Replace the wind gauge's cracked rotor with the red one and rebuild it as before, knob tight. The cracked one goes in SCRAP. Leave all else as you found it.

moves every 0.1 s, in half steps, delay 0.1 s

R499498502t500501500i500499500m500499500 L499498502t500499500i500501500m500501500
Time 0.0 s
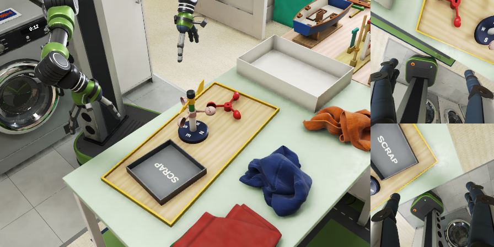C543 R414716488501600497407500464126t500425646i512574647m488574647e386650569 L488716589501600498462498407126t500575645i512426647m488426647e447653679

R504498508498496499500t500509500i500491500m500491500 L498496499500502500500t500491500i500509500m500509500
R511496513494490498500t500512500i500488500m500488500 L496490492503508500500t500488500i500512500m500512500
R521496525489482495500t500511500i500489500m500489500 L491480479504516498500t500489500i500511500m500511500
R534498534481472492500t500510499i500490499m500490499 L487470463508526496500t500489500i500511500m500511500
R542498545479466488500t500511500i500489500m500489500 L483460448511534495500t500489500i500511500m500511500
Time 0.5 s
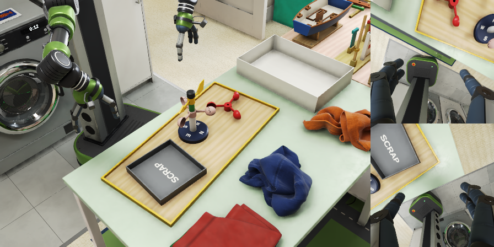C543 R417716490503600494409500458106t500438646i512561647m488561647e387652573 L488714587501600500457500410107t500563646i512439647m488439647e449651675

R548498547478460486500t500511500i500489500m500489500 L480454442512540494500t500489500i500511500m500511500
R547498548479460485500t500512500i500488500m500488500 L480452439513542492500t500489500i500511500m500511500
R547498548477460484500t500511500i500489500m500489500 L480452439511542491500t500489500i500511500m500511500
R547498548478460482500t500511500i500489500m500489500 L478452438511542491500t500489500i500511500m500511500
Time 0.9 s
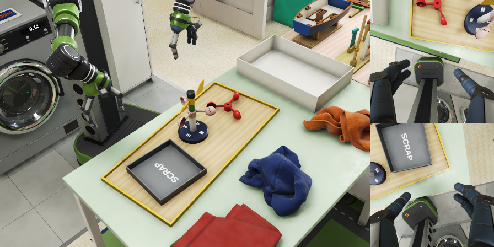C543 R425716497513598483421500439079t500451646i512547647m488547647e386654582 L485707577506600506438508422080t500549646i512452647m488452647e452646662

R548498547480460480500t500511500i500488500m500488500 L477450439511542491500t500489500i500511500m500511500
R546498545482458480500t500512500i500488500m500488500 L479450440510542490500t500489500i500512500m500512500
R546500545484458478500t500505499i500496499m500496499 L479452443510540490500i500507500m500507500
R546498545485460477500t500516497i500488498m500488498 L483460451507534490500t500490498i500508499m500508499
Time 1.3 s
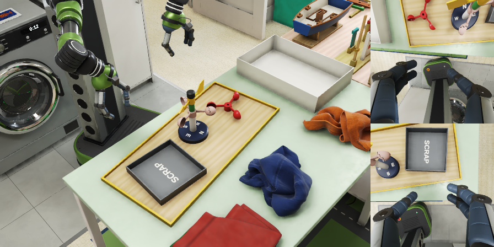C543 R433716505528593477437500422052t500465646i512534647m488534647e386655588 L482699566514599510422517440054t500536646i512465647m488465647e454638650

R546500545486460475500t500504499i500497499m500497499 L487470463506526492500t500496500i500504500m500504500
R546498545487460476500t500513497i500489498m500489498 L491480479503516495500t500491498i500507499m500507499
R545500544489460475500t500495501i500502501m500502501 Lt500482495i500515497m500515497
R546500545490458476500 Lt500495499i500504499m500504499
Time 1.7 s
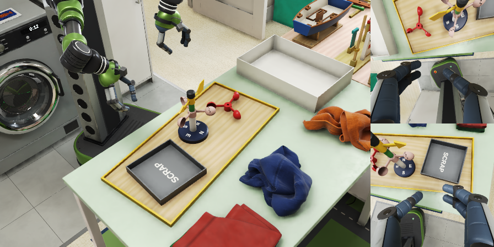C543 R442716512546586478457500410033t500476643i512526645m488526645e386656591 L480694560519597511415522453038t500527645i512472646m488472646e454634644

R546500543491458474500t500493502 Lt500506502i500497501m500497501
R546498543493460473500
R547498541494460474500 Li500495501m500495501
R540500536496464478500
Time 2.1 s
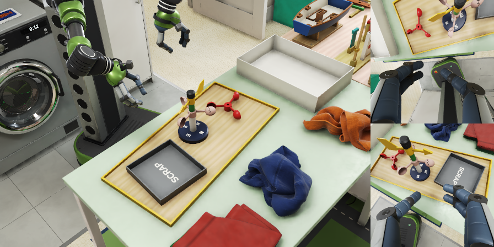C543 R450716519563577487480500402044t500469645i512530646m488530646e386656590 L480694560520597511415522453038t500528645i512473646m488473646e454634643

R533498529498472482500
R520498520499482487500
R511498513
R503498507500496497500
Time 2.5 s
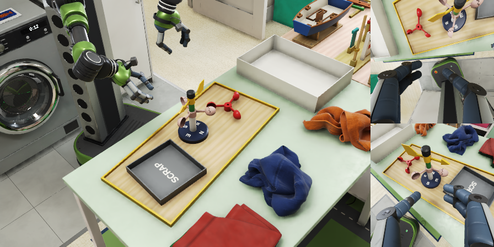C543 R455716523571570496495500400044t500468645i512530647m488530647e388655587 L480694560519597511415522453041t500529646i512472647m488472647e454634643

hold
hold
hold
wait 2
R499496504 L498496506
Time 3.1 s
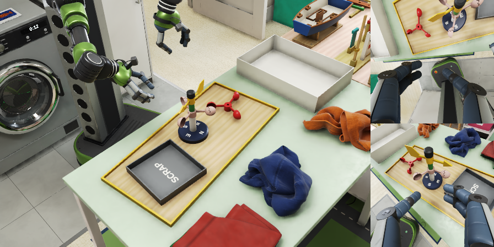C543 R456716524572570497496500400044t500468645i512530647m488530647e388655587 L480694560519597511415522453041t500529646i512472647m488472647e454634643

hold
hold
hold
hold
B501499500
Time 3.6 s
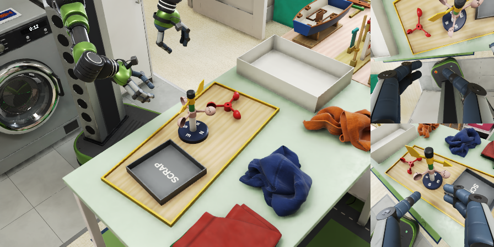C543 R456715524572570497496500400044t500468645i512530647m488530647e388655587 L480694560520597511415522453041t500529646i512472647m488472647e454634644

B506493500
B516482501
B526471501
B534462502
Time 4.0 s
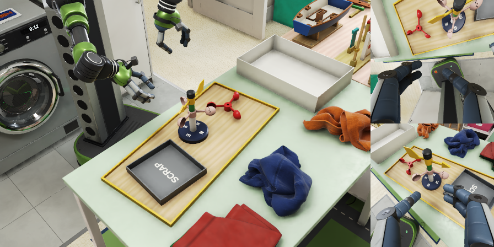C543 R457714519572569497496499400044t500468645i512530647m488530647e390655578 L481693556520598510415522453041t500529646i512472647m488472647e456634635

R502508487 B538458502
B538458502
B534463501
B526471501
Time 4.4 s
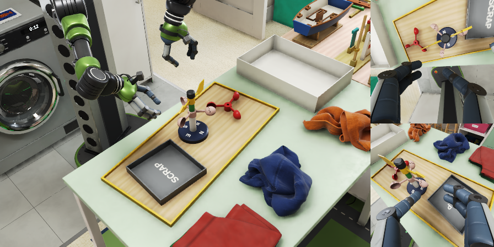C543 R464715495572569497497500400044t500468645i512530647m488530647e397655555 L488693532520597511415522452041t500529646i512472647m488472647e463633612

B517482501
B506493501
hold
hold
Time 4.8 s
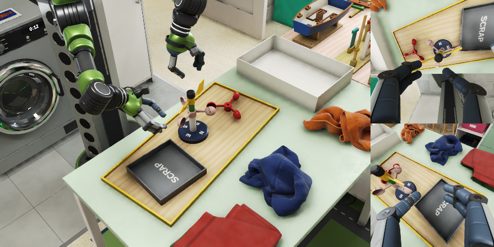C543 R467715486572570498497500400044t500468645i512530647m488530647e399655549 L491694523519597511415522452041t500529646i512472647m488472647e464634606

hold
hold
hold
hold
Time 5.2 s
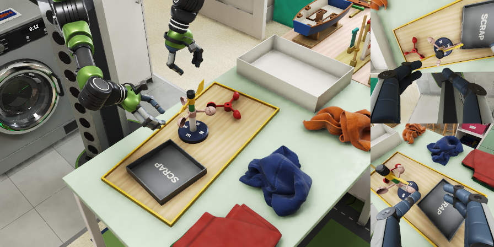C543 R467715488572569498497500400044t500468645i512530647m488530647e399655548 L490693524520597511415522452041t500529646i512472647m488472647e464633606

hold
hold
hold
hold
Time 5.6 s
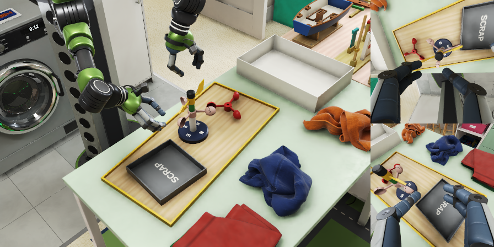C543 R467715487572570498497500400044t500468645i512530647m488530647e399655549 L490693524519597511415522452041t500529646i512472647m488472647e464633606

hold
hold
R501510498 L501508496
R500522500e498520506 L501522498e498524506
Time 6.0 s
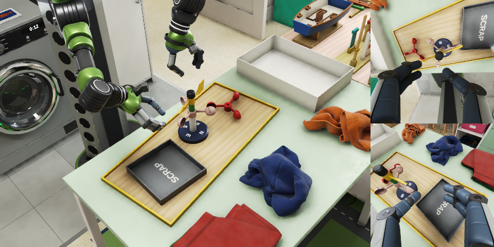C543 R467715487572570498497500400044t500468645i512530647m488530647e399655549 L490694524519597511415522452041t500529646i512472647m488472647e464633606

R500540500e498538506 L500542500e498542506
R500556497e499552504 L501558498e499556504
R501560496e499556502 L501560496e499558504
R502556494e499554504 L502556494e499558504
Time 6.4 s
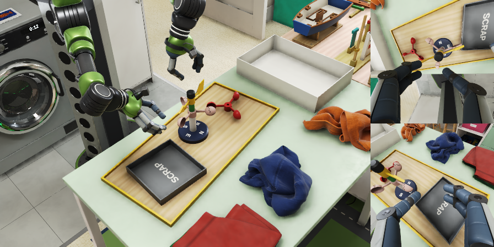C543 R467721488572570498497500400044t500468645i512530647m488530647e399662549 L490700524519597511415522452041t500529646i512472647m488472647e464640606

R502542497e498548506 L501540496e499550504
hold
hold
hold
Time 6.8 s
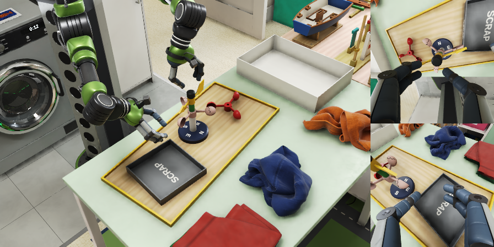C543 R467727487572570498497500400044t500468645i512530647m488530647e399668549 L490706524519597511415522452041t500529646i512472647m488472647e464646606

hold
R501504496
hold
L502504497
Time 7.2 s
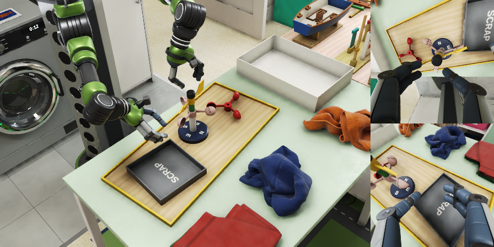C543 R467727487572570498497500400044t500468645i512530647m488530647e399668549 L490706524519597511415522452041t500529646i512472647m488472647e464646606

R498506506 L502510494
R496508519 L502520494
R491516543 L503536490
R487520567500502497500 L504548488
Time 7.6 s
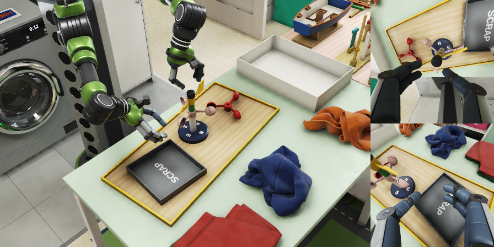C543 R466728489572570498497500400044t500468645i512530647m488530647e398668552 L490708524519597511415522452041t500529646i512472647m488472647e464645605

R481528592 L503552490
R478532610501502496500 L502546494
R478536617 L501538496
R477538614501502496500 L501532496
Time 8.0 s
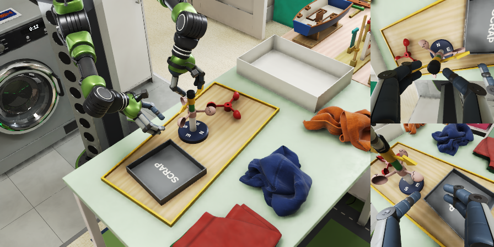C543 R463732505573568497496500400044t500468645i512530647m488530647e392669567 L491715523519597511415522452041t500529646i512472647m488472647e465643603

R485540593 L501522496
R494542570499500494500
R506548546492494487500
R514556532484490478500
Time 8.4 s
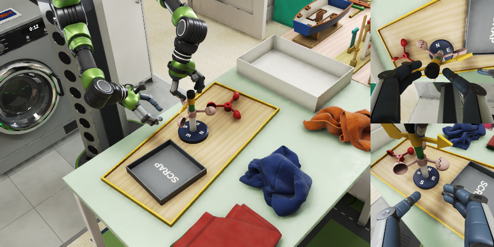C543 R461738520575566496495499400044t500468645i512530647m488530647e388668577 L491718523519597511415522452041t500529646i512472647m488472647e465643603

R523562519479486470500
R530566509479486468500
R536558501483488473500
R538546498488492482500
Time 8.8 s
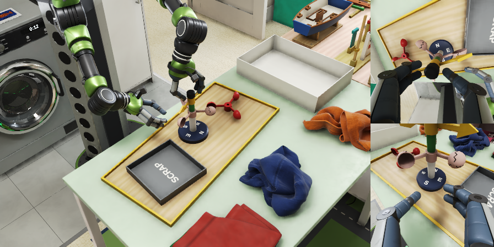C543 R465748524585553495502488401044t500468645i512530647m488530647e390669572 L491718523520597511415522452041t500529646i512472647m488472647e465643603

R548534495
R558528495498498496500
R565524495
R565522495
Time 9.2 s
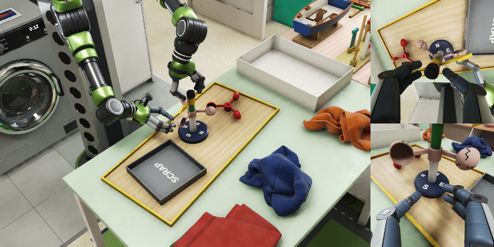C543 R473753524588547496503484401044t500468645i512530647m488530647e394669564 L491718523520597511415522452041t500529646i512472647m488472647e465643603

R552522496
R535526496
R520526497
R508524499
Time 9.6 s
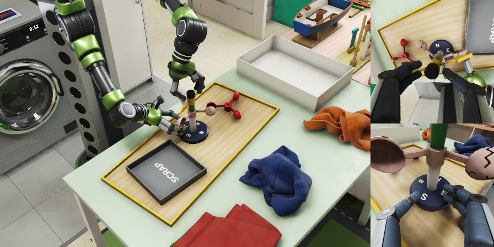C543 R482757523588547496503484401044t500468645i512530647m488530647e398669558 L491718523519597511415522452041t500529646i512472647m488472647e465643603

R502518497
hold
hold
Rt500499501
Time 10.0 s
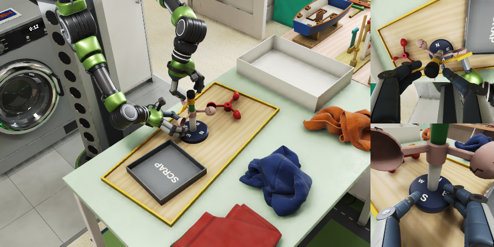C543 R482758524589546496504485401044t500469645i512530647m488530646e399669556 L490718523520597511415522452041t500529646i512472647m488472647e465643603

hold
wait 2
R502516497m500501501
Rt500498501 L503506492
L505508489
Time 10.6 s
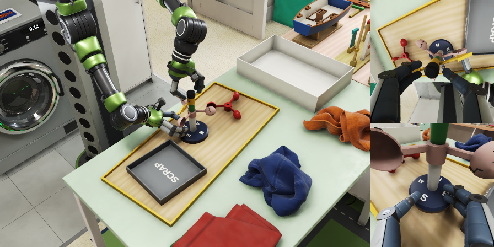C543 R482758523589546497504485401044t500469645i512530647m488530646e399669556 L490718523520597511415522452041t500529646i512472647m488472647e465642602

L507508487
L505506489
hold
hold
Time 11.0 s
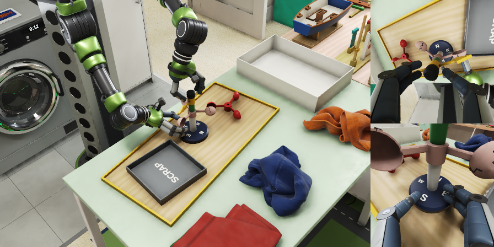C543 R482758523589546497504485401044t500469645i512530647m488530647e399669556 L491719522520597511415522452041t500529646i512472647m488472647e466641601

L501504496500522500500t500498500i500502500m500502500
Rm500502501 L501504496500548500500t500496499
L500504497500582500500t500499500
Rt500498501 L500504500502608501500
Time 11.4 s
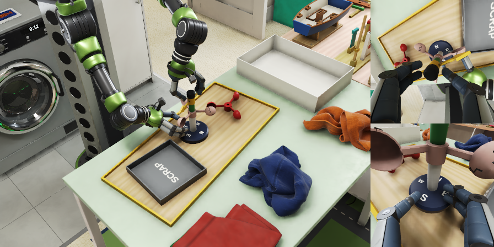C543 R482758523589546497504485401044t500469645i512530647m488530647e399669556 L491719522522597506407523472037t500527645i512473647m488473647e466640600

L500504500502626501500
Rm500503500 L502504501502634501500
L503504502502636501500
L504502501502636501500
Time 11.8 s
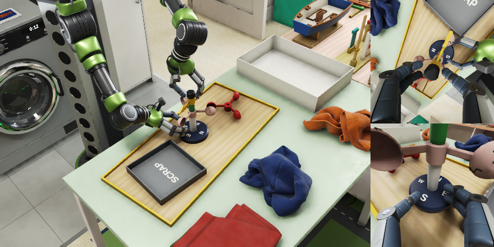C543 R482758523589546497504485401044t500469645i512530647m488530646e399669556 L491719523521597489413523543037t500528646i512473647m488473647e467637597

Rt500497501 L506504502503636500500
L507504500503634500500
Rm500503501 L508504499503634500500
L508502496502636501500
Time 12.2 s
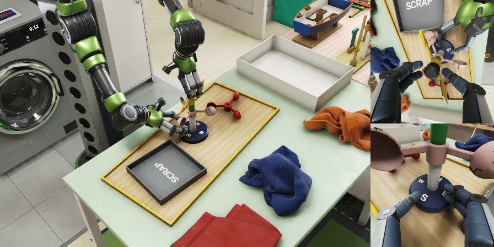C543 R482758523589546497504485401044t500469645i512530647m488530646e399669556 L491719523508597478468523592037t500528646i512473647m488473647e466635596

L508504496502636501500
L506504495503636500500
L507504493503636500500
Rt500496501 L506504492503632500500
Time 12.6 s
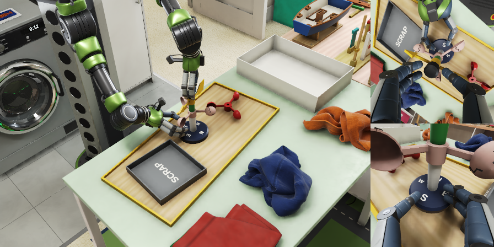C543 R482758523589546497504485401044t500469645i512530647m488530646e399669556 L492718523490597479543523587037t500528646i512473647m488473647e465637597

L506504492503614500500
L503504492501590498500
L503504492501556498500
L502506494500528500500
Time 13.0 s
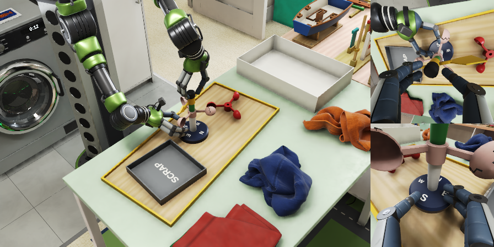C543 R482758523589546497504485401044t500469645i512530647m488530646e399669556 L492718523481598489583522551037t500528646i512473647m488473647e463639599

Rm500504501
hold
hold
Rt500496501 Lt500496500i500504500m500504500
Lt500495500i500505500m500505500
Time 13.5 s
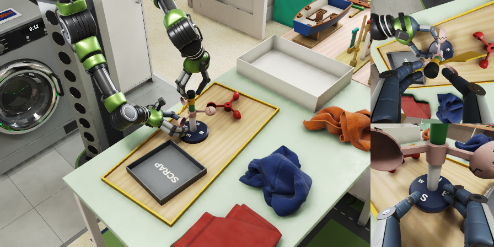C543 R482758523589546497504485401044t500469645i512530647m488530646e399669556 L492718523480597489585522547037t500528646i512473647m488473647e463640599

Lt500495500i500505500m500505500
Lt500495500i500505500m500505500
Lt500495500i500505500m500505500
Rt500495501m500505502 Lt500495500i500505500m500505500
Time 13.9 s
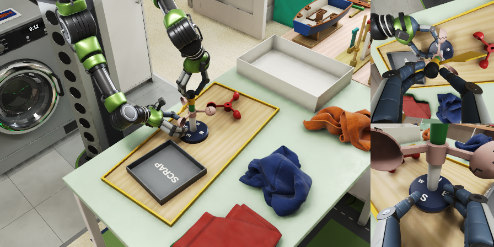C543 R482758523589546497504485401044t500469645i512530647m488530646e399669556 L492718523480597489585522547026t500522646i512479647m488479647e463640599

Lt500500499i500499500m500505500
Lt500493498i500505499m500504499
Lt500481492i500515495m500513495
Rm500506501 Lt500475489i500519493m500517493
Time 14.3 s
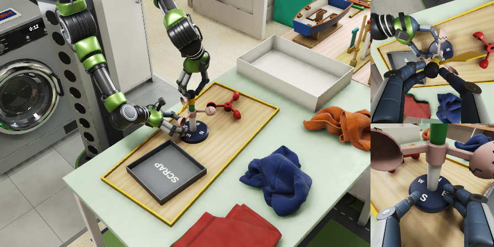C543 R482758523589546496504485401044t500468645i512530647m488529647e399669556 L492718523480597489585522547021t500519645i512481647m488483646e463640599

L503504495500496500500
L502504497500478500500i500519492
L502504497500452500500t500475488i500521491m500519492
L501504498500418500500t500473487i500524490m500522491
Rm500507501 L498502499500390500500t500470484i500525489m500524489
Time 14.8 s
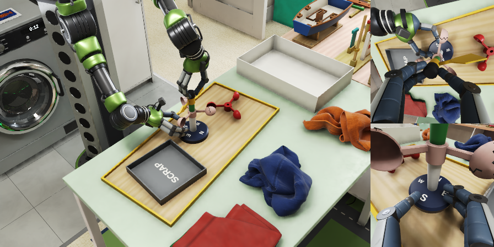C543 R482758523589546496504485401044t500468645i512530647m488530647e399669556 L492719523483597486577522560019t500518644i512482646m488483646e463639598

L498502499502372501500
L497502498502366501500
L495502497500364503500
L495502497500362503500
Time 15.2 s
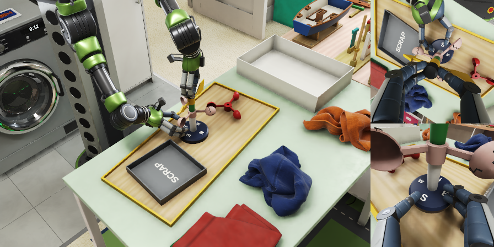C543 R482758523589546496504485401044t500469645i512530647m488530647e399669556 L491718524496597478518523596019t500518644i512482646m488483646e465636596

L495502494500362503500
Rm500507501 L496502492502362501500
L495502489502364501500
Rm500508501 L495502489500364500500
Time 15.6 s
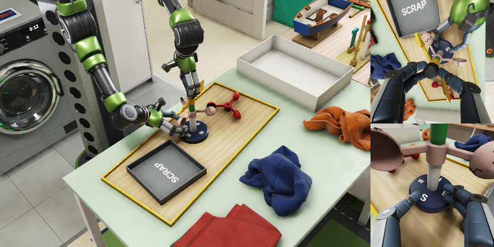C543 R482758523589546496504485401044t500469645i512530647m488530647e399669556 L491718524513597481444523580019t500518644i512482646m488483646e466636596

L497502488500362500500
L498502486499362502500
L500502486499362502500
Rt500494501 L500502486499362502500
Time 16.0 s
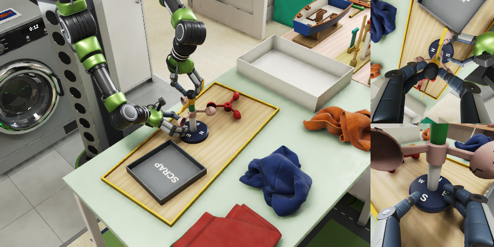C543 R482758523589546496504485401044t500469645i512530647m488530647e399669556 L490718523523597496404523516019t500518644i512482646m488483646e466639599

L502502487500364500500t500471486
L505502486500364500500
L505502486498364499500
L507502487498362499500
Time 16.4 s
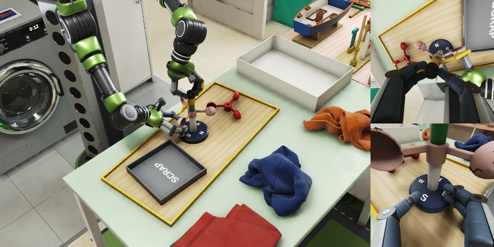C543 R482758523589546496504485401044t500469645i512530647m488530647e399669556 L490718522518597514421523443019t500518644i512482646m488483646e465642602

L508502489498362499500m500525488
Rm500508501 L509502491498366499500
Rt500493501 L507502493498386499500
L506502495498410499500
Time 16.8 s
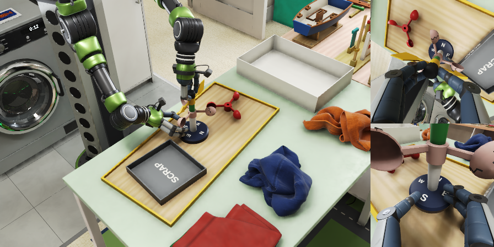C543 R482758523589546496504485401044t500469645i512530647m488530646e399669556 L491718522504597523484523404019t500518644i512482646m488483646e463645605

L506502495500444500500
Rm500498500 L503502495
Rm500494499
hold
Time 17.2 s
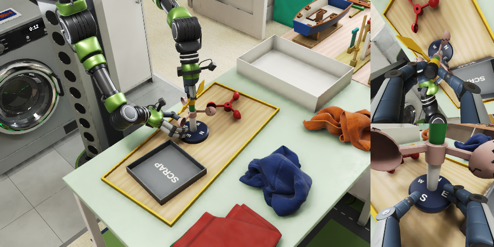C543 R482758523589546497504486401048t500468645i512530647m488536647e400669555 L491718522497598522515522404019t500518644i512482646m488483646e463646605

Rt500497500m500498499
Rt500504499i500497499m500497499
Rt500509499i500494499m500494499 Lt500485494i500514495m500513495
Rt500511498i500492499m500491499 L502502494502504501500t500499500i500501500m500501500
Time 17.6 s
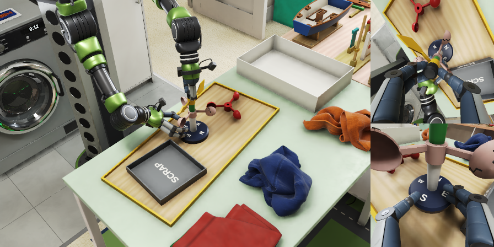C543 R482758523589546497504486401045t500469645i512528646m488535646e400669556 L491718522497598522516522404019t500518644i512481646m488482646e463646605

Rt500511498i500494499 L502504494502506501500t500501500i500499500m500499500
Rt500509499i500497500 L502504494502510501500t500502500i500498500m500498500
Rt500506499i500502500m500492499 L501504496500520500500t500503499i500497499m500497499
Rt500503500i500504501m500493500 L501504496500538500500t500506500i500495500m500493500
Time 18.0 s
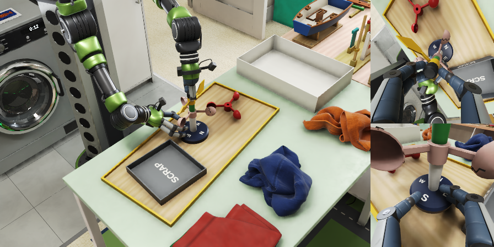C543 R482758524589546497504485401041t500471645i512523645m488535647e399669556 L491718522498597522510522403025t500521645i512478647m488479647e463645605

Rt500502500i500504501m500494500 L499506494502566501500t500506501i500494500m500493500
Rt500501500i500504500m500495499 L498506496502596501500i500496500
Rt500501500i500503500m500496499 L496506495502618501500i500499500m500498500
Rt500501500 L495504497500630500500t500501500
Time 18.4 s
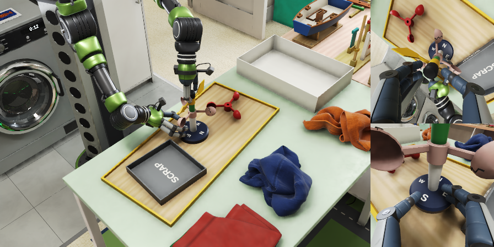C543 R482758523589546496504485401044t500470645i512527646m488534647e399669556 L491718522508597522465523409037t500526645i512473647m488473647e464644604

L497502498500634500500t500501500
Rt500504500i500499500m500495500 L498502499499636502500
Rt500505500i500498500m500494500 L498504499500636503500
Rt500506500i500497500 L498504499500636503500
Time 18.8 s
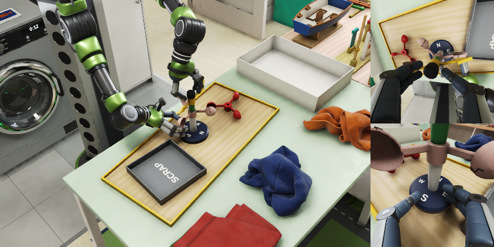C543 R482758523589546497504485401044t500470645i512527646m488534647e400669556 L490718522521597509411523460037t500527645i512474647m488473647e465642602

Rt500505499i500498500m500494499 L500504500502636501500
Rt500503500i500501500m500495499 L502504501502636501500
Rt500502500m500496499 L503504500502636501500
Rt500501500i500502500 L504504501502636501500
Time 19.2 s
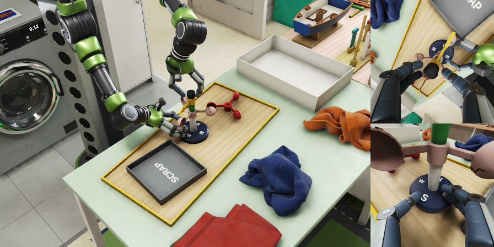C543 R482758524589546497504485401043t500470645i512527646m488534647e399669556 L490718523522597491409523535037t500527645i512474647m488473647e466638598

Ri500502500 L504504501502636501500
Rm500497500 L506504499502634501500
Rt500503500i500500501m500496500 L506504499503634502500
Rt500505500i500498500m500495500 L507504497503636500500
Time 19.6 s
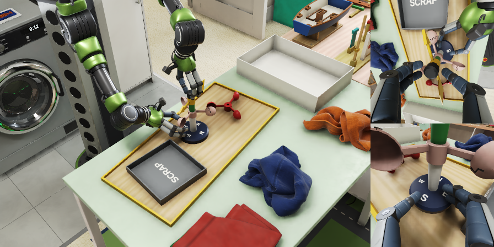C543 R482758523589546497504485401045t500470645i512528646m488534647e400669556 L491718523509597479460523589037t500527645i512474647m488473647e466636596

Rm500494500 L508504496503636500500
Rm500494499 L509504494503636500500
Rt500503500m500495499 L507504493503636500500
Rt500502500i500501500m500496499 L509504491503636500500
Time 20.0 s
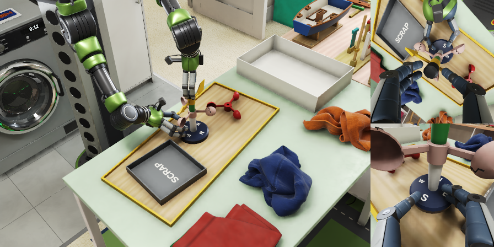C543 R482758524589546497504485401043t500470645i512527646m488534647e399669556 L492718523492597479535523591037t500527645i512474647m488473647e465637596

Rt500501500i500502500 L509504491500636500500
Rm500497499 L507504490500636500500
Ri500502500m500497500 L507504490500636500500
Ri500501500 L504506491501634498500
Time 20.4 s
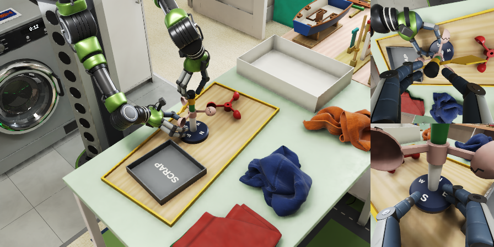C543 R482758523589546497504485401045t500470645i512528646m488534646e400669556 L492718523478597491589524540037t500527645i512474647m488473647e463640599

Rt500503500i500499500m500495500 L504504488501634498500
Rt500504500i500498500 L501504488501634498500
L501504488500636500500
L500504490500636500500
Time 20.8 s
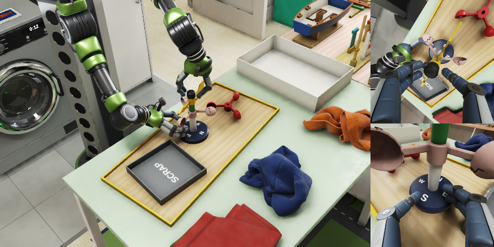C543 R482758523589546497504485401044t500470645i512527646m488534647e399669556 L492718522478597509591523466037t500527645i512474647m488473647e462643602

Rt500503500 L500506493498624499500
Rt500502500i500501500m500496499 L500504493498602499500
Rt500501500 L502504494498572499500
Ri500502500m500497499 L502504494500540500500
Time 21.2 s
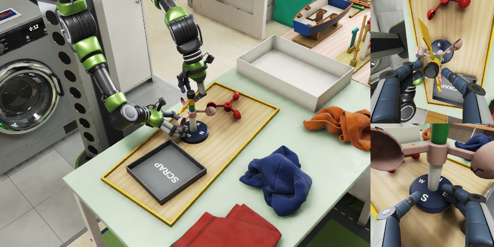C543 R482758523589546497504485401044t500470645i512527646m488534647e400669556 L491718522488597519554523419037t500527645i512474647m488473647e462645604

Rm500497500
Rt500502500i500501500m500496500
Rt500504500i500498500m500495500
Rt500505500m500494500
hold
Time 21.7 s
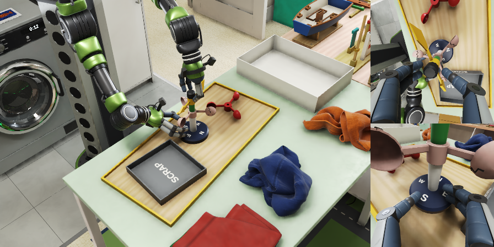C543 R482758524589546497504485401044t500470645i512527646m488534647e399669556 L491718522489597520547523415037t500527645i512474647m488473647e462645605

Rt500504500
Rt500503500i500501500m500495499 L502506497
Rt500502500m500496499
Rt500501500i500502500m500497499
L501504496
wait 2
Rt500503500i500499500m500495500
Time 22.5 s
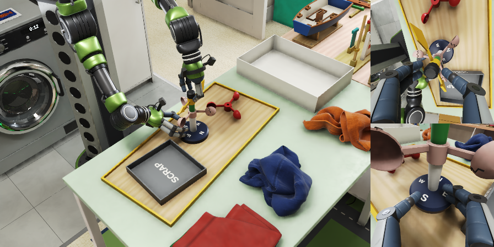C543 R482758523589546497504485401045t500470645i512528646m488534646e400669556 L491718522489597520548523415037t500527645i512474647m488473647e462646605

Rt500504500i500498500 Lt500496500i500505500m500504500
Lt500495500m500505500
Lt500495500i500505500m500505500
Rt500503500i500501500m500496499 Lt500495500i500505500m500505500
Rt500502500 Lt500495500i500505500m500505500
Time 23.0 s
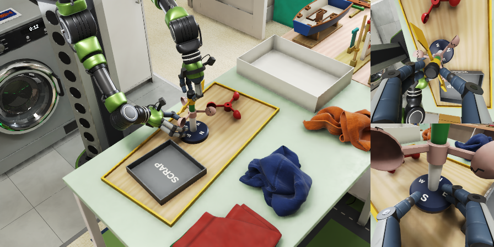C543 R482758524589546497504485401043t500470645i512527646m488534647e399669556 L491718522489597520548523415028t500523645i512479647m488478647e462646605

Rt500501500i500502500m500497499 Lt500501500i500505500m500505500
Rm500497500 Lt500501500i500501500m500505500
Lt500496499i500503499m500502499
Rt500502500i500499500m500496500 Lt500490497i500506498m500504498
Rt500503500m500495500 Lt500485495i500510497m500508497
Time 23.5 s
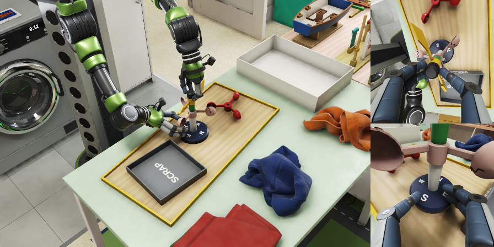C543 R482758523589546497504485401044t500470645i512528646m488534647e400669556 L491718522489597520548523415022t500521645i512481647m488482646e462646605

Rt500504500i500498500 L503506495500498500500t500484494i500511496m500510497
L503504495500478500500i500512496
Rt500503500 L505504496500454500500t500486495
Rt500502500i500501500m500496499 L507504497502420501500
Rt500501500m500497499 L508504499502392501500
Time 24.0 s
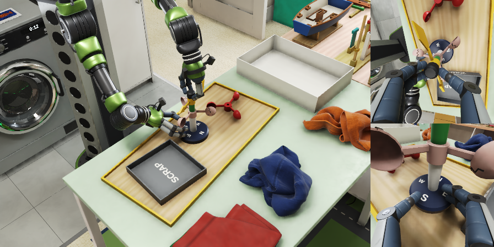C543 R482758523589546496504485401044t500470645i512527646m488534647e399669556 L491718522486597518560522423021t500519645i512482647m488482646e462645604

Ri500502500 L507504500500372500500
L506504502501366498500
Rt500502500m500496500 L503504502501364498500t500489496i500510496m500508497
Rt500504500i500498500m500495500 L503504502501362498500t500490497i500509497m500507497
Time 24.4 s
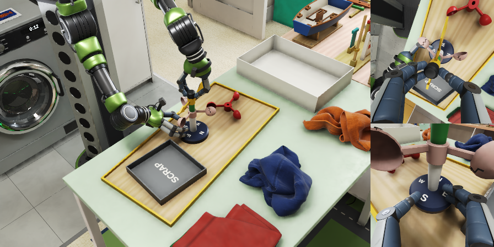C543 R482758523589546497504485401045t500469645i512528646m488534646e400669556 L492718522477597504595523481021t500520645i512482647m488482647e462643602

Rt500505500m500494500 L500504503501362498500t500489496m500508497
Ri500497500 L500504503501362498500t500487496i500511497m500509497
Ri500499500 L499504502502364501500t500486495i500511496m500510496
Rt500503500i500501500m500495499 L497504500502364501500
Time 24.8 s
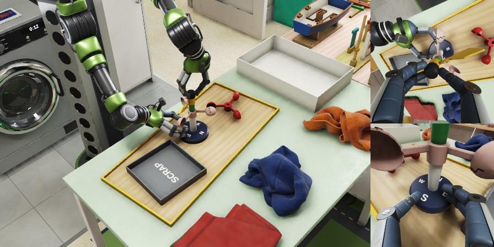C543 R482758523589546497504485401043t500470645i512526646m488534647e399669556 L492718523482597487580523555021t500520645i512482647m488482646e463640599

Rt500502500m500496499 L496504499502364501500
Rt500501500i500502500m500497499 L494504498502364501500
Ri500502500 L494502498502364501500
Rm500497500 L493502495500364503500
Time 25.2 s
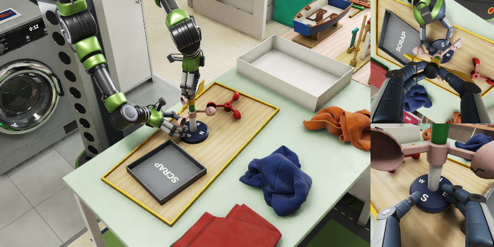C543 R482758523589546497504485401044t500470645i512528646m488534646e399669556 L491718523496597477518523596021t500519645i512482647m488482646e465636596

Rm500496500 L495504494500362503500
Rt500503500i500499500m500495500 L493504493500362503500
Rt500504500i500498500 L494502491500362503500
Rm500494500 L495502489500364500500
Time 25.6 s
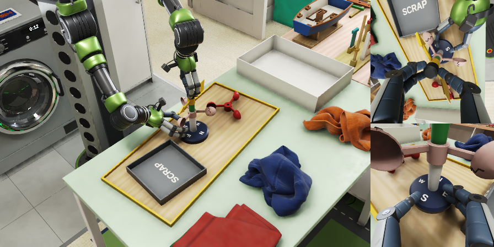C543 R482758523589546496504485401044t500470645i512528646m488534647e399669556 L491718523513597481444523580020t500519645i512481647m488481646e466636596

L497502488500364500500
Rt500503500m500495500 L499502487499364502500t500488496i500513495m500511496
Rt500502500i500501500m500496499 L499502487499362502500
Rt500501500 L502502487499362502500
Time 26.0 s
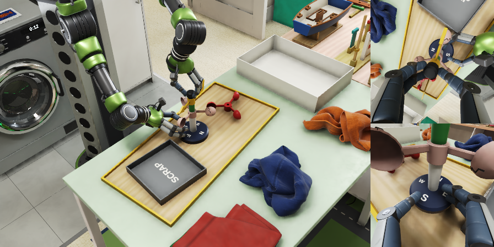C543 R482758523589546496504485401043t500470645i512527646m488534647e399669556 L490718523523597497404523517020t500519645i512481647m488482646e466639599

Ri500502500m500497499 L502502487497362500500
Rm500497500 L505502486498362499500
Rm500496500 L507502487498362499500
Rt500503500i500499500m500495500 L508502489498362499500
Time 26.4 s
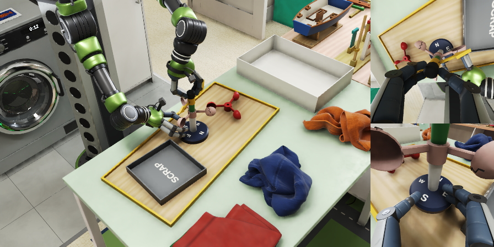C543 R482758523589546497504485401044t500470645i512528646m488534646e399669556 L490718522518597514421523444020t500519645i512481647m488482646e465642602

Rt500504500i500498500 L509502491497362498500
L509504491497366498500
L509504494497384498500
Rt500503500 L508502496498410499500
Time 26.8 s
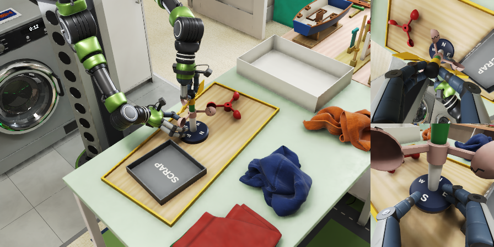C543 R482758523589546497504485401044t500470645i512527646m488534647e399669556 L491718522503597523483523404020t500520645i512482646m488483646e464645605

Rt500502500i500501500m500496499 L506504495500444497500
Rt500501500
Ri500502500
Rt500500501m500497500
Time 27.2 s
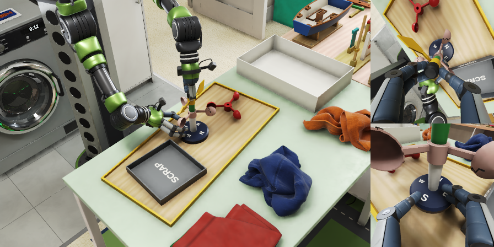C543 R482758523589546497504485401044t500470645i512527646m488535647e400669556 L491718522496597522515523404020t500520645i512482646m488483646e463646605

Rt500501500m500496500
Rt500503500i500499500m500495500 L503502495500500500500
hold
hold
hold
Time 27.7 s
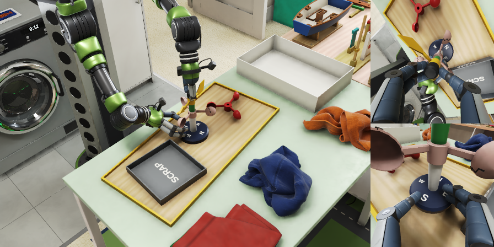C543 R482758523589546496504485401044t500470645i512528646m488534647e399669556 L491718522497598522515522404020t500520645i512482646m488483646e463646605

hold
Rt500502500m500496499
L505502496
Rt500501500i500501500
hold
Rt500502500
Rt500503500i500499500m500495500
Rt500504500i500498500m500494500
Rt500505500 Li500511496m500509497
Rt500504500m500494499 Lt500493498i500506498m500504499
Rt500503500m500495499 L503502495503502500500t500499500i500501500m500501500
Rt500502500i500501500m500496499 L503502495503506500500t500502500i500499500m500499500
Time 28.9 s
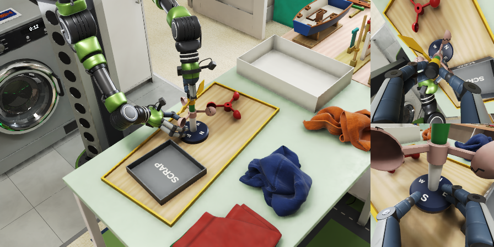C543 R482758523589546496504485401043t500470645i512526646m488534647e399669556 L491718522497598522515522404021t500520645i512482646m488482646e463646605

Rt500501500i500502500 L503502495502510501500t500503500i500497500m500497500
Rm500497499 L503502495500520500500t500503500i500496500m500496500
Rt500500501m500497500 L502504494500538500500t500505500i500494500m500494500
Rt500501500m500496500 L499504494500566500500m500494500
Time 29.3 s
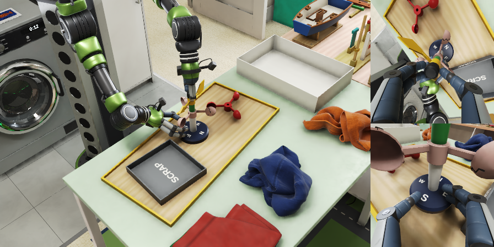C543 R482758523589546497504485401044t500470644i512528646m488535646e400669556 L491717522498597522508522403028t500524646i512478647m488479646e463646605

Rt500503500i500499500m500495500 L496504495502596501500i500496500m500496500
L496504495502618501500
L495504497502630501500m500499500
Rt500502500 L497504498499634502500
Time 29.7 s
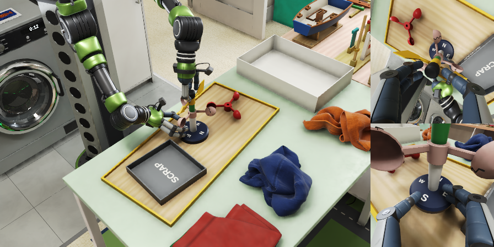C543 R482758523589546496504485401044t500470645i512527646m488535647e399669556 L491718522511597521456523413036t500527646i512474647m488474647e464644604

L497504498499636502500
Ri500501500m500496499 L498504499499636502500
Rt500501500 L500504500502636501500
L500504500502636501500
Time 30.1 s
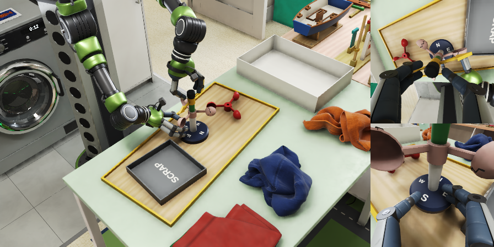C543 R482758523589546496504485401044t500470645i512528646m488535647e400669556 L490718523522597507408523469037t500527646i512474647m488474647e466641601

L502504501502636501500
Rt500503500i500499500m500495500 L502504501502636501500
Rt500504500i500498500m500494500 L504502501502634501500
Rt500505500 L506504499503634502500
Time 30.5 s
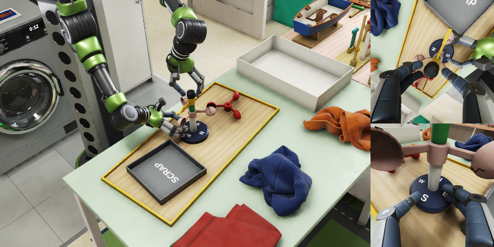C543 R482758523589546497504485401044t500470644i512528646m488534646e400669556 L491717523521597489413524544037t500527646i512474647m488474647e466638598

L507504497503634502500
Rt500503500 L507504497502636501500
Rt500502500i500501500m500495499 L507504497502636501500
Rt500501500i500502500m500496499 L508504496503636500500
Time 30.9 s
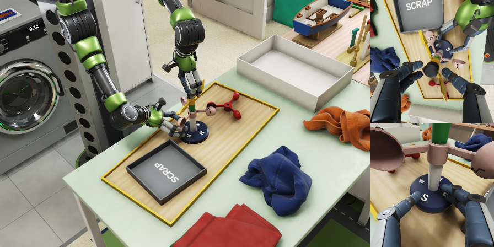C543 R482758523589546496504485401043t500470645i512526646m488535647e399669556 L491717524507597478469523592037t500527646i512474647m488474647e466636597

L508504496503636500500
Rt500500501m500497500 L507506493503636500500
L507506493503636500500
Rt500502500m500496500 L507504490500636500500
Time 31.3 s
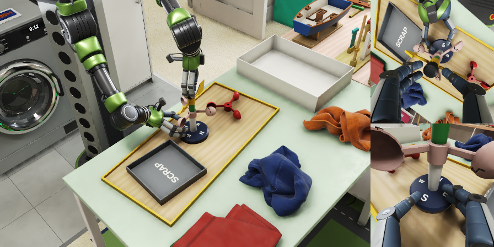C543 R482758523589546497504485401044t500470645i512528646m488535647e400669556 L492717524490597480543523587037t500527646i512474647m488474647e464638597

L507504490500636500500
L507504490500636500500
Rt500501500 L504504491501634498500
L504504488501634498500
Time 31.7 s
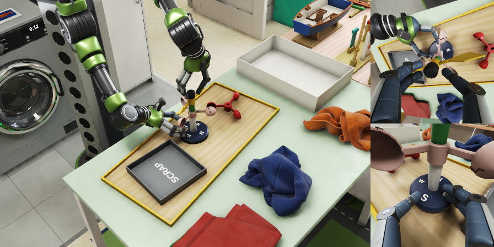C543 R482758523589546496504485401044t500470645i512528646m488534647e399669556 L492717523478597493592523531037t500527646i512474647m488474647e463641600

L501506488501634498500
Rt500502500 L501504488500636500500
L500504490500636500500
L500504493498624499500
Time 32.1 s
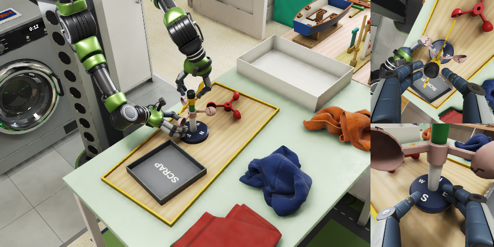C543 R482758523589546496504485401044t500470645i512528646m488534647e399669556 L492717522479597511587523457037t500527646i512474647m488474647e462644603

L500504493498602499500
L502504494498572499500
Ri500499500 L502504494500540500500
hold
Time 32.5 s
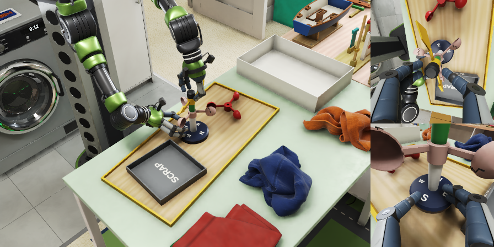C543 R482758523589546496504485401044t500470645i512528646m488534647e399669556 L492717522489597519551522417037t500527646i512474647m488474647e462646605

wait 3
Ri500501500
hold
Rt500501500 L501506496
hold
Rt500502500
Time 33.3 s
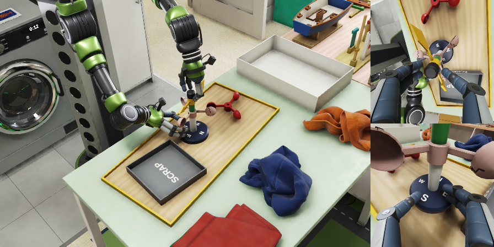C543 R482758523589546496504485401044t500470644i512528646m488534647e399669556 L492717522489597520547522415037t500527646i512474647m488474647e462646605

Ri500499500m500495499
Rt500503500
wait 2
Lt500495500i500505500m500505500
hold
Lt500495500i500505500m500505500
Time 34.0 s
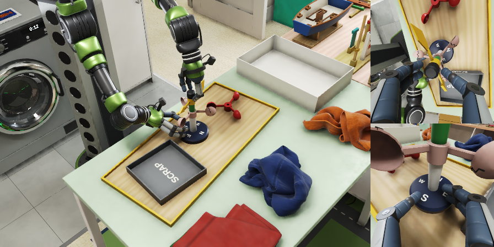C543 R482758523589546496504485401044t500470644i512527646m488534647e400669556 L491718522489597520547523415030t500524646i512477647m488477647e462646605

Lt500495500i500505500m500505500
Rt500502500 Lt500495500i500505500m500505500
Lt500499500i500505500m500505500
Lt500501500i500506500m500502500
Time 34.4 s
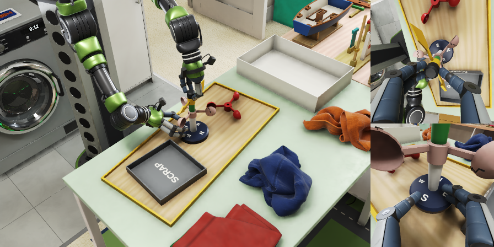C543 R482758523589546496504485401044t500470644i512527646m488534647e399669556 L491717522489597520547523415023t500522646i512482647m488481647e462646605

Lt500494498i500504499m500503499
Lt500487495i500507497m500507497
Lt500483494i500509496m500510496
L503506495500488500500i500510496
L503504495500468500500
L504504498500436500500t500486495m500510497
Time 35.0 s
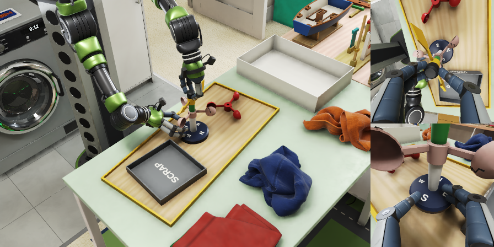C543 R482758523589546496504485401044t500470644i512527646m488534647e399669556 L492718522488597519553522418020t500519645i512482647m488482646e462646605

L506504499502404501500
L506504499500382500500
L506504502500368500500
L504504501501364498500
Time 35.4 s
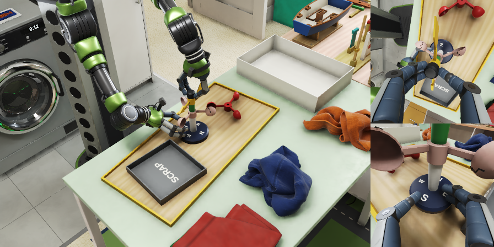C543 R482758523589546497504485401044t500470644i512527646m488534646e399669556 L492718522479597508590523463020t500519645i512482647m488482646e462644603

L503504502501362498500
L503504502503362500500
L500504503502362501500
L499504502502364501500
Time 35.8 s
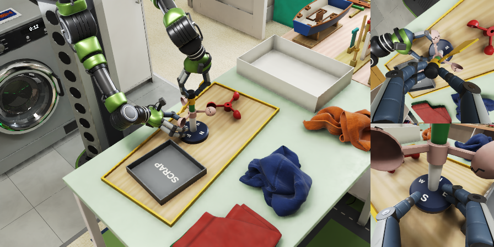C543 R482758523589546496504485401044t500470644i512527646m488534646e399669556 L492718523479597491589523538020t500519645i512482647m488482646e463641600

L499504502503364500500
L497504500503364500500
L496504499503364500500
L496504499502364501500
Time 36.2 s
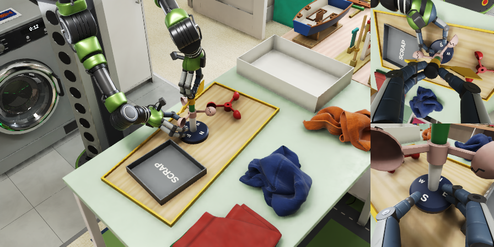C543 R482758523589546496504485401044t500470644i512527646m488534646e399669556 L491718523492597479536523590020t500519645i512482647m488482647e464637597

L495504497502364501500
L495504497502364501500
L495504494500364500500t500488496i500511496m500512496
L496504492500362500500
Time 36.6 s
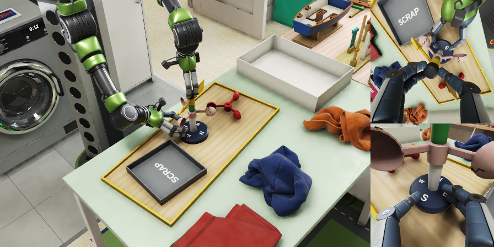C543 R482758523589546496504485401044t500470644i512527646m488534646e399669556 L491718523509597479461523589020t500518645i512482647m488481647e466636596

L497504490500362500500
L497504490499362502500
L498504489499364502500
L501504488499362502500
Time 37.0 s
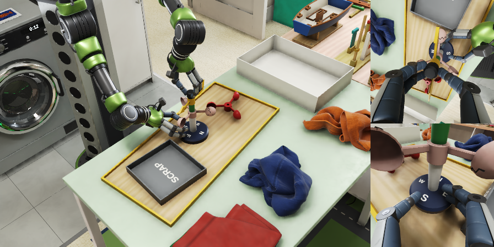C543 R482758523589546496504485401044t500470644i512527646m488534646e399669556 L490718523522597492409523535020t500518645i512481647m488481647e466638598

Rt500503500 L501504488499362502500
L504504488499362502500
L504504488497362500500
L505504489498362499500
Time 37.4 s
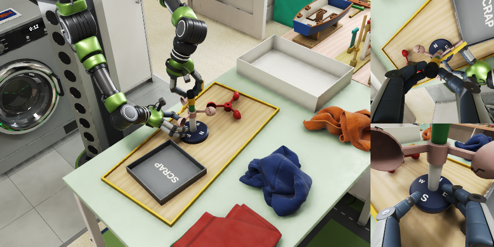C543 R482758523589546496504485401044t500470644i512527646m488534646e399669556 L490717522520597510411523460020t500519645i512482647m488482647e466641601

L507504490498362499500
L509504491498362499500
L509504491498362499500
L509504494497374498500
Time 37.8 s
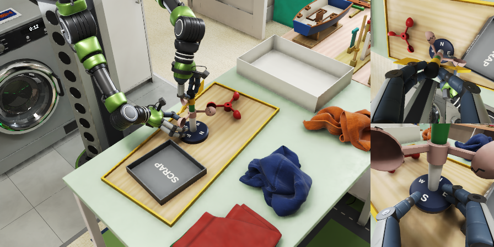C543 R482758523589546497504485401044t500470644i512527646m488534646e399669556 L491717522507597522466523409020t500519645i512482646m488482647e464644604

L508504496498396496500
L506504495498428496500
L503504495500460497500
L503504495
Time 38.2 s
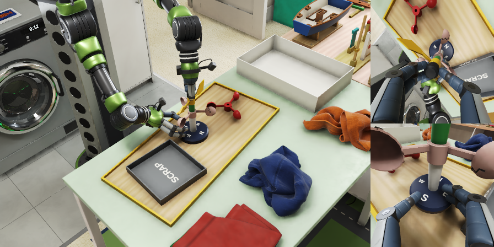C543 R482758523589546497504485401044t500470644i512527646m488535646e399669556 L491717522496597522513523403020t500520645i512482646m488483646e463646605

hold
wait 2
L503504495501502498500t500493498i500505498m500505498
L503504495501504498500t500501500i500501500m500501500
L503504495501508498500t500501500i500498500m500498500
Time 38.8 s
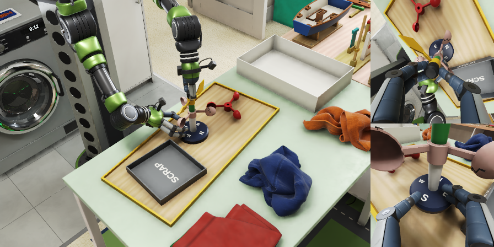C543 R482758523589546496504485401044t500470644i512527646m488535646e399669556 L491717522496597522515523404022t500521645i512482646m488482647e463646605

L503504495500514500500t500502500i500497500m500497500
L502504494500530500500t500503500i500496500m500496500
L502504494500552500500t500506500i500493500m500493500
L499504494500582500500t500507500
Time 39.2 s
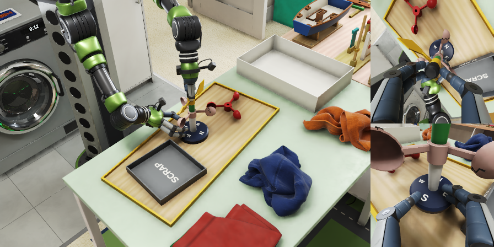C543 R482758523589546496504485401044t500470644i512527646m488535646e399669556 L491717522500597523500523403030t500525646i512478647m488478647e463645605

L499504494500608500500t500503500
L496504495500626500500m500498500
L498504496500632500500
L498504496499636502500
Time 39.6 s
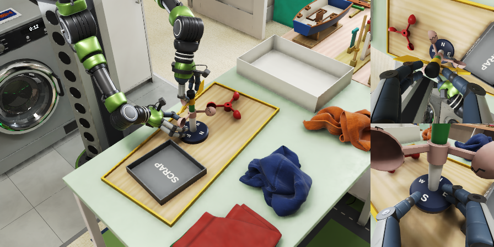C543 R482758523589546496504485401044t500470644i512527646m488535646e399669556 L490717522515597518440523423037t500528646i512474647m488474647e464644604

L500504497499636502500
L498504499500636503500
L500504500502636501500
L502502501502636501500
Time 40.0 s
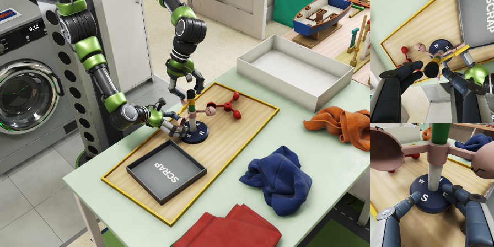C543 R482758523589546496504485401044t500470644i512527646m488535646e399669556 L490717523523597503403523488037t500528646i512474647m488474647e466641600

L502504501502636501500
L504504501502634501500
L504504501502634501500
L506504499502634501500
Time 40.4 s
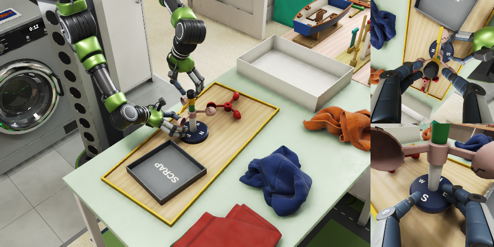C543 R482758523589546496504485401044t500470644i512527646m488535646e399669556 L491717523519597485423524560037t500528646i512474647m488474647e466638598

L507504497502636501500
L507504497502636501500
L507504497503636500500
L508504496503636500500
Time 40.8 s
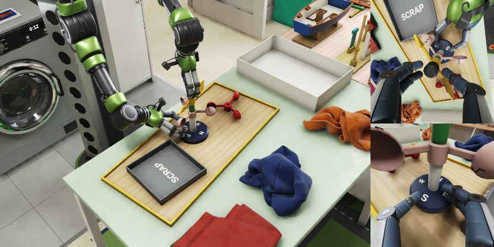C543 R482758523589546496504485401044t500470644i512527646m488535646e399669556 L491717524503597476488524596037t500528646i512474647m488474647e465637597

L508504496503636500500
L507504493503636500500
L507506493503636500500
L507506490503636500500
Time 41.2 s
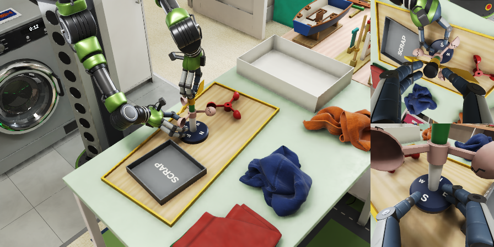C543 R482758523589546496504485401044t500470644i512527646m488535646e399669556 L492717523486597482560523577037t500528646i512474647m488474647e464639598

L507504490501636498500
L505504489501636498500
L505504489500634500500
L503504490500634500500
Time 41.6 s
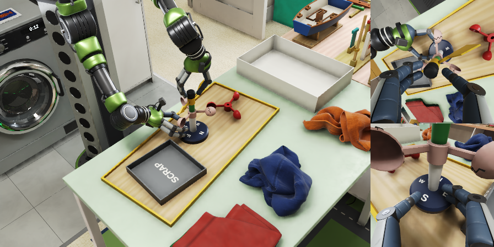C543 R482758523589546496504485401044t500470644i512527646m488535646e399669556 L492717523477597498597523512037t500528646i512474647m488474647e462642601

L503506490500634500500
L501504488498636499500
L500506490498632499500
L499504492498614499500
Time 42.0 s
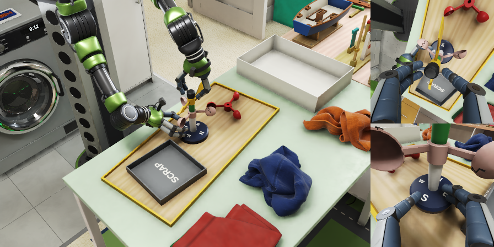C543 R482758523589546496504485401044t500470644i512527646m488535646e399669556 L491717522482597514577523441037t500528646i512474647m488474647e462645604

L500504493498590499500
L501504496500556500500
hold
hold
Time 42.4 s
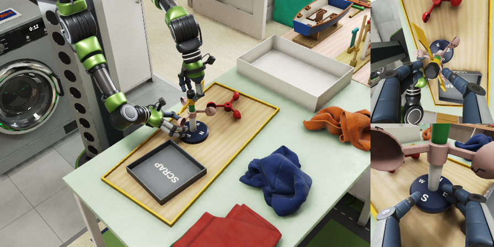C543 R482758523589546496504485401044t500470644i512527646m488535646e399669556 L491717522489597520547522415037t500528646i512474647m488474647e462646605

hold
hold
Lt500496500i500504500m500504500
Lt500495500i500505500m500505500
Lt500495500i500505500m500505500
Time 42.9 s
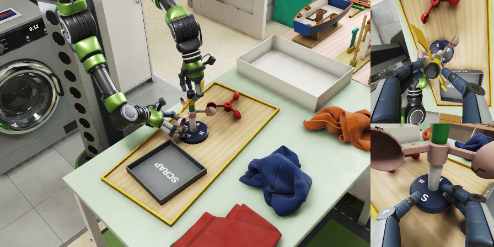C543 R482758523589546496504485401044t500470644i512527646m488535646e399669556 L491717522489597520547523415032t500525646i512476647m488477647e462646605

Lt500495500i500505500m500505500
Lt500495500i500505500m500505500
Lt500499500i500505500m500505500
Li500505500m500505500
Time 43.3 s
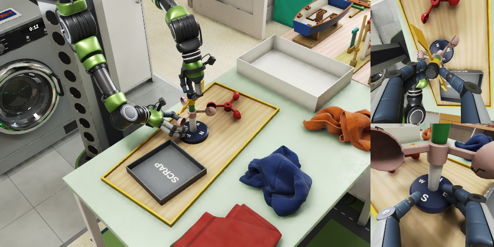C543 R482758523589546496504485401044t500470644i512527646m488535646e399669556 L491717522489597520547523415023t500522646i512482647m488482647e462646605

Lt500492497i500505498m500505498
Lt500484494i500509496m500510496
Lt500478491i500514494m500514494
L502504494500496500500t500480492
L503504495500478500500
L505504496500454500500
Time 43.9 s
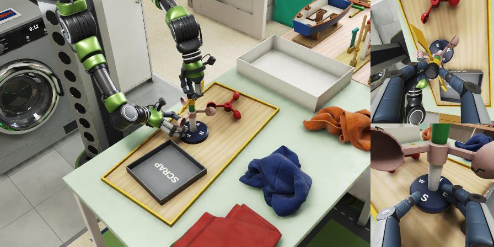C543 R482758523589546496504485401044t500470644i512527646m488535646e399669556 L491718522489597519548522415020t500519645i512483646m488483646e462646605

L507504497502420501500
L507504497502392501500
L507504500501374498500
L506504502501366498500
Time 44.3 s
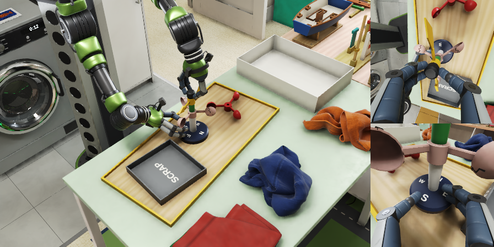C543 R482758523589546496504485401044t500470644i512527646m488535646e399669556 L492718522480597513581523446020t500519645i512483646m488483646e462644604

L504502501501362498500
L503502502501362498500
L502504501501362498500
L500504503501364498500
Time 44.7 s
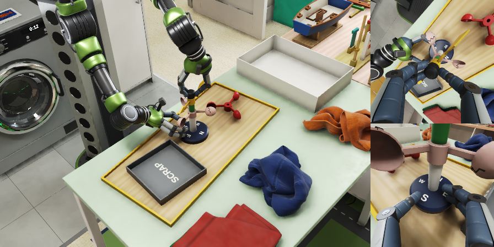C543 R482758523589546497504485401044t500470644i512527646m488535646e399669556 L492717523478597495595523519020t500519645i512483646m488482646e462642601

L499502502500364500500
L499502502502364501500
L497502500502362501500
L497502498502362501500
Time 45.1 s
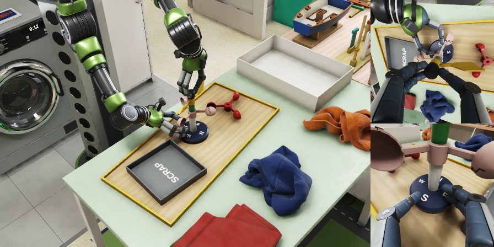C543 R482758523589546497504485401044t500470644i512527646m488535646e399669556 L491717523488597480553523581020t500519645i512483646m488482647e464638598

L495502497502364501500t500483493m500516494
L495502497502364501500
L496502495502364501500
L495502494500362503500
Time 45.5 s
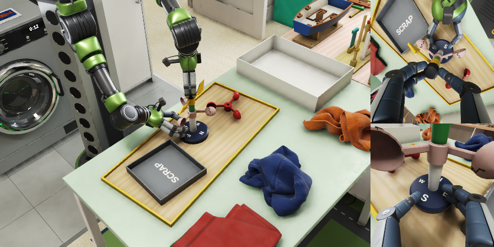C543 R482758523589546497504485401044t500470644i512527646m488535646e399669556 L491717523505597478480523595020t500519644i512482646m488482647e465636596

L496502492499362502500
L497502490499362502500
L498502489499362502500
L498502489499362502500
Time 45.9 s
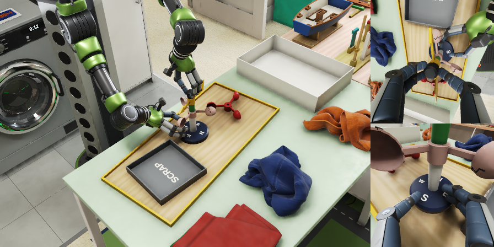C543 R482758523589546497504485401044t500470644i512527646m488535646e399669556 L490717523520597488418523553020t500519644i512482646m488482647e466637598

L499502487499362502500
L501502488499362502500
L502502487497362500500
L504502488497362500500
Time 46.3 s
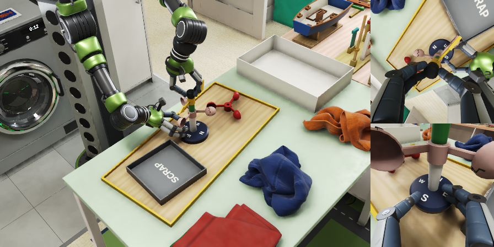C543 R482758523589546497504485401044t500470644i512527646m488535646e399669556 L490717522522597506405523479020t500519644i512482646m488482647e466641601

L505502489498362499500
L505502489498362499500
L507502490497362498500
L509502491497366498500
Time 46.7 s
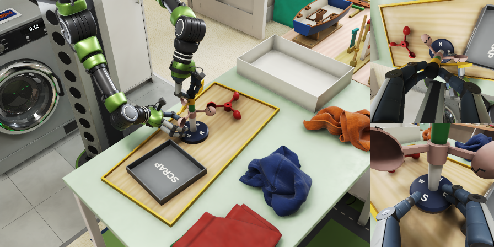C543 R482758523589546497504485401044t500470644i512527646m488535646e399669556 L491717522512597521448524418020t500519645i512482646m488482646e464644603

L507502493497384498500
L506502495497410498500
L503500495498444499500
L503496495
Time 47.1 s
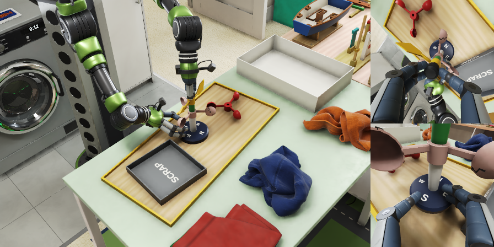C543 R482758523589546497504485401044t500470644i512527646m488535646e399669556 L491717522498597523508523403020t500519645i512483646m488483646e463646605

hold
L502496494
hold
hold
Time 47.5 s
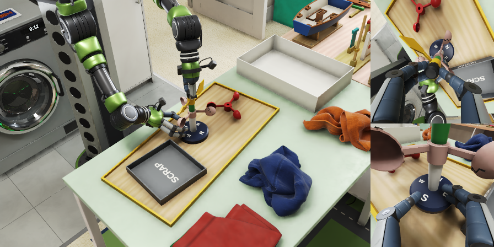C543 R482758523589546497504485401044t500470644i512527646m488534646e399669556 L491717522496597523515523404020t500520645i512483646m488483646e463646605

hold
Lt500491497i500507497m500507497
L503496492498504499500t500499500i500501500m500501500
L503498492498508499500t500501500i500498500m500498500
L503498492498514499500t500502500i500497500m500497500
L501500491500530500500t500502500i500496500m500496500
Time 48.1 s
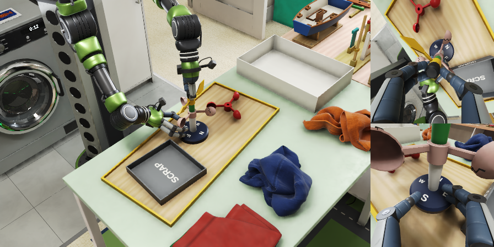C543 R482758523589546496504485401044t500470644i512527646m488535646e399669556 L491716522497597522512522403025t500523645i512481647m488482647e463646606

L501502491501552498500t500505500i500492500m500492500
L500504493500582500500t500505500
L497504493500608500500t500502500
L498504496500626500500i500498500
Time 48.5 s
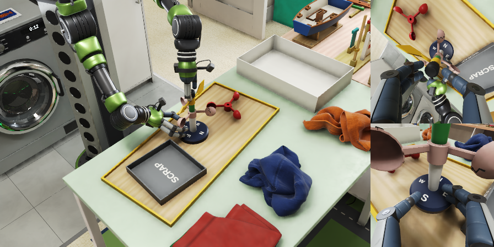C543 R482758523589546496504485401043t500470644i512527646m488535646e399669556 L491716522507597522473523407037t500528645i512474647m488475647e464645605

Rt500502501m500496500 L497504498500634500500
L497506498500636503500
L498506499500636503500
Rt500501500i500501500 L498504499500636503500
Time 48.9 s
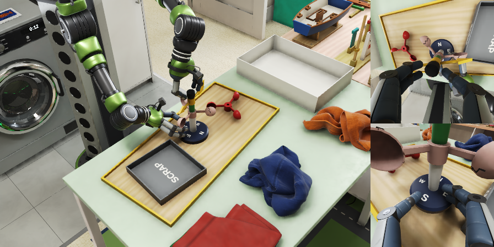C543 R482758523589546497504485401043t500471645i512527646m488535647e399669556 L490716522520597511415523452037t500527645i512474647m488474647e465642602

L500504500502636501500
Rt500499500i500502500m500497499 L502504501502636501500
Rm500497500 L502504501502634501500
Rt500501500 L504504501500634503500
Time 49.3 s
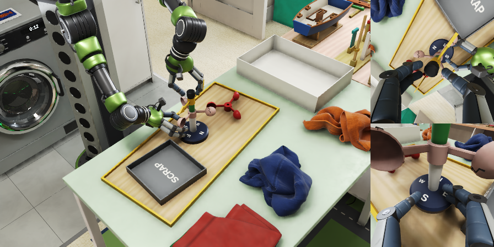C543 R482758523589546496504485401044t500470644i512529646m488534646e399669556 L490716523523597494406523526037t500527645i512474647m488474647e466639599

Rt500503500i500498500m500495500 L504504501502634501500
Rt500504500i500497500m500494500 L504506501502636501500
Rt500505500 L507504497502636501500
Rt500504500m500494499 L507504497502636501500
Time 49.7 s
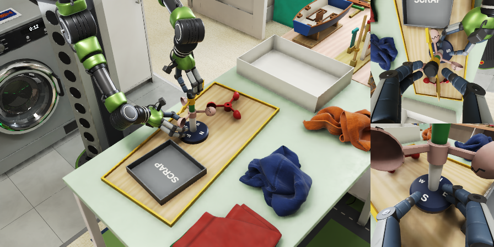C543 R482758523589546496504485401043t500471645i512527646m488535647e399669556 L491716524511597479452523585037t500527645i512474647m488474647e466637597

Rt500502500i500501500m500495499 L508506496503636500500
Rt500501500 L508506496503636500500
Ri500502500m500496499 L507506493503636500500
Rt500500501m500497500 L507504493503634500500
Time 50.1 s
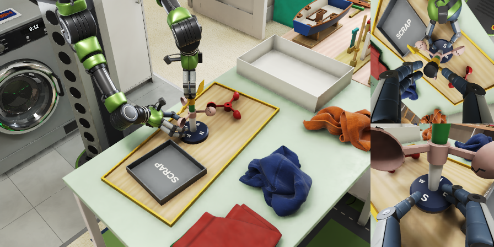C543 R482758523589546496504485401044t500470644i512527646m488535647e399669556 L491717524494597478526523594037t500527645i512474647m488474647e465637597

L507504493503634500500
Rt500501500m500496500 L507504493501636498500
L507506490500636500500
Rt500501500 L505506489500636500500
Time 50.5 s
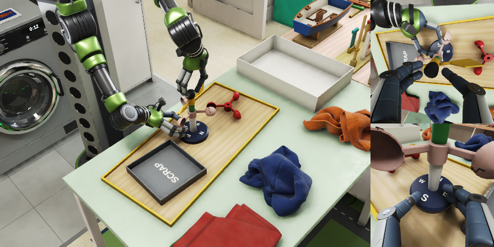C543 R482758523589546496504485401044t500470645i512528646m488534647e399669556 L492717523480597489585523548037t500527645i512474647m488474647e463641600

L504504488501636498500
Rt500502500i500499500 L503506490501636498500
Rm500495499 L501506488500636500500
L501506491500634500500
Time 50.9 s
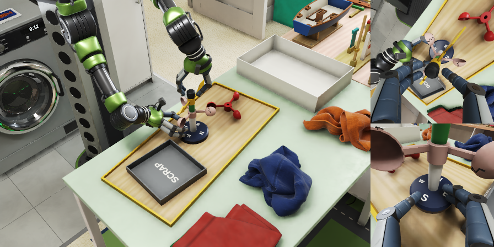C543 R482758523589546496504485401044t500470644i512528646m488534647e399669556 L491717522478597507594523474037t500527645i512474647m488474647e462643602

L500506493500630500500
L500504493498612499500
L500504493498590499500
L502504494498556499500
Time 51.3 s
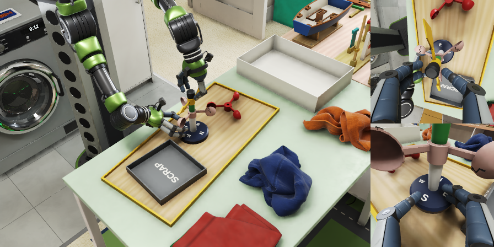C543 R482758523589546496504485401043t500470644i512527646m488535646e399669556 L491717522487597519557523421037t500527645i512474647m488474647e462646605

Rm500496500
hold
hold
hold
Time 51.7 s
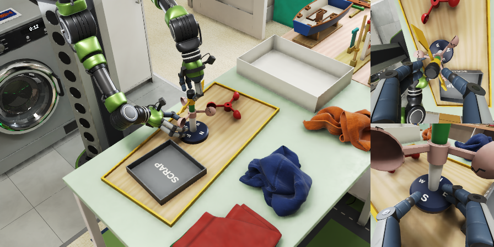C543 R482758523589546496504485401043t500471644i512527646m488535647e399669556 L491717522490598519547522415037t500527645i512474647m488474647e462646605

Lt500496500i500504500m500504500
L501504496t500495500i500505500m500505500
Lt500495500i500505500m500505500
Rt500501501i500501500 Lt500495500i500505500m500505500
Lt500500499i500505500m500505500
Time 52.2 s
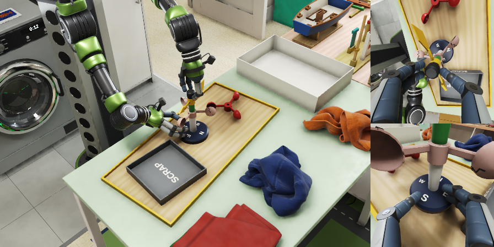C543 R482758523589546496504485401044t500470644i512527646m488535647e399669556 L491717522490598519547522415027t500523646i512479647m488479647e462646606

Lt500501500i500505500m500505500
Li500505500m500505500
Li500501500m500501500
Lt500492497i500504498m500505498
Rt500500501i500501500 Lt500484494i500510496m500510496
Rt500499500m500497499 L503506495502496501500t500480492i500514494m500514494
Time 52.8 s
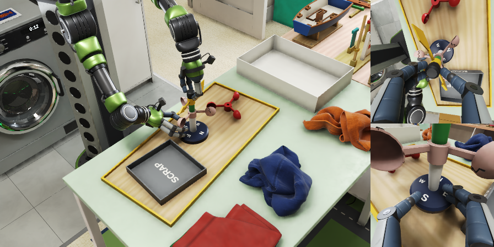C543 R482758523589546497504485401044t500471645i512528646m488535647e399669556 L491717522489598519547522415023t500523645i512483646m488483647e462646606

L503504495502478501500t500482493
Rm500497500 L505504496502452501500m500514495
Rt500502500i500499500m500496500 L505502496500416500500
Rt500505500i500497500m500494500 L506502499500392500500t500483494
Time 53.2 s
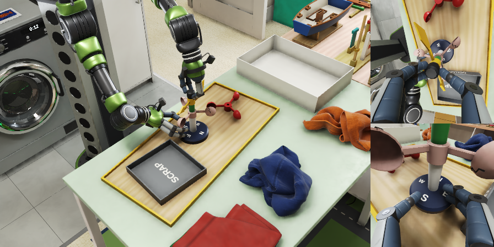C543 R482758523589546497504485401045t500470644i512529646m488534646e399669556 L491717522486597518560523424020t500521644i512484646m488484646e462646605

Ri500496499m500493499 L504502498501392498500
L504502498501410498500
Rt500503500i500499500m500494499 L502500497501442498500
Rt500502500i500502501m500495500 L502496497
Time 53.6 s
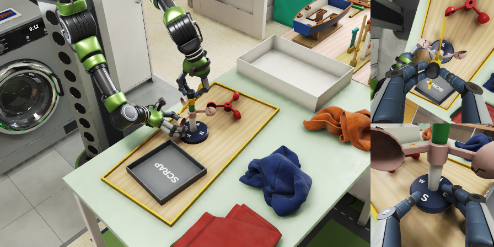C543 R482758523589546497504485401042t500471645i512526645m488535647e399669556 L491717522479597507592522469020t500521644i512484646m488484646e462644603

Rt500501500m500496500
Ri500502501
Rt500500501i500502500m500497500
hold
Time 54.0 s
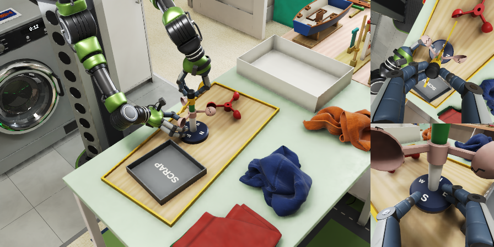C543 R482758523589546497504485401044t500470645i512528646m488534647e399669556 L491717523479598506595522476020t500521644i512484646m488484646e461644603

hold
Rt500499501i500501500m500498500 L503498495500478500500
L502498497500450500500
L502498497499414502500
L501498498500390503500
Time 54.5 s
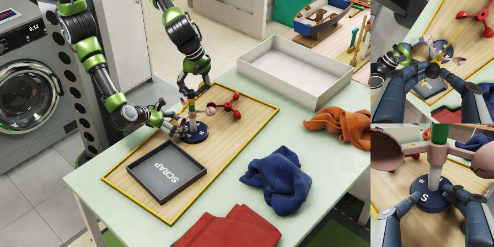C543 R482758523589546497504485401044t500470645i512529646m488534647e399669556 L491717523478598500598522499020t500521644i512484646m488484646e462643602

L501498498502392501500
L501498498503410500500
L500498497501444498500
L501498496500472500500
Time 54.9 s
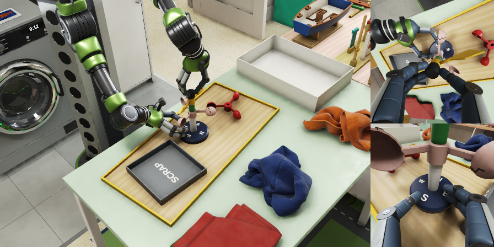C543 R482758523589546497504485401044t500470645i512529646m488534647e399669556 L491717523481598489584522549020t500521644i512484646m488484646e462640599

hold
hold
hold
L502498497502478501500
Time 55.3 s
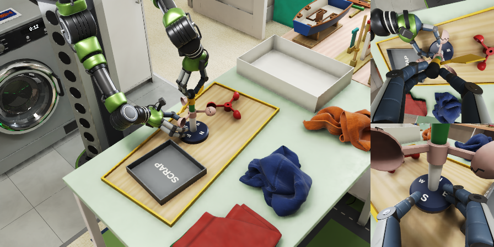C543 R482758523589546497504485401044t500470645i512529646m488534647e399669556 L491717523482598488582522553020t500521644i512484646m488484646e463640599

L502498497500452500500
L500498497499416502500
L500498497499392502500
L500498497500392500500
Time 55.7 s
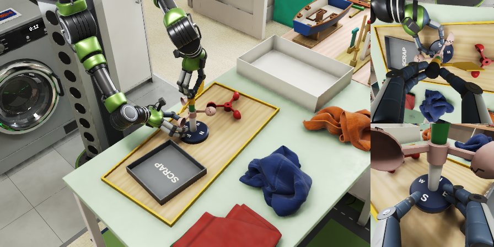C543 R482758523589546497504485401044t500470645i512529646m488534647e399669556 L491717523487597481555523581020t500521644i512484646m488484647e463638598

L501498496502410501500
L501498496502442501500m500515494
hold
hold
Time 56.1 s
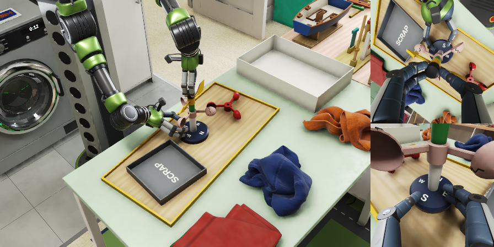C543 R482758523589546497504485401044t500470645i512529646m488534647e399669556 L491717523496598478518522596020t500521644i512484646m488483647e465636596

hold
hold
L502498494500478500500
L501498496500452500500
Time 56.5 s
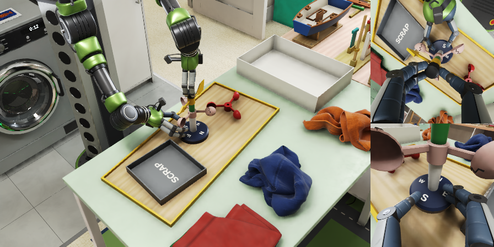C543 R482758523589546497504485401044t500470645i512529646m488534647e399669556 L491717523497598478514522596020t500521644i512484646m488483647e465636596

L499498494500416500500
L499498494500392500500
L500498493500392500500
L500498493500408500500
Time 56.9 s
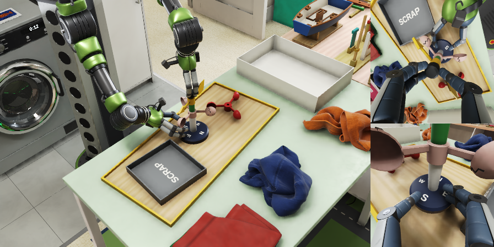C543 R482758523589546497504485401044t500470645i512529646m488534647e399669556 L491717523509598480463522590020t500521644i512484646m488483647e466635595

L500498493499442502500
hold
L502498494499490502500
hold
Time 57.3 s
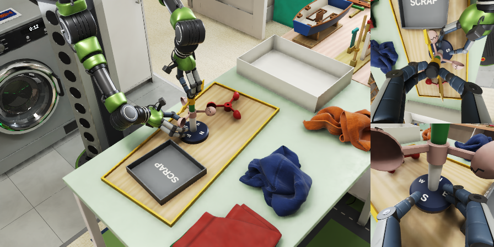C543 R482758523589546497504485401044t500470645i512529646m488534647e399669556 L491717523513598483442522578020t500520644i512483646m488483647e466635596

hold
hold
L500498493498478499500
L500498493498452499500
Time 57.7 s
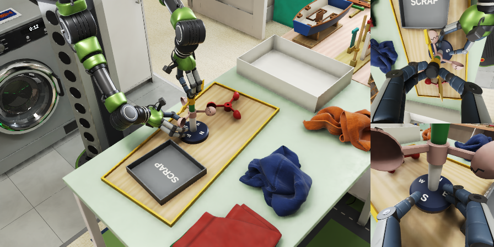C543 R482758523589546497504485401044t500470645i512529646m488534647e399669556 L491717523514598483439522576020t500520644i512483646m488483647e467635596

L501498491498416499500
L501498491500392500500
L501498491500390500500
L501498491499408502500
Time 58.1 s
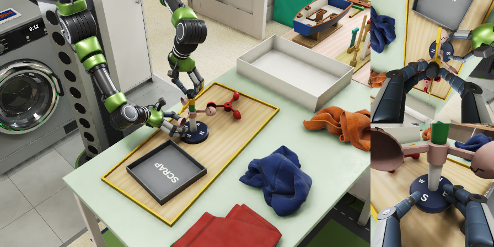C543 R482758523589546497504485401044t500470645i512529646m488534647e399669556 L491717523521597493409522535020t500520644i512483646m488484647e467637598

L503498492497442500500
L503498492
Ri500501500 L503498492498490499500
hold
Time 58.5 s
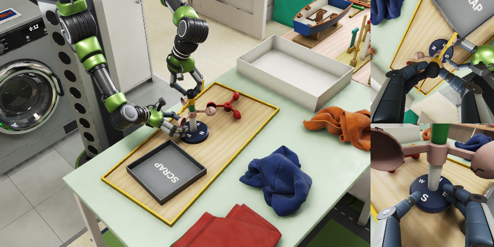C543 R482758523589546497504485401044t500470645i512529646m488534647e399669556 L491717523522598498403522511020t500520644i512483646m488484647e467639599

Lt500484495i500514495m500515493
hold
Rt500501500i500499500m500498500 L502498494500488500500
L500498493498466499500
Rm500497500 L501498491498434499500
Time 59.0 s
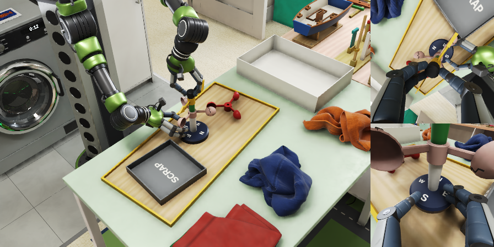C543 R482758523589546497504485401045t500470645i512529646m488534647e399669556 L491716523522598499403522507020t500521645i512483646m488484646e467639599

L503498490500400497500
L504502491500388500500
L505506493500398500500t500485495i500512496m500512495
L505506493499426502500t500483493i500513495m500514494
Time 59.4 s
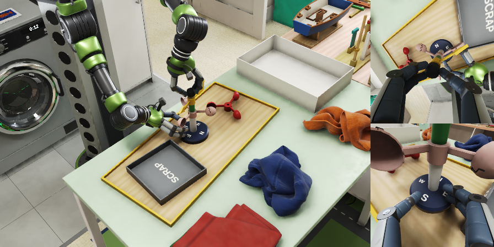C543 R482758523589546496504485401044t500470645i512529646m488534647e400669556 L491716522520597510413523457020t500521645i512484646m488485646e466642602

L505506493500458500500t500486495i500511496m500512496
Lt500489496i500509497m500509496
hold
Rt500500501 L501504496
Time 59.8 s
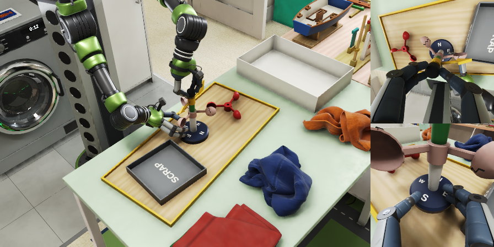C543 R482758523589546496504485401044t500470645i512529646m488534647e399669556 L491716522517597515426522436020t500521645i512484646m488485646e465643603

hold
hold
R500506497t500499500i500501500m500498499 L501504496500524500500
R498496499 L501504496500548500500
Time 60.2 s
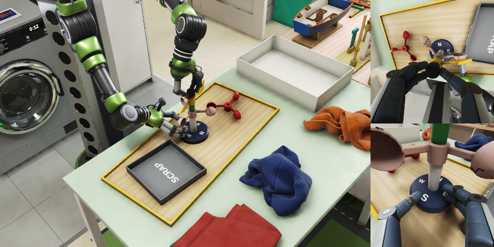C543 R482758523589546497504485401044t500470645i512529646m488534647e399669556 L491716522517597515426523436020t500522645i512484646m488484645e465643603

R488486499 L498504499500584500500
R476478500 L499502502500610500500
R448476500t500499500i500501500m500498500 L498502503500628500500t500487496
R429478503 L499502504502636501500t500485495i500511496m500511496
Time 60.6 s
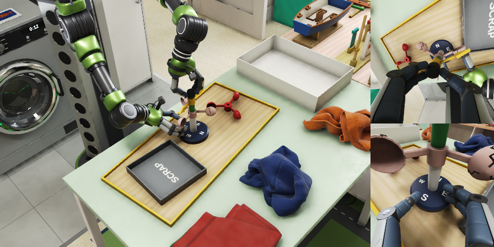C543 R480755523588547496504484401044t500470645i512530646m488532646e395669562 L491716522522597505405523478020t500522645i512484646m488485645e466642601

R426480501 L500502503502638501500t500483493i500512495m500512495
R436476501502502504500 L502504504502638501500i500513495m500513495
R448466500508506513500 L503504502502638501500
R456454500514510522500 L505504503502638501500
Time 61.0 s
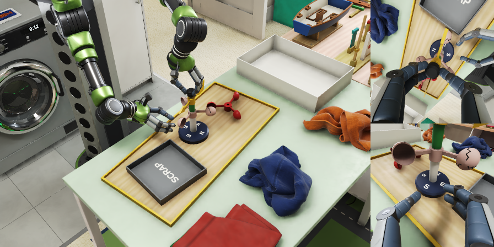C543 R468751524588548496503485401044t500469645i512530646m488531646e390669571 L491716523519597487418523553020t500521645i512484646m488484645e466638598

R463442493520514531500 L506502502503638502500
R469436485523516533500 L507502500503638500500
R477438474521524530500 L508502499503638500500
R485442462515530523500 L508504499503638500500
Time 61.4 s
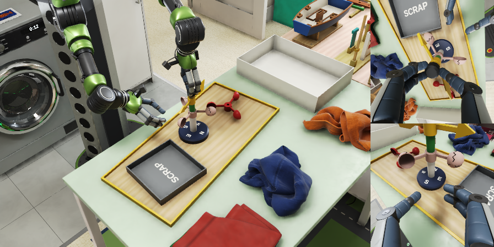C543 R462741523578563495497496400044t500469645i512530646m488531646e387668579 L492716523504597477481523595020t500520644i512484646m488484645e465637597

R492448453510538517500 L508504499503638500500
R500452441505542513500 L508504496503638500500
R503458434503546512500 L508504496501640498500
R508460427503546512500 L507504493501640498500
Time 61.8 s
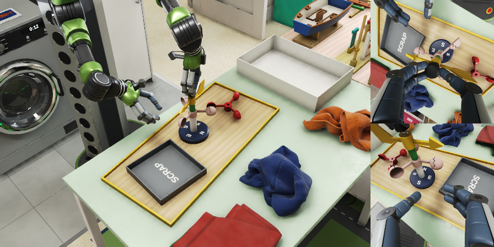C543 R460732515568571483476500403044t500469645i512530646m488531646e386668582 L492716523487597481555523580020t500520644i512484646m488484645e464639598

R510460424505546511500 L506504492500640500500
R511460422505546511500 L505504489500638500500
R511462422506548509500 L505504489500638500500
R510462421507548510500 L503504490498634499500
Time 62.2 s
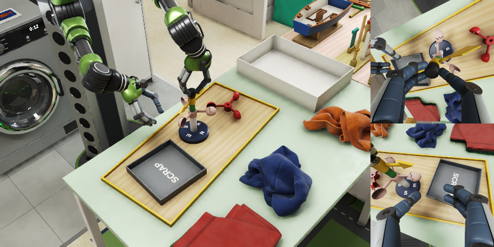C543 R461725502556576468451500413044t500469645i512530646m488531646e386668580 L492716523477597497596523516020t500520644i512484646m488484645e463642601

R510462424507546510500 L501502491498616499500
R511464427509542509500 L500500493498592499500
R507472441505534506500 L500494493497556500500
R505480455505526503500 L501484496497526500500
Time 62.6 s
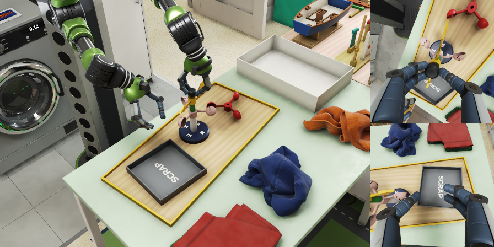C543 R462719490542581459430500428044t500469645i512530646m488531646e388669575 L492716523480597512587523456020t500520644i512484646m488484645e462645604

R503490475 L501468498497502500500
L503460507498488499500t500486495i500512495m500511496
L510462524498480499500t500490497i500510497m500509498
L518472547498474499500
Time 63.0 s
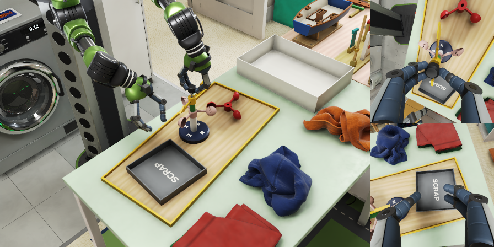C543 R463717485538582457424500435044t500469645i512530646m488531646e389669573 L493711523481598511586522453020t500521644i512484646m488484645e461647607

L529486577500468497500m500509497
L538496598500464497500t500487496i500512496m500511496
L543500615500462497500t500485495i500513495m500512496
L544502620500460497500t500483494i500514495m500513495
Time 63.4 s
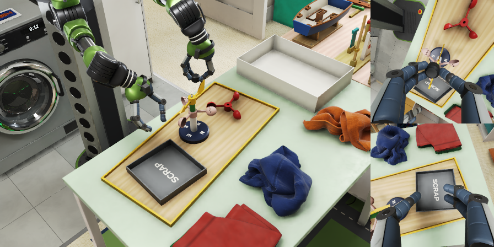C543 R463717485538582457424500435044t500469645i512530646m488531646e389669573 L498708536481598506593520469020t500521645i512484646m488484646e460656619

L545502623501460496500
L545506623502458494500
L542518613502458494500i500514494
L538536601502456494500
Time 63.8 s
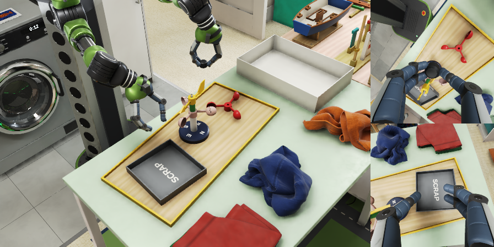C543 R463717486538582457424500435044t500469645i512530646m488531646e389669573 L505708557483599501598517492020t500521645i512484646m488484646e458663634

L530562578502456494500
L521584557502456494500t500489496i500510496m500509497
L512596531501462496500i500509497m500508497
L505594513501468496500
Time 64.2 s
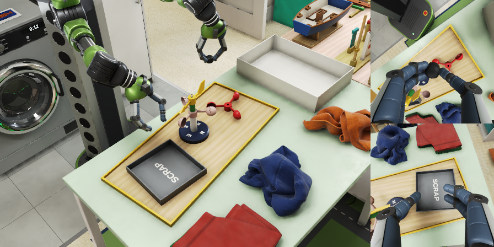C543 R462717486538582457424500435044t500469645i512530646m488531646e389669573 L510718571486599497598514517020t500521645i512484646m488484646e456665641

L500576503502476497500
L500554500501484498500t500488496i500510496m500509497
L501530498
L501516498500496500500m500508497
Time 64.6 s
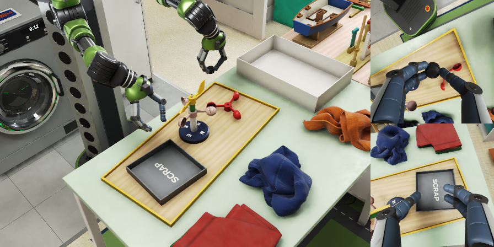C543 R463717485538582457424500435044t500469645i512530646m488531646e389669573 L510730572488599496594513530020t500521645i512484646m488484646e456665641

hold
hold
L501502496
hold
hold
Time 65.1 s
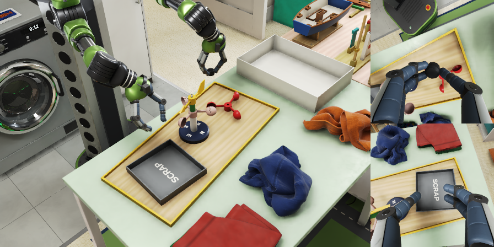C543 R463717485538582457424500435044t500469645i512530646m488531646e389669573 L510731572488599496594512531020t500521645i512484646m488484646e456665641

hold
R502506494 L500500497
R503508492
hold
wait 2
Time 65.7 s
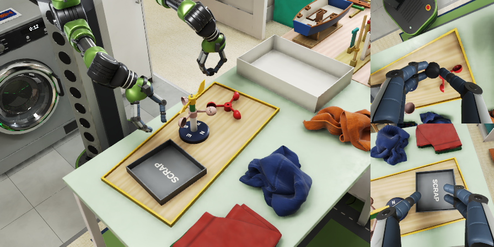C543 R463717485538582457424500435044t500469645i512530646m488531646e389669573 L510731572488599496594512531020t500521645i512484646m488484646e456665641

L501502498
L501504498
R501500496e497508505 L501510498e498512506
Re497518505 L501520498e497522505
Re497530505 L501530498e497532505
Re497538505 L502538497e497540505
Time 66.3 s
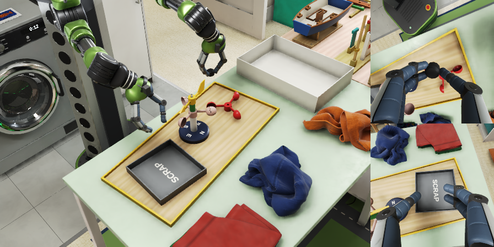C543 R463717485538582457424500435044t500469645i512530646m488531646e389671573 L510732572488599496594512531020t500521645i512484646m488484646e456668641

Re497544505 L501546496e497546505
R501502498e498548503 L501550496e497550505
Re499550502 L500550497e497552505
Re499548502 L501550498e497550505
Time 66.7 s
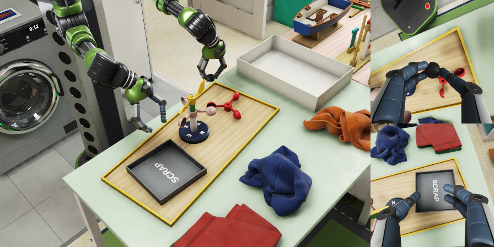C543 R463717485538582457424500435044t500469645i512530646m488531646e389679572 L510740572488599496594512531020t500521645i512484646m488484646e456675641

R500504497e500546500 L501546498e497546505
Re500538500 L501540498e497540505
Re500530500 L501532498e497532505
R502504497 L501522496e497522505
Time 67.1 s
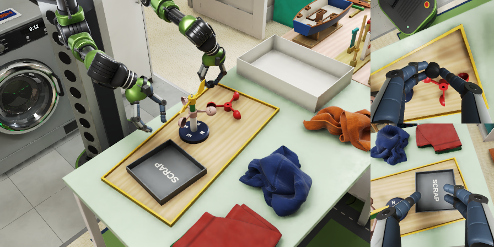C543 R463717485538582457424500435044t500469645i512530646m488531646e389686572 L510747572488599496594512531020t500521645i512484646m488484646e456682641

hold
hold
L501504498
hold
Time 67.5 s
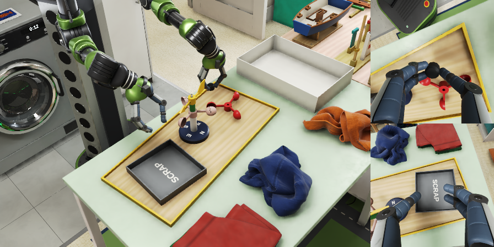C543 R463717485538582457424500435044t500469645i512530646m488531646e390687572 L510749572488599496594512531020t500521645i512484646m488484646e456684641

hold
L501514498
L501526498
L501546498
L500558500
L498558499
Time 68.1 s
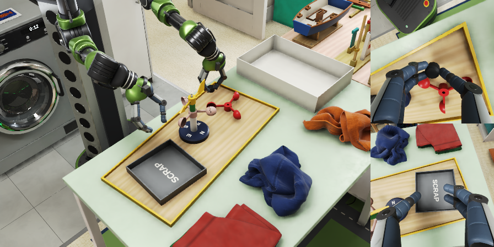C543 R463717485538582457424500435044t500469645i512530646m488531646e390687572 L510753572488599496594513531020t500521645i512484646m488484646e457683640

L500546497
L500534497
L502526497
L501518498
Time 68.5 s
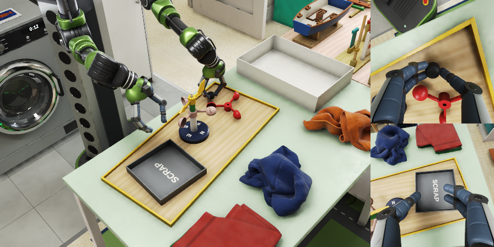C543 R463717485538582457424500435044t500469645i512530646m488531646e390687572 L510761572488599496594513531020t500521645i512484646m488484646e457683639

hold
L501506498
Li500509497
hold
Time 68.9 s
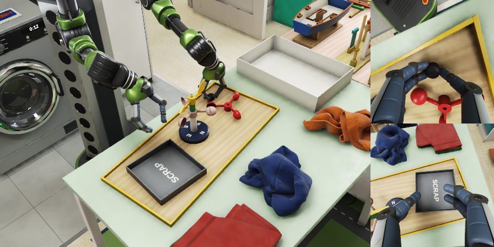C543 R463717485538582457424500435044t500469645i512530646m488531646e390687572 L510762572488599496594513531020t500521645i512484646m488484646e457683639

Lt500486495i500510497m500510497
Lt500493498i500505499m500505499
Lt500501500i500501500m500501500
Lt500502500i500499500m500499500
Lt500503500i500497500m500497500
Lt500503500i500496500m500496500
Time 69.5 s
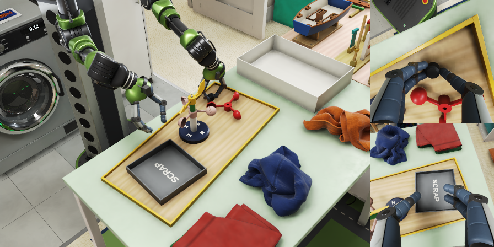C543 R463717485538582457424500435044t500469645i512530646m488531646e390687572 L510762572488599496594513531024t500523645i512482646m488483646e457683639

Lt500506500i500492500m500491500
Lt500508501i500492500m500491500
Lt500509501m500494500
Lt500508501
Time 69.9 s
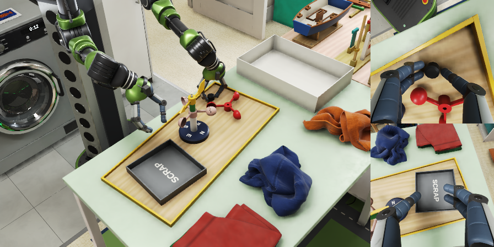C543 R463717485538582457424500435044t500469645i512530646m488531646e390687572 L510762572488599496594512531036t500527644i512474646m488474646e457683639

Lt500507501
Lt500506501
Lt500506502
L501504498500500500500
hold
L501500498
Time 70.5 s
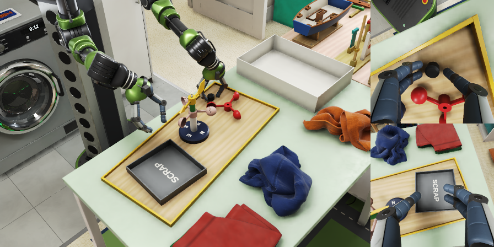C543 R463717485538582457424500435044t500469645i512530646m488531646e390687572 L510762572489599496594512531041t500531646i512473646m488474646e457683639

L500490500
L500468500t500503501
L501440498t500497500
L502416497500506500500t500494499
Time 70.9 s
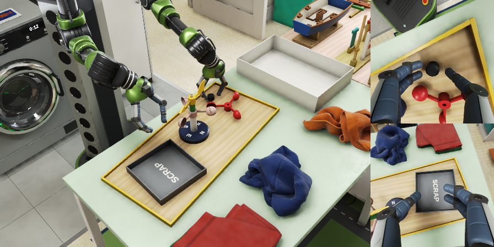C543 R463717485538582457424500435044t500469645i512530646m488531646e390687571 L510757572489599496594512531044t500534647i512473646m488474646e456684640

L501398496500516500500t500494499
L501386496502526501500
L501374496502534501500
L498368489502538501500
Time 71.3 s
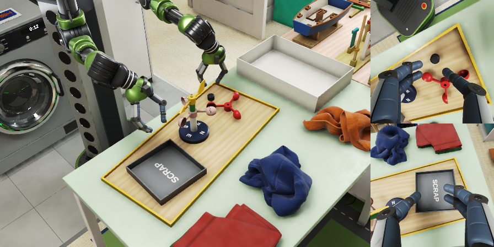C543 R463717485538582457424500435044t500469645i512530646m488531646e390687572 L510738572488599497597512520038t500528646i512473646m488473646e455684642

L494368478500540500500
L486380458500542500500
L476400434500542500500
L468426408502540501500
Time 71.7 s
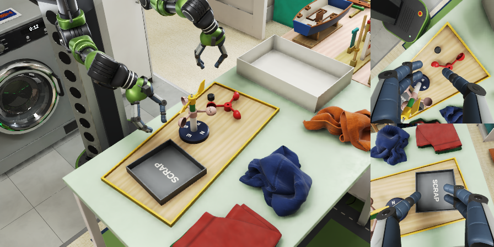C543 R463717485538582457424500435044t500469645i512530646m488531646e390687572 L508717567488599500599512496038t500528646i512473646m488473646e457683638

L461448386502540501500
L456468373502538501500
L452480367500538500500
L452490367500538500500
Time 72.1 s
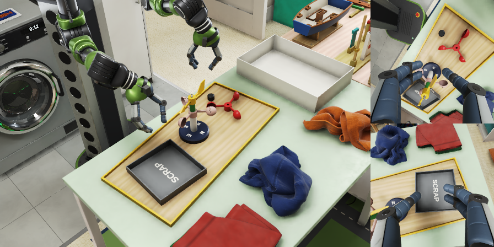C543 R463717485538582457424500435044t500469645i512530646m488531646e390687572 L501710547488599504596512474038t500528646i512473646m488473646e459677625

L453494370500536500500
L457500381499534502500
L465506401497528500500
L476516431497522500500
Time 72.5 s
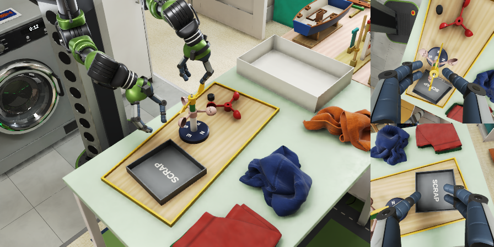C543 R463717485538582457424500435044t500469645i512530646m488531646e390687572 L494709527489599507589513455038t500528646i512473646m488473646e459670611

L487524459497516500500
L494526481499512502500
hold
L501510496
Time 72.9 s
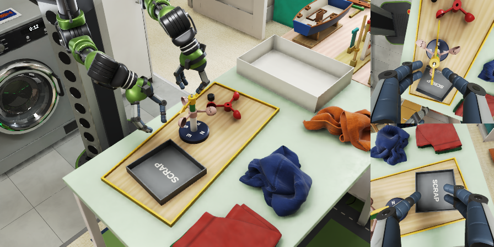C543 R463717485538582457424500435044t500469645i512530646m488531646e390687572 L492713523489599507585513448038t500528646i512473646m488473646e459668609

hold
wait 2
L502510497
L504520498
L504532498
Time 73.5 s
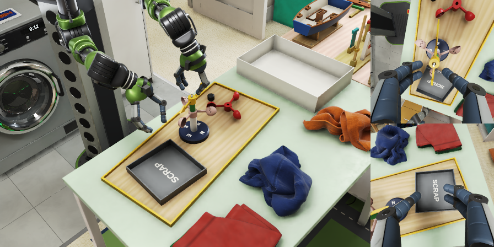C543 R463717485538582457424500435044t500469645i512530646m488531646e390687572 L492713523489599506584513448038t500528646i512473646m488473646e459668609

L502540497
L502546497501500498500
L501544496
L500540497
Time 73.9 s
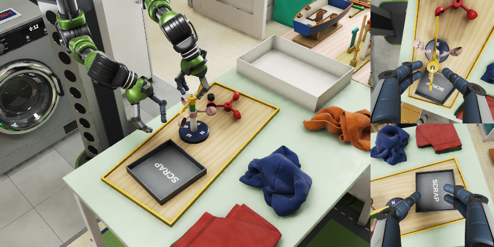C543 R463717485538582457424500435044t500469645i512530646m488531646e390687572 L492720523490599507585512448038t500528646i512473646m488473646e459668609

L501532496
L502522497
L502512497
hold
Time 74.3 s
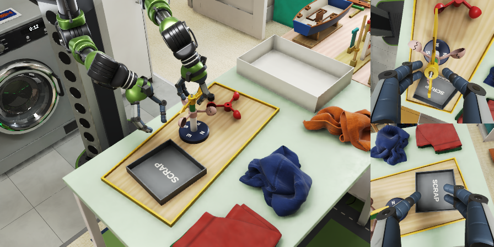C543 R463717485538582457424500435044t500469645i512530646m488531646e390687572 L492724522490599507585512448038t500528646i512473646m488473646e459668609

hold
hold
Rt500504500i500495500m500496500 Lt500495500i500504501m500504501
hold
Rt500504500m500496500 Lt500495500i500504500m500505500
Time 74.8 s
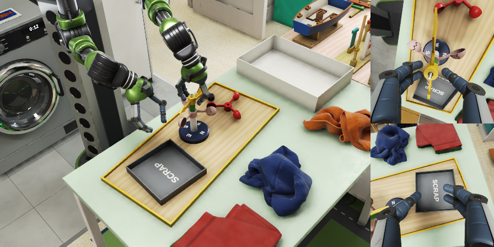C543 R463717485538582457424500435039t500472645i512527646m488528646e390687572 L492724523490599507585512448033t500525646i512475647m488476647e458668609

Rt500501500i500499500m500499500 Lt500495500i500506500m500506500
Rt500505499i500496499m500496499 Lt500495500i500506500m500506500
Rt500501500i500499500m500499500 Lt500495500i500505500m500506500
Rt500506498i500495499m500496499 Lt500495500i500506500m500506500
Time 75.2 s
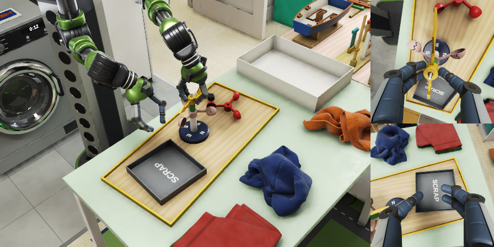C543 R463717485538582457424500435032t500475645i512524646m488525646e390687572 L492724523490599507585512448021t500520646i512481647m488482647e458668609

Rt500500501i500500501m500500501 Lt500500499i500503500m500501500
Rt500504500i500497500m500497500 Lt500494498i500504498m500505498
Rt500497501i500502501m500501501 Lt500489495i500508496m500509496
Lt500484494i500510496m500511496
hold
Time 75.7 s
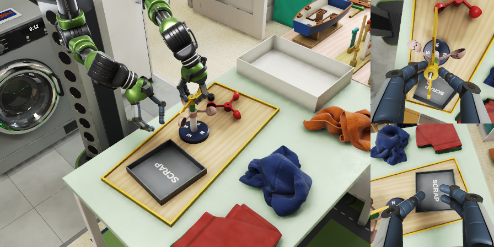C543 R463717485538582457424500435030t500476645i512523646m488524646e390687572 L492724523490599507585512448018t500519645i512483646m488483647e458668609

L501496498t500486495
L501484498t500487495m500511496
L500466497
L500446497
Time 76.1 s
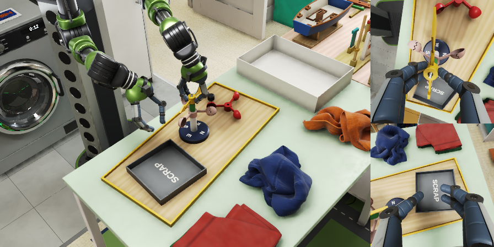C543 R463717485538582457424500435033t500474645i512524647m488525647e390687572 L492723523490599507585512448018t500518645i512483646m488483647e458668609

R502500501500500503500 L500434500498500499500
R505494506504500505500 L502432504495500497500
R518488520509496511500 L506446522493500493500
R535482537514494518500 L515466545491500491500
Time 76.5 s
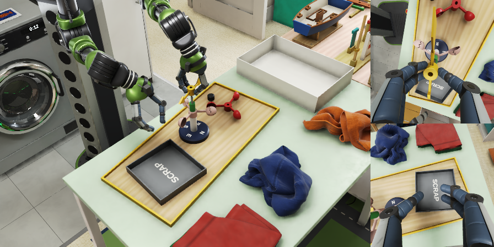C543 R463717486536583458424500435033t500474645i512524647m488525647e390687571 L492712523491600505585510448018t500518645i512483646m488483647e458670611

R551482559519490526500 L522486575493500490500
R567482578522490531500 L529496600491500489500
R577484592524488535500 L534502618488500486500
R581484597523488536500 L537502627486500485500
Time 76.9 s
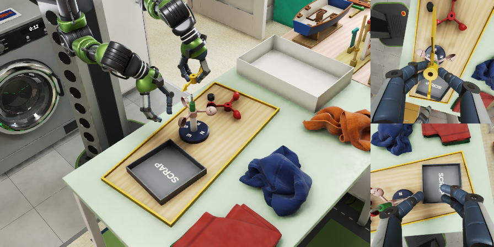C543 R472714496526591468428496431033t500474645i512524647m488525647e394688564 L496709536498600499585502448018t500518645i512483646m488483647e456678626

R581486600523488536500 L536504632486500485500
R581488597523488536500 L538502633486500485500
R575490588522488535500 L538504633486500485500
R562496574518490530500 L538502633486500485500
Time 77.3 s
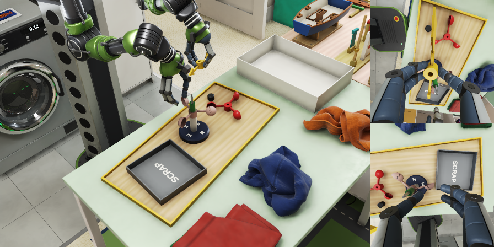C543 R485711513507598482435491425033t500474645i512524647m488525647e406686556 L502709558506599490585489448018t500518645i512483646m488483647e450686648

R546504553514492525500 L538504633487498483500
R527514531510494517500 L536504632487498483500
R512518514507496510500 L535506626489500485500
R505514503 L531508615488500486500
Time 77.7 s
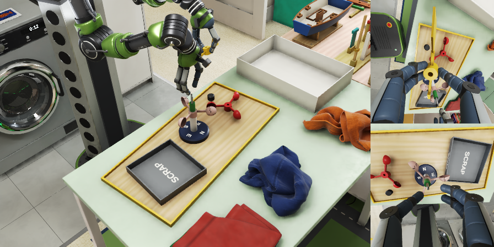C543 R492712523494599489440487421033t500474645i512524647m488525647e414684553 L509709581515597482583478450018t500518645i512483646m488483647e439688668

L525512592489500487500
L518516564493500490500
L512516535
hold
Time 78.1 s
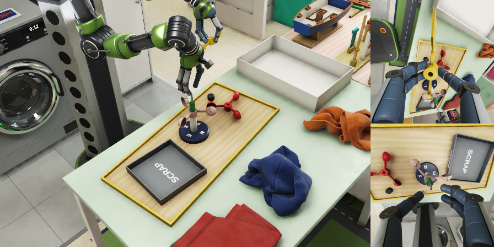C543 R492713523493599490440488421033t500474645i512524647m488525647e415684553 L513711596521595476582469451018t500518645i512483646m488483647e429686678

L503506502
L501504498500498500500
L500502497
hold
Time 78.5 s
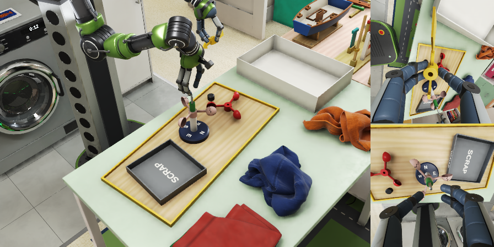C543 R492713523493599490440488421033t500474645i512524647m488525647e415684553 L514712597522594476581468452018t500518645i512483646m488483647e429686678

hold
R501512498
R503524500
R503544500
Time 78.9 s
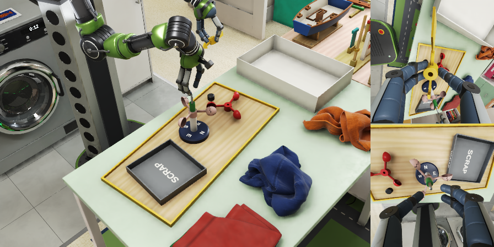C543 R492714523493599490440488421033t500474645i512524647m488525647e414684553 L513712597522594476582468452018t500518645i512483646m488483647e429686678

R501560498
R500564497
R500560497
R502554497
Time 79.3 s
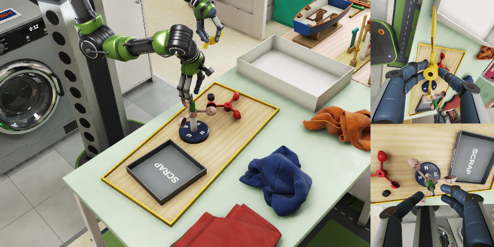C543 R492722523492599490440488421033t500474645i512524647m488525647e412685554 L513712597522594476582468452018t500518645i512483646m488483647e429686678

R502550497
R501544498
R500534497
R500522497
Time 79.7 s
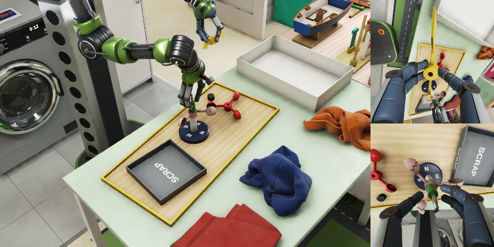C543 R492730523492599490440488421033t500474645i512524647m488525647e411685555 L513712597522594476582468452018t500518645i512483646m488483647e429686678

hold
hold
hold
hold
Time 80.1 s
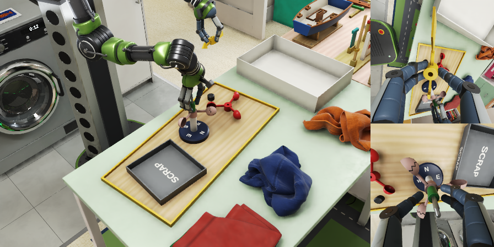C543 R492732523493599490440488421033t500474645i512524647m488525647e411685555 L513712597522594476582468452018t500518645i512483646m488483647e429686678

Rt500504500i500495500m500495500
hold
Ri500495500m500495500
Rt500504501i500495500m500495500
Rt500504501i500495500m500495500
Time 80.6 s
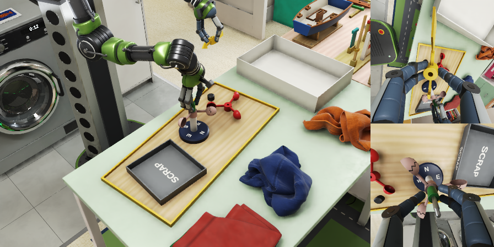C543 R492732523493599490440488421023t500479645i512519647m488519647e411685555 L513712597522594476582468452018t500518645i512483646m488483647e429686678

Rt500504500i500495500m500495500
Rt500506500i500495500m500495500
Rt500506500i500495500m500495500
Rt500501500i500499500m500495500
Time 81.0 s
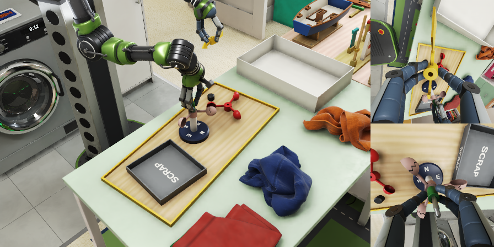C543 R492732523493599490440488421014t500484646i512514647m488514647e411685555 L513712597522594476582468452018t500518645i512483646m488483647e429686678

Rt500503499i500497499m500498500
Rt500508496i500493497m500495497
Rt500514494i500489496m500492496
R501498498t500511496i500491497m500493497
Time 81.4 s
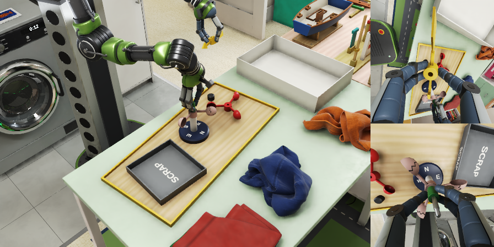C543 R492732523493599490440488421011t500485645i512513647m488513646e411685555 L513712597522594476582468452018t500518645i512483646m488483647e429686678

R501486498i500492497
R501466498
R501446498
R501430496
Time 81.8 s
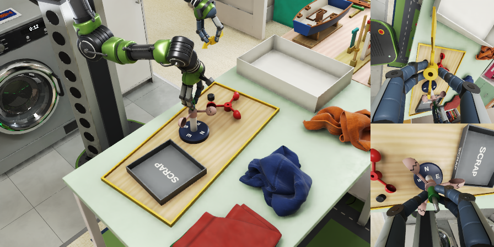C543 R492727524493599490440488421011t500485645i512513647m488513646e412685555 L513712597522594476582468452018t500518645i512483646m488483647e429686678

R501422496502500501500
R502420497
R503422495502502501500
R511440488500504500500
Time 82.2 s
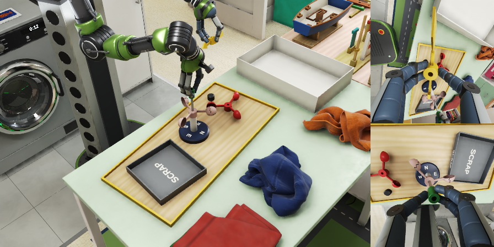C543 R492714523493599490440488421011t500485645i512513647m488513646e415684553 L513712597522594476582468452018t500518645i512483646m488483647e429686678

R524464477500506500500
R542490459499508502500
R562512441500510503500
R580532427500512500500
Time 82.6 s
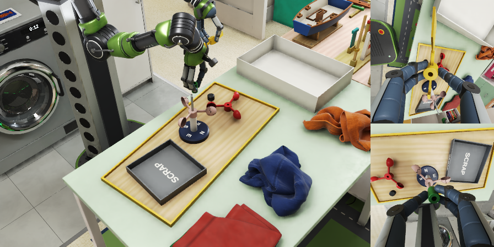C543 R498710518492599490437487424011t500485645i512513647m488513646e421682549 L513711597522594476582468452018t500518645i512483646m488483647e429686678

R587548420500514500500t500510496m500492497
R586568421500516500500t500511495i500491496m500491496
R576588429500518500500t500513495i500489496m500490496
R558608443498518499500
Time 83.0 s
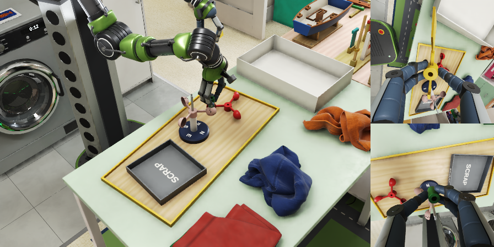C543 R512719506490599492430487429010t500485645i512513647m488513646e433675541 L513712597522594476582468452018t500518645i512483646m488483647e429686678

R541624460500516497500t500513495
R525634476500516497500
R512638487500514497500
R505632493498512499500
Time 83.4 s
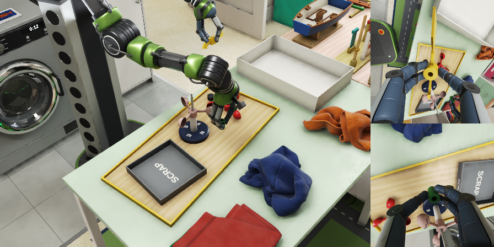C543 R517740501489599493424488436010t500485645i512513647m488513646e437672537 L513712597522594476582468452018t500518645i512483646m488483647e429686678

R501616496 Lt500488496i500510496m500512495
R498592499
R501566498
R501548498
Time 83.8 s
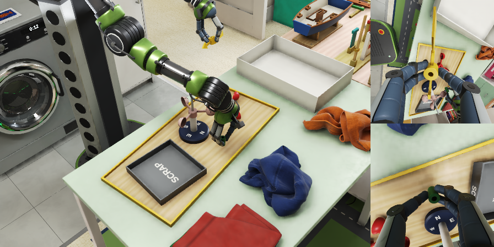C543 R517756500489599493422487439010t500485645i512513647m488513646e441668535 L513712597522594476582468452018t500518645i512483646m488484646e429686678

R501534498t500511496i500491496m500491497
R500524497t500508497i500492497m500493497
R500516497
Rt500509497
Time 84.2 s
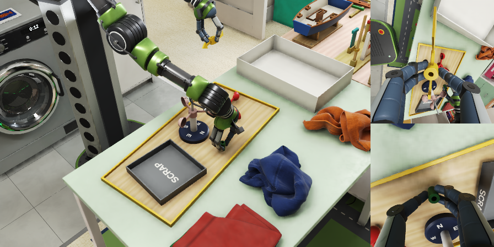C543 R517760500490599493422487439011t500485645i512513647m488513646e443667534 L513712597522594476582468452018t500518645i512483646m488484646e429686678

hold
Rm500492497
Rt500511496i500491497m500491497
Rt500509496i500493497m500493497
Rt500503499i500497499m500498499
Rt500499500i500501500m500501500
Rt500498500i500502500m500502500
Rt500497500i500503500m500503500
Rt500496500i500504500m500504500
Rt500489500i500512500m500511500
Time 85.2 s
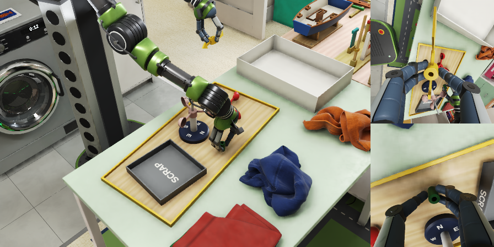C543 R517761500490599493422487439016t500482645i512516647m488516646e443667534 L513712597522594476582468452018t500518645i512483646m488484646e429686678

Rt500491500i500510500
hold
hold
hold
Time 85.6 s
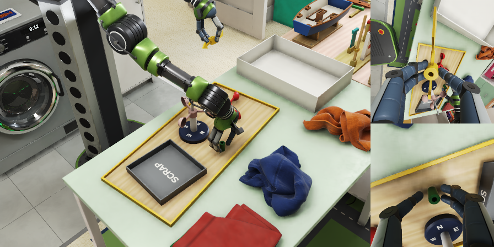C543 R517761500490599493422487439036t500473645i512526647m488526646e443667534 L513712597522594476582468452018t500518645i512483646m488484646e429686678

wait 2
R502502497
R502500497
R502492497
R501482498
R501458498
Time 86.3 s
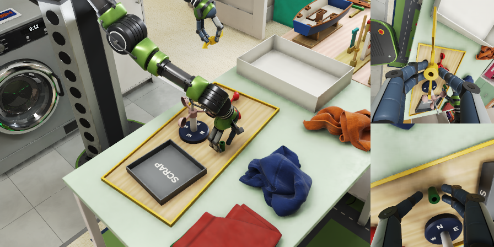C543 R517760500490599493422487439036t500473645i512526647m488526646e442667534 L513712597522594476582468452018t500518645i512483646m488484646e429686678

R501434498500498500500
R501406498500492500500
R500388500500486500500
R495378504500482500500
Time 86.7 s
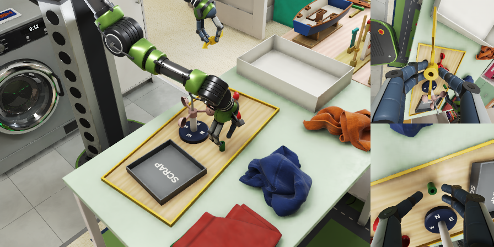C543 R517747500490599492424488437036t500473645i512526647m488526646e438671537 L513712597522594476582468452018t500518645i512483646m488484646e429686678

R486378510502480501500
R471382523502478501500
R456390537502478501500
R440406553502478501500
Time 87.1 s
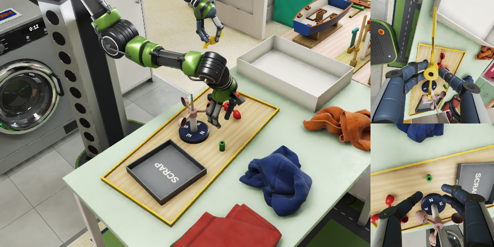C543 R514727503492599491431488428036t500473645i512526647m488526646e433675540 L513712597522594476582468452018t500518645i512483646m488484646e429686678

R426424565502478501500
R417444571500480503500
R416460573500482503500
R426476565500484503500
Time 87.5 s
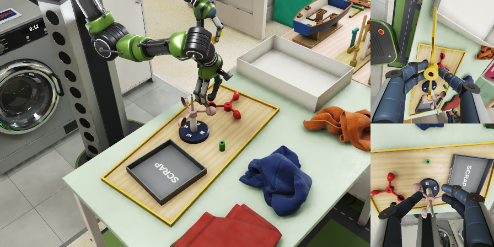C543 R502714514493599490441488421036t500473645i512526647m488526646e423681548 L513712597522594476582468452018t500518645i512483646m488484646e429686678

R440490553502486501500
R461504534502490501500
R478514516502492501500
R491516506
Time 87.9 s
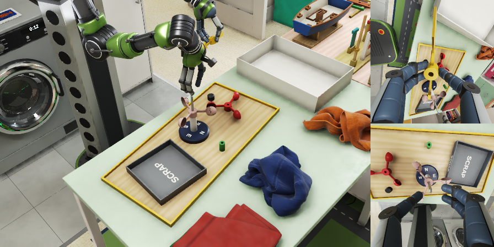C543 R493711523494599489447487416036t500473645i512526647m488526646e416684552 L513712597522594476582468452018t500518645i512483646m488484646e429686678

R497512500
R501506498502500501500
hold
Lt500487495i500509497m500510496
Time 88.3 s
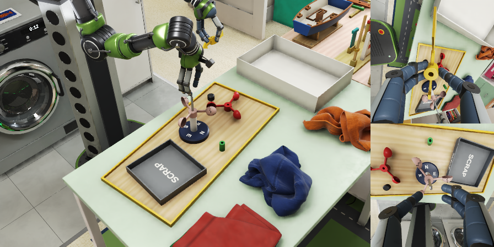C543 R492713523493599490448488416036t500473645i512526647m488526646e416684553 L513712597522594476582468452018t500518645i512483646m488484646e429686678

hold
R501508496
R501516498
R501534498
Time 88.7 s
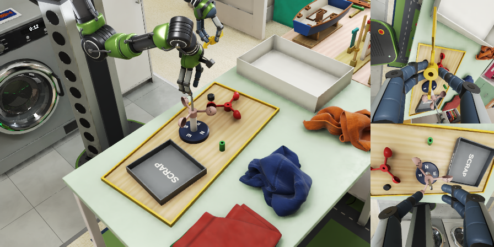C543 R492713523493599490448488416036t500473645i512526647m488526646e416684553 L513712597522594476582468452018t500518645i512483646m488484646e429686678

R501554498
R500572497
R500582497
R500580497
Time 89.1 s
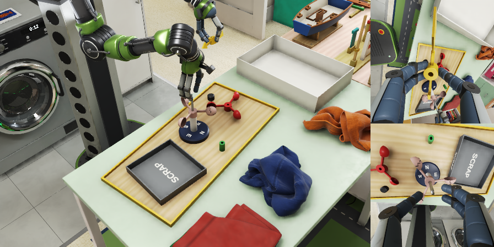C543 R492722523493599490448488416036t500473645i512526647m488526646e413685554 L513712597522594476582468452018t500518645i512483646m488484646e429686678

R501570498
R502560497
R502552497
R500546497
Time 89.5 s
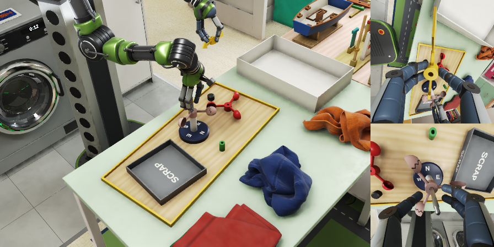C543 R492733523493599490448488416036t500473645i512526647m488526646e412685555 L513712597522594476582468452018t500518645i512483646m488484646e429686678

R500540497
R500530497
hold
hold
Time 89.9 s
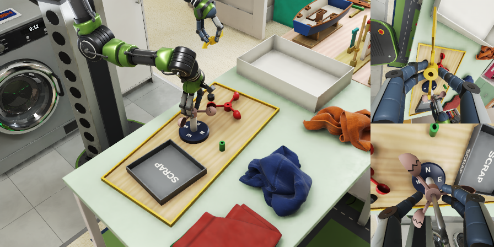C543 R492739523493599490448488416036t500473645i512526647m488526646e412685555 L513712597522594476582468452018t500518645i512483646m488484646e429686678

hold
hold
Rt500504500i500495500m500496500
hold
Rt500504500i500495500m500496500
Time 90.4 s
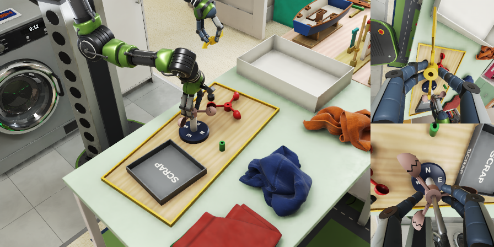C543 R492739523493599490448488416031t500475645i512523647m488524646e412685555 L513712597522594476582468452018t500518645i512483646m488484646e429686678

Rt500504500i500495500m500496500
Rt500504500i500495500m500496500
Rt500499501i500499500m500496501
Rt500499500m500499500
R501504498t500505498i500495498m500498499
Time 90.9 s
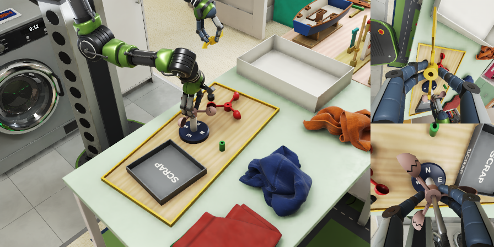C543 R492739523493599490448488416027t500477646i512521647m488520647e412685555 L513712597522594476582468452018t500518645i512483646m488484646e429686678

Rt500511496i500491497m500494498
Rt500509497i500493498m500496498
R501496498t500509498i500492498m500495498
R501484498t500509498i500491498m500494498
R500464497
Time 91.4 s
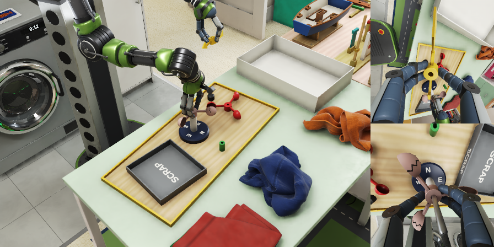C543 R492739524493599490448488416023t500479645i512520647m488519646e412685555 L513712597522594476582468452018t500518645i512483646m488484646e429686678

R501444496i500491497
R501426496
R502418497
R501416498t500510496i500490497m500493498
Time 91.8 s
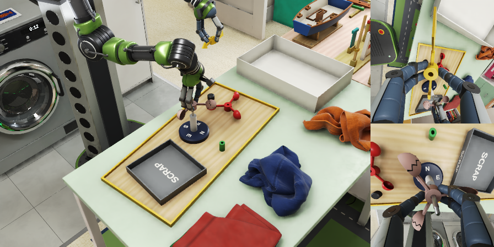C543 R492727523493599490448488416023t500479645i512520647m488519646e412685554 L513712597522594476582468452018t500518645i512483646m488484646e429686678

R501416498t500511496i500489497m500492498
R501422496498500496500t500513495i500488496m500491497
R497430493495500489500
R490446480492500484500
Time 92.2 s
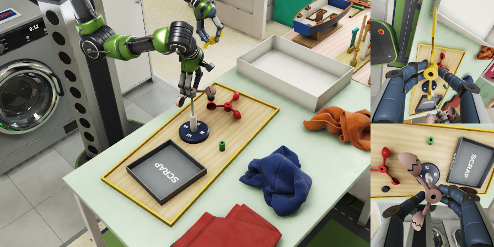C543 R492714523496599489448488416022t500480645i512520647m488519646e414684553 L513712597522594476582468452018t500518645i512483646m488484646e429686678

R481464462491500481500t500512496
R470484432490500486500
R461496403
R452506382494500498500
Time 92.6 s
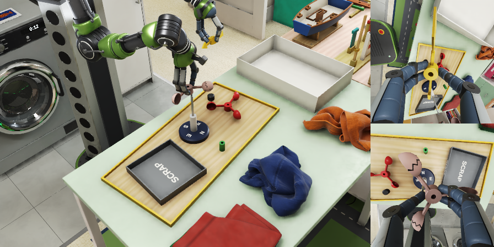C543 R488709514505599484447489416022t500480645i512520647m488519646e411685553 L513711597522594476582468452018t500518645i512483646m488484646e429686678

R447514371
R447524368496500502500
R446538373495502504500
R452556382
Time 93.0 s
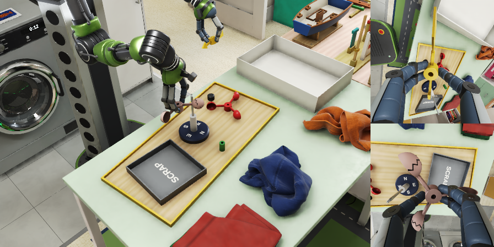C543 R479712493504598482446487417022t500480645i512520647m488519646e411684546 L513712597522594476582468452018t500518645i512483646m488484646e429686678

R456580397495500504500
R466604417498500503500
R476624441
R487630463504500505500
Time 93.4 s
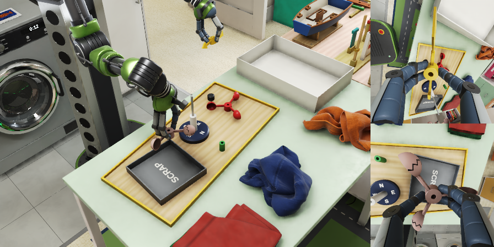C543 R473727478503598480446485417022t500480645i512520647m488519646e411683541 L513712597522594476582468452018t500518645i512483646m488484646e429686678

R494624481511500513500
R501602491514500515500
R503576495515500513500
R502548497510500510500
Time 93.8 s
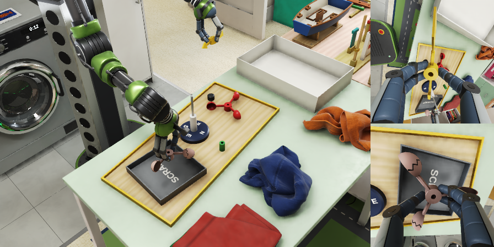C543 R472745476495599487447487416022t500480645i512520647m488519646e414680536 L513712597522594476582468452018t500518645i512483646m488484646e429686678

R502524497507500505500
hold
hold
hold
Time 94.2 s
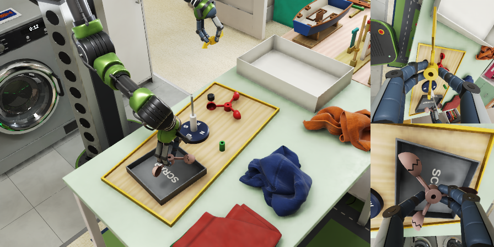C543 R472748476493599490448488416022t500480645i512520647m488519646e416679534 L513712597522594476582468452018t500518645i512483646m488484646e429686678

hold
R500514497
R500526497
R500544497
R501556498
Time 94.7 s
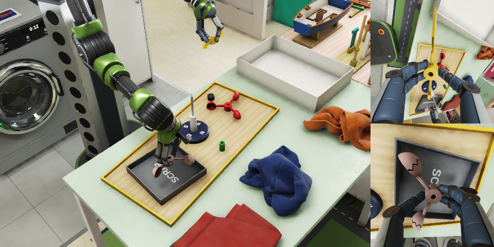C543 R472750476493599490448488416022t500480645i512520647m488519646e416679534 L513712597522594476582468452018t500518645i512483646m488484646e429686678

R501556498
R501546498
R501534498
R501528498
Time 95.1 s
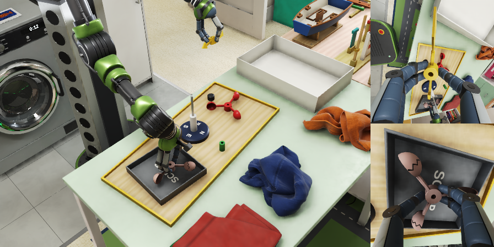C543 R472758476493599490448488416022t500480645i512520647m488519646e417678532 L513712597522594476582468452018t500518645i512483646m488484646e429686678

hold
hold
hold
hold
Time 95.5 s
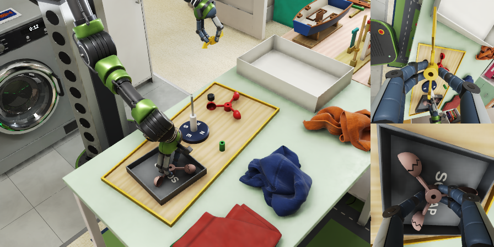C543 R472761476494599490448488416024t500479645i512520647m488519646e418678532 L513712597522594476582468452018t500518645i512483646m488484646e429686678

Rt500506498i500494498m500495499
Rt500501500i500499500m500499500
Rt500499500i500501500m500502500
Rt500498500i500503500m500503500
Rt500496500i500504500m500504500
hold
Ri500504500m500503500
hold
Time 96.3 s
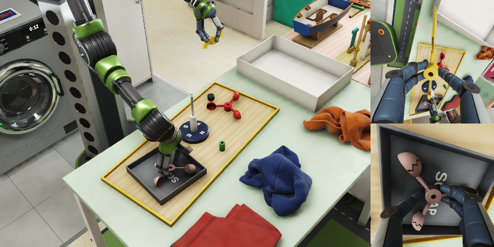C543 R472761476494599490448488416033t500475645i512525647m488524646e417678532 L513712597522594476582468452018t500518645i512483646m488484646e429686678

Rt500499500m500502500
Rt500499500
hold
Ri500500499
R501498496t500499500
R500488497
R500470497
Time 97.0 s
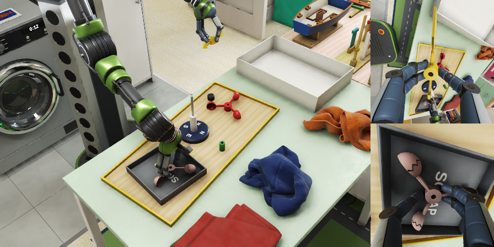C543 R472760476494599490448488416036t500473645i512526646m488526646e417678532 L513712597522594476582468452018t500518645i512483646m488484646e429686678

R501450498
R501440498497498498500
R500442500492496494500
R500444500483492486500
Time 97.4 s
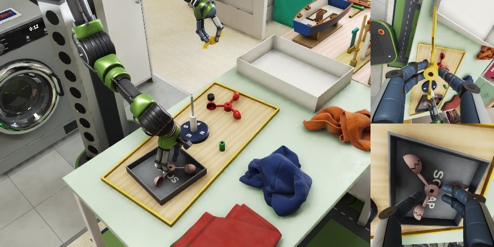C543 R472752476494599489448487416036t500473645i512526646m488526646e415680535 L513712597522594476582468452018t500518645i512483646m488484646e429686678

R498442503475490480500
R498432506469486475500
R499426512467484474500
R504416518466482476500
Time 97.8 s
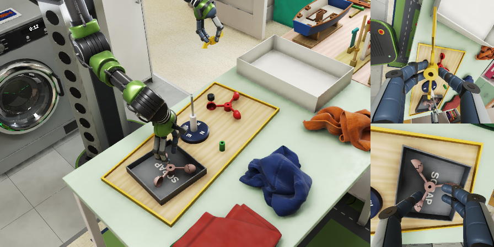C543 R472741477507596474451481415036t500473645i512526646m488526646e407684546 L513712597522594476582468452018t500518645i512483646m488484646e429686678

R509408529467478477500
R516400543473476483500
R525400562483472490500
R536412580492472497500
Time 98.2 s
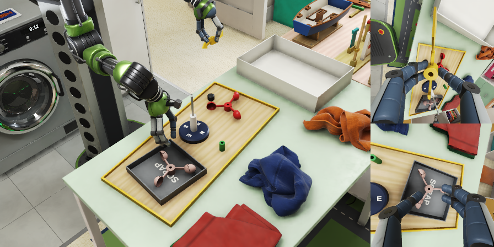C543 R473725482523589460459471413036t500473645i512526646m488526646e401687555 L513712597522594476582468452018t500518645i512483646m488484646e429686678

R549430594498470499500
R560456605503470500500
R571480607503470500500
R575498608503472500500
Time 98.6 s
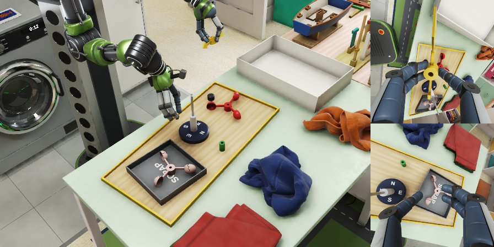C543 R482713498530588463474470408036t500473645i512526646m488526646e401687558 L513712597522594476582468452018t500518645i512483646m488484646e429686678

R579510606504472498500
R582518605504472498500
R585522605504472498500
R584522607504472498500
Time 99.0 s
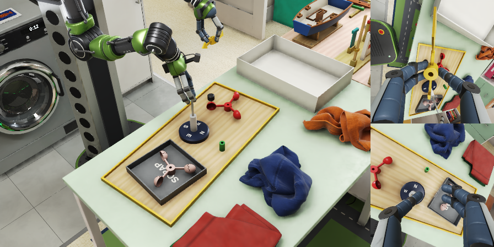C543 R495714517536588469489471405036t500473645i512526646m488526646e404687559 L513712597522594476582468452018t500518645i512483646m488484646e429686678

R583522604504472498500
R583524604503470500500
R583526604503470500500
R580538601500470500500
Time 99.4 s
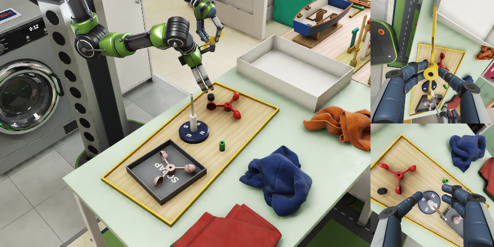C543 R509718535541588476505472404036t500473645i512526646m488526646e411686559 L513712597522594476582468452018t500518645i512483646m488484646e429686678

R575556595499468502500
R563572580499468509500
R551584559500470520500
R538588540500474532500
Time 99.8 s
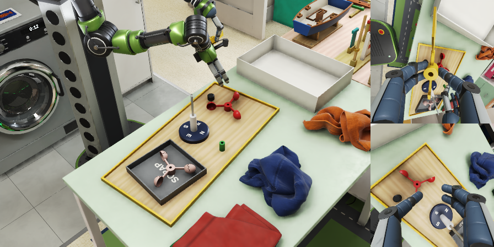C543 R521727551542589483523471407036t500473645i512526646m488526646e420683560 L513712597522594476582468452018t500518645i512483646m488484646e429686678

R525586523501478540500
R516582512501480543500
R510576503503484544500
R507568500502486538500
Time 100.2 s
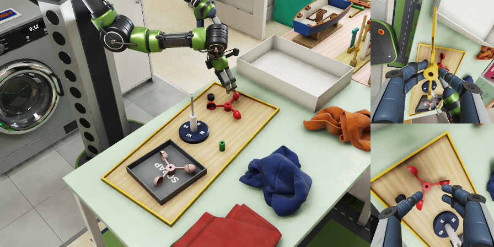C543 R525741555523596487540479411036t500473645i512526646m488526646e437676558 L513712597522594476582468452018t500518645i512483646m488484646e429686678

R504552498502490531500
R501534498502492521500
R500518497
hold
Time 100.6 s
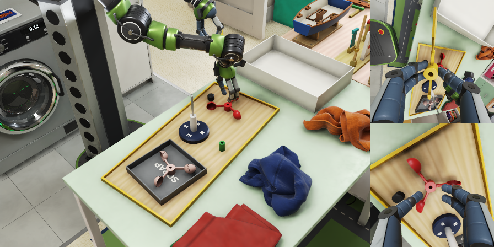C543 R526749555507599489549487413036t500473645i512526646m488526646e449669557 L513712597522594476582468452018t500518645i512483646m488484646e429686678

hold
hold
hold
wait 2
R501500498
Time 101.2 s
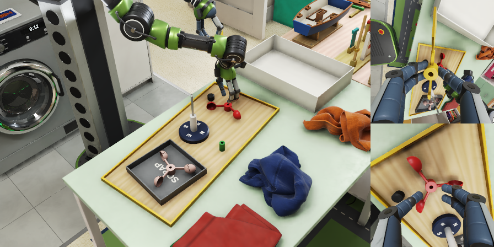C543 R526750555506599490549488414036t500473645i512526646m488526646e449669557 L513712597522594476582468452018t500518645i512483646m488484646e429686678

hold
hold
R501502498
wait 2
R502510497
R501520496 Lt500486495m500510497
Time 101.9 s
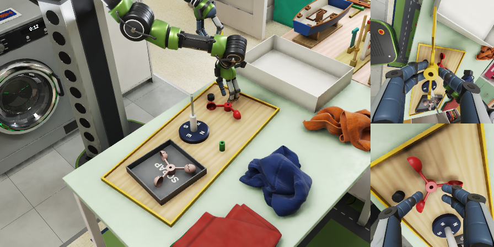C543 R526750555506599490549488414036t500473645i512526646m488526646e449669557 L513712597522594476582468452018t500518645i512483646m488484646e429686678

R501532496500502500500
R500542497
R500546497
R501546498
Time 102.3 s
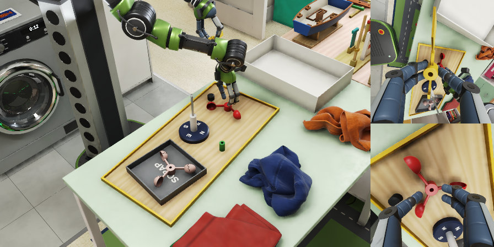C543 R526756555506599489548488413036t500473645i512526646m488526646e452666556 L513712597522594476582468452018t500518645i512483646m488483647e429686678

R501538498
R501532498
R501520498
hold
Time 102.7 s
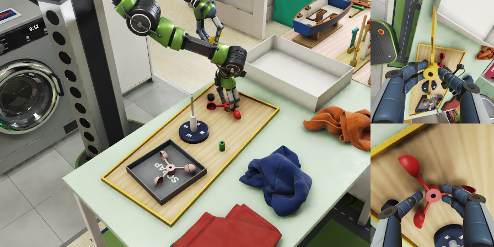C543 R526761555506599489548488413036t500473645i512526646m488526646e456663556 L513712597522594476582468452018t500518645i512483646m488483647e429686678

hold
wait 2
Rt500504500i500496500m500495500
hold
Rt500504500
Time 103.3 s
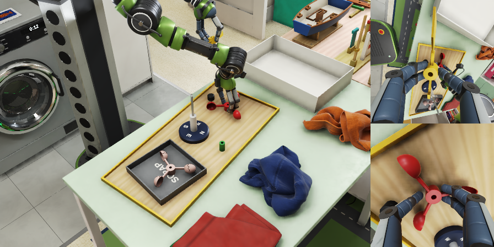C543 R526761555506599489548488413031t500475645i512524646m488523646e456662556 L513712597522594476582468452018t500518645i512483646m488483647e429686678

Rt500504500i500496500m500495500
Rt500504500i500496500
Rt500499500m500501500
Ri500496500m500501500
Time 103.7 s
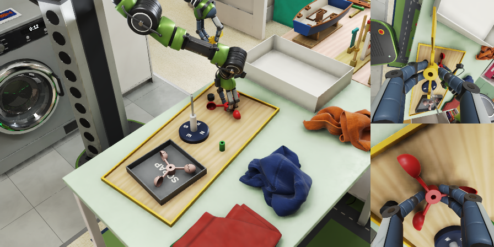C543 R526761555506599489548488413026t500477645i512521646m488521647e456662556 L513712597522594476582468452018t500518645i512483646m488483647e429686678

Rt500504499i500499500m500496499
Rt500510497i500496499m500492498
hold
R502498497t500507498m500494498
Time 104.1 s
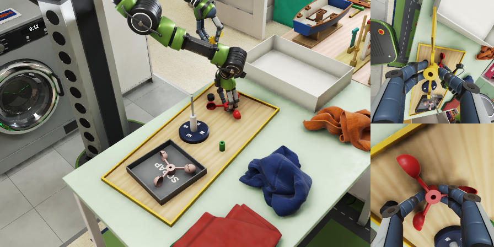C543 R526761555506599489548488413024t500479645i512520646m488520647e456662556 L513712597522594476582468452018t500518645i512483646m488483647e429686678

R502486497t500507498i500495498m500493498
R502468497500502500500t500509498i500494498m500492498
R500450497500506500500
R498428499502516501500t500509497
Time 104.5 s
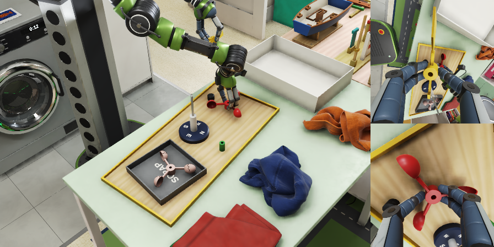C543 R526757555506599489547488413023t500479645i512519646m488520647e452666556 L513712597522594476582468452018t500518645i512483646m488483647e429686678

R500408497502526501500i500494498m500491497
R501388498500536500500t500511497i500493498m500490497
R501378496499542502500t500512496i500492497m500489496
R496376492500546500500i500491497m500488496
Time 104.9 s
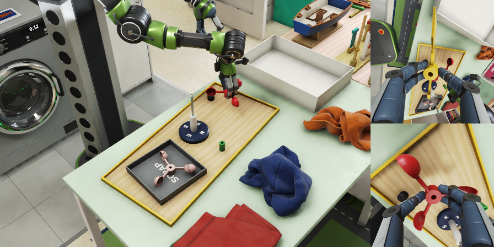C543 R526739555504599488531488406023t500480645i512519646m488520647e445672557 L513712597522594476582468452018t500518645i512483646m488483647e429686678

R489382485502546501500
R474394474502548501500
R462410460502548501500
R447428447499548502500
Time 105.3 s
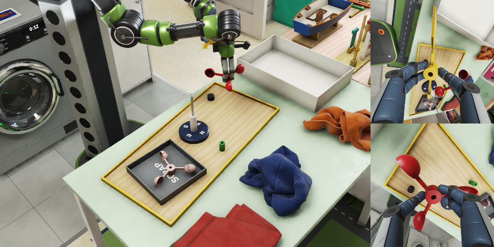C543 R522721552501599488504488401023t500480645i512519646m488519646e439675556 L513712597522594476582468452018t500518645i512483646m488483647e429686678

R434446433499548502500
R421462421499548502500
R412472413502548501500
R408478409502546501500
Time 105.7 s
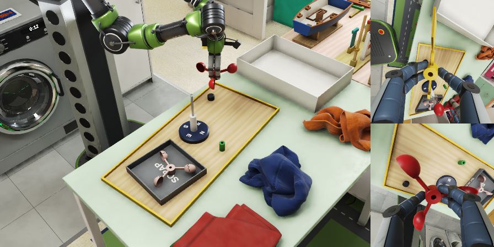C543 R510712540497599488477488403023t500480645i512519646m488519646e429680554 L513712597522594476582468452018t500518645i512483646m488483647e429686678

R409482410500544500500
R418488419499540502500
R434496433499534502500
R455508453499528502500
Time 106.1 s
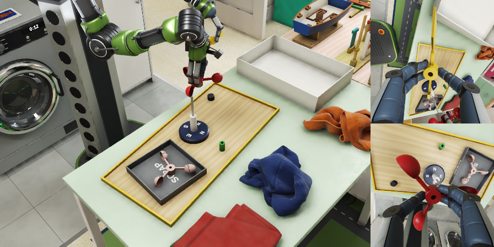C543 R496710527495599490455488412023t500480645i512519646m488520646e419683552 L513711597522594476582468452018t500518645i512483646m488483647e429686678

R474518471499520502500
R489522485500514500500
hold
hold
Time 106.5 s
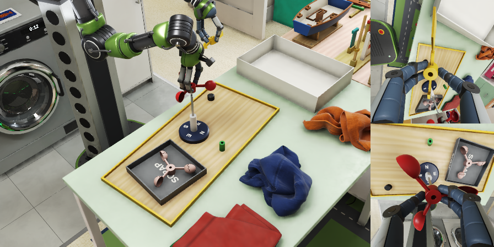C543 R492712523493599490446488416023t500480645i512519646m488519646e416684553 L513712597522594476582468452018t500518645i512483646m488483647e429686678

hold
hold
R501510496
R502516497
R502520497
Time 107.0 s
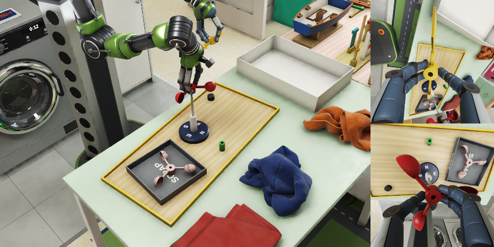C543 R492713523494599490446488417023t500480645i512519646m488519646e415684553 L513712597522594476582468452018t500518645i512483646m488483647e429686678

R502520497
R502518497
R501518496
hold
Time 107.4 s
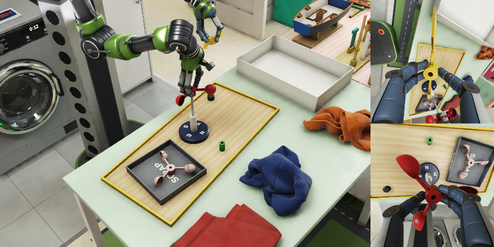C543 R492716523493599490446488417023t500480645i512519646m488519646e415684553 L513712597522594476582468452018t500518645i512483646m488483647e429686678

R500508497
hold
hold
hold
R501512498
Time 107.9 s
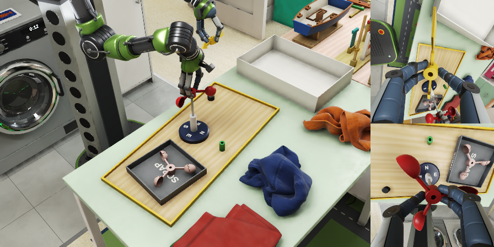C543 R492717523494599490446488417023t500480645i512519646m488519646e414684553 L513712597522594476582468452018t500518645i512483646m488483647e429686678

R501522498
R500540497
R501552496 Lt500487495m500512496
R500564497
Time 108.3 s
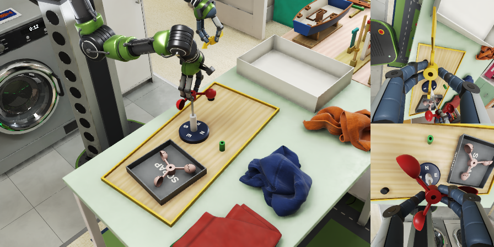C543 R492722523493599490446488417023t500480645i512519646m488519646e413685554 L513712597522594476582468452018t500518645i512483646m488483647e429686678

R501566498
R501568498
R500566497
R500556497
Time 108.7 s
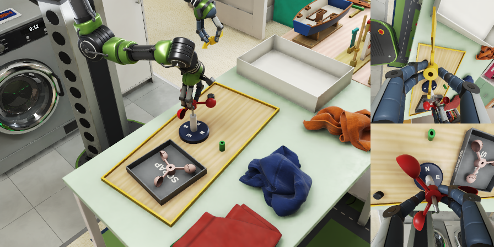C543 R492733523493599490446488417023t500480645i512519646m488519646e412685555 L513712597522594476582468452018t500518645i512483646m488483647e429686678

R500546497
R501534496
R500526497
R501516496
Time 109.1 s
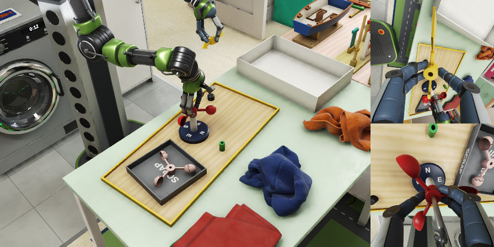C543 R492739523493599490446488417023t500480645i512519646m488519646e411685555 L513712597522594476582468452018t500518645i512483646m488483647e429686678

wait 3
Rt500506498i500496499m500494498
R501504498t500501500i500499500m500499500
Rt500499500i500502500m500502500
Rt500498500i500503500m500503500
Rt500497500i500503500m500503500
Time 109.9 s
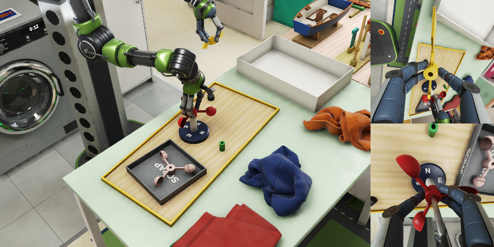C543 R492740523494599490446488417026t500478645i512521646m488521647e411685555 L513712597522594476582468452018t500518645i512483646m488483647e429686678

hold
Rm500502500
Rt500499500i500501500
Rt500499500i500501500
Ri500501500m500501500
Rt500499500i500501500
hold
R500496497
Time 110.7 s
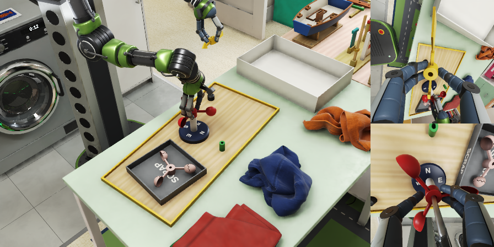C543 R492740523493599490446488417033t500474645i512524646m488525647e411685555 L513712597522594476582468452018t500518645i512483646m488483647e429686678

R500486497
R500466497
R502440497
R502416497
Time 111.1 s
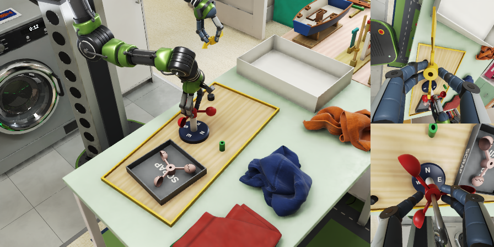C543 R492736523494599490446488417033t500474645i512524646m488525647e411685555 L513712597522594476582468452018t500518645i512483646m488483647e429686678

R502400497
R502398497
R502402497502504501500
R509422491500506503500
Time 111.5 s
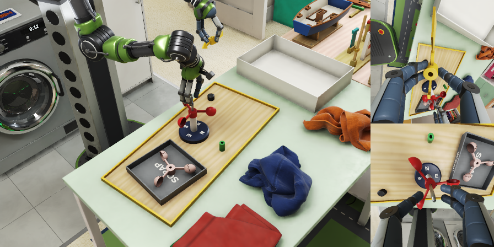C543 R492720523494599490446488417033t500474645i512524646m488525647e414684553 L513712597522594476582468452018t500518645i512483646m488483647e429686678

R518450481500508503500
R536480464499510502500
R556506446500512500500
R572528431500514500500
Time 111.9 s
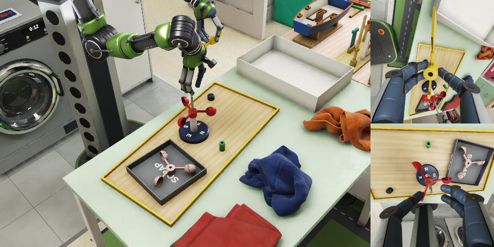C543 R496711520492599490442487419033t500474645i512524646m488525647e420682549 L513712597522594476582468452018t500518645i512483646m488483647e429686678

R584544420500516500500
R584564420500520500500
R580582427498522499500
R563604439498522499500
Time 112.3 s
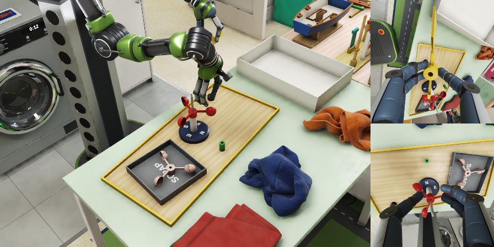C543 R509719508491599491434487426033t500474645i512524646m488525647e432676541 L513712597522594476582468452018t500518645i512483646m488483647e429686678

R547620455500522497500
R528626471500520497500
R514622483500518497500
R506602492498514499500
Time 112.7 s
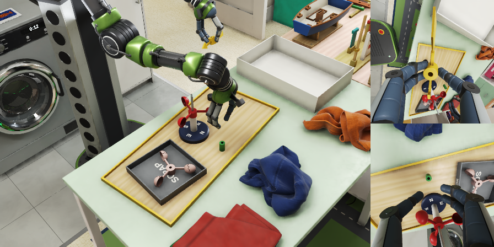C543 R517737501490599493426488434033t500474645i512524646m488525647e437672537 L513712597522594476582468452018t500518645i512483646m488483647e429686678

R502576497
R501548498498506499500
hold
hold
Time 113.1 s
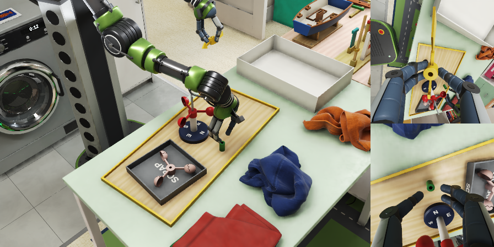C543 R517749500490599492422487439033t500474645i512524646m488525647e438671537 L513712597522594476582468452018t500518645i512483646m488483647e429686678

hold
hold
R501516498
R501528498
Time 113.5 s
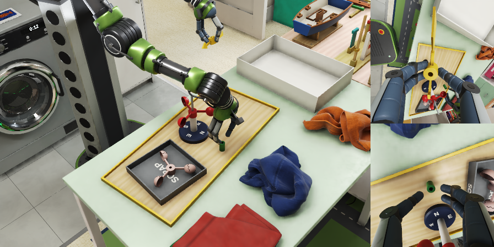C543 R517750500490599492422487439033t500474645i512524646m488525647e438671537 L513712597522594476582468452018t500518645i512483646m488483647e429686678

R501542498
R501548498
R501548498
R501540498
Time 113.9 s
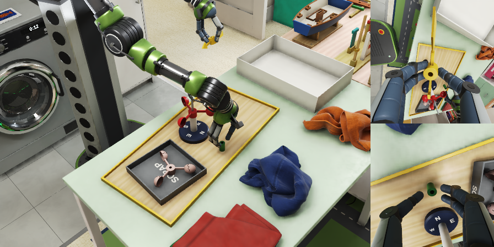C543 R517756500490599492422487439033t500474645i512524646m488525647e441669535 L513712597522594476582468452018t500518645i512483646m488483647e429686678

R501528498501498498500
hold
hold
R501504496500500500500
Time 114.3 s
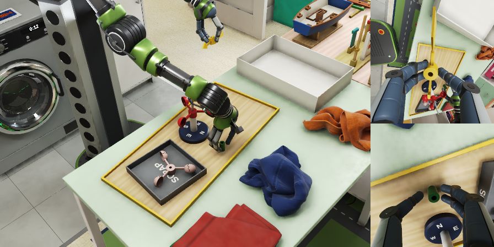C543 R517760501491599493422488438033t500474645i512524646m488525647e442668534 L513712597522594476582468452018t500518645i512483646m488483647e429686678

hold
hold
R501504498
hold
R500506500
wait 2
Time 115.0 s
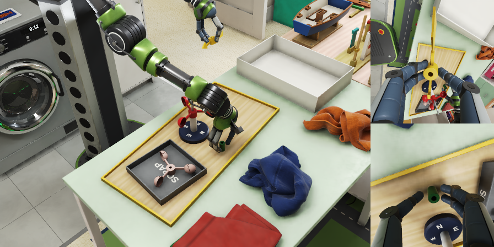C543 R517760501491599492422488438033t500474645i512524646m488525647e442668535 L513712597522594476582468452018t500518645i512483646m488483647e429686678

hold
Rt500504500i500497500m500496500
Ri500496500m500495500
Rt500505500i500496500m500495500
Rt500505500i500496500m500495500
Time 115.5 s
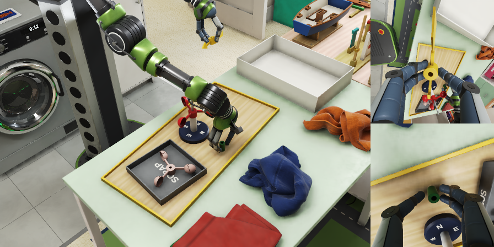C543 R517760501491599492422488438026t500478645i512521646m488521647e442668535 L513712597522594476582468452018t500518645i512483646m488483647e429686678

Rt500504500i500496500m500495500
Rt500504500i500496500m500495500
Rt500504500i500496500m500495500
Rt500504500i500496500m500495500
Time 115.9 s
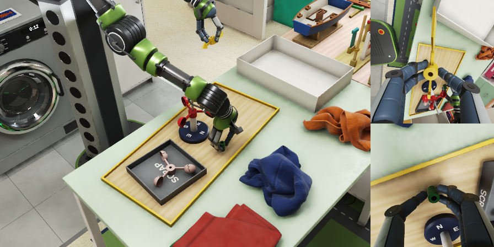C543 R517760501491599492422488438016t500483645i512517646m488515647e442668535 L513712597522594476582468452018t500518645i512483646m488483647e429686678

Rt500505500i500496500m500495500
Rt500499500i500501500m500497500
Rt500505498i500497499m500496498
R502504497t500510495i500492497m500492496
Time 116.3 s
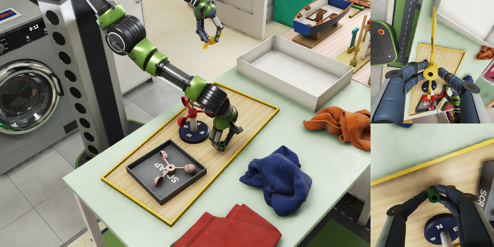C543 R517760501491599492422488438014t500484646i512516647m488513647e442668535 L513712597522594476582468452018t500518645i512483646m488483647e429686678

R502502497t500513495i500491497m500492496
R502492497t500509497i500493498m500494498
R501478498i500493497m500494498
R501454498t500508497i500492497
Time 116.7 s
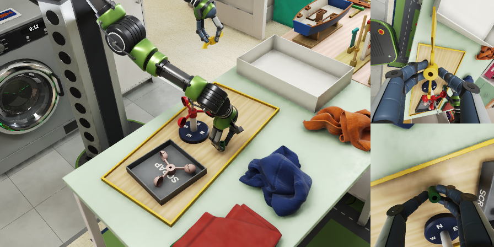C543 R517759501491599492422488438011t500486645i512515646m488512646e441669535 L513712597522594476582468452018t500518645i512483646m488483647e429686678

R501430498m500493497
R501404498
R500386497t500510496i500491497m500492497
R496376502t500511496i500490497m500491497
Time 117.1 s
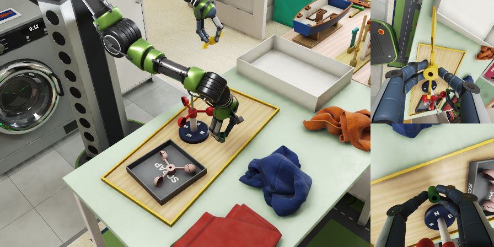C543 R517744501491599492422488438011t500486645i512515646m488512646e436672538 L513712597522594476582468452018t500518645i512483646m488483647e429686678

R489372509t500512495i500490496
R474376523
R458384534m500491496
R438402552i500490496
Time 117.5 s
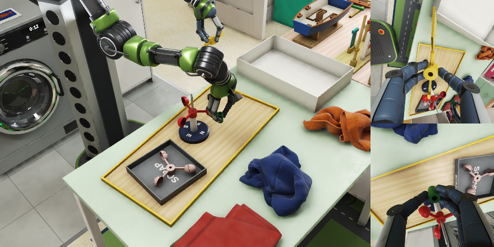C543 R513723504491599492422488438010t500486645i512515646m488512646e432676541 L513712597522594476582468452018t500518645i512483646m488483647e429686678

R426420565
R418440574
R418458574
R427476564
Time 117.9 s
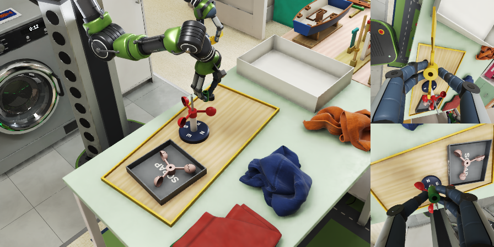C543 R500711516491599492422488439010t500486645i512515646m488511646e421682549 L513712597522594476582468452018t500518645i512483646m488483647e429686678

R445492549
R463508530
R481520516
R492520504
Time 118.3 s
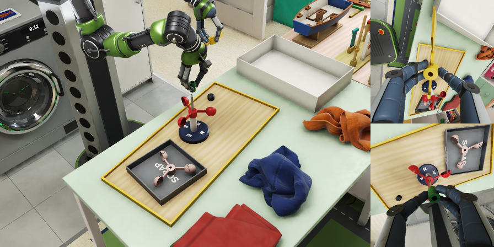C543 R493710523491599492422488438010t500486645i512515646m488511646e414685554 L513712597522594476582468452018t500518645i512483646m488483647e429686678

hold
R501506498
hold
hold
hold
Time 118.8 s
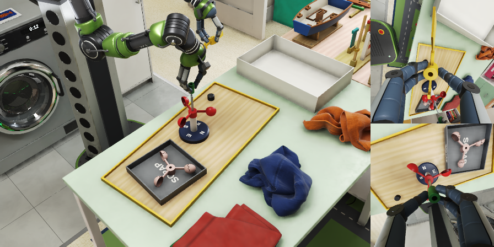C543 R492711523491599492422488438010t500486645i512515646m488511646e413685554 L513712597522594476582468452018t500518645i512483646m488483647e429686678

hold
R501502496
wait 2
R501508498
R503514500 Li500509498m500512495
R503520500
R501520498
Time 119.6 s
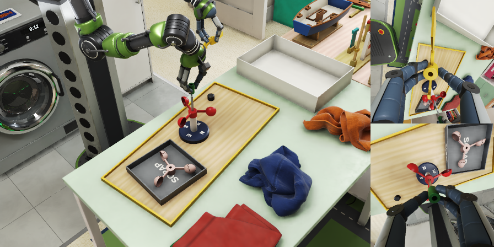C543 R492713523491599492422488439010t500486645i512515646m488511646e413685554 L513712597522594476582468452018t500518645i512483647m488484646e429686678

R501520498
R501518498
hold
hold
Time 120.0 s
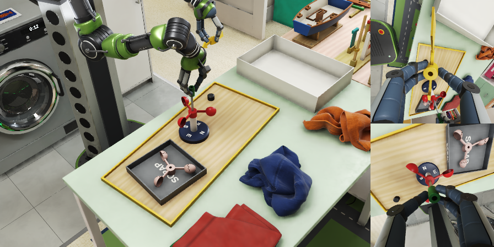C543 R492716523490599492422488438010t500486645i512515646m488511646e412685555 L513712597522594476582468452018t500518645i512483647m488484646e429686678

hold
hold
R500512497
R500522497
R500538497
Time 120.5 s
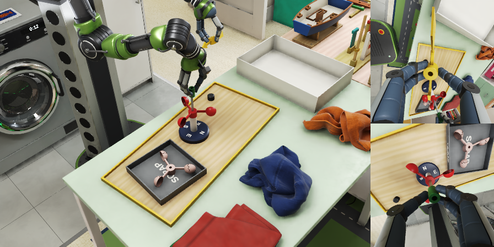C543 R492717524491599492422488438010t500486645i512515646m488511646e412685555 L513712597522594476582468452018t500518645i512483647m488484646e429686678

R501552496
R502560497 Lt500488495i500510496
R502562497
R502554497
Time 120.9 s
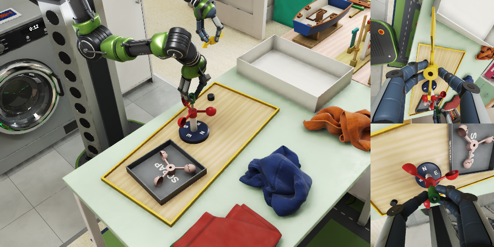C543 R492726523490599493422488438010t500486645i512515646m488512646e410686556 L513712597522594476582468452018t500518645i512483646m488484646e429686678

R502544497
R502532497
R501524498
R500516497
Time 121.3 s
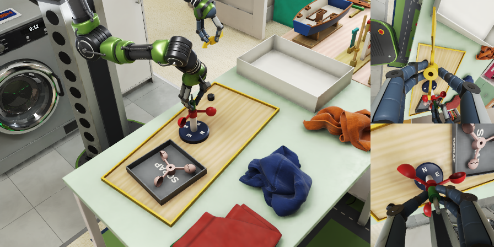C543 R492731524490599493422488438010t500486645i512515646m488512646e409686556 L513712597522594476582468452018t500518645i512483646m488484646e429686678

R501510496
R501506496
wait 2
Rt500506498i500494498m500496499
Rt500501500i500499500m500499500
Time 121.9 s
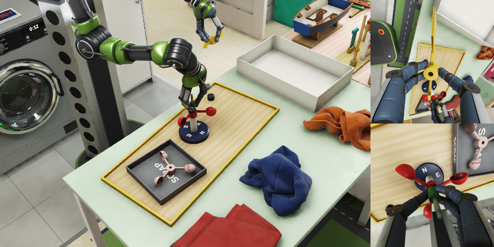C543 R492732523491599492422488438011t500485645i512515646m488512646e409686556 L513712597522594476582468452018t500518645i512483646m488484646e429686678

Rt500498500i500502500m500501500
Rt500497500i500503500m500503500
Rt500497500i500504500m500504500
Rt500492500i500508500m500510500
R501502498t500492500m500511500
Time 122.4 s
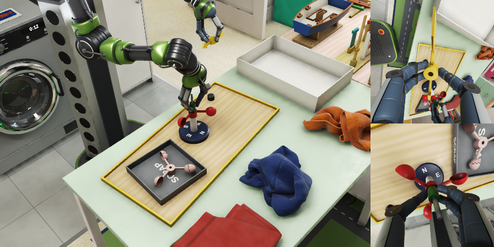C543 R492732523491599492422488438021t500481645i512520646m488517647e409686556 L513712597522594476582468452018t500518645i512483646m488484646e429686678

Rm500508500
hold
Rm500501500
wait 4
R501496498
R501488498
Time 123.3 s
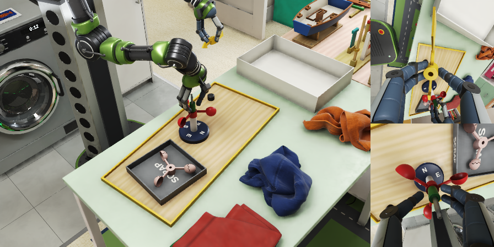C543 R492732523491599492422488438033t500475645i512525646m488525647e409686556 L513712597522594476582468452018t500518645i512483646m488484646e429686678

R502468497 L500498493
R501444496 L497492483503500502500
R501426496 L491488461505502506500
R501420496 L484488432509502509500
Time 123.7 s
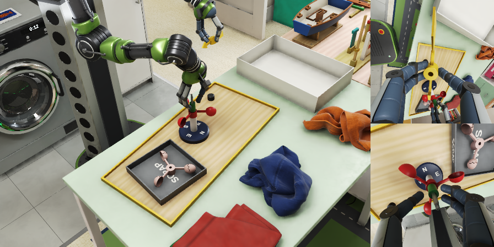C543 R492726523491599492422488438033t500475645i512525646m488525647e410686556 L513711596522595477582469452018t500518645i512483646m488484646e431686677

R501424496497500498500 L477490402511500513500
R497432493493500493500 L471494379514500515500
R489450485489498487500 L466496365516500516500
R475470470487498483500 L462498360516500516500
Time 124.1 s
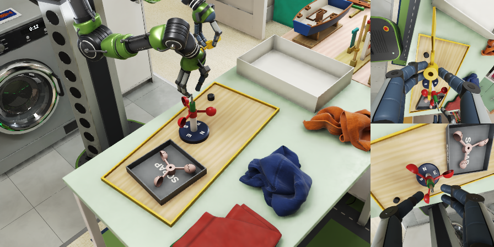C543 R492713523493599490422489439033t500475645i512525646m488525647e411685555 L509709581515597483583478449018t500518645i512483646m488484646e443688663

R458490448484496481500 L461498359516500516500
R442504426480496476500 L461498359514500518500
R431512411477496474500 L461498359514500518500
R422516403475496470500 L462498357514500518500
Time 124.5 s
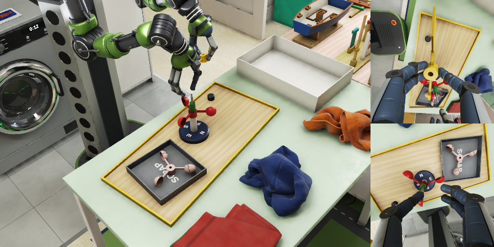C543 R485711514506598480422492438033t500475645i512525646m488525647e401687559 L502709558506599492585491448018t500518645i512483646m488484646e452684641

R420516399473494469500 L464500358516500516500
R420518396473494469500 L464500361514500515500
R425520402472496470500 L466502375512500514500
R432522412475496473500 L473506397511502513500
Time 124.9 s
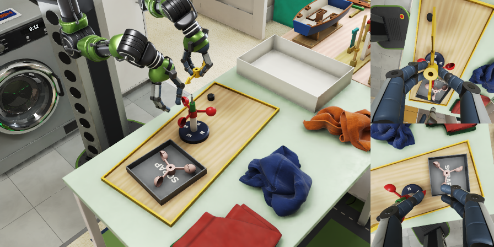C543 R472713497524591467423497436033t500475645i512525646m488525647e392688567 L496709535497600501585503448018t500518645i512483646m488484646e457675619

R446522432479496478500 L482514426509500511500
R463522452484498484500 L490522456506500509500
R480518473490500490500 L495524477504500505500
R492512487 L500518490
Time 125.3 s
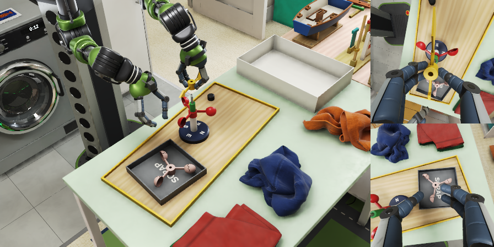C543 R464716486536583458424500435033t500475645i512525646m488525647e390687571 L492711523490599506585511448018t500518645i512483646m488484646e459668609

hold
hold
R500504497500500500500
Lt500487496i500510496m500511496
hold
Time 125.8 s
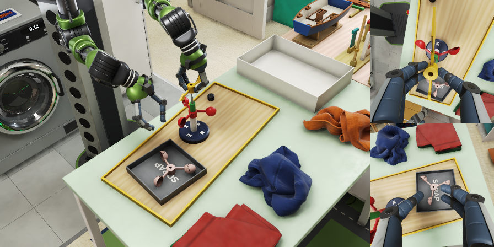C543 R463717485537582456424500435033t500475645i512525646m488525647e389687572 L492712523490599506585512448018t500518645i512483646m488484646e459668609

L500504497
L501510496
L500516493
L500520493
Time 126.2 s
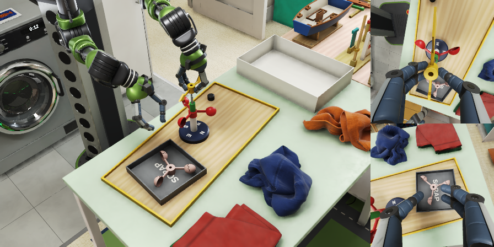C543 R463717485537582456424500435033t500475645i512525646m488525647e389687572 L492713523490599506585512448018t500518645i512483646m488484646e459668609

L501522496
L500522497
L501518498
L502512497
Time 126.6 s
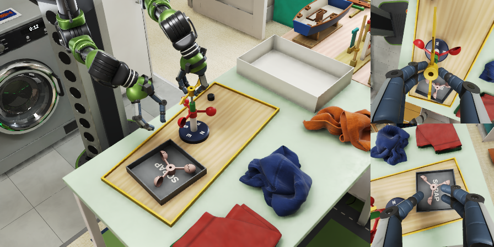C543 R463717485537582456424500435033t500475645i512525646m488525647e389687572 L492716522490599506585512448018t500518645i512483646m488484646e459668609

hold
hold
hold
L500514497
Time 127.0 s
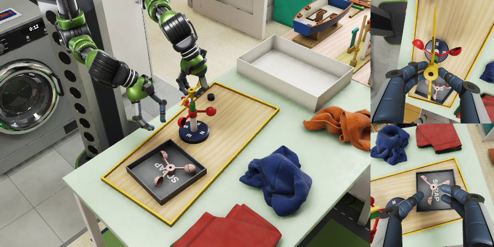C543 R463717485537582456424500435033t500475645i512525646m488525647e389687572 L492717522490599506585512448018t500518645i512483646m488484646e459668609

L500524497
L500536497
L501540496
L501536496
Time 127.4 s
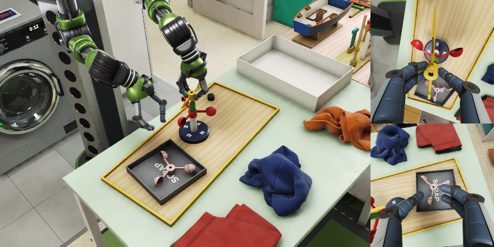C543 R463717486537582456424500435033t500475645i512525646m488525647e389687572 L492721522490599507584512448018t500518645i512483646m488484646e459668609

L501530496
hold
hold
hold
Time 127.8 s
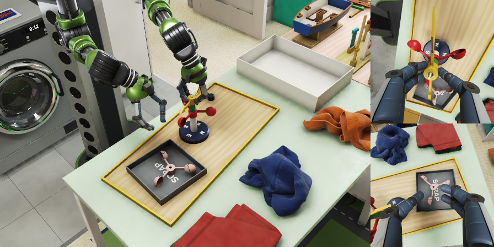C543 R463717486537582456424500435033t500475645i512525646m488525647e389687572 L492725522490599506585512448018t500518645i512483646m488484646e459668609

Lt500490497i500508498m500508498
Lt500497499i500503499m500503499
Lt500501500i500499500m500499500
Lt500502500i500498500m500498500
Lt500503500i500497500m500497500
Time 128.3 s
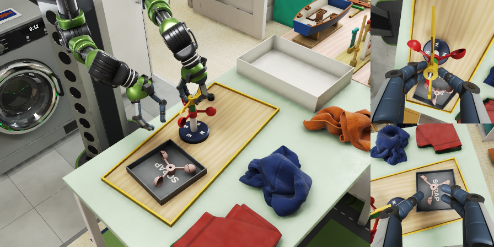C543 R463717486537582456424500435033t500475645i512525646m488525647e389687572 L492725522490599506585512448021t500519645i512481646m488482647e459668609

Lt500504500i500496500m500496500
Lt500507500i500492500m500492500
Li500494500
hold
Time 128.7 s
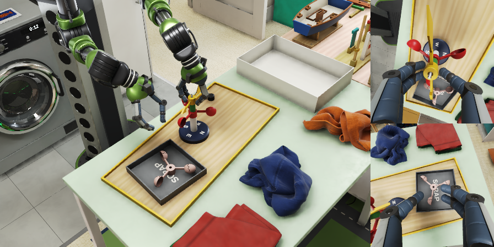C543 R463717485537582456424500435033t500475645i512525646m488525647e389687572 L492725522490599506585512448032t500525645i512476646m488477647e458668609

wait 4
L501502498
L501500498
L501492498
L502480497
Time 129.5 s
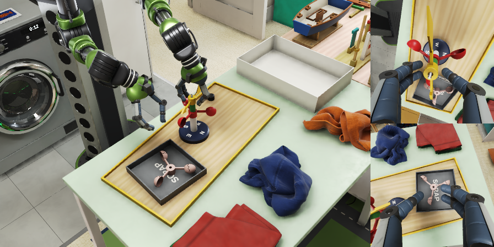C543 R463717485537582456424500435033t500475645i512525646m488525647e389687572 L492725522490599506585512448037t500527645i512473646m488473647e458668609

L501460496
L502444497
L501434498500494500500
L504436505500488500500
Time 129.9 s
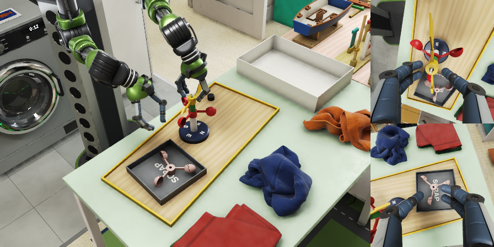C543 R463717485537582456424500435033t500475645i512525646m488525647e389687572 L492717522490599506585512448037t500527645i512473646m488473647e459668609

L509452521500482500500
L517470542502478501500
L527488569502474501500
R502502497 L537498593502470501500
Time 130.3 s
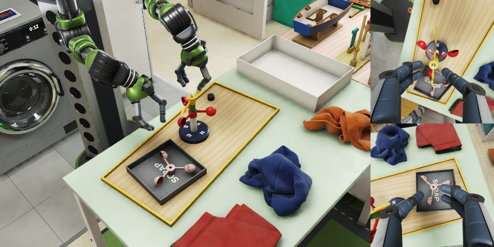C543 R463717485537582456424500435033t500475645i512525646m488525647e389687572 L494709527489599505590512457037t500527645i512473646m488473647e459670612

L543506612500468500500
L546510621500466500500
L545516626502464501500
L546524624502462501500
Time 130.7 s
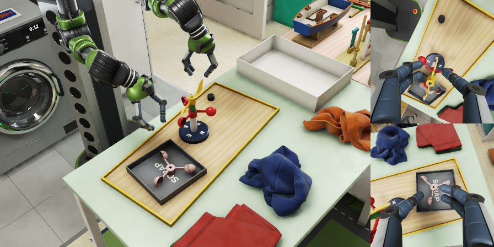C543 R463717485537582456424500435033t500475645i512525646m488525647e389687572 L501710545488599502596512474037t500527645i512473646m488473647e459678626

L544538617503462500500
L540554605503462500500
L531578584503462500500
L523602561502460501500
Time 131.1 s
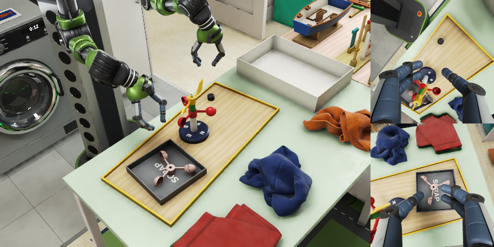C543 R463717485537582456424500435033t500475645i512525646m488525647e389687572 L508716565488599500599512496037t500527645i512473646m488473647e457683638

L513622537500460500500
L507630517500462500500
L503626507501466498500
L502610501501472498500
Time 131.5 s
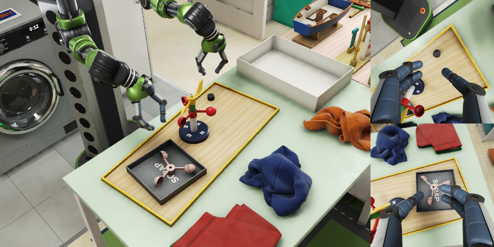C543 R463717485537582456424500435033t500475645i512525646m488525647e389687572 L510736572488599497597513519037t500527645i512473646m488473647e455684642

L501584498500478500500
L501558498500486500500
L501532498500492500500
hold
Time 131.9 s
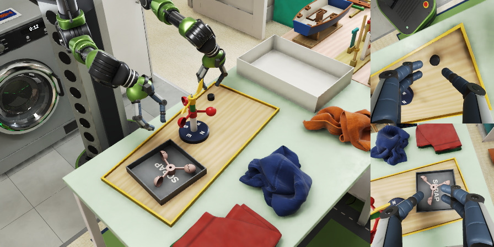C543 R463717485537582456424500435033t500475645i512525646m488525647e389687572 L510749572488599496594512531037t500527645i512473646m488473647e456684641

hold
hold
L500510497
L501520498
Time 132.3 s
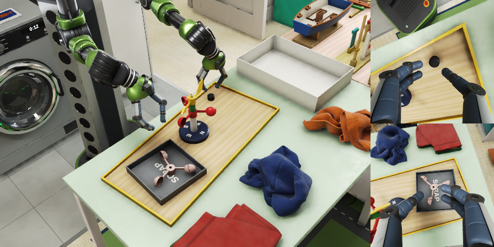C543 R463717485537582456424500435033t500475645i512525646m488525647e389687572 L510750572488599496594512531037t500527645i512473646m488473647e456684641

L502532497
L502540497
L502544497
L501546498
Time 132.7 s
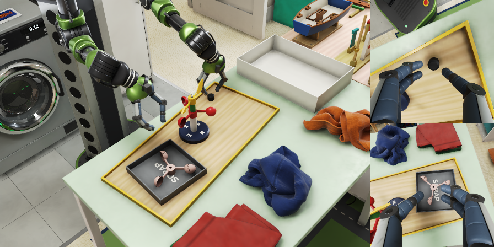C543 R463717485537582456424500435033t500475645i512525646m488525647e389687572 L510756572488599496594512531037t500527645i512473646m488473647e457683640

L501540498
L501532498
L500520497
hold
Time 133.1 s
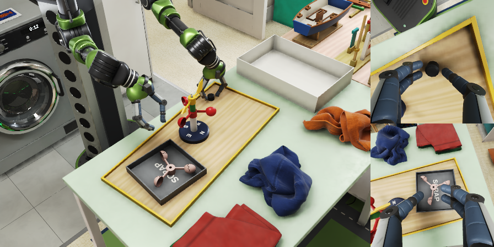C543 R463717485537582456424500435033t500475645i512525646m488525647e389687572 L510761572488599496594512531037t500527645i512473646m488473647e457683639

hold
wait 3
Lt500495500i500505500m500505500
hold
Lt500495500i500505500m500505500
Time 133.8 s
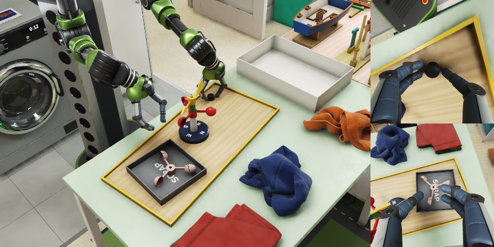C543 R463717485537582456424500435033t500475645i512525646m488525647e389687572 L510762572488599496594512531033t500525645i512475646m488475647e457683639

Lt500495500i500505500m500505500
Lt500495500i500505500m500505500
Lt500495500i500505500m500505500
Lt500499500i500501500m500501500
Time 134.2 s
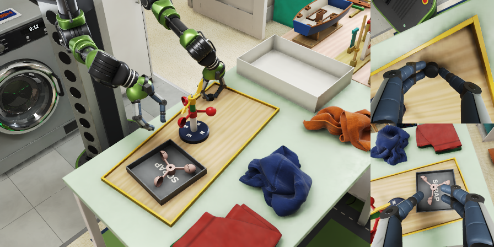C543 R463717485537582456424500435033t500475645i512525646m488525647e389687572 L510762572488599496594512531023t500520646i512480647m488480647e457683639

Lt500494498i500504499m500504499
Lt500489495i500508497m500508497
Lt500486494i500511496m500511496
hold
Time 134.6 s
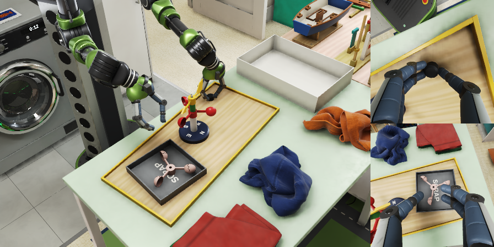C543 R463717485537582456424500435033t500475645i512525646m488525647e389687572 L510762572488599496594512531021t500518645i512481647m488481647e457683639

Li500512496m500511496
hold
hold
L502500497
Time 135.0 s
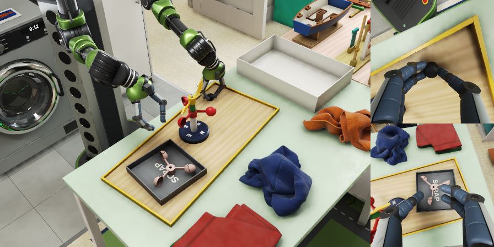C543 R463717485537582456424500435033t500475645i512525646m488525647e389687572 L510762572488599496594512531020t500518645i512481647m488482646e457683639

R500504497e497492505 L502494497e498494506
Re495482507 L501486498e498484506
R501506498e496472509 L501476498e498474506
R501506498e496462509 L501468498e497466505
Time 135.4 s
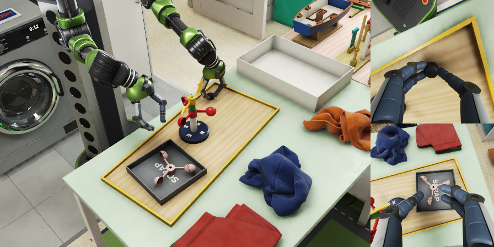C543 R463717485537582456424500435033t500475645i512525646m488525647e389685572 L510759572488599496594512531020t500518645i512481647m488482646e457681639

Re496456509 L501460498e498458503
Re496450509 L500456497e498454503
Re496448509 L500454497e497452505
Re495450507 L500454497e497452505
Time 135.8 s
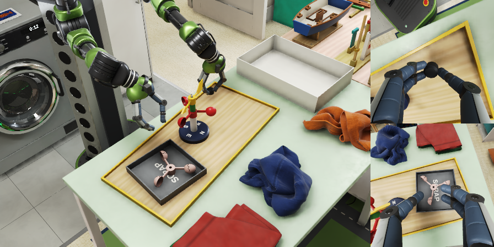C543 R463717485537582456424500435033t500475645i512525646m488525647e389678573 L510752572488599496594512531020t500518645i512481647m488482646e457673639

R500502497e497454505 L502458497e498456506
Re497460505 L502462497e498462506
Re497468505 L502470497e498470506
R502502497 L501480498e498478506
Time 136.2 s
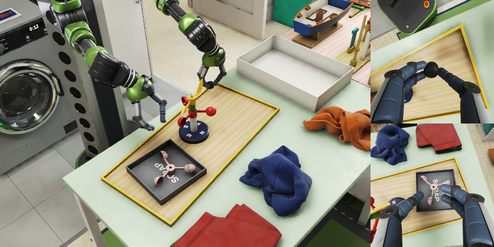C543 R463717485537582456424500435033t500475645i512525646m488525647e389671573 L510745572488599496594512531020t500518645i512481647m488482646e457666639

L501490498
hold
hold
hold
R498506506498494499500t500494500i500506500m500506500 L500490497t500480492i500518493m500517494
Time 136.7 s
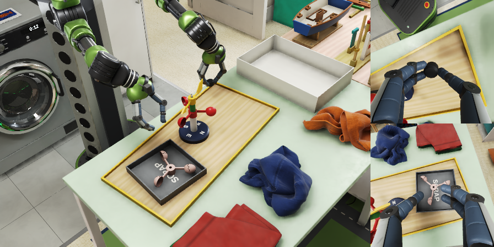C543 R463717485537582456424500435033t500475645i512525646m488525647e389669573 L510743572488599496594512531020t500518645i512481647m488482646e457665639

R496512519498486496500 L500476497t500472486i500525489m500524490
R494524540496474495500 L500452497t500471485i500526488m500525489
R492534556495464494500m500502500 L501428496m500524489
R491540567493458490500 L500402493
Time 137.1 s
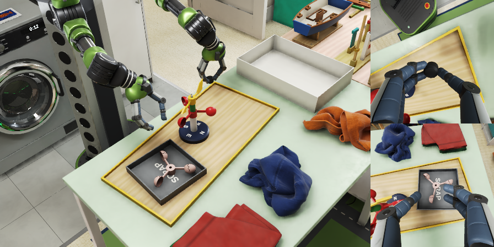C543 R463720491544580460433500426044t500469645i512530646m488530647e387669576 L510736572489599496594512531018t500517644i512482646m488483646e456665640

R491544575493454490500 L496388485
R491544575494454488500 L490386469
R491546577494452488500 L483396448
R491544575495452487500 L474418423
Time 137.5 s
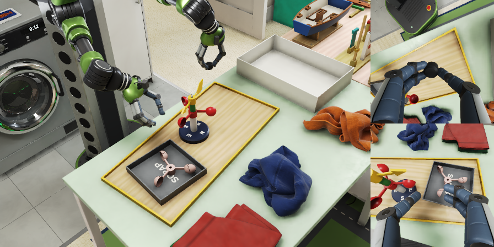C543 R461726504559575470454500411045t500469645i512530646m488530647e386668581 L509718568489599496594512531018t500517644i512482646m488483646e457665639

R491546575497452488500 L467440402
R494546570497452488500 L461462386
R499550563497452488500 L457474378
R504554552494456484500 L456484375
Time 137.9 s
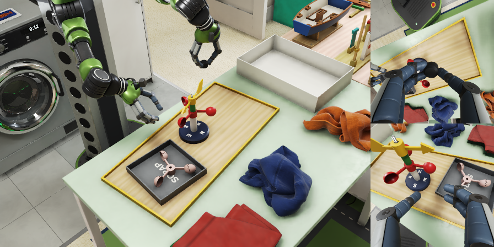C543 R460734517571569486481500402045t500469645i512531646m488530647e386668581 L503709551489599496594512531018t500517644i512482646m488483646e459659625

R511562543490462480500 L456490375
R521570530483470473500 L458496379
R529574518478478469500 L460498388
R535568510480484469500 L469508409
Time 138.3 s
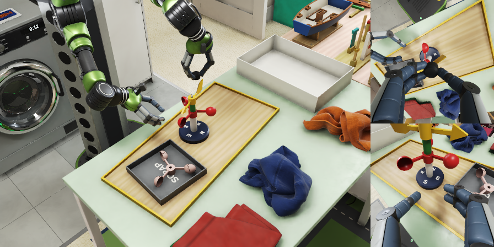C543 R463744523582558495499492400045t500469645i512531646m488530647e388669576 L495708531488599497594512531018t500517644i512482646m488483646e460649609

R540558502483488473500 L477516432
R551544497488492482500 L486526461
R560536496 L495528479
R568528494 L499522492
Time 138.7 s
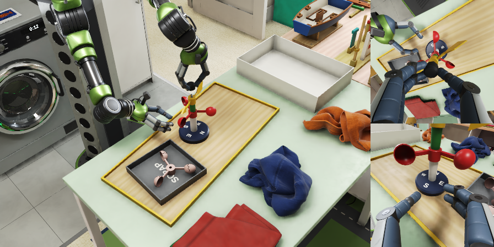C543 R472752524588546495503484401045t500469645i512531646m488530647e392669567 L492711523488599497594512531018t500517644i512482646m488483646e460643601

R570524496 L501514496
R558524495
R541526495
R523528495
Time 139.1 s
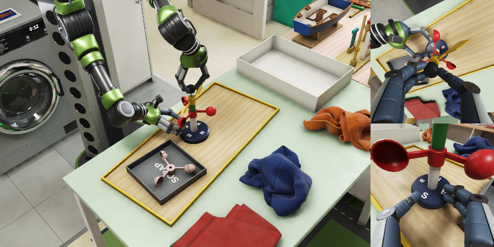C543 R482756523588546495503484401045t500469645i512531646m488530647e397669559 L492712523488599496594512531018t500517644i512482646m488483646e460642600

R510526497
hold
Rt500499501
hold
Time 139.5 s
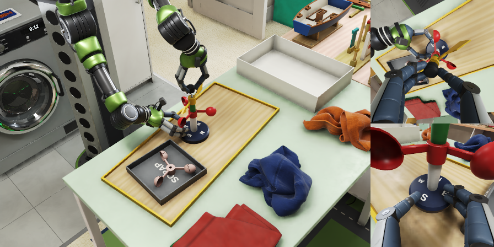C543 R483758523589546496503484401044t500469645i512531646m488531647e399669556 L492712523488599496594512531018t500517644i512482646m488483646e460642600

hold
Rt500498501
hold
Rt500498501 L503504495
R501514498 L505504493
Rt500497501
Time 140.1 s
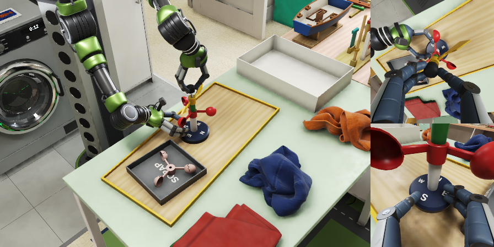C543 R483758523589546496504485401044t500469645i512531646m488531647e399669556 L492712523488599496594512531018t500517644i512482646m488483646e460642600

Rm500499500
hold
Lt500473486i500526488
hold
Rt500496502 L502504494
L502510494
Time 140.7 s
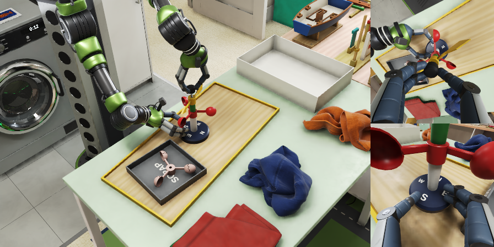C543 R483758523589546496504485401044t500469645i512531646m488531647e399669556 L492712523488599496594512531018t500517644i512482646m488483646e460642600

L503518495
L503522495
L503524495
Rt500495501 L503522495
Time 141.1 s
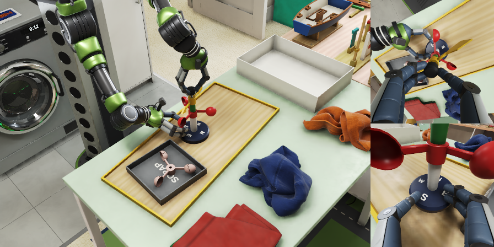C543 R483758523589546497504485401044t500469646i512531646m488531647e400669556 L492715523488599496594512531018t500517644i512482646m488483646e460641599

L503520495
hold
hold
hold
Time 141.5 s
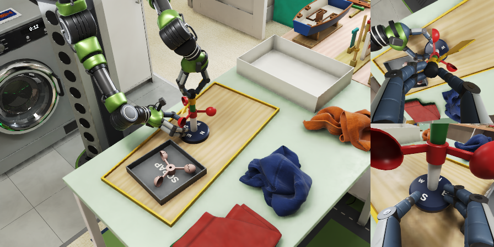C543 R483758523589546497504485401044t500469646i512531646m488530647e400669556 L493717523488599496594512531018t500517644i512482646m488483646e460641599

Rt500495500 L502506494500518500500t500475488i500524489m500522490
Rt500494500 L503506492500542500500t500478491i500521491m500520492
L504506491500572500500t500480492i500519492m500517493
L504506491500596500500t500482493m500516493
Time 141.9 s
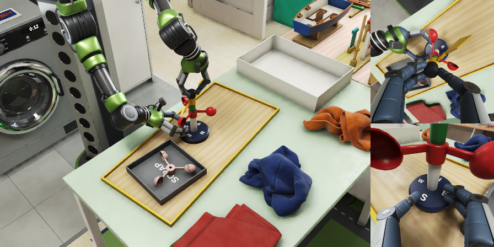C543 R483758523589546496503485401045t500468645i512531646m488530646e400669556 L492717522488599498598512513019t500518645i512482646m488483646e460643601

L503506490500612500500t500483494i500518493m500515494
Rt500495501 L503506490500620500500t500484494i500517493m500514494
L501506488500622500500i500516494m500514495
L500506490498618499500t500485494m500513495
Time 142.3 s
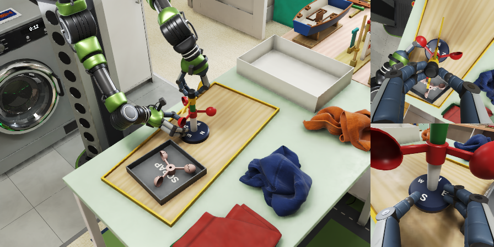C543 R483758523589546496503485401045t500469645i512531646m488530646e400669556 L492717522489599507585513450019t500518645i512482646m488483646e459648607

L500506490498602499500t500485495
Rt500495502 L501506491497580500500
Rm500501500 L501504491499550502500t500486495i500515494
Lm500513495
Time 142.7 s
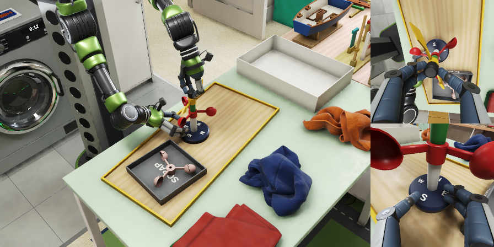C543 R483758523589546496503485401044t500469645i512531646m488530647e400669556 L492717522494599511551512415019t500518645i512481646m488482646e460651610

Rt500494501
Li500516494
L502506494
hold
Rt500493501 Lt500493498i500508497m500507498
L502506494500498500500t500499500i500500501m500501500
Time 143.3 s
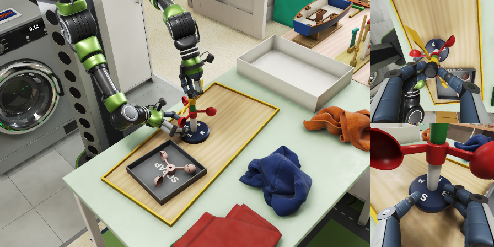C543 R483758523589546496503485401044t500469645i512531646m488530646e400669556 L492717522494599511548512413020t500518645i512481646m488482646e460651611

L502506494500494500500t500502500i500499500m500499500
L502506494500490500500t500503500i500498500m500498500
L503506495500478500500t500504500i500497500m500497500
Rm500501501 L503506495500462500500t500507500i500494500m500494500
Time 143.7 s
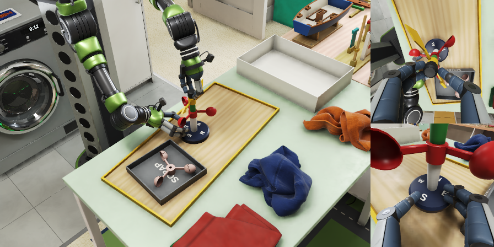C543 R483758523589546496503485401045t500469645i512531646m488530646e400669556 L492717521494599510552512416026t500521645i512477647m488479646e460651611

L505506496502434501500i500494500m500494500
L505504496502404504500
L507502497502382504500t500502500i500499500m500498500
L507502497504370505500i500501500
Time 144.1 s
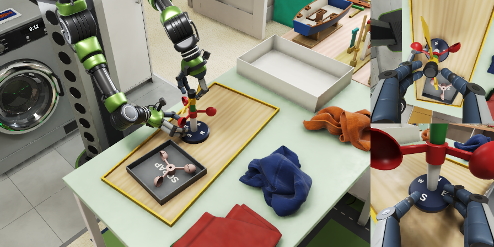C543 R483758523589546496503485401045t500468645i512531646m488530647e399669556 L492717522488599507585514449037t500526645i512472647m488473647e460648607

L506504499503364507500
L506504499501364506500
Rm500502500 L504504501501364506500
L503502502498364506500
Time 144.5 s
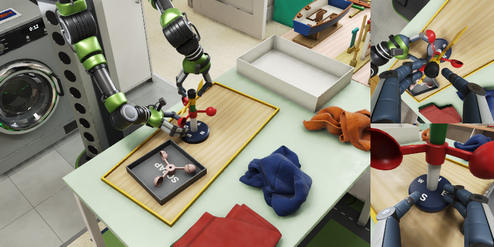C543 R483758523589546496503485401045t500468645i512531646m488530647e399669556 L492717522482598495596518523037t500527645i512473647m488473647e462642600

L502502501498364506500
Rm500503501 L499504502497364505500
L498504499498364503500
L498504499499364502500
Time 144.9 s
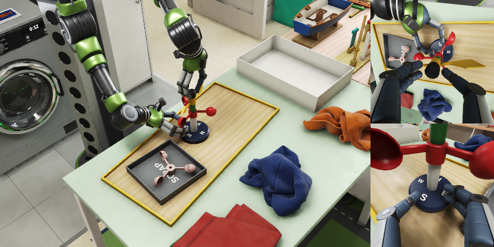C543 R483758523589546496503485401045t500468645i512531646m488530647e399669556 L492717523489598481550522583037t500527645i512473647m488473647e464637597

L498504499499364502500
Rt500494502 L497504498500364500500
L496504495500364500500
L497504493502364501500
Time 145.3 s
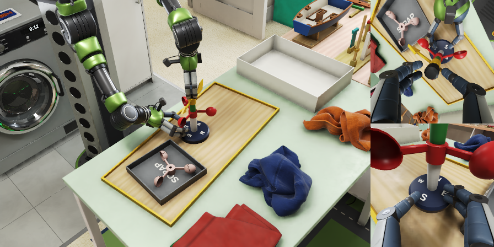C543 R483758523589546496503485401044t500469646i512531646m488530647e399669556 L491717523506597477476523594037t500527645i512473647m488473647e466636596

Rt500493501 L497504493500364503500
Rm500503500 L499504492500364503500
L499504492502364501500
L500504490502364501500
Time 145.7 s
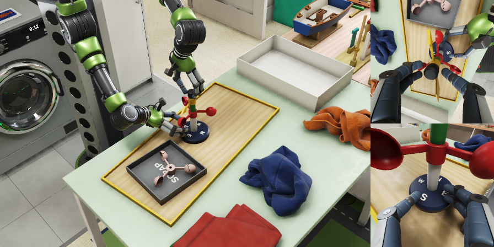C543 R483758523589546496503485401045t500469646i512531646m488531647e399669556 L491717522520597488417523550037t500527645i512473647m488473647e467636597

L500504490500364500500
Rm500499500 L501504491499364502500
Rt500493501 L503504490499366502500
Rm500498500 L504506491499366502500
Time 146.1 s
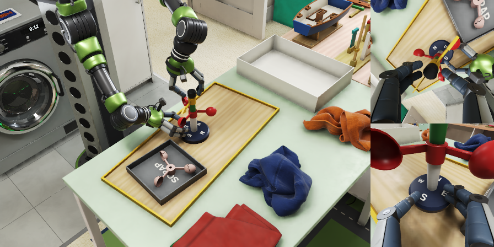C543 R483758523589546496503485401046t500468646i512531646m488532647e400669556 L491717522522597506406523476037t500527645i512473647m488473647e466640600

Rm500498500 L505504489500364500500
Rm500498500 L504504491500364500500
Rm500498500 L506504492500364500500
Rm500497500 L507504493497364500500
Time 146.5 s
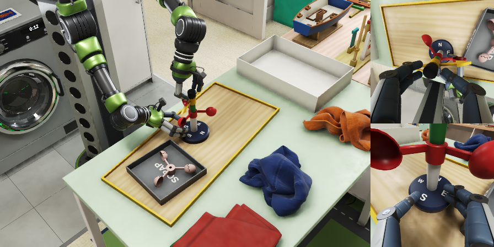C543 R483758523589546496503485401046t500468646i512531646m488532647e400669556 L491717521512597520450524417037t500527645i512473647m488473647e465643603

Rm500497499 L506504495497376500500
L505504496497398500500
L503504495498428499500
L502506497500460500500
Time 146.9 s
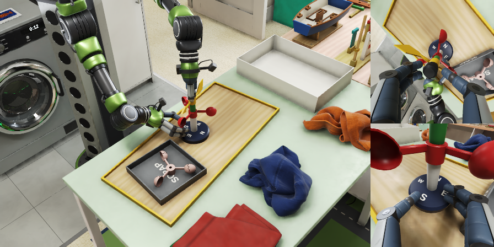C543 R483758523589546496503485401045t500468646i512531646m488530646e400669556 L492717522498597522509522403037t500527645i512473647m488473647e463645605

hold
hold
Rm500499500
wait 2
Rt500494500
L502504497
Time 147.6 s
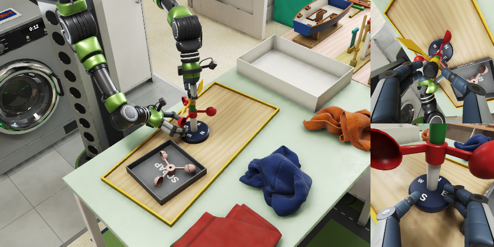C543 R483758523589546496503485401045t500468645i512531646m488530646e400669556 L492717522496597522516522404037t500527645i512473647m488473647e463646605

hold
Rm500500501
Rt500495501 L502504497
hold
Rt500495502
hold
Lt500497500i500504500m500504500
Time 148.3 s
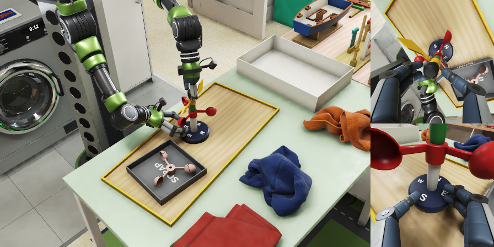C543 R483758523589546496503485401045t500468645i512531646m488530647e399669556 L492717522496597522516522404037t500527645i512473647m488473647e463646605

Lt500496500i500505500m500505500
Li500505500m500505500
Lt500496500i500505500m500505500
Lt500496501i500505500m500505500
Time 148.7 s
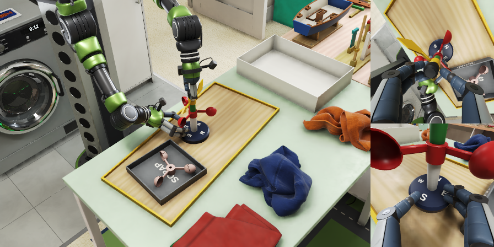C543 R483758523589546496503485401045t500468646i512531646m488530647e399669556 L492717522496597522516522404027t500523645i512478647m488479647e463646605

Li500505500m500505500
Rm500501500 Li500500499m500505500
Lt500497499i500503499m500502499
Lt500492497i500508498m500505498
Lt500489496i500510497m500507497
L502504497500502500500t500490496
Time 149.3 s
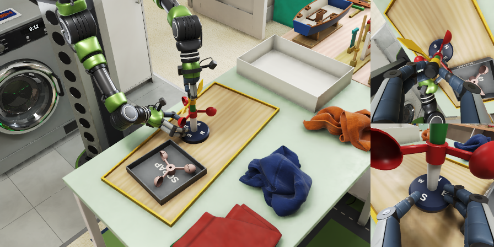C543 R483758523589546496503485401045t500469646i512531646m488530647e399669556 L492717522496597522516522404022t500520645i512480647m488482646e463646605

L501504496500520500500m500507498
Rt500494501 L499504494500544500500
L499504494502576501500
L496504495502602501500
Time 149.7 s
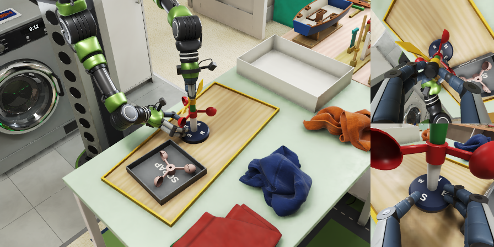C543 R483758523589546496503485401045t500469646i512531646m488530647e399669556 L491717522501597522495522403021t500519645i512480647m488482646e463645605

L495502497502618501500
L497504498500626500500t500490497i500510497m500507498
L497504498500628500500t500489496i500511496m500509497
L498502499499628502500t500488496i500512496
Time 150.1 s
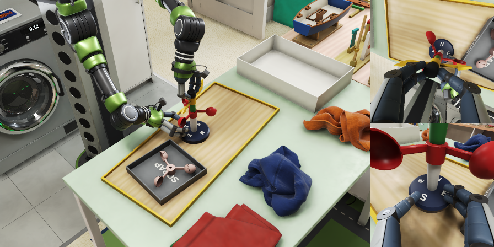C543 R483758523589546496503485401045t500468646i512531646m488530647e399669556 L491717522516597517434523429021t500519645i512480647m488482646e465644603

L497502500500628503500t500487496i500513496m500510497
L499502502500628503500
L500504500502628501500
L502504501502628501500
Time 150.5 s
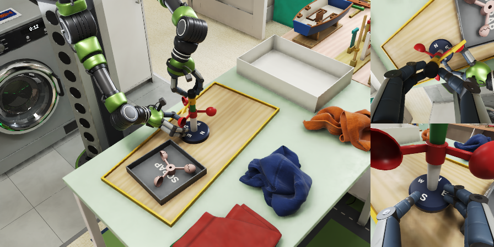C543 R483758523589546496503485401045t500468646i512531646m488530647e399669556 L491717523523597502403523492020t500519645i512480647m488482646e466641601

L502504501502628501500
L504504501502628501500
Rm500501500 L504504501502628501500
L506504499502628501500
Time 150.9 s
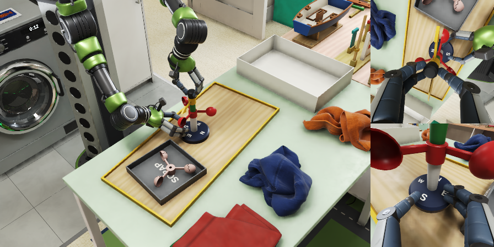C543 R483758523589546496503485401045t500468646i512531646m488530647e399669556 L491717524518597486423523559020t500518645i512480647m488482647e467637598

L506504499502630501500
L507504497503630500500
L507504497501628498500
L508504496501628498500
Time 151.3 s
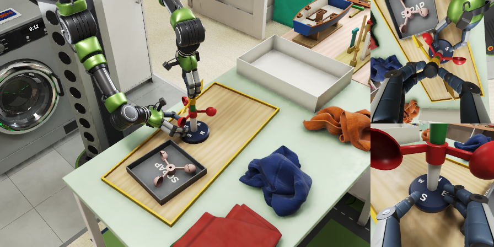C543 R483758523589546496503485401045t500468646i512531646m488530646e399669556 L492717524504597478484523596020t500518645i512480647m488482647e466636596

Rt500494500 L509504494501628498500
L507504493501630498500
L507504493501630498500
L507504490501630498500
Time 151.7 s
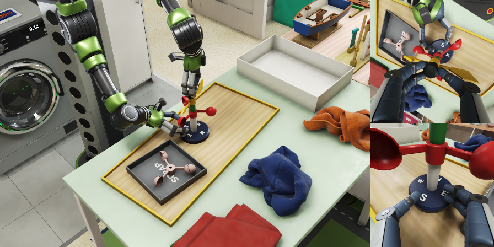C543 R483758523589546496503485401045t500468645i512531646m488530646e399669556 L492717523487597481552523582020t500518645i512480647m488482647e464638597

Rt500495501m500502501 L505504489501630498500
Rt500497501m500501501 L505504489500630500500
Rt500503500i500497500m500498500 L504504488498628499500
Rt500507499i500494499m500495499 L504504488498628499500
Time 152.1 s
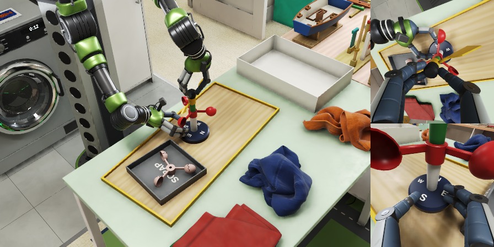C543 R483758523589546496503485401045t500468645i512530646m488530646e399669556 L493717523478597495594523525020t500519645i512481647m488483647e463641600

Ri500495499 L501504488498628499500
L501504488498630499500
Rt500504500i500500501m500496500 L501504488497630500500
Rt500502500i500502501 L498504489497626500500
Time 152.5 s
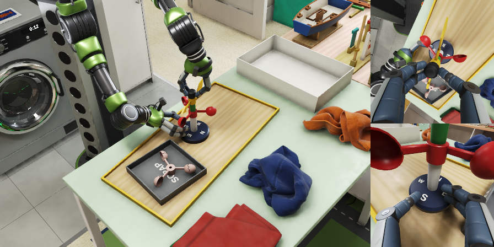C543 R483758523589546496503485401042t500469645i512526646m488531646e399669556 L492717522480597512586523455020t500519645i512481647m488483646e462644603

Rm500497500 L499504492497608500500
Rt500501500i500502500 L499504492497584500500
Ri500502500m500498500 L500504493497552500500
hold
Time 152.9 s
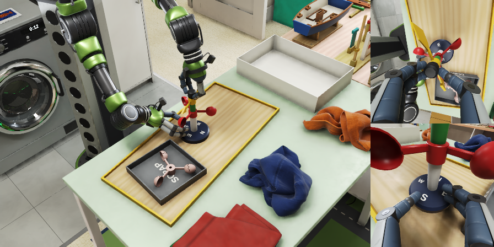C543 R483758523589546496503484401043t500469645i512528646m488531647e399669556 L492717522488597520551523417020t500519645i512481647m488483646e462645605

Rt500500501
Ri500501500 Lt500489496i500510497m500508497
hold
hold
Lt500491497i500509497m500506498
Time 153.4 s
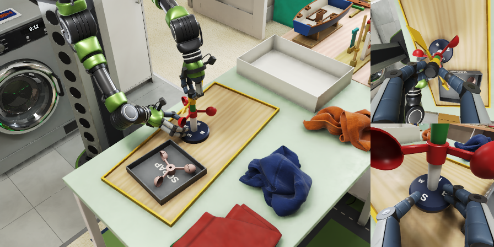C543 R483758523589546496504485401044t500469645i512529646m488531647e399669556 L492717522489598519548522415021t500519645i512480647m488483647e462646605

hold
hold
L502504494
Rm500499500
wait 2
Lt500496499i500505499m500503499
L502504494502498501500t500501500i500501500m500501500
L502504494502494501500t500502500i500499500m500499500
L502504494500488500500t500503500i500497500m500497500
L505504493500470500500t500503500i500496500m500496500
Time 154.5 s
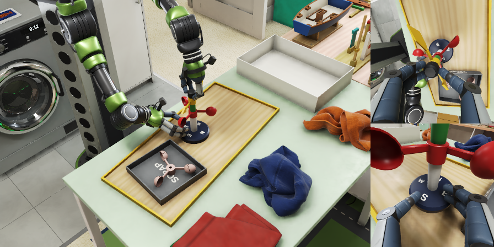C543 R483758523589546496504485401044t500469645i512529646m488531647e400669556 L492717522488597519551522417025t500521645i512478647m488481647e463645605

L505504496500448500500t500506500i500494500m500492500
L507504497502418501500i500496499m500494500
L506504499500392500500
L507504500501374498500
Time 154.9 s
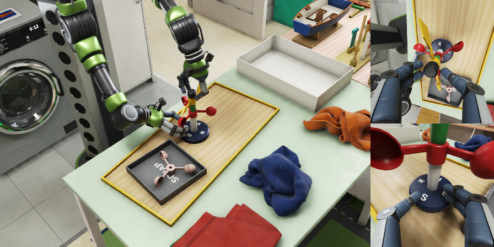C543 R483758523589546496504485401044t500469645i512529646m488531647e399669556 L492717522481597513579523443036t500527645i512473647m488474647e462645604

L507504500501368498500
L506504499501366498500
L504504501500364500500
L502504501501364498500
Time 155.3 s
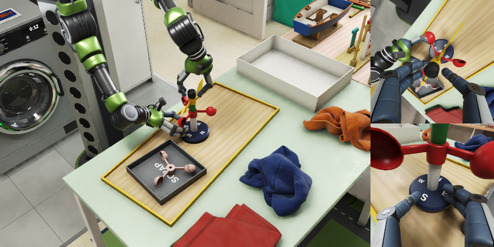C543 R483758523589546496504485401044t500469645i512529646m488531647e399669556 L492718523477597496596523515037t500527645i512473647m488474647e463642601

L502504501501364498500
L499504502501364498500i500501500
L498504499500364500500
L498504499500364500500
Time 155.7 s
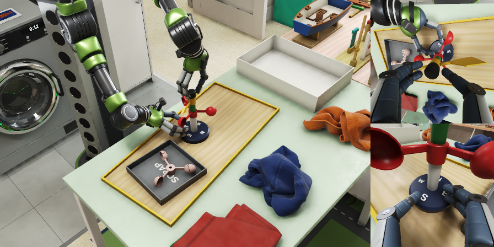C543 R483758523589546496504485401044t500469645i512529646m488531647e399669556 L492717523487597481557523579037t500527645i512473646m488474647e464639598

L498504499502366501500
L497504498502366501500
L496502495502366501500
L496504495502364501500
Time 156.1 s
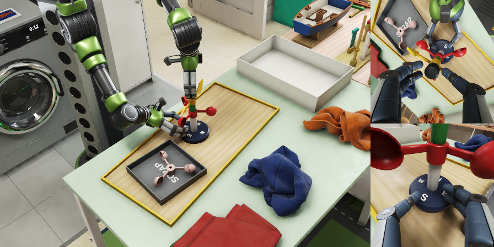C543 R483758523589546496504485401044t500469645i512529646m488531647e399669556 L491717523504597477486523596037t500527645i512474646m488474647e465636596

L496504492502364501500
L499504492502364501500
L499504492502364501500
L500504490500364500500
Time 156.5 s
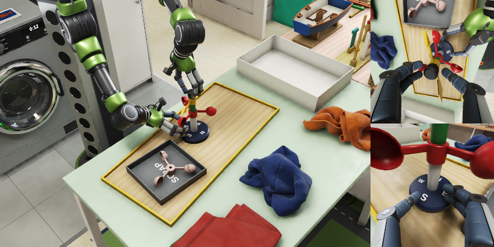C543 R483758523589546496504485401044t500469645i512529646m488531647e399669556 L491717523519597487422523558037t500527645i512474646m488474647e467636597

L500506490499364502500
L500506490499364502500
L503504490499364502500
L503504490499364502500
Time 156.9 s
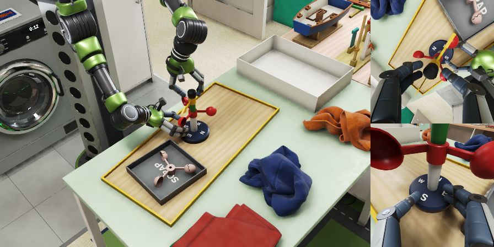C543 R483758523589546496504485401044t500469645i512529646m488531647e399669556 L491717522523597504404523485037t500527645i512474646m488474647e466640600

L504504488499366502500
L505504489499366502500
L507506490500366500500
L506504492500364500500
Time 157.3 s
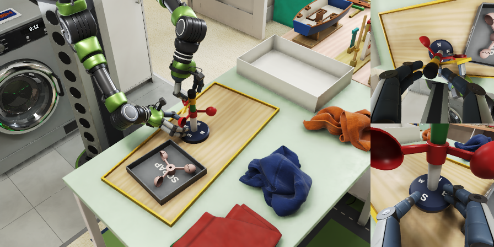C543 R483758523589546496504485401044t500469645i512529646m488531647e399669556 L491717522514597519442523422037t500527645i512474646m488474647e465643603

L506506495500368500500
L506504495497386500500
L506504495497412500500
L503504495498444499500
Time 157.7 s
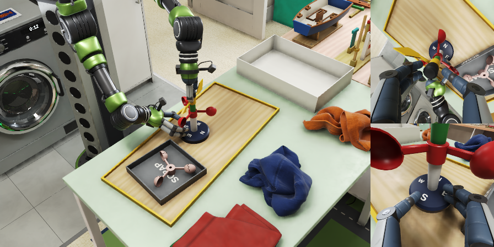C543 R483758523589546496504485401044t500469645i512529646m488531647e399669556 L492717522499597522504522403037t500527645i512474646m488474647e464645605

hold
hold
hold
hold
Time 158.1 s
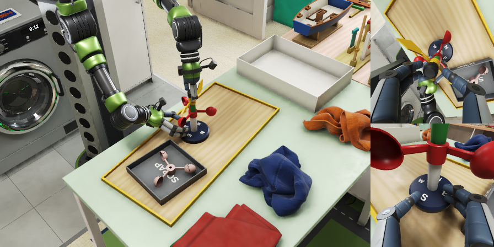C543 R483758523589546496504485401044t500469645i512529646m488531647e399669556 L492717522497598522516522404037t500527645i512474646m488474647e463646605

hold
Lt500495500i500505500m500506500
hold
Lt500495500i500505500m500506500
Lt500495500i500505500m500506500
Lt500495500i500505500m500506500
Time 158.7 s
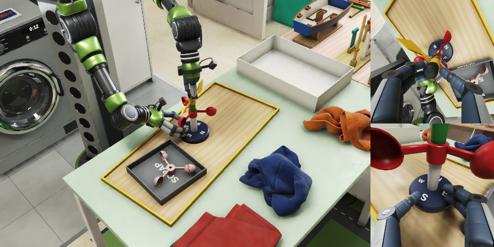C543 R483758523589546496504485401044t500469645i512529646m488531647e399669556 L492717522497597522516522404026t500522645i512478647m488479647e463646605

Lt500495500i500500499m500506500
Lt500497499i500503499m500503499
Lt500492497i500507498m500507497
Lt500487494i500512496m500511495
hold
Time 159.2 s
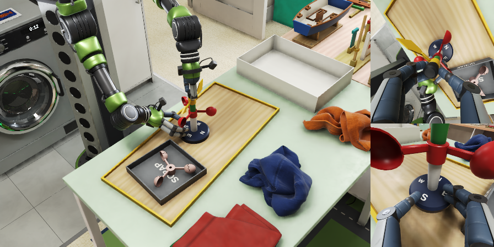C543 R483758523589546496504485401044t500469645i512529646m488531647e399669556 L492718522497597522516522404021t500519645i512480646m488482647e463646605

L502504494502512501500t500487495i500512497m500512496
L500502493502532501500
L497502493502564501500
L496504495500596500500
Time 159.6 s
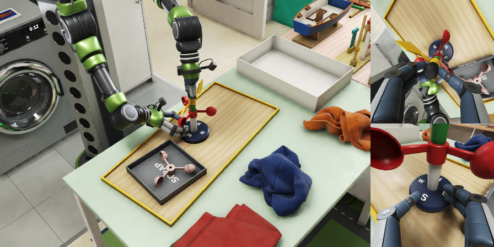C543 R483758523589546496504485401044t500469645i512529646m488531647e399669556 L492718522500597523501523403020t500519645i512481647m488482647e463645605

L496504495500620500500
L495504497499632502500
L495504497500636503500
L496504499500636503500
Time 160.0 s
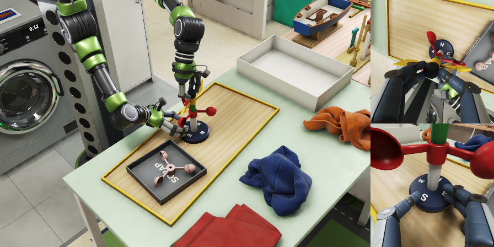C543 R483758523589546496504485401044t500469645i512529646m488531647e399669556 L491718522515597517437523426020t500519645i512481647m488482647e465644603

L496504499500636503500
L497504500500638503500
L499504502502638501500
L500504503502638501500
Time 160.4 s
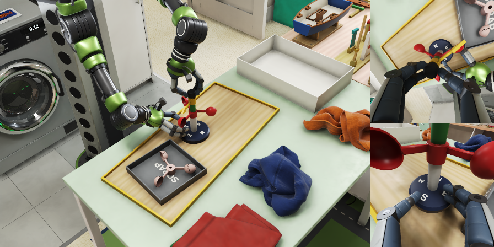C543 R483758523589546496503485401044t500469645i512529646m488531647e399669556 L491718523523597501403523493020t500518645i512481647m488482647e466640600

L502504501502636501500
L503504502502636501500
L504504501502636501500
L504504501503638500500
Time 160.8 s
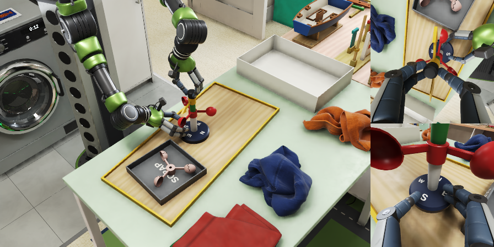C543 R483758523589546496503485401044t500469645i512529646m488531647e399669556 L491718524517597484427523564020t500518645i512481647m488482647e466638598

L507504500503638500500
L508504499503638500500
L510504497503638500500
L508504496501638498500
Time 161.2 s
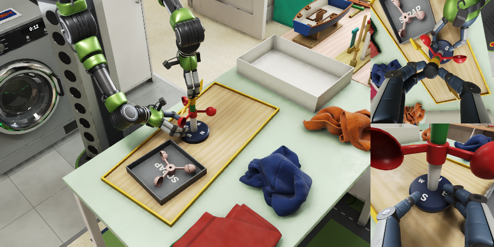C543 R483758523589546496503485401044t500469645i512529646m488531647e399669556 L492718524500597477494523597020t500518645i512481647m488482647e466636596

L509504494501638498500
L509504494501638498500
L509504491501638496500
L507504490500638497500
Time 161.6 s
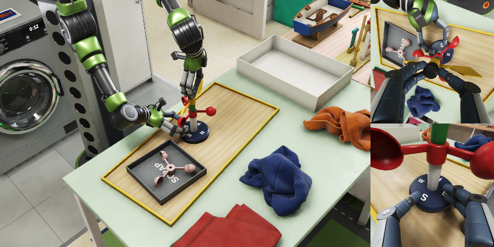C543 R483758523589546496503485401044t500469645i512529646m488531647e399669556 L492718523483597483565524573020t500518645i512481647m488482647e464638598

L508504489500638497500
L505504489500638497500
L507504487500638497500
L504504488498638499500
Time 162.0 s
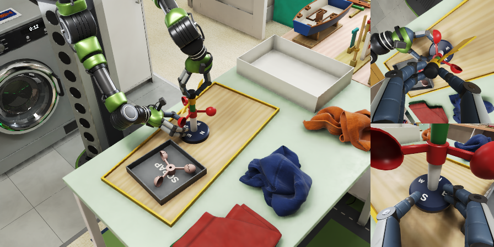C543 R483758523589546496503485401044t500469645i512529646m488531647e399669556 L492718523476597500597524505020t500519645i512481647m488483647e463642601

L502504487498638499500
L501504488498638499500
L500504490497626498500
L499504492496604499500
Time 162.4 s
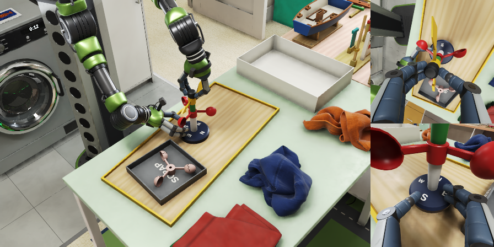C543 R483758523589546496504485401044t500469645i512529646m488531647e399669556 L492718522483597517572524435020t500519645i512482647m488483647e463644603

L500504493496572499500
L502504494497540500500
hold
L502504494500506500500
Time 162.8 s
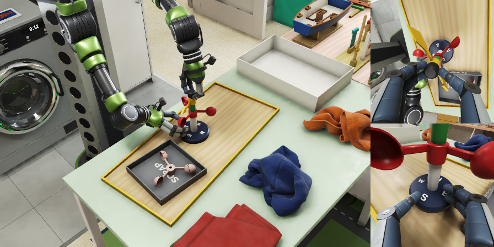C543 R483758523589546496504485401044t500470645i512529646m488531647e399669556 L492718522489597520548522415020t500519645i512482647m488483647e463646605

hold
hold
L503504495500498500500t500490497i500508497m500508497
L503504495500496500500t500497499i500503499m500503499
L503504495500492500500t500501500i500499500m500499500
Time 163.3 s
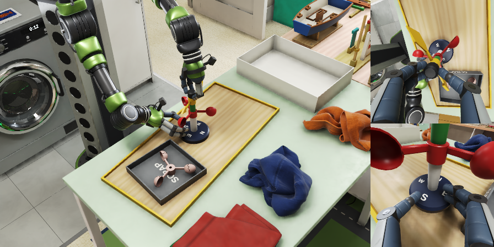C543 R483758523589546496504485401044t500470645i512529646m488531647e399669556 L492718522489597520548522415021t500519645i512481647m488483647e462646605

L503504495500486500500t500502500i500498500m500498500
L503504495500470500500t500503500i500497500m500497500
L505504496502450501500t500504500i500496500m500496500
L507504497502420501500t500506500i500494500m500492500
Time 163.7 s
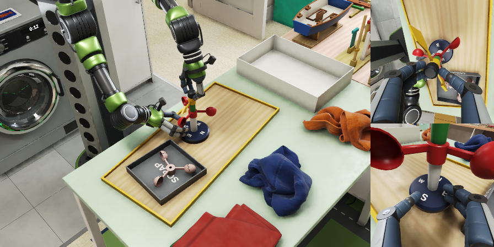C543 R483758523589546496504485401044t500470645i512529646m488531647e399669556 L492718522487598518557522421026t500522645i512479647m488480647e462645605

L507504497500392500500m500494500
L506506499500374500500
L506504499498366499500
L506504499501364498500
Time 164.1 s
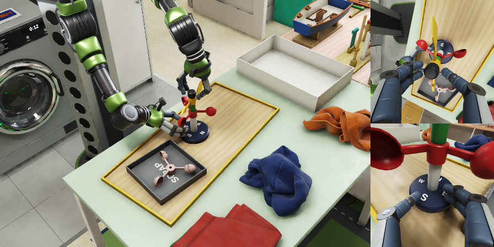C543 R483758523589546496504485401044t500470645i512529646m488531647e399669556 L492718523478597508592523468037t500527645i512473647m488473647e462644603

L504504501501364498500
L502504501501364498500
L502504501501364498500
L499504502500364500500
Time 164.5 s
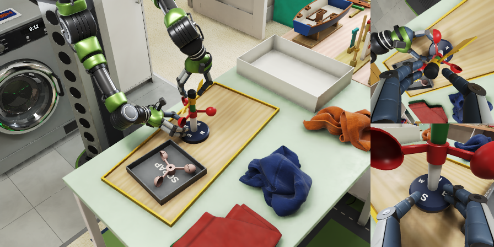C543 R483758523589546496504485401044t500470645i512529646m488531647e399669556 L492718523480597490588523542038t500528645i512473647m488473647e463640599

L500504500500366500500
L498504499502366501500
L497504498502366501500
L497502498502364501500
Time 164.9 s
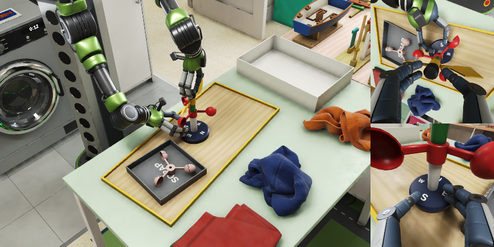C543 R483758523589546496504485401044t500470645i512529646m488532647e399669556 L492718524492597478532523592038t500528645i512473647m488473647e465637597

L496504495502364501500
L496504495502364501500
L497504493502364501500
L499504492502364501500
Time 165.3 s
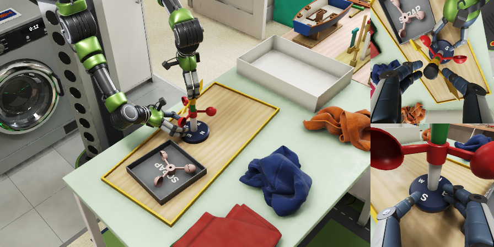C543 R483758523589546496504485401044t500470645i512529646m488532647e399669556 L491718523510597479458523588038t500528645i512473647m488473647e466636596

L499504492502364501500
L500504490502364501500
L500504490502364501500
L500506490500364500500
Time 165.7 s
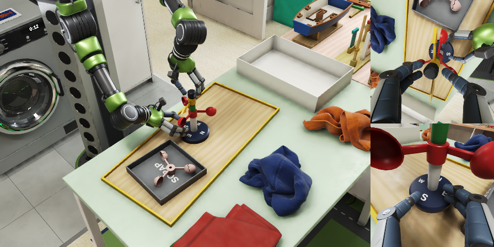C543 R483758523589546496504485401044t500470645i512529646m488531647e399669556 L491718523522597493408523532038t500528645i512473647m488473647e467638598

L501504488499366502500
L503504490499366502500
L505504489499364502500
L505504489500364500500
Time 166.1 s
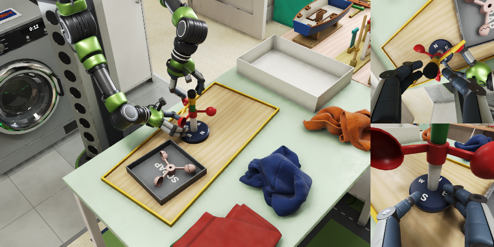C543 R483758523589546496504485401044t500470645i512529646m488532647e399669556 L491718522521597510412523458038t500528645i512473647m488473647e466642602

L505506489500364500500
L506504492498366499500
L506504495498368499500
L506504495498386499500
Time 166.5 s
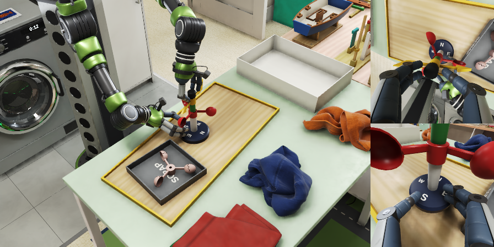C543 R483758523589546496504485401044t500470645i512529646m488531647e399669556 L492718522508597522467523408038t500528645i512473647m488473647e464644604

L505504493497410500500
L503506495499446502500
L502506497500474500500
hold
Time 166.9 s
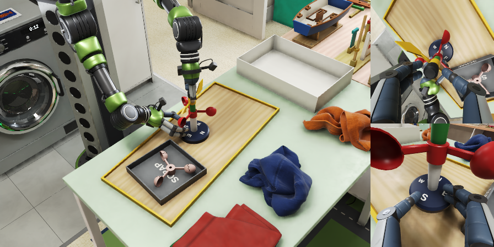C543 R483758523589546496504485401044t500470645i512529646m488532647e399669556 L492718522496597522514522404038t500528645i512473647m488473647e463645605

hold
hold
hold
Lt500496501i500506500m500506500
hold
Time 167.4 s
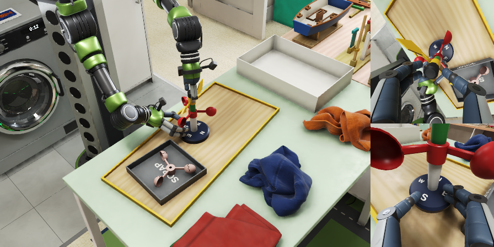C543 R483758523589546496504485401044t500470645i512529646m488532647e399669556 L492718522497597522516523404036t500527645i512474647m488474647e463646605

Lt500495500m500506499
Lt500494500i500506500m500506500
Lt500494500i500506500m500506500
Lt500495500i500506500m500505500
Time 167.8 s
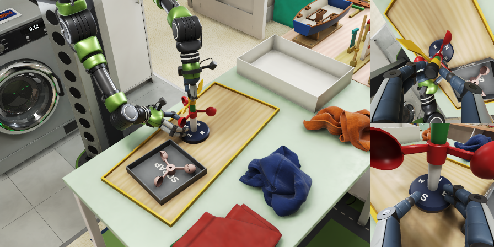C543 R483758523589546496504485401044t500470645i512529646m488532647e399669556 L492718522497597522516523404023t500521646i512481647m488481647e463646605

Lt500498499i500502499m500502499
Lt500494498i500504498m500504498
Lt500490496i500507497m500507497
Lt500489496i500508497m500508497
L502504494500510500500i500508497
L500502493500532500500
L499502494502564501500
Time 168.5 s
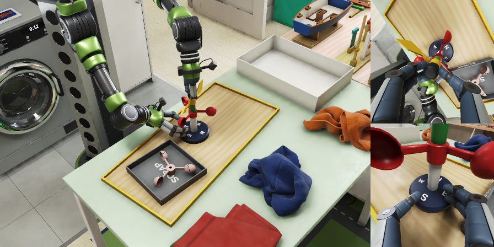C543 R483758523589546496504485401044t500470645i512529646m488532647e399669556 L492718522498597522510522403021t500520645i512482647m488482647e463646605

L497502493502596501500
L497504493502618501500
L496504495499630502500
L495502497499636502500
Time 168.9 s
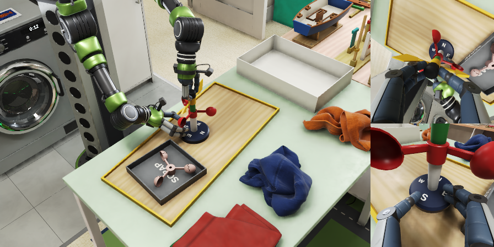C543 R483758523589546496503485401044t500470645i512529646m488532647e399669556 L491718522511597520453523415021t500519645i512482647m488482647e465644604

L497502498499638502500
L497502498500638503500
L498502499502638501500
L498502499502636501500
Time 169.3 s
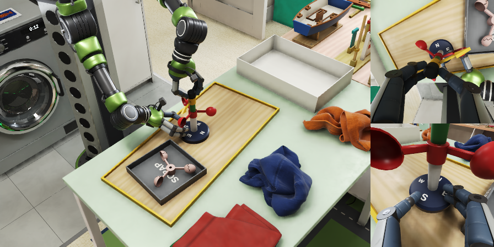C543 R483758523589546496503485401044t500470645i512529646m488532647e399669556 L491718523522597506406523474021t500519645i512482647m488482647e466641601

L500502500502636501500
L500502500502636501500
L502504501502638501500
L503502500502638501500
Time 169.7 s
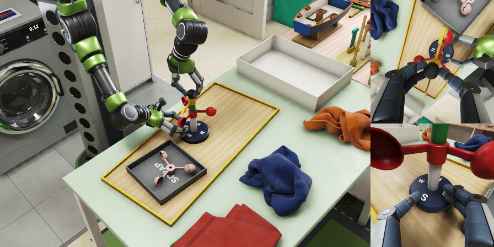C543 R483758523589546496503485401044t500470645i512529646m488532647e399669556 L491718523520597488416523549021t500519645i512481647m488482647e467637598

L506502499502638501500
L506502499502636501500
L507502497503636500500
L507504497501636498500
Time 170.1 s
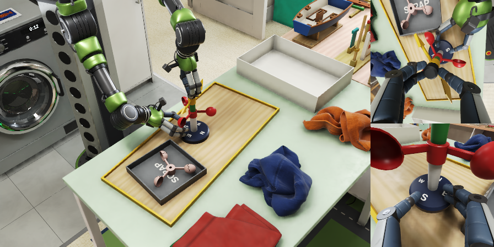C543 R483758523589546496503485401044t500470645i512529646m488532647e399669556 L491718524505597478475523594021t500519645i512481647m488482647e466636596

L508504496501638498500
L508504496501638498500
L507502493501638498500
L509504491501638498500
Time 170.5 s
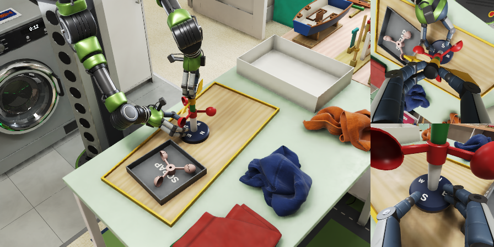C543 R483758523589546496503485401044t500470645i512529646m488532647e399669556 L492718523488597480549523584021t500519645i512481647m488482647e464637597

L507504490501638498500
L507504490500638497500
L505504489498638499500
L505504489498638499500
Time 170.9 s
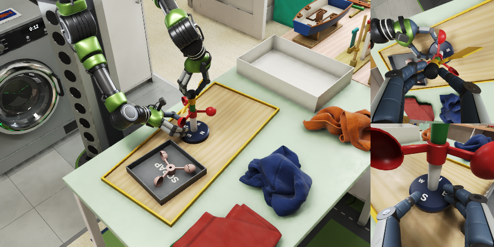C543 R483758523589546496503485401044t500470645i512529646m488532647e399669556 L492718523477597495594523524021t500519645i512482646m488482647e463641600

L504504488498638499500
L501504488498638499500
L500504490497638500500
L500504490497626500500
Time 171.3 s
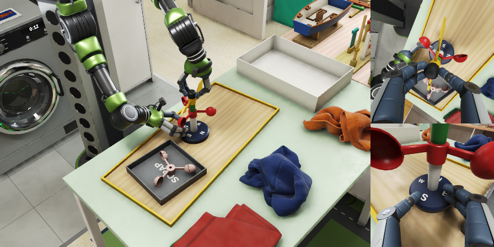C543 R483758523589546496504485401044t500470645i512529646m488531647e399669556 L492718522480597513583524450021t500520645i512482646m488483646e462644603

L501504491497604500500
L500504493497574500500
L502502494497542500500
hold
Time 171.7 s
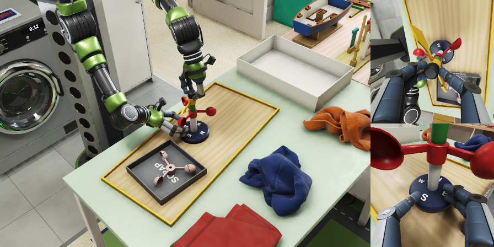C543 R483758523589546496504485401044t500470645i512529646m488532647e399669556 L492718522488597520550523416021t500520645i512482646m488483646e463645605

hold
hold
hold
L502504494500498500500t500492497i500506498m500506498
L502504494500496500500t500497499i500502499m500502499
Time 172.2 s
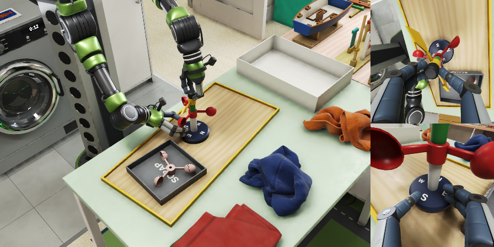C543 R483758523589546496504485401044t500470645i512529646m488532647e399669556 L492718522489597520548523415021t500520645i512482646m488483646e463646605

L503502495500492500500t500501500i500499500m500499500
L503502495500486500500t500502500i500498500m500498500
L503504495500470500500t500503500i500497500m500497500
L505504496502450501500t500504500i500496500m500496500
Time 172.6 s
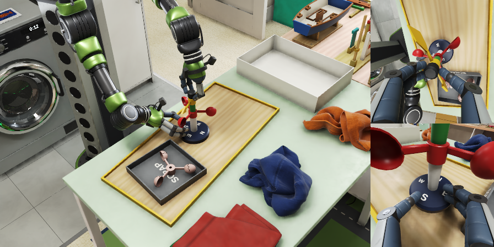C543 R483758523589546496503485401044t500470645i512529646m488532647e399669556 L492718522487597518554522419026t500522645i512480647m488480647e463646605

L505504496502418501500t500506500i500494500m500493500
L507504497502392501500t500504500i500495500m500495500
L506504499501374498500
L507504500501368498500
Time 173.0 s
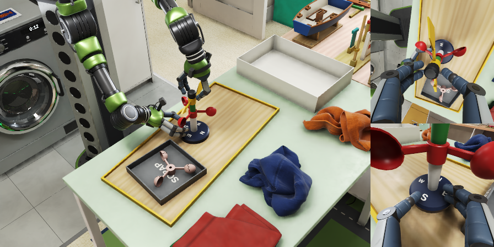C543 R483758523589546496504485401044t500470645i512529646m488532647e399669556 L492718523479597510588524459036t500527645i512474647m488474647e463644603

L504504501501366498500
L503504502501364498500
L502504501501364498500
L502502501501364498500
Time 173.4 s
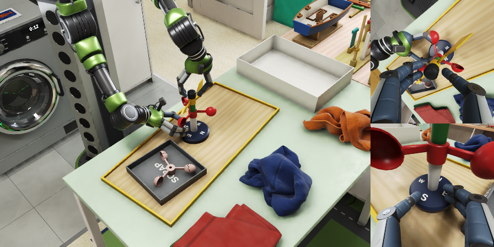C543 R483758523589546496504485401044t500470645i512529646m488532647e399669556 L492718523478597492591523533037t500527645i512474647m488474647e463641600

L500504500501364498500
L500504500501364498500
L498504499502364501500
L497504498502366501500
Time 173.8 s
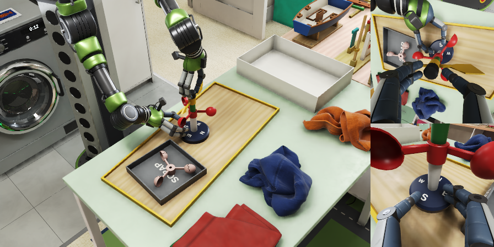C543 R483758523589546496503485401044t500470645i512529646m488532647e399669556 L492718524491597479541523588037t500527645i512474647m488474647e464638597

L496504495502366501500
L496504495503366500500
L496504495502364501500
L497504493502364501500
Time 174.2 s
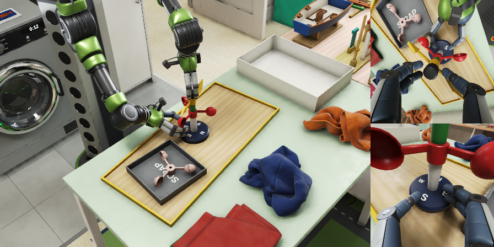C543 R483758523589546496504485401044t500470645i512529646m488532647e399669556 L491718524508597479467523592037t500527645i512474647m488474647e466635596

L499504492500364500500
L499504492500364500500
L499504492502364501500
L500504490500364503500
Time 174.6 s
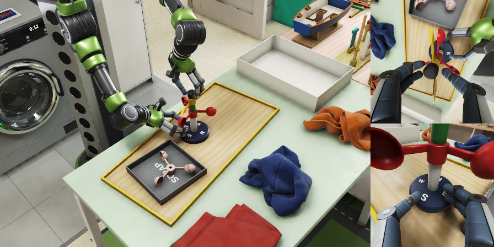C543 R483758523589546496504485401044t500470645i512529646m488532647e399669556 L491718523521597490412523541037t500527645i512474647m488474647e466637598

L501504488500364503500
L502504487500364500500
L503504490500366500500
L504504491500366500500
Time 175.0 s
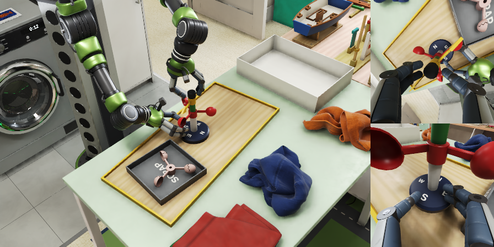C543 R483758523589546496504485401044t500470645i512529646m488532647e399669556 L491718522522597508409523467037t500527645i512474647m488474647e466640601

L505504489499366502500
L507504490499364502500
L507504490498364499500
L506504495498368499500
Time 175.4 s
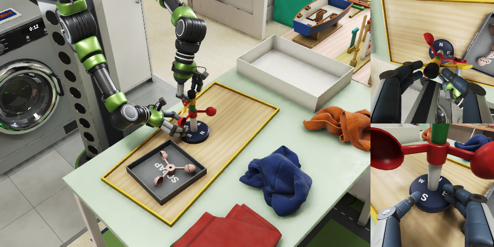C543 R483758523589546496503485401044t500470645i512529646m488532647e399669556 L492718522509597521458523412037t500527645i512474647m488474647e465644603

L505504493498386499500
L503504495498410499500
L503504495500444500500
hold
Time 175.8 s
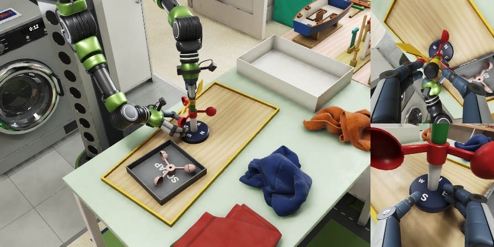C543 R483758523589546496503485401044t500470645i512529646m488532647e399669556 L492718522497597522512523403037t500527645i512474647m488474647e463645605

hold
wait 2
Lt500496500i500504500m500504500
Li500505500m500505500
Lt500495500i500505500m500505500
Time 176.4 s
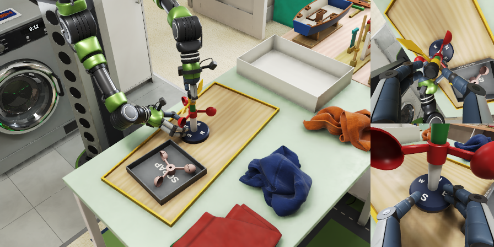C543 R483758523589546496503485401044t500470645i512529646m488532647e399669556 L492718522496597522516523404033t500526645i512475647m488476647e463645605

Lt500496500i500505500m500505500
Lt500496500i500505500m500505500
Lt500496500i500505500m500505500
Lt500499500i500501500m500501500
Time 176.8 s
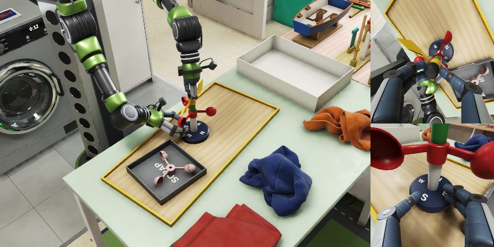C543 R483758523589546496503485401044t500470645i512529646m488532647e399669556 L492718522496597522516523404023t500521646i512481647m488481647e463645605

Lt500496499i500503499m500503499
Lt500493498i500506498m500506498
Lt500490496i500508497m500508497
L502506494500504500500
L502504494500522500500t500490497i500508498m500508498
L499504494500546500500
L499504494502580501500t500494498i500506498m500506498
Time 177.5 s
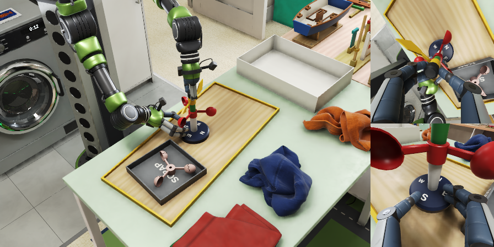C543 R483758523589546496503485401044t500470645i512529646m488532647e399669556 L492718522498597523510523403021t500520645i512481647m488482647e463645605

L496504495502608501500t500494498
L496504495502628501500
L495504497499634502500t500493498
L495504497499636502500t500492498i500507498m500506498
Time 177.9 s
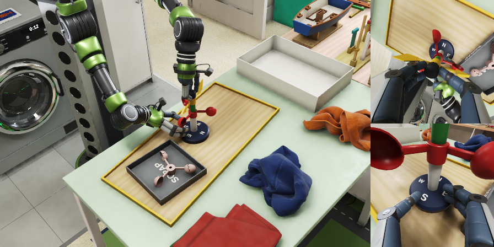C543 R483758523589546496503485401044t500470645i512529646m488532647e399669556 L491718522512597521452524415022t500520645i512481647m488482646e465644603

L497504498499638502500t500491498i500508498m500507498
L498504499500638503500t500491497i500509497
L498504499500638503500m500508497
L500504500502636501500
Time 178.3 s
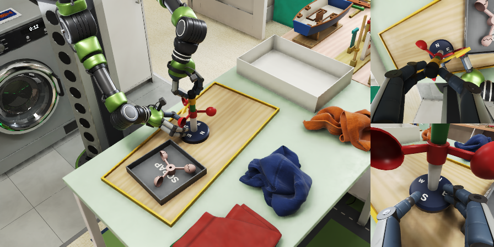C543 R483758523589546496503485401044t500470645i512529646m488532647e399669556 L491718523522597506406523474021t500519645i512481647m488482647e466640601

L502504501502636501500
L502504501502636501500
L504504501502638501500
L504504501502638501500
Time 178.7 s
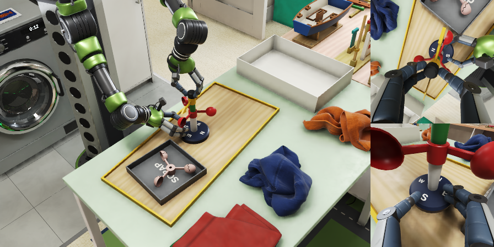C543 R483758523589546496503485401044t500470645i512529646m488532647e399669556 L491718523520597488416523548021t500519645i512481647m488482646e467637597

L506504499503638500500
L506504499503636500500
L507504497501636498500
L508504496501638498500
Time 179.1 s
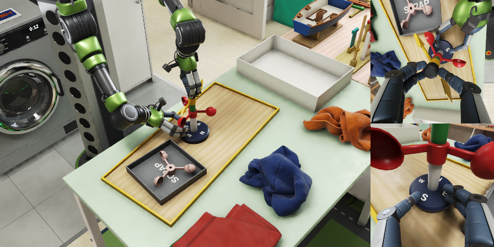C543 R483758523589546496503485401044t500470645i512529646m488532647e399669556 L491718524505597478475523594021t500519645i512481647m488481647e466636596

L508504496501638498500
L507504493501638498500
L507504493501638498500
L509504491501638498500
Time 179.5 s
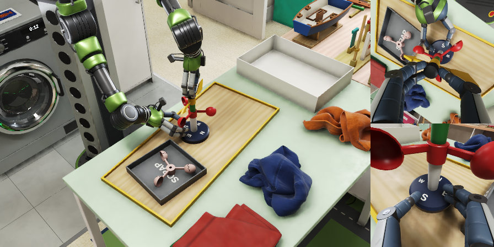C543 R483758523589546496503485401044t500470645i512529646m488532647e399669556 L492718523487597480549523584021t500519645i512481647m488481646e464638597

L507504490500638497500
L505504489500638497500
L505504489498638499500
L504504488498638499500
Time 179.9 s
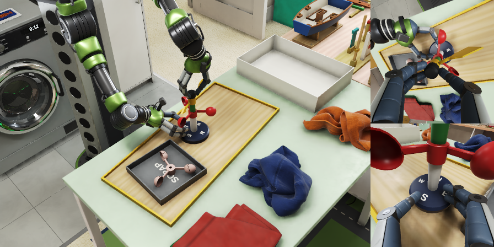C543 R483758523589546496503485401044t500470645i512529646m488532647e399669556 L492718523477597495594523524021t500520645i512482646m488482646e463641600

L504504488498638499500
L503504490498638499500
L500504490498634499500
L500504490496616499500
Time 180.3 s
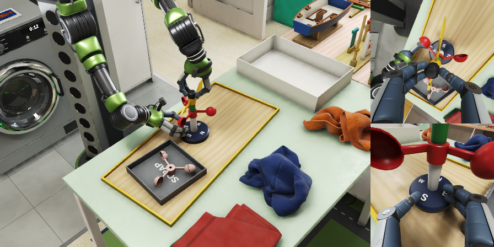C543 R483758523589546496504485401044t500470645i512529646m488532647e399669556 L492718522480597513583524450021t500521645i512482646m488483646e462644603

L500504493496592499500
L502504494497556500500
L502504494497528500500
hold
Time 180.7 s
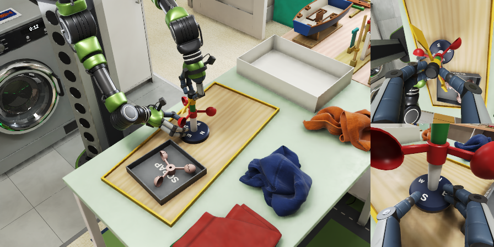C543 R483758523589546496504485401044t500470645i512529646m488532647e399669556 L492718522489597520550523416021t500521645i512482646m488483646e462645605

hold
Lt500493498i500505498m500504499
hold
Lt500496499i500503499m500502499
L503504495502496501500t500499500i500501500m500501500
L503504495502494501500t500502500i500499500m500499500
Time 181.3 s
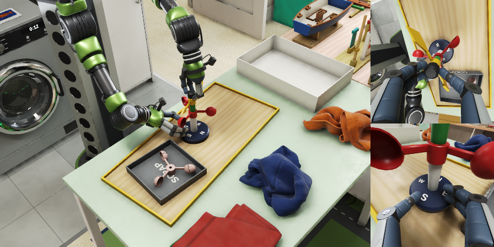C543 R483758523589546496504485401044t500470645i512529646m488532647e399669556 L492718522489598519548522415022t500521645i512482646m488482646e463646605

L503504495502492501500t500503500i500498500m500498500
L503504495500480500500t500504500i500496500m500496500
L503504495500460500500t500506500i500493500m500493500
L505504496500430500500t500503500m500493500
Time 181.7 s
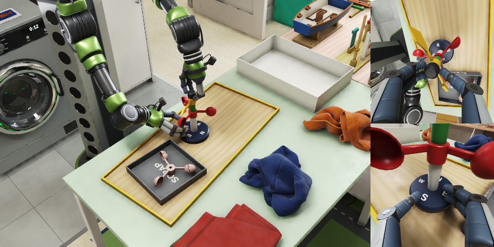C543 R483758523589546496504485401044t500470645i512529646m488532647e399669556 L492718522487597519554523419029t500525645i512479647m488479647e463645605

L507504497500398500500t500502500
L508504499501376498500m500498500
L507504500501364498500
L506504499501358498500
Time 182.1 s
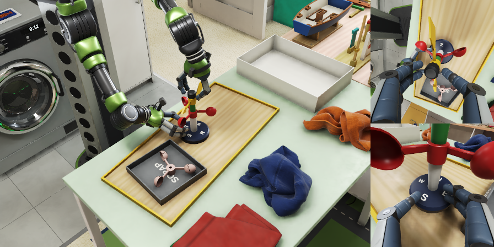C543 R483758523589546496503485401044t500470645i512529646m488532647e399669556 L492718523479597509589523462037t500527645i512474647m488473647e462644603

L504504501501358498500
L502504501501356498500
L502504501501358498500
L500504500500358500500
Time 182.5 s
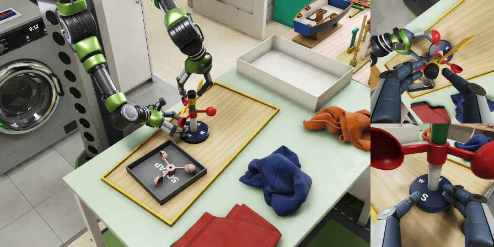C543 R483758523589546496504485401044t500470645i512529646m488532647e399669556 L492718523479597491589523540037t500527645i512473647m488473647e463640599

L498504499500358500500
L498502499502358501500
L497504498503358500500
L498504496503370500500
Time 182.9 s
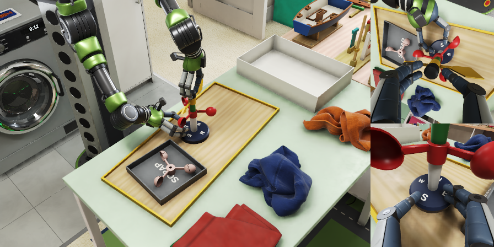C543 R483758523589546496504485401044t500470645i512529646m488532647e399669556 L492718524492597478531523592037t500527645i512473647m488473647e465637597

L497504493503392500500
L500504493502424501500
L502504494502458501500
hold
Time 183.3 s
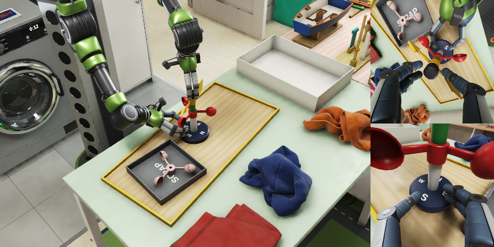C543 R483758523589546496504485401044t500470645i512529646m488532647e399669556 L491718523506597478475523594037t500527645i512473647m488473647e466635595

hold
hold
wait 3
L503506492
hold
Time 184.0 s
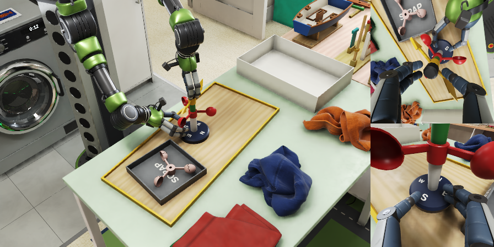C543 R483758523589546496504485401044t500470645i512529646m488532647e399669556 L491718523507598479471522593037t500527645i512473647m488473647e466634595

hold
hold
Lt500496500i500504500m500504500
Li500505500m500505500
Lt500496500i500505500m500505500
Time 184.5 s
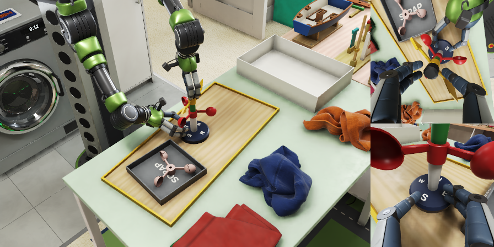C543 R483758523589546496504485401044t500470645i512529646m488532647e399669556 L491718523507598479471522593034t500526645i512475647m488475647e466634595

Lt500496500i500505500m500505500
Lt500496500i500505500m500505500
Lt500496500i500505500m500505500
Lt500498500i500505500m500502500
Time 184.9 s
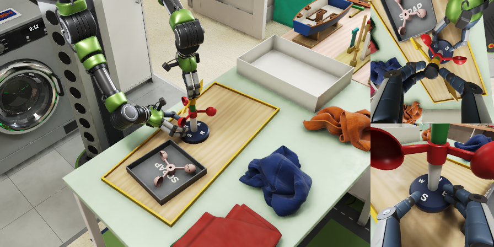C543 R483758523589546496504485401044t500470645i512529646m488532647e399669556 L491718523507597479471522593023t500521645i512481647m488481647e466634595

Li500501499m500502499
Lt500495498i500504498m500505498
Lt500491497i500506498m500507498
L503504495500502500500t500490497i500507498m500508498
L503504495500516500500t500491497i500507498
L505504496500536500500i500508497m500508497
L505504496500564500500
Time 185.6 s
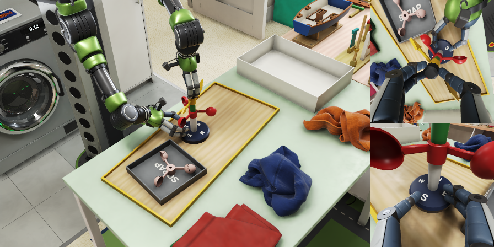C543 R483758523589546496504485401044t500470645i512529646m488532647e399669556 L491718523505597478478522595021t500519645i512482647m488482647e466634595

L508504496500586500500
L508504496500600500500
L509504494500604500500
L509504494500606500500
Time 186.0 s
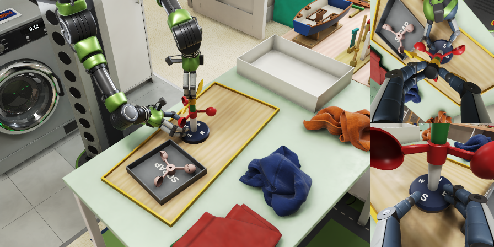C543 R483758523589546496504485401044t500470645i512529646m488532647e399669556 L492718523493597478529523593021t500519645i512482646m488482646e465636596

L507504493501604498500
L507504493501590498500
L506504492501572498500
L505504493500544500500
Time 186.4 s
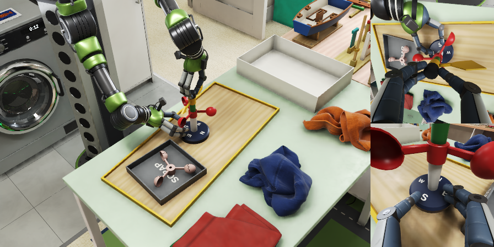C543 R483758523589546496503485401044t500470645i512529646m488532647e399669556 L492718523483597485573523565021t500519645i512482646m488482646e464639598

L503504495500522500500
hold
hold
hold
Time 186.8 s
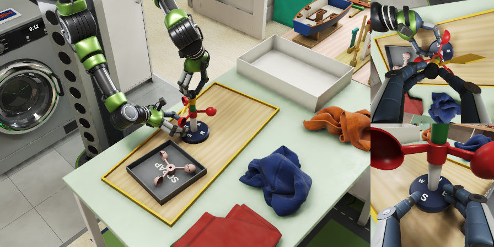C543 R483758523589546496503485401044t500470645i512529646m488532647e399669556 L492718523482597486579523558021t500519645i512482646m488482646e463639599

L503504495502520501500t500489496i500511497m500510497
L505504493502540501500t500479491i500518493m500518493
L505504493500554500500t500471485i500525489m500525489
L503504492500556500500t500471485
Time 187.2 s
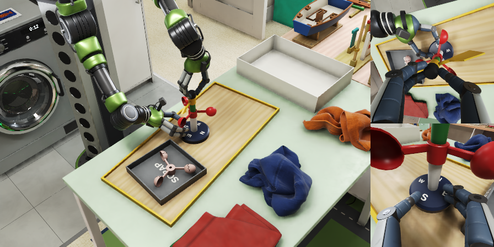C543 R483758523589546496503485401044t500470645i512529646m488532647e399669556 L493718523480597490587523544019t500518644i512482646m488482646e463640599

L503502492500540500500i500526488
Lm500525489
L502502494500510500500
hold
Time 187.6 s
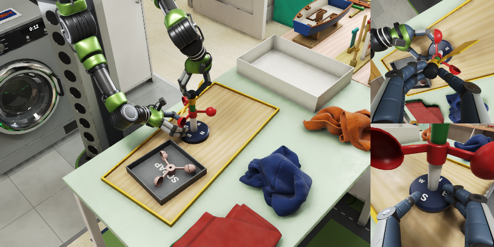C543 R483758523589546496503485401044t500470645i512529646m488531646e399669556 L493718523478597494593522529019t500518644i512482647m488483646e463641600

hold
hold
L503504495500522500500
L503504495500542500500
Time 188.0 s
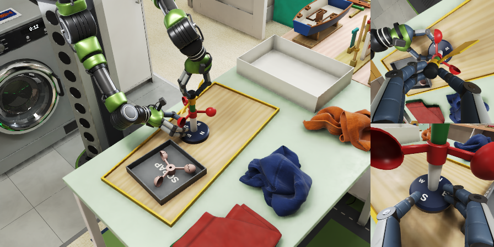C543 R483758523589546496503485401044t500470645i512529646m488531646e399669556 L493718523478597494594522527019t500518644i512482647m488483646e463641600

L502504494500556500500
L502504497500558500500
L502504497500544500500t500473486i500528486m500521490
hold
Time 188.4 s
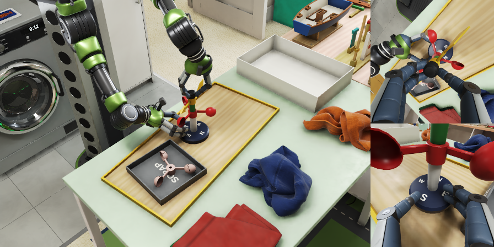C543 R483758523589545495503485401044t500469645i512529646m488530646e399669556 L492718522478598500598522499017t500517643i512480647m488486646e462642601

R501514498
Lt500474487i500531486m500519491
hold
hold
Lt500486494i500517494m500510496
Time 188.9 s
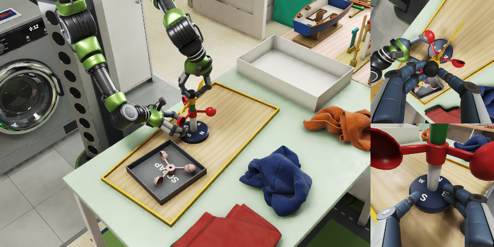C543 R483758523589546495503484401044t500469645i512529646m488530646e399669557 L492718522478598501598522495017t500517643i512480647m488486645e462642601

Lt500499500i500501500m500500501
Lt500501500i500499500m500498500
Lt500502500i500498500m500497500
Lt500503499i500497499m500496499
Lt500509500i500493499m500488500
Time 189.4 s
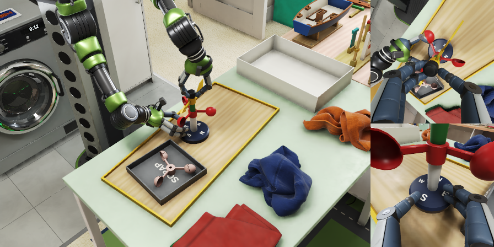C543 R483758523589546496503484401044t500469645i512529646m488531646e399669556 L493718522478598501597522494022t500520644i512476648m488484646e462642601

Lt500516501i500489499m500479500
Rt500499500i500501500 Lt500512502m500479500
Li500495500m500490501
Lt500503501m500499501
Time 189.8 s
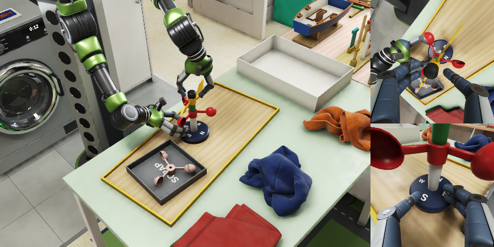C543 R483758523589546496503485401044t500470645i512530646m488531647e399669556 L493718523478598501597522494051t500533645i512467647m488464646e462643602

Rt500498501
Rt500498501
Lm500501500
hold
R500508497t500497501 L502498497
R500498497 L502486497
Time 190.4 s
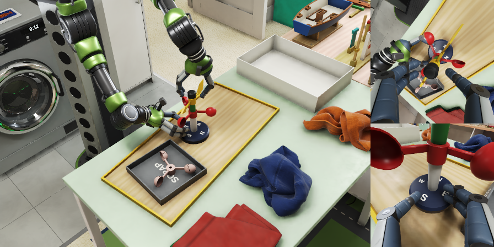C543 R483758523589546496503485401044t500469645i512530646m488530646e399669556 L493718523478598501597522494052t500535645i512466647m488466647e462643602

R494490498 L501474498
R484482501 L500460500499500502500
R464476502t500501500 L496454509494498501500
R437478502 L493450524487494498500
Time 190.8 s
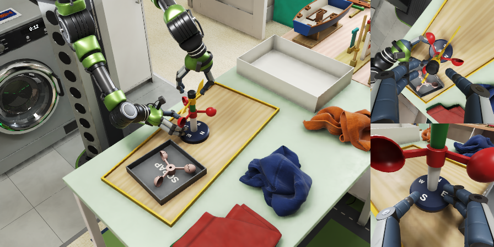C543 R481755523588547496503484401046t500467646i512530646m488530647e396669561 L493712523478597500597522494052t500535645i512466647m488466647e462646604

R426478504 L492456549476490495500
R430478502500500503500 L498460572467486494500
R443472501504504508500 L508472592461482492500
R451460499512508518500 L520484606457482491500
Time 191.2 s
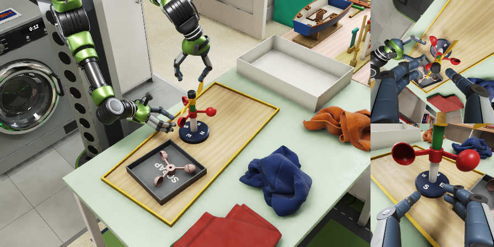C543 R469751524588548495503485401045t500468646i512530646m488530647e391669569 L492705533482597483598518497052t500535645i512466647m488466647e457658623

R458448500516512526500 L528496609458482490500
R461438499522514531500 L532502604461482489500
R466440500521512530500 L527504586469486492500
R474452499518510523500 L519504563477490494500
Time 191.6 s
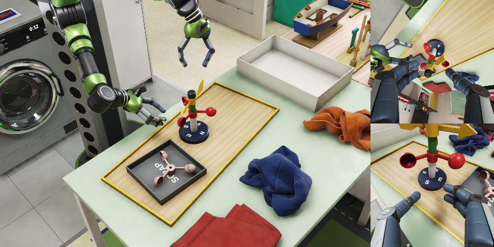C543 R462741524579562495498495400045t500468646i512530646m488530647e387668579 L497704550490591459599513504052t500535645i512466647m488466647e450668647

R482470497511506515500 L513502537485494497500
L506504516492496497500
R498498496503502502500
L501504498
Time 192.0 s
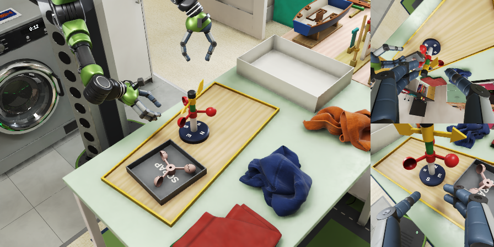C543 R459737524574567496495500400045t500468646i512530646m488530647e386668581 L498704555493588453599511506052t500535645i512466647m488466647e447669655

hold
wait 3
L500500500
hold
hold
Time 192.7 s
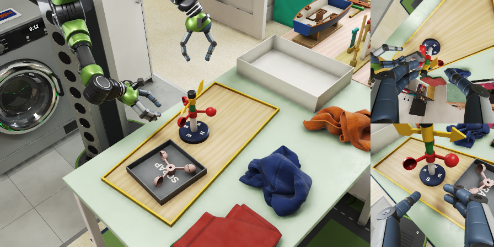C543 R459737524574567496495500400045t500468646i512530646m488530647e386668581 L498703555493588453599511506052t500535645i512466647m488466647e447669655

hold
hold
hold
hold
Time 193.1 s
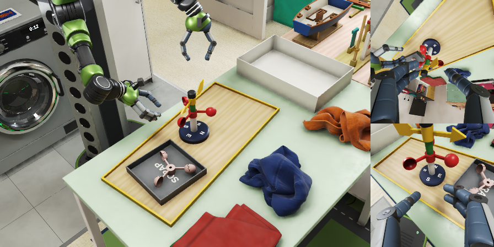C543 R459737524574567496495500400045t500468646i512530646m488530647e386668581 L498703556493588453599511506052t500535645i512466647m488466647e447669655

hold
hold
hold
hold
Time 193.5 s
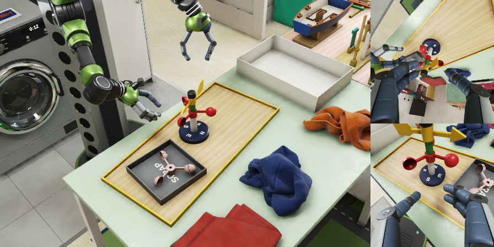C543 R459737524574567496495500400045t500468646i512530646m488530647e386668581 L498703556493588453599511506052t500535645i512466647m488466647e447669655

done
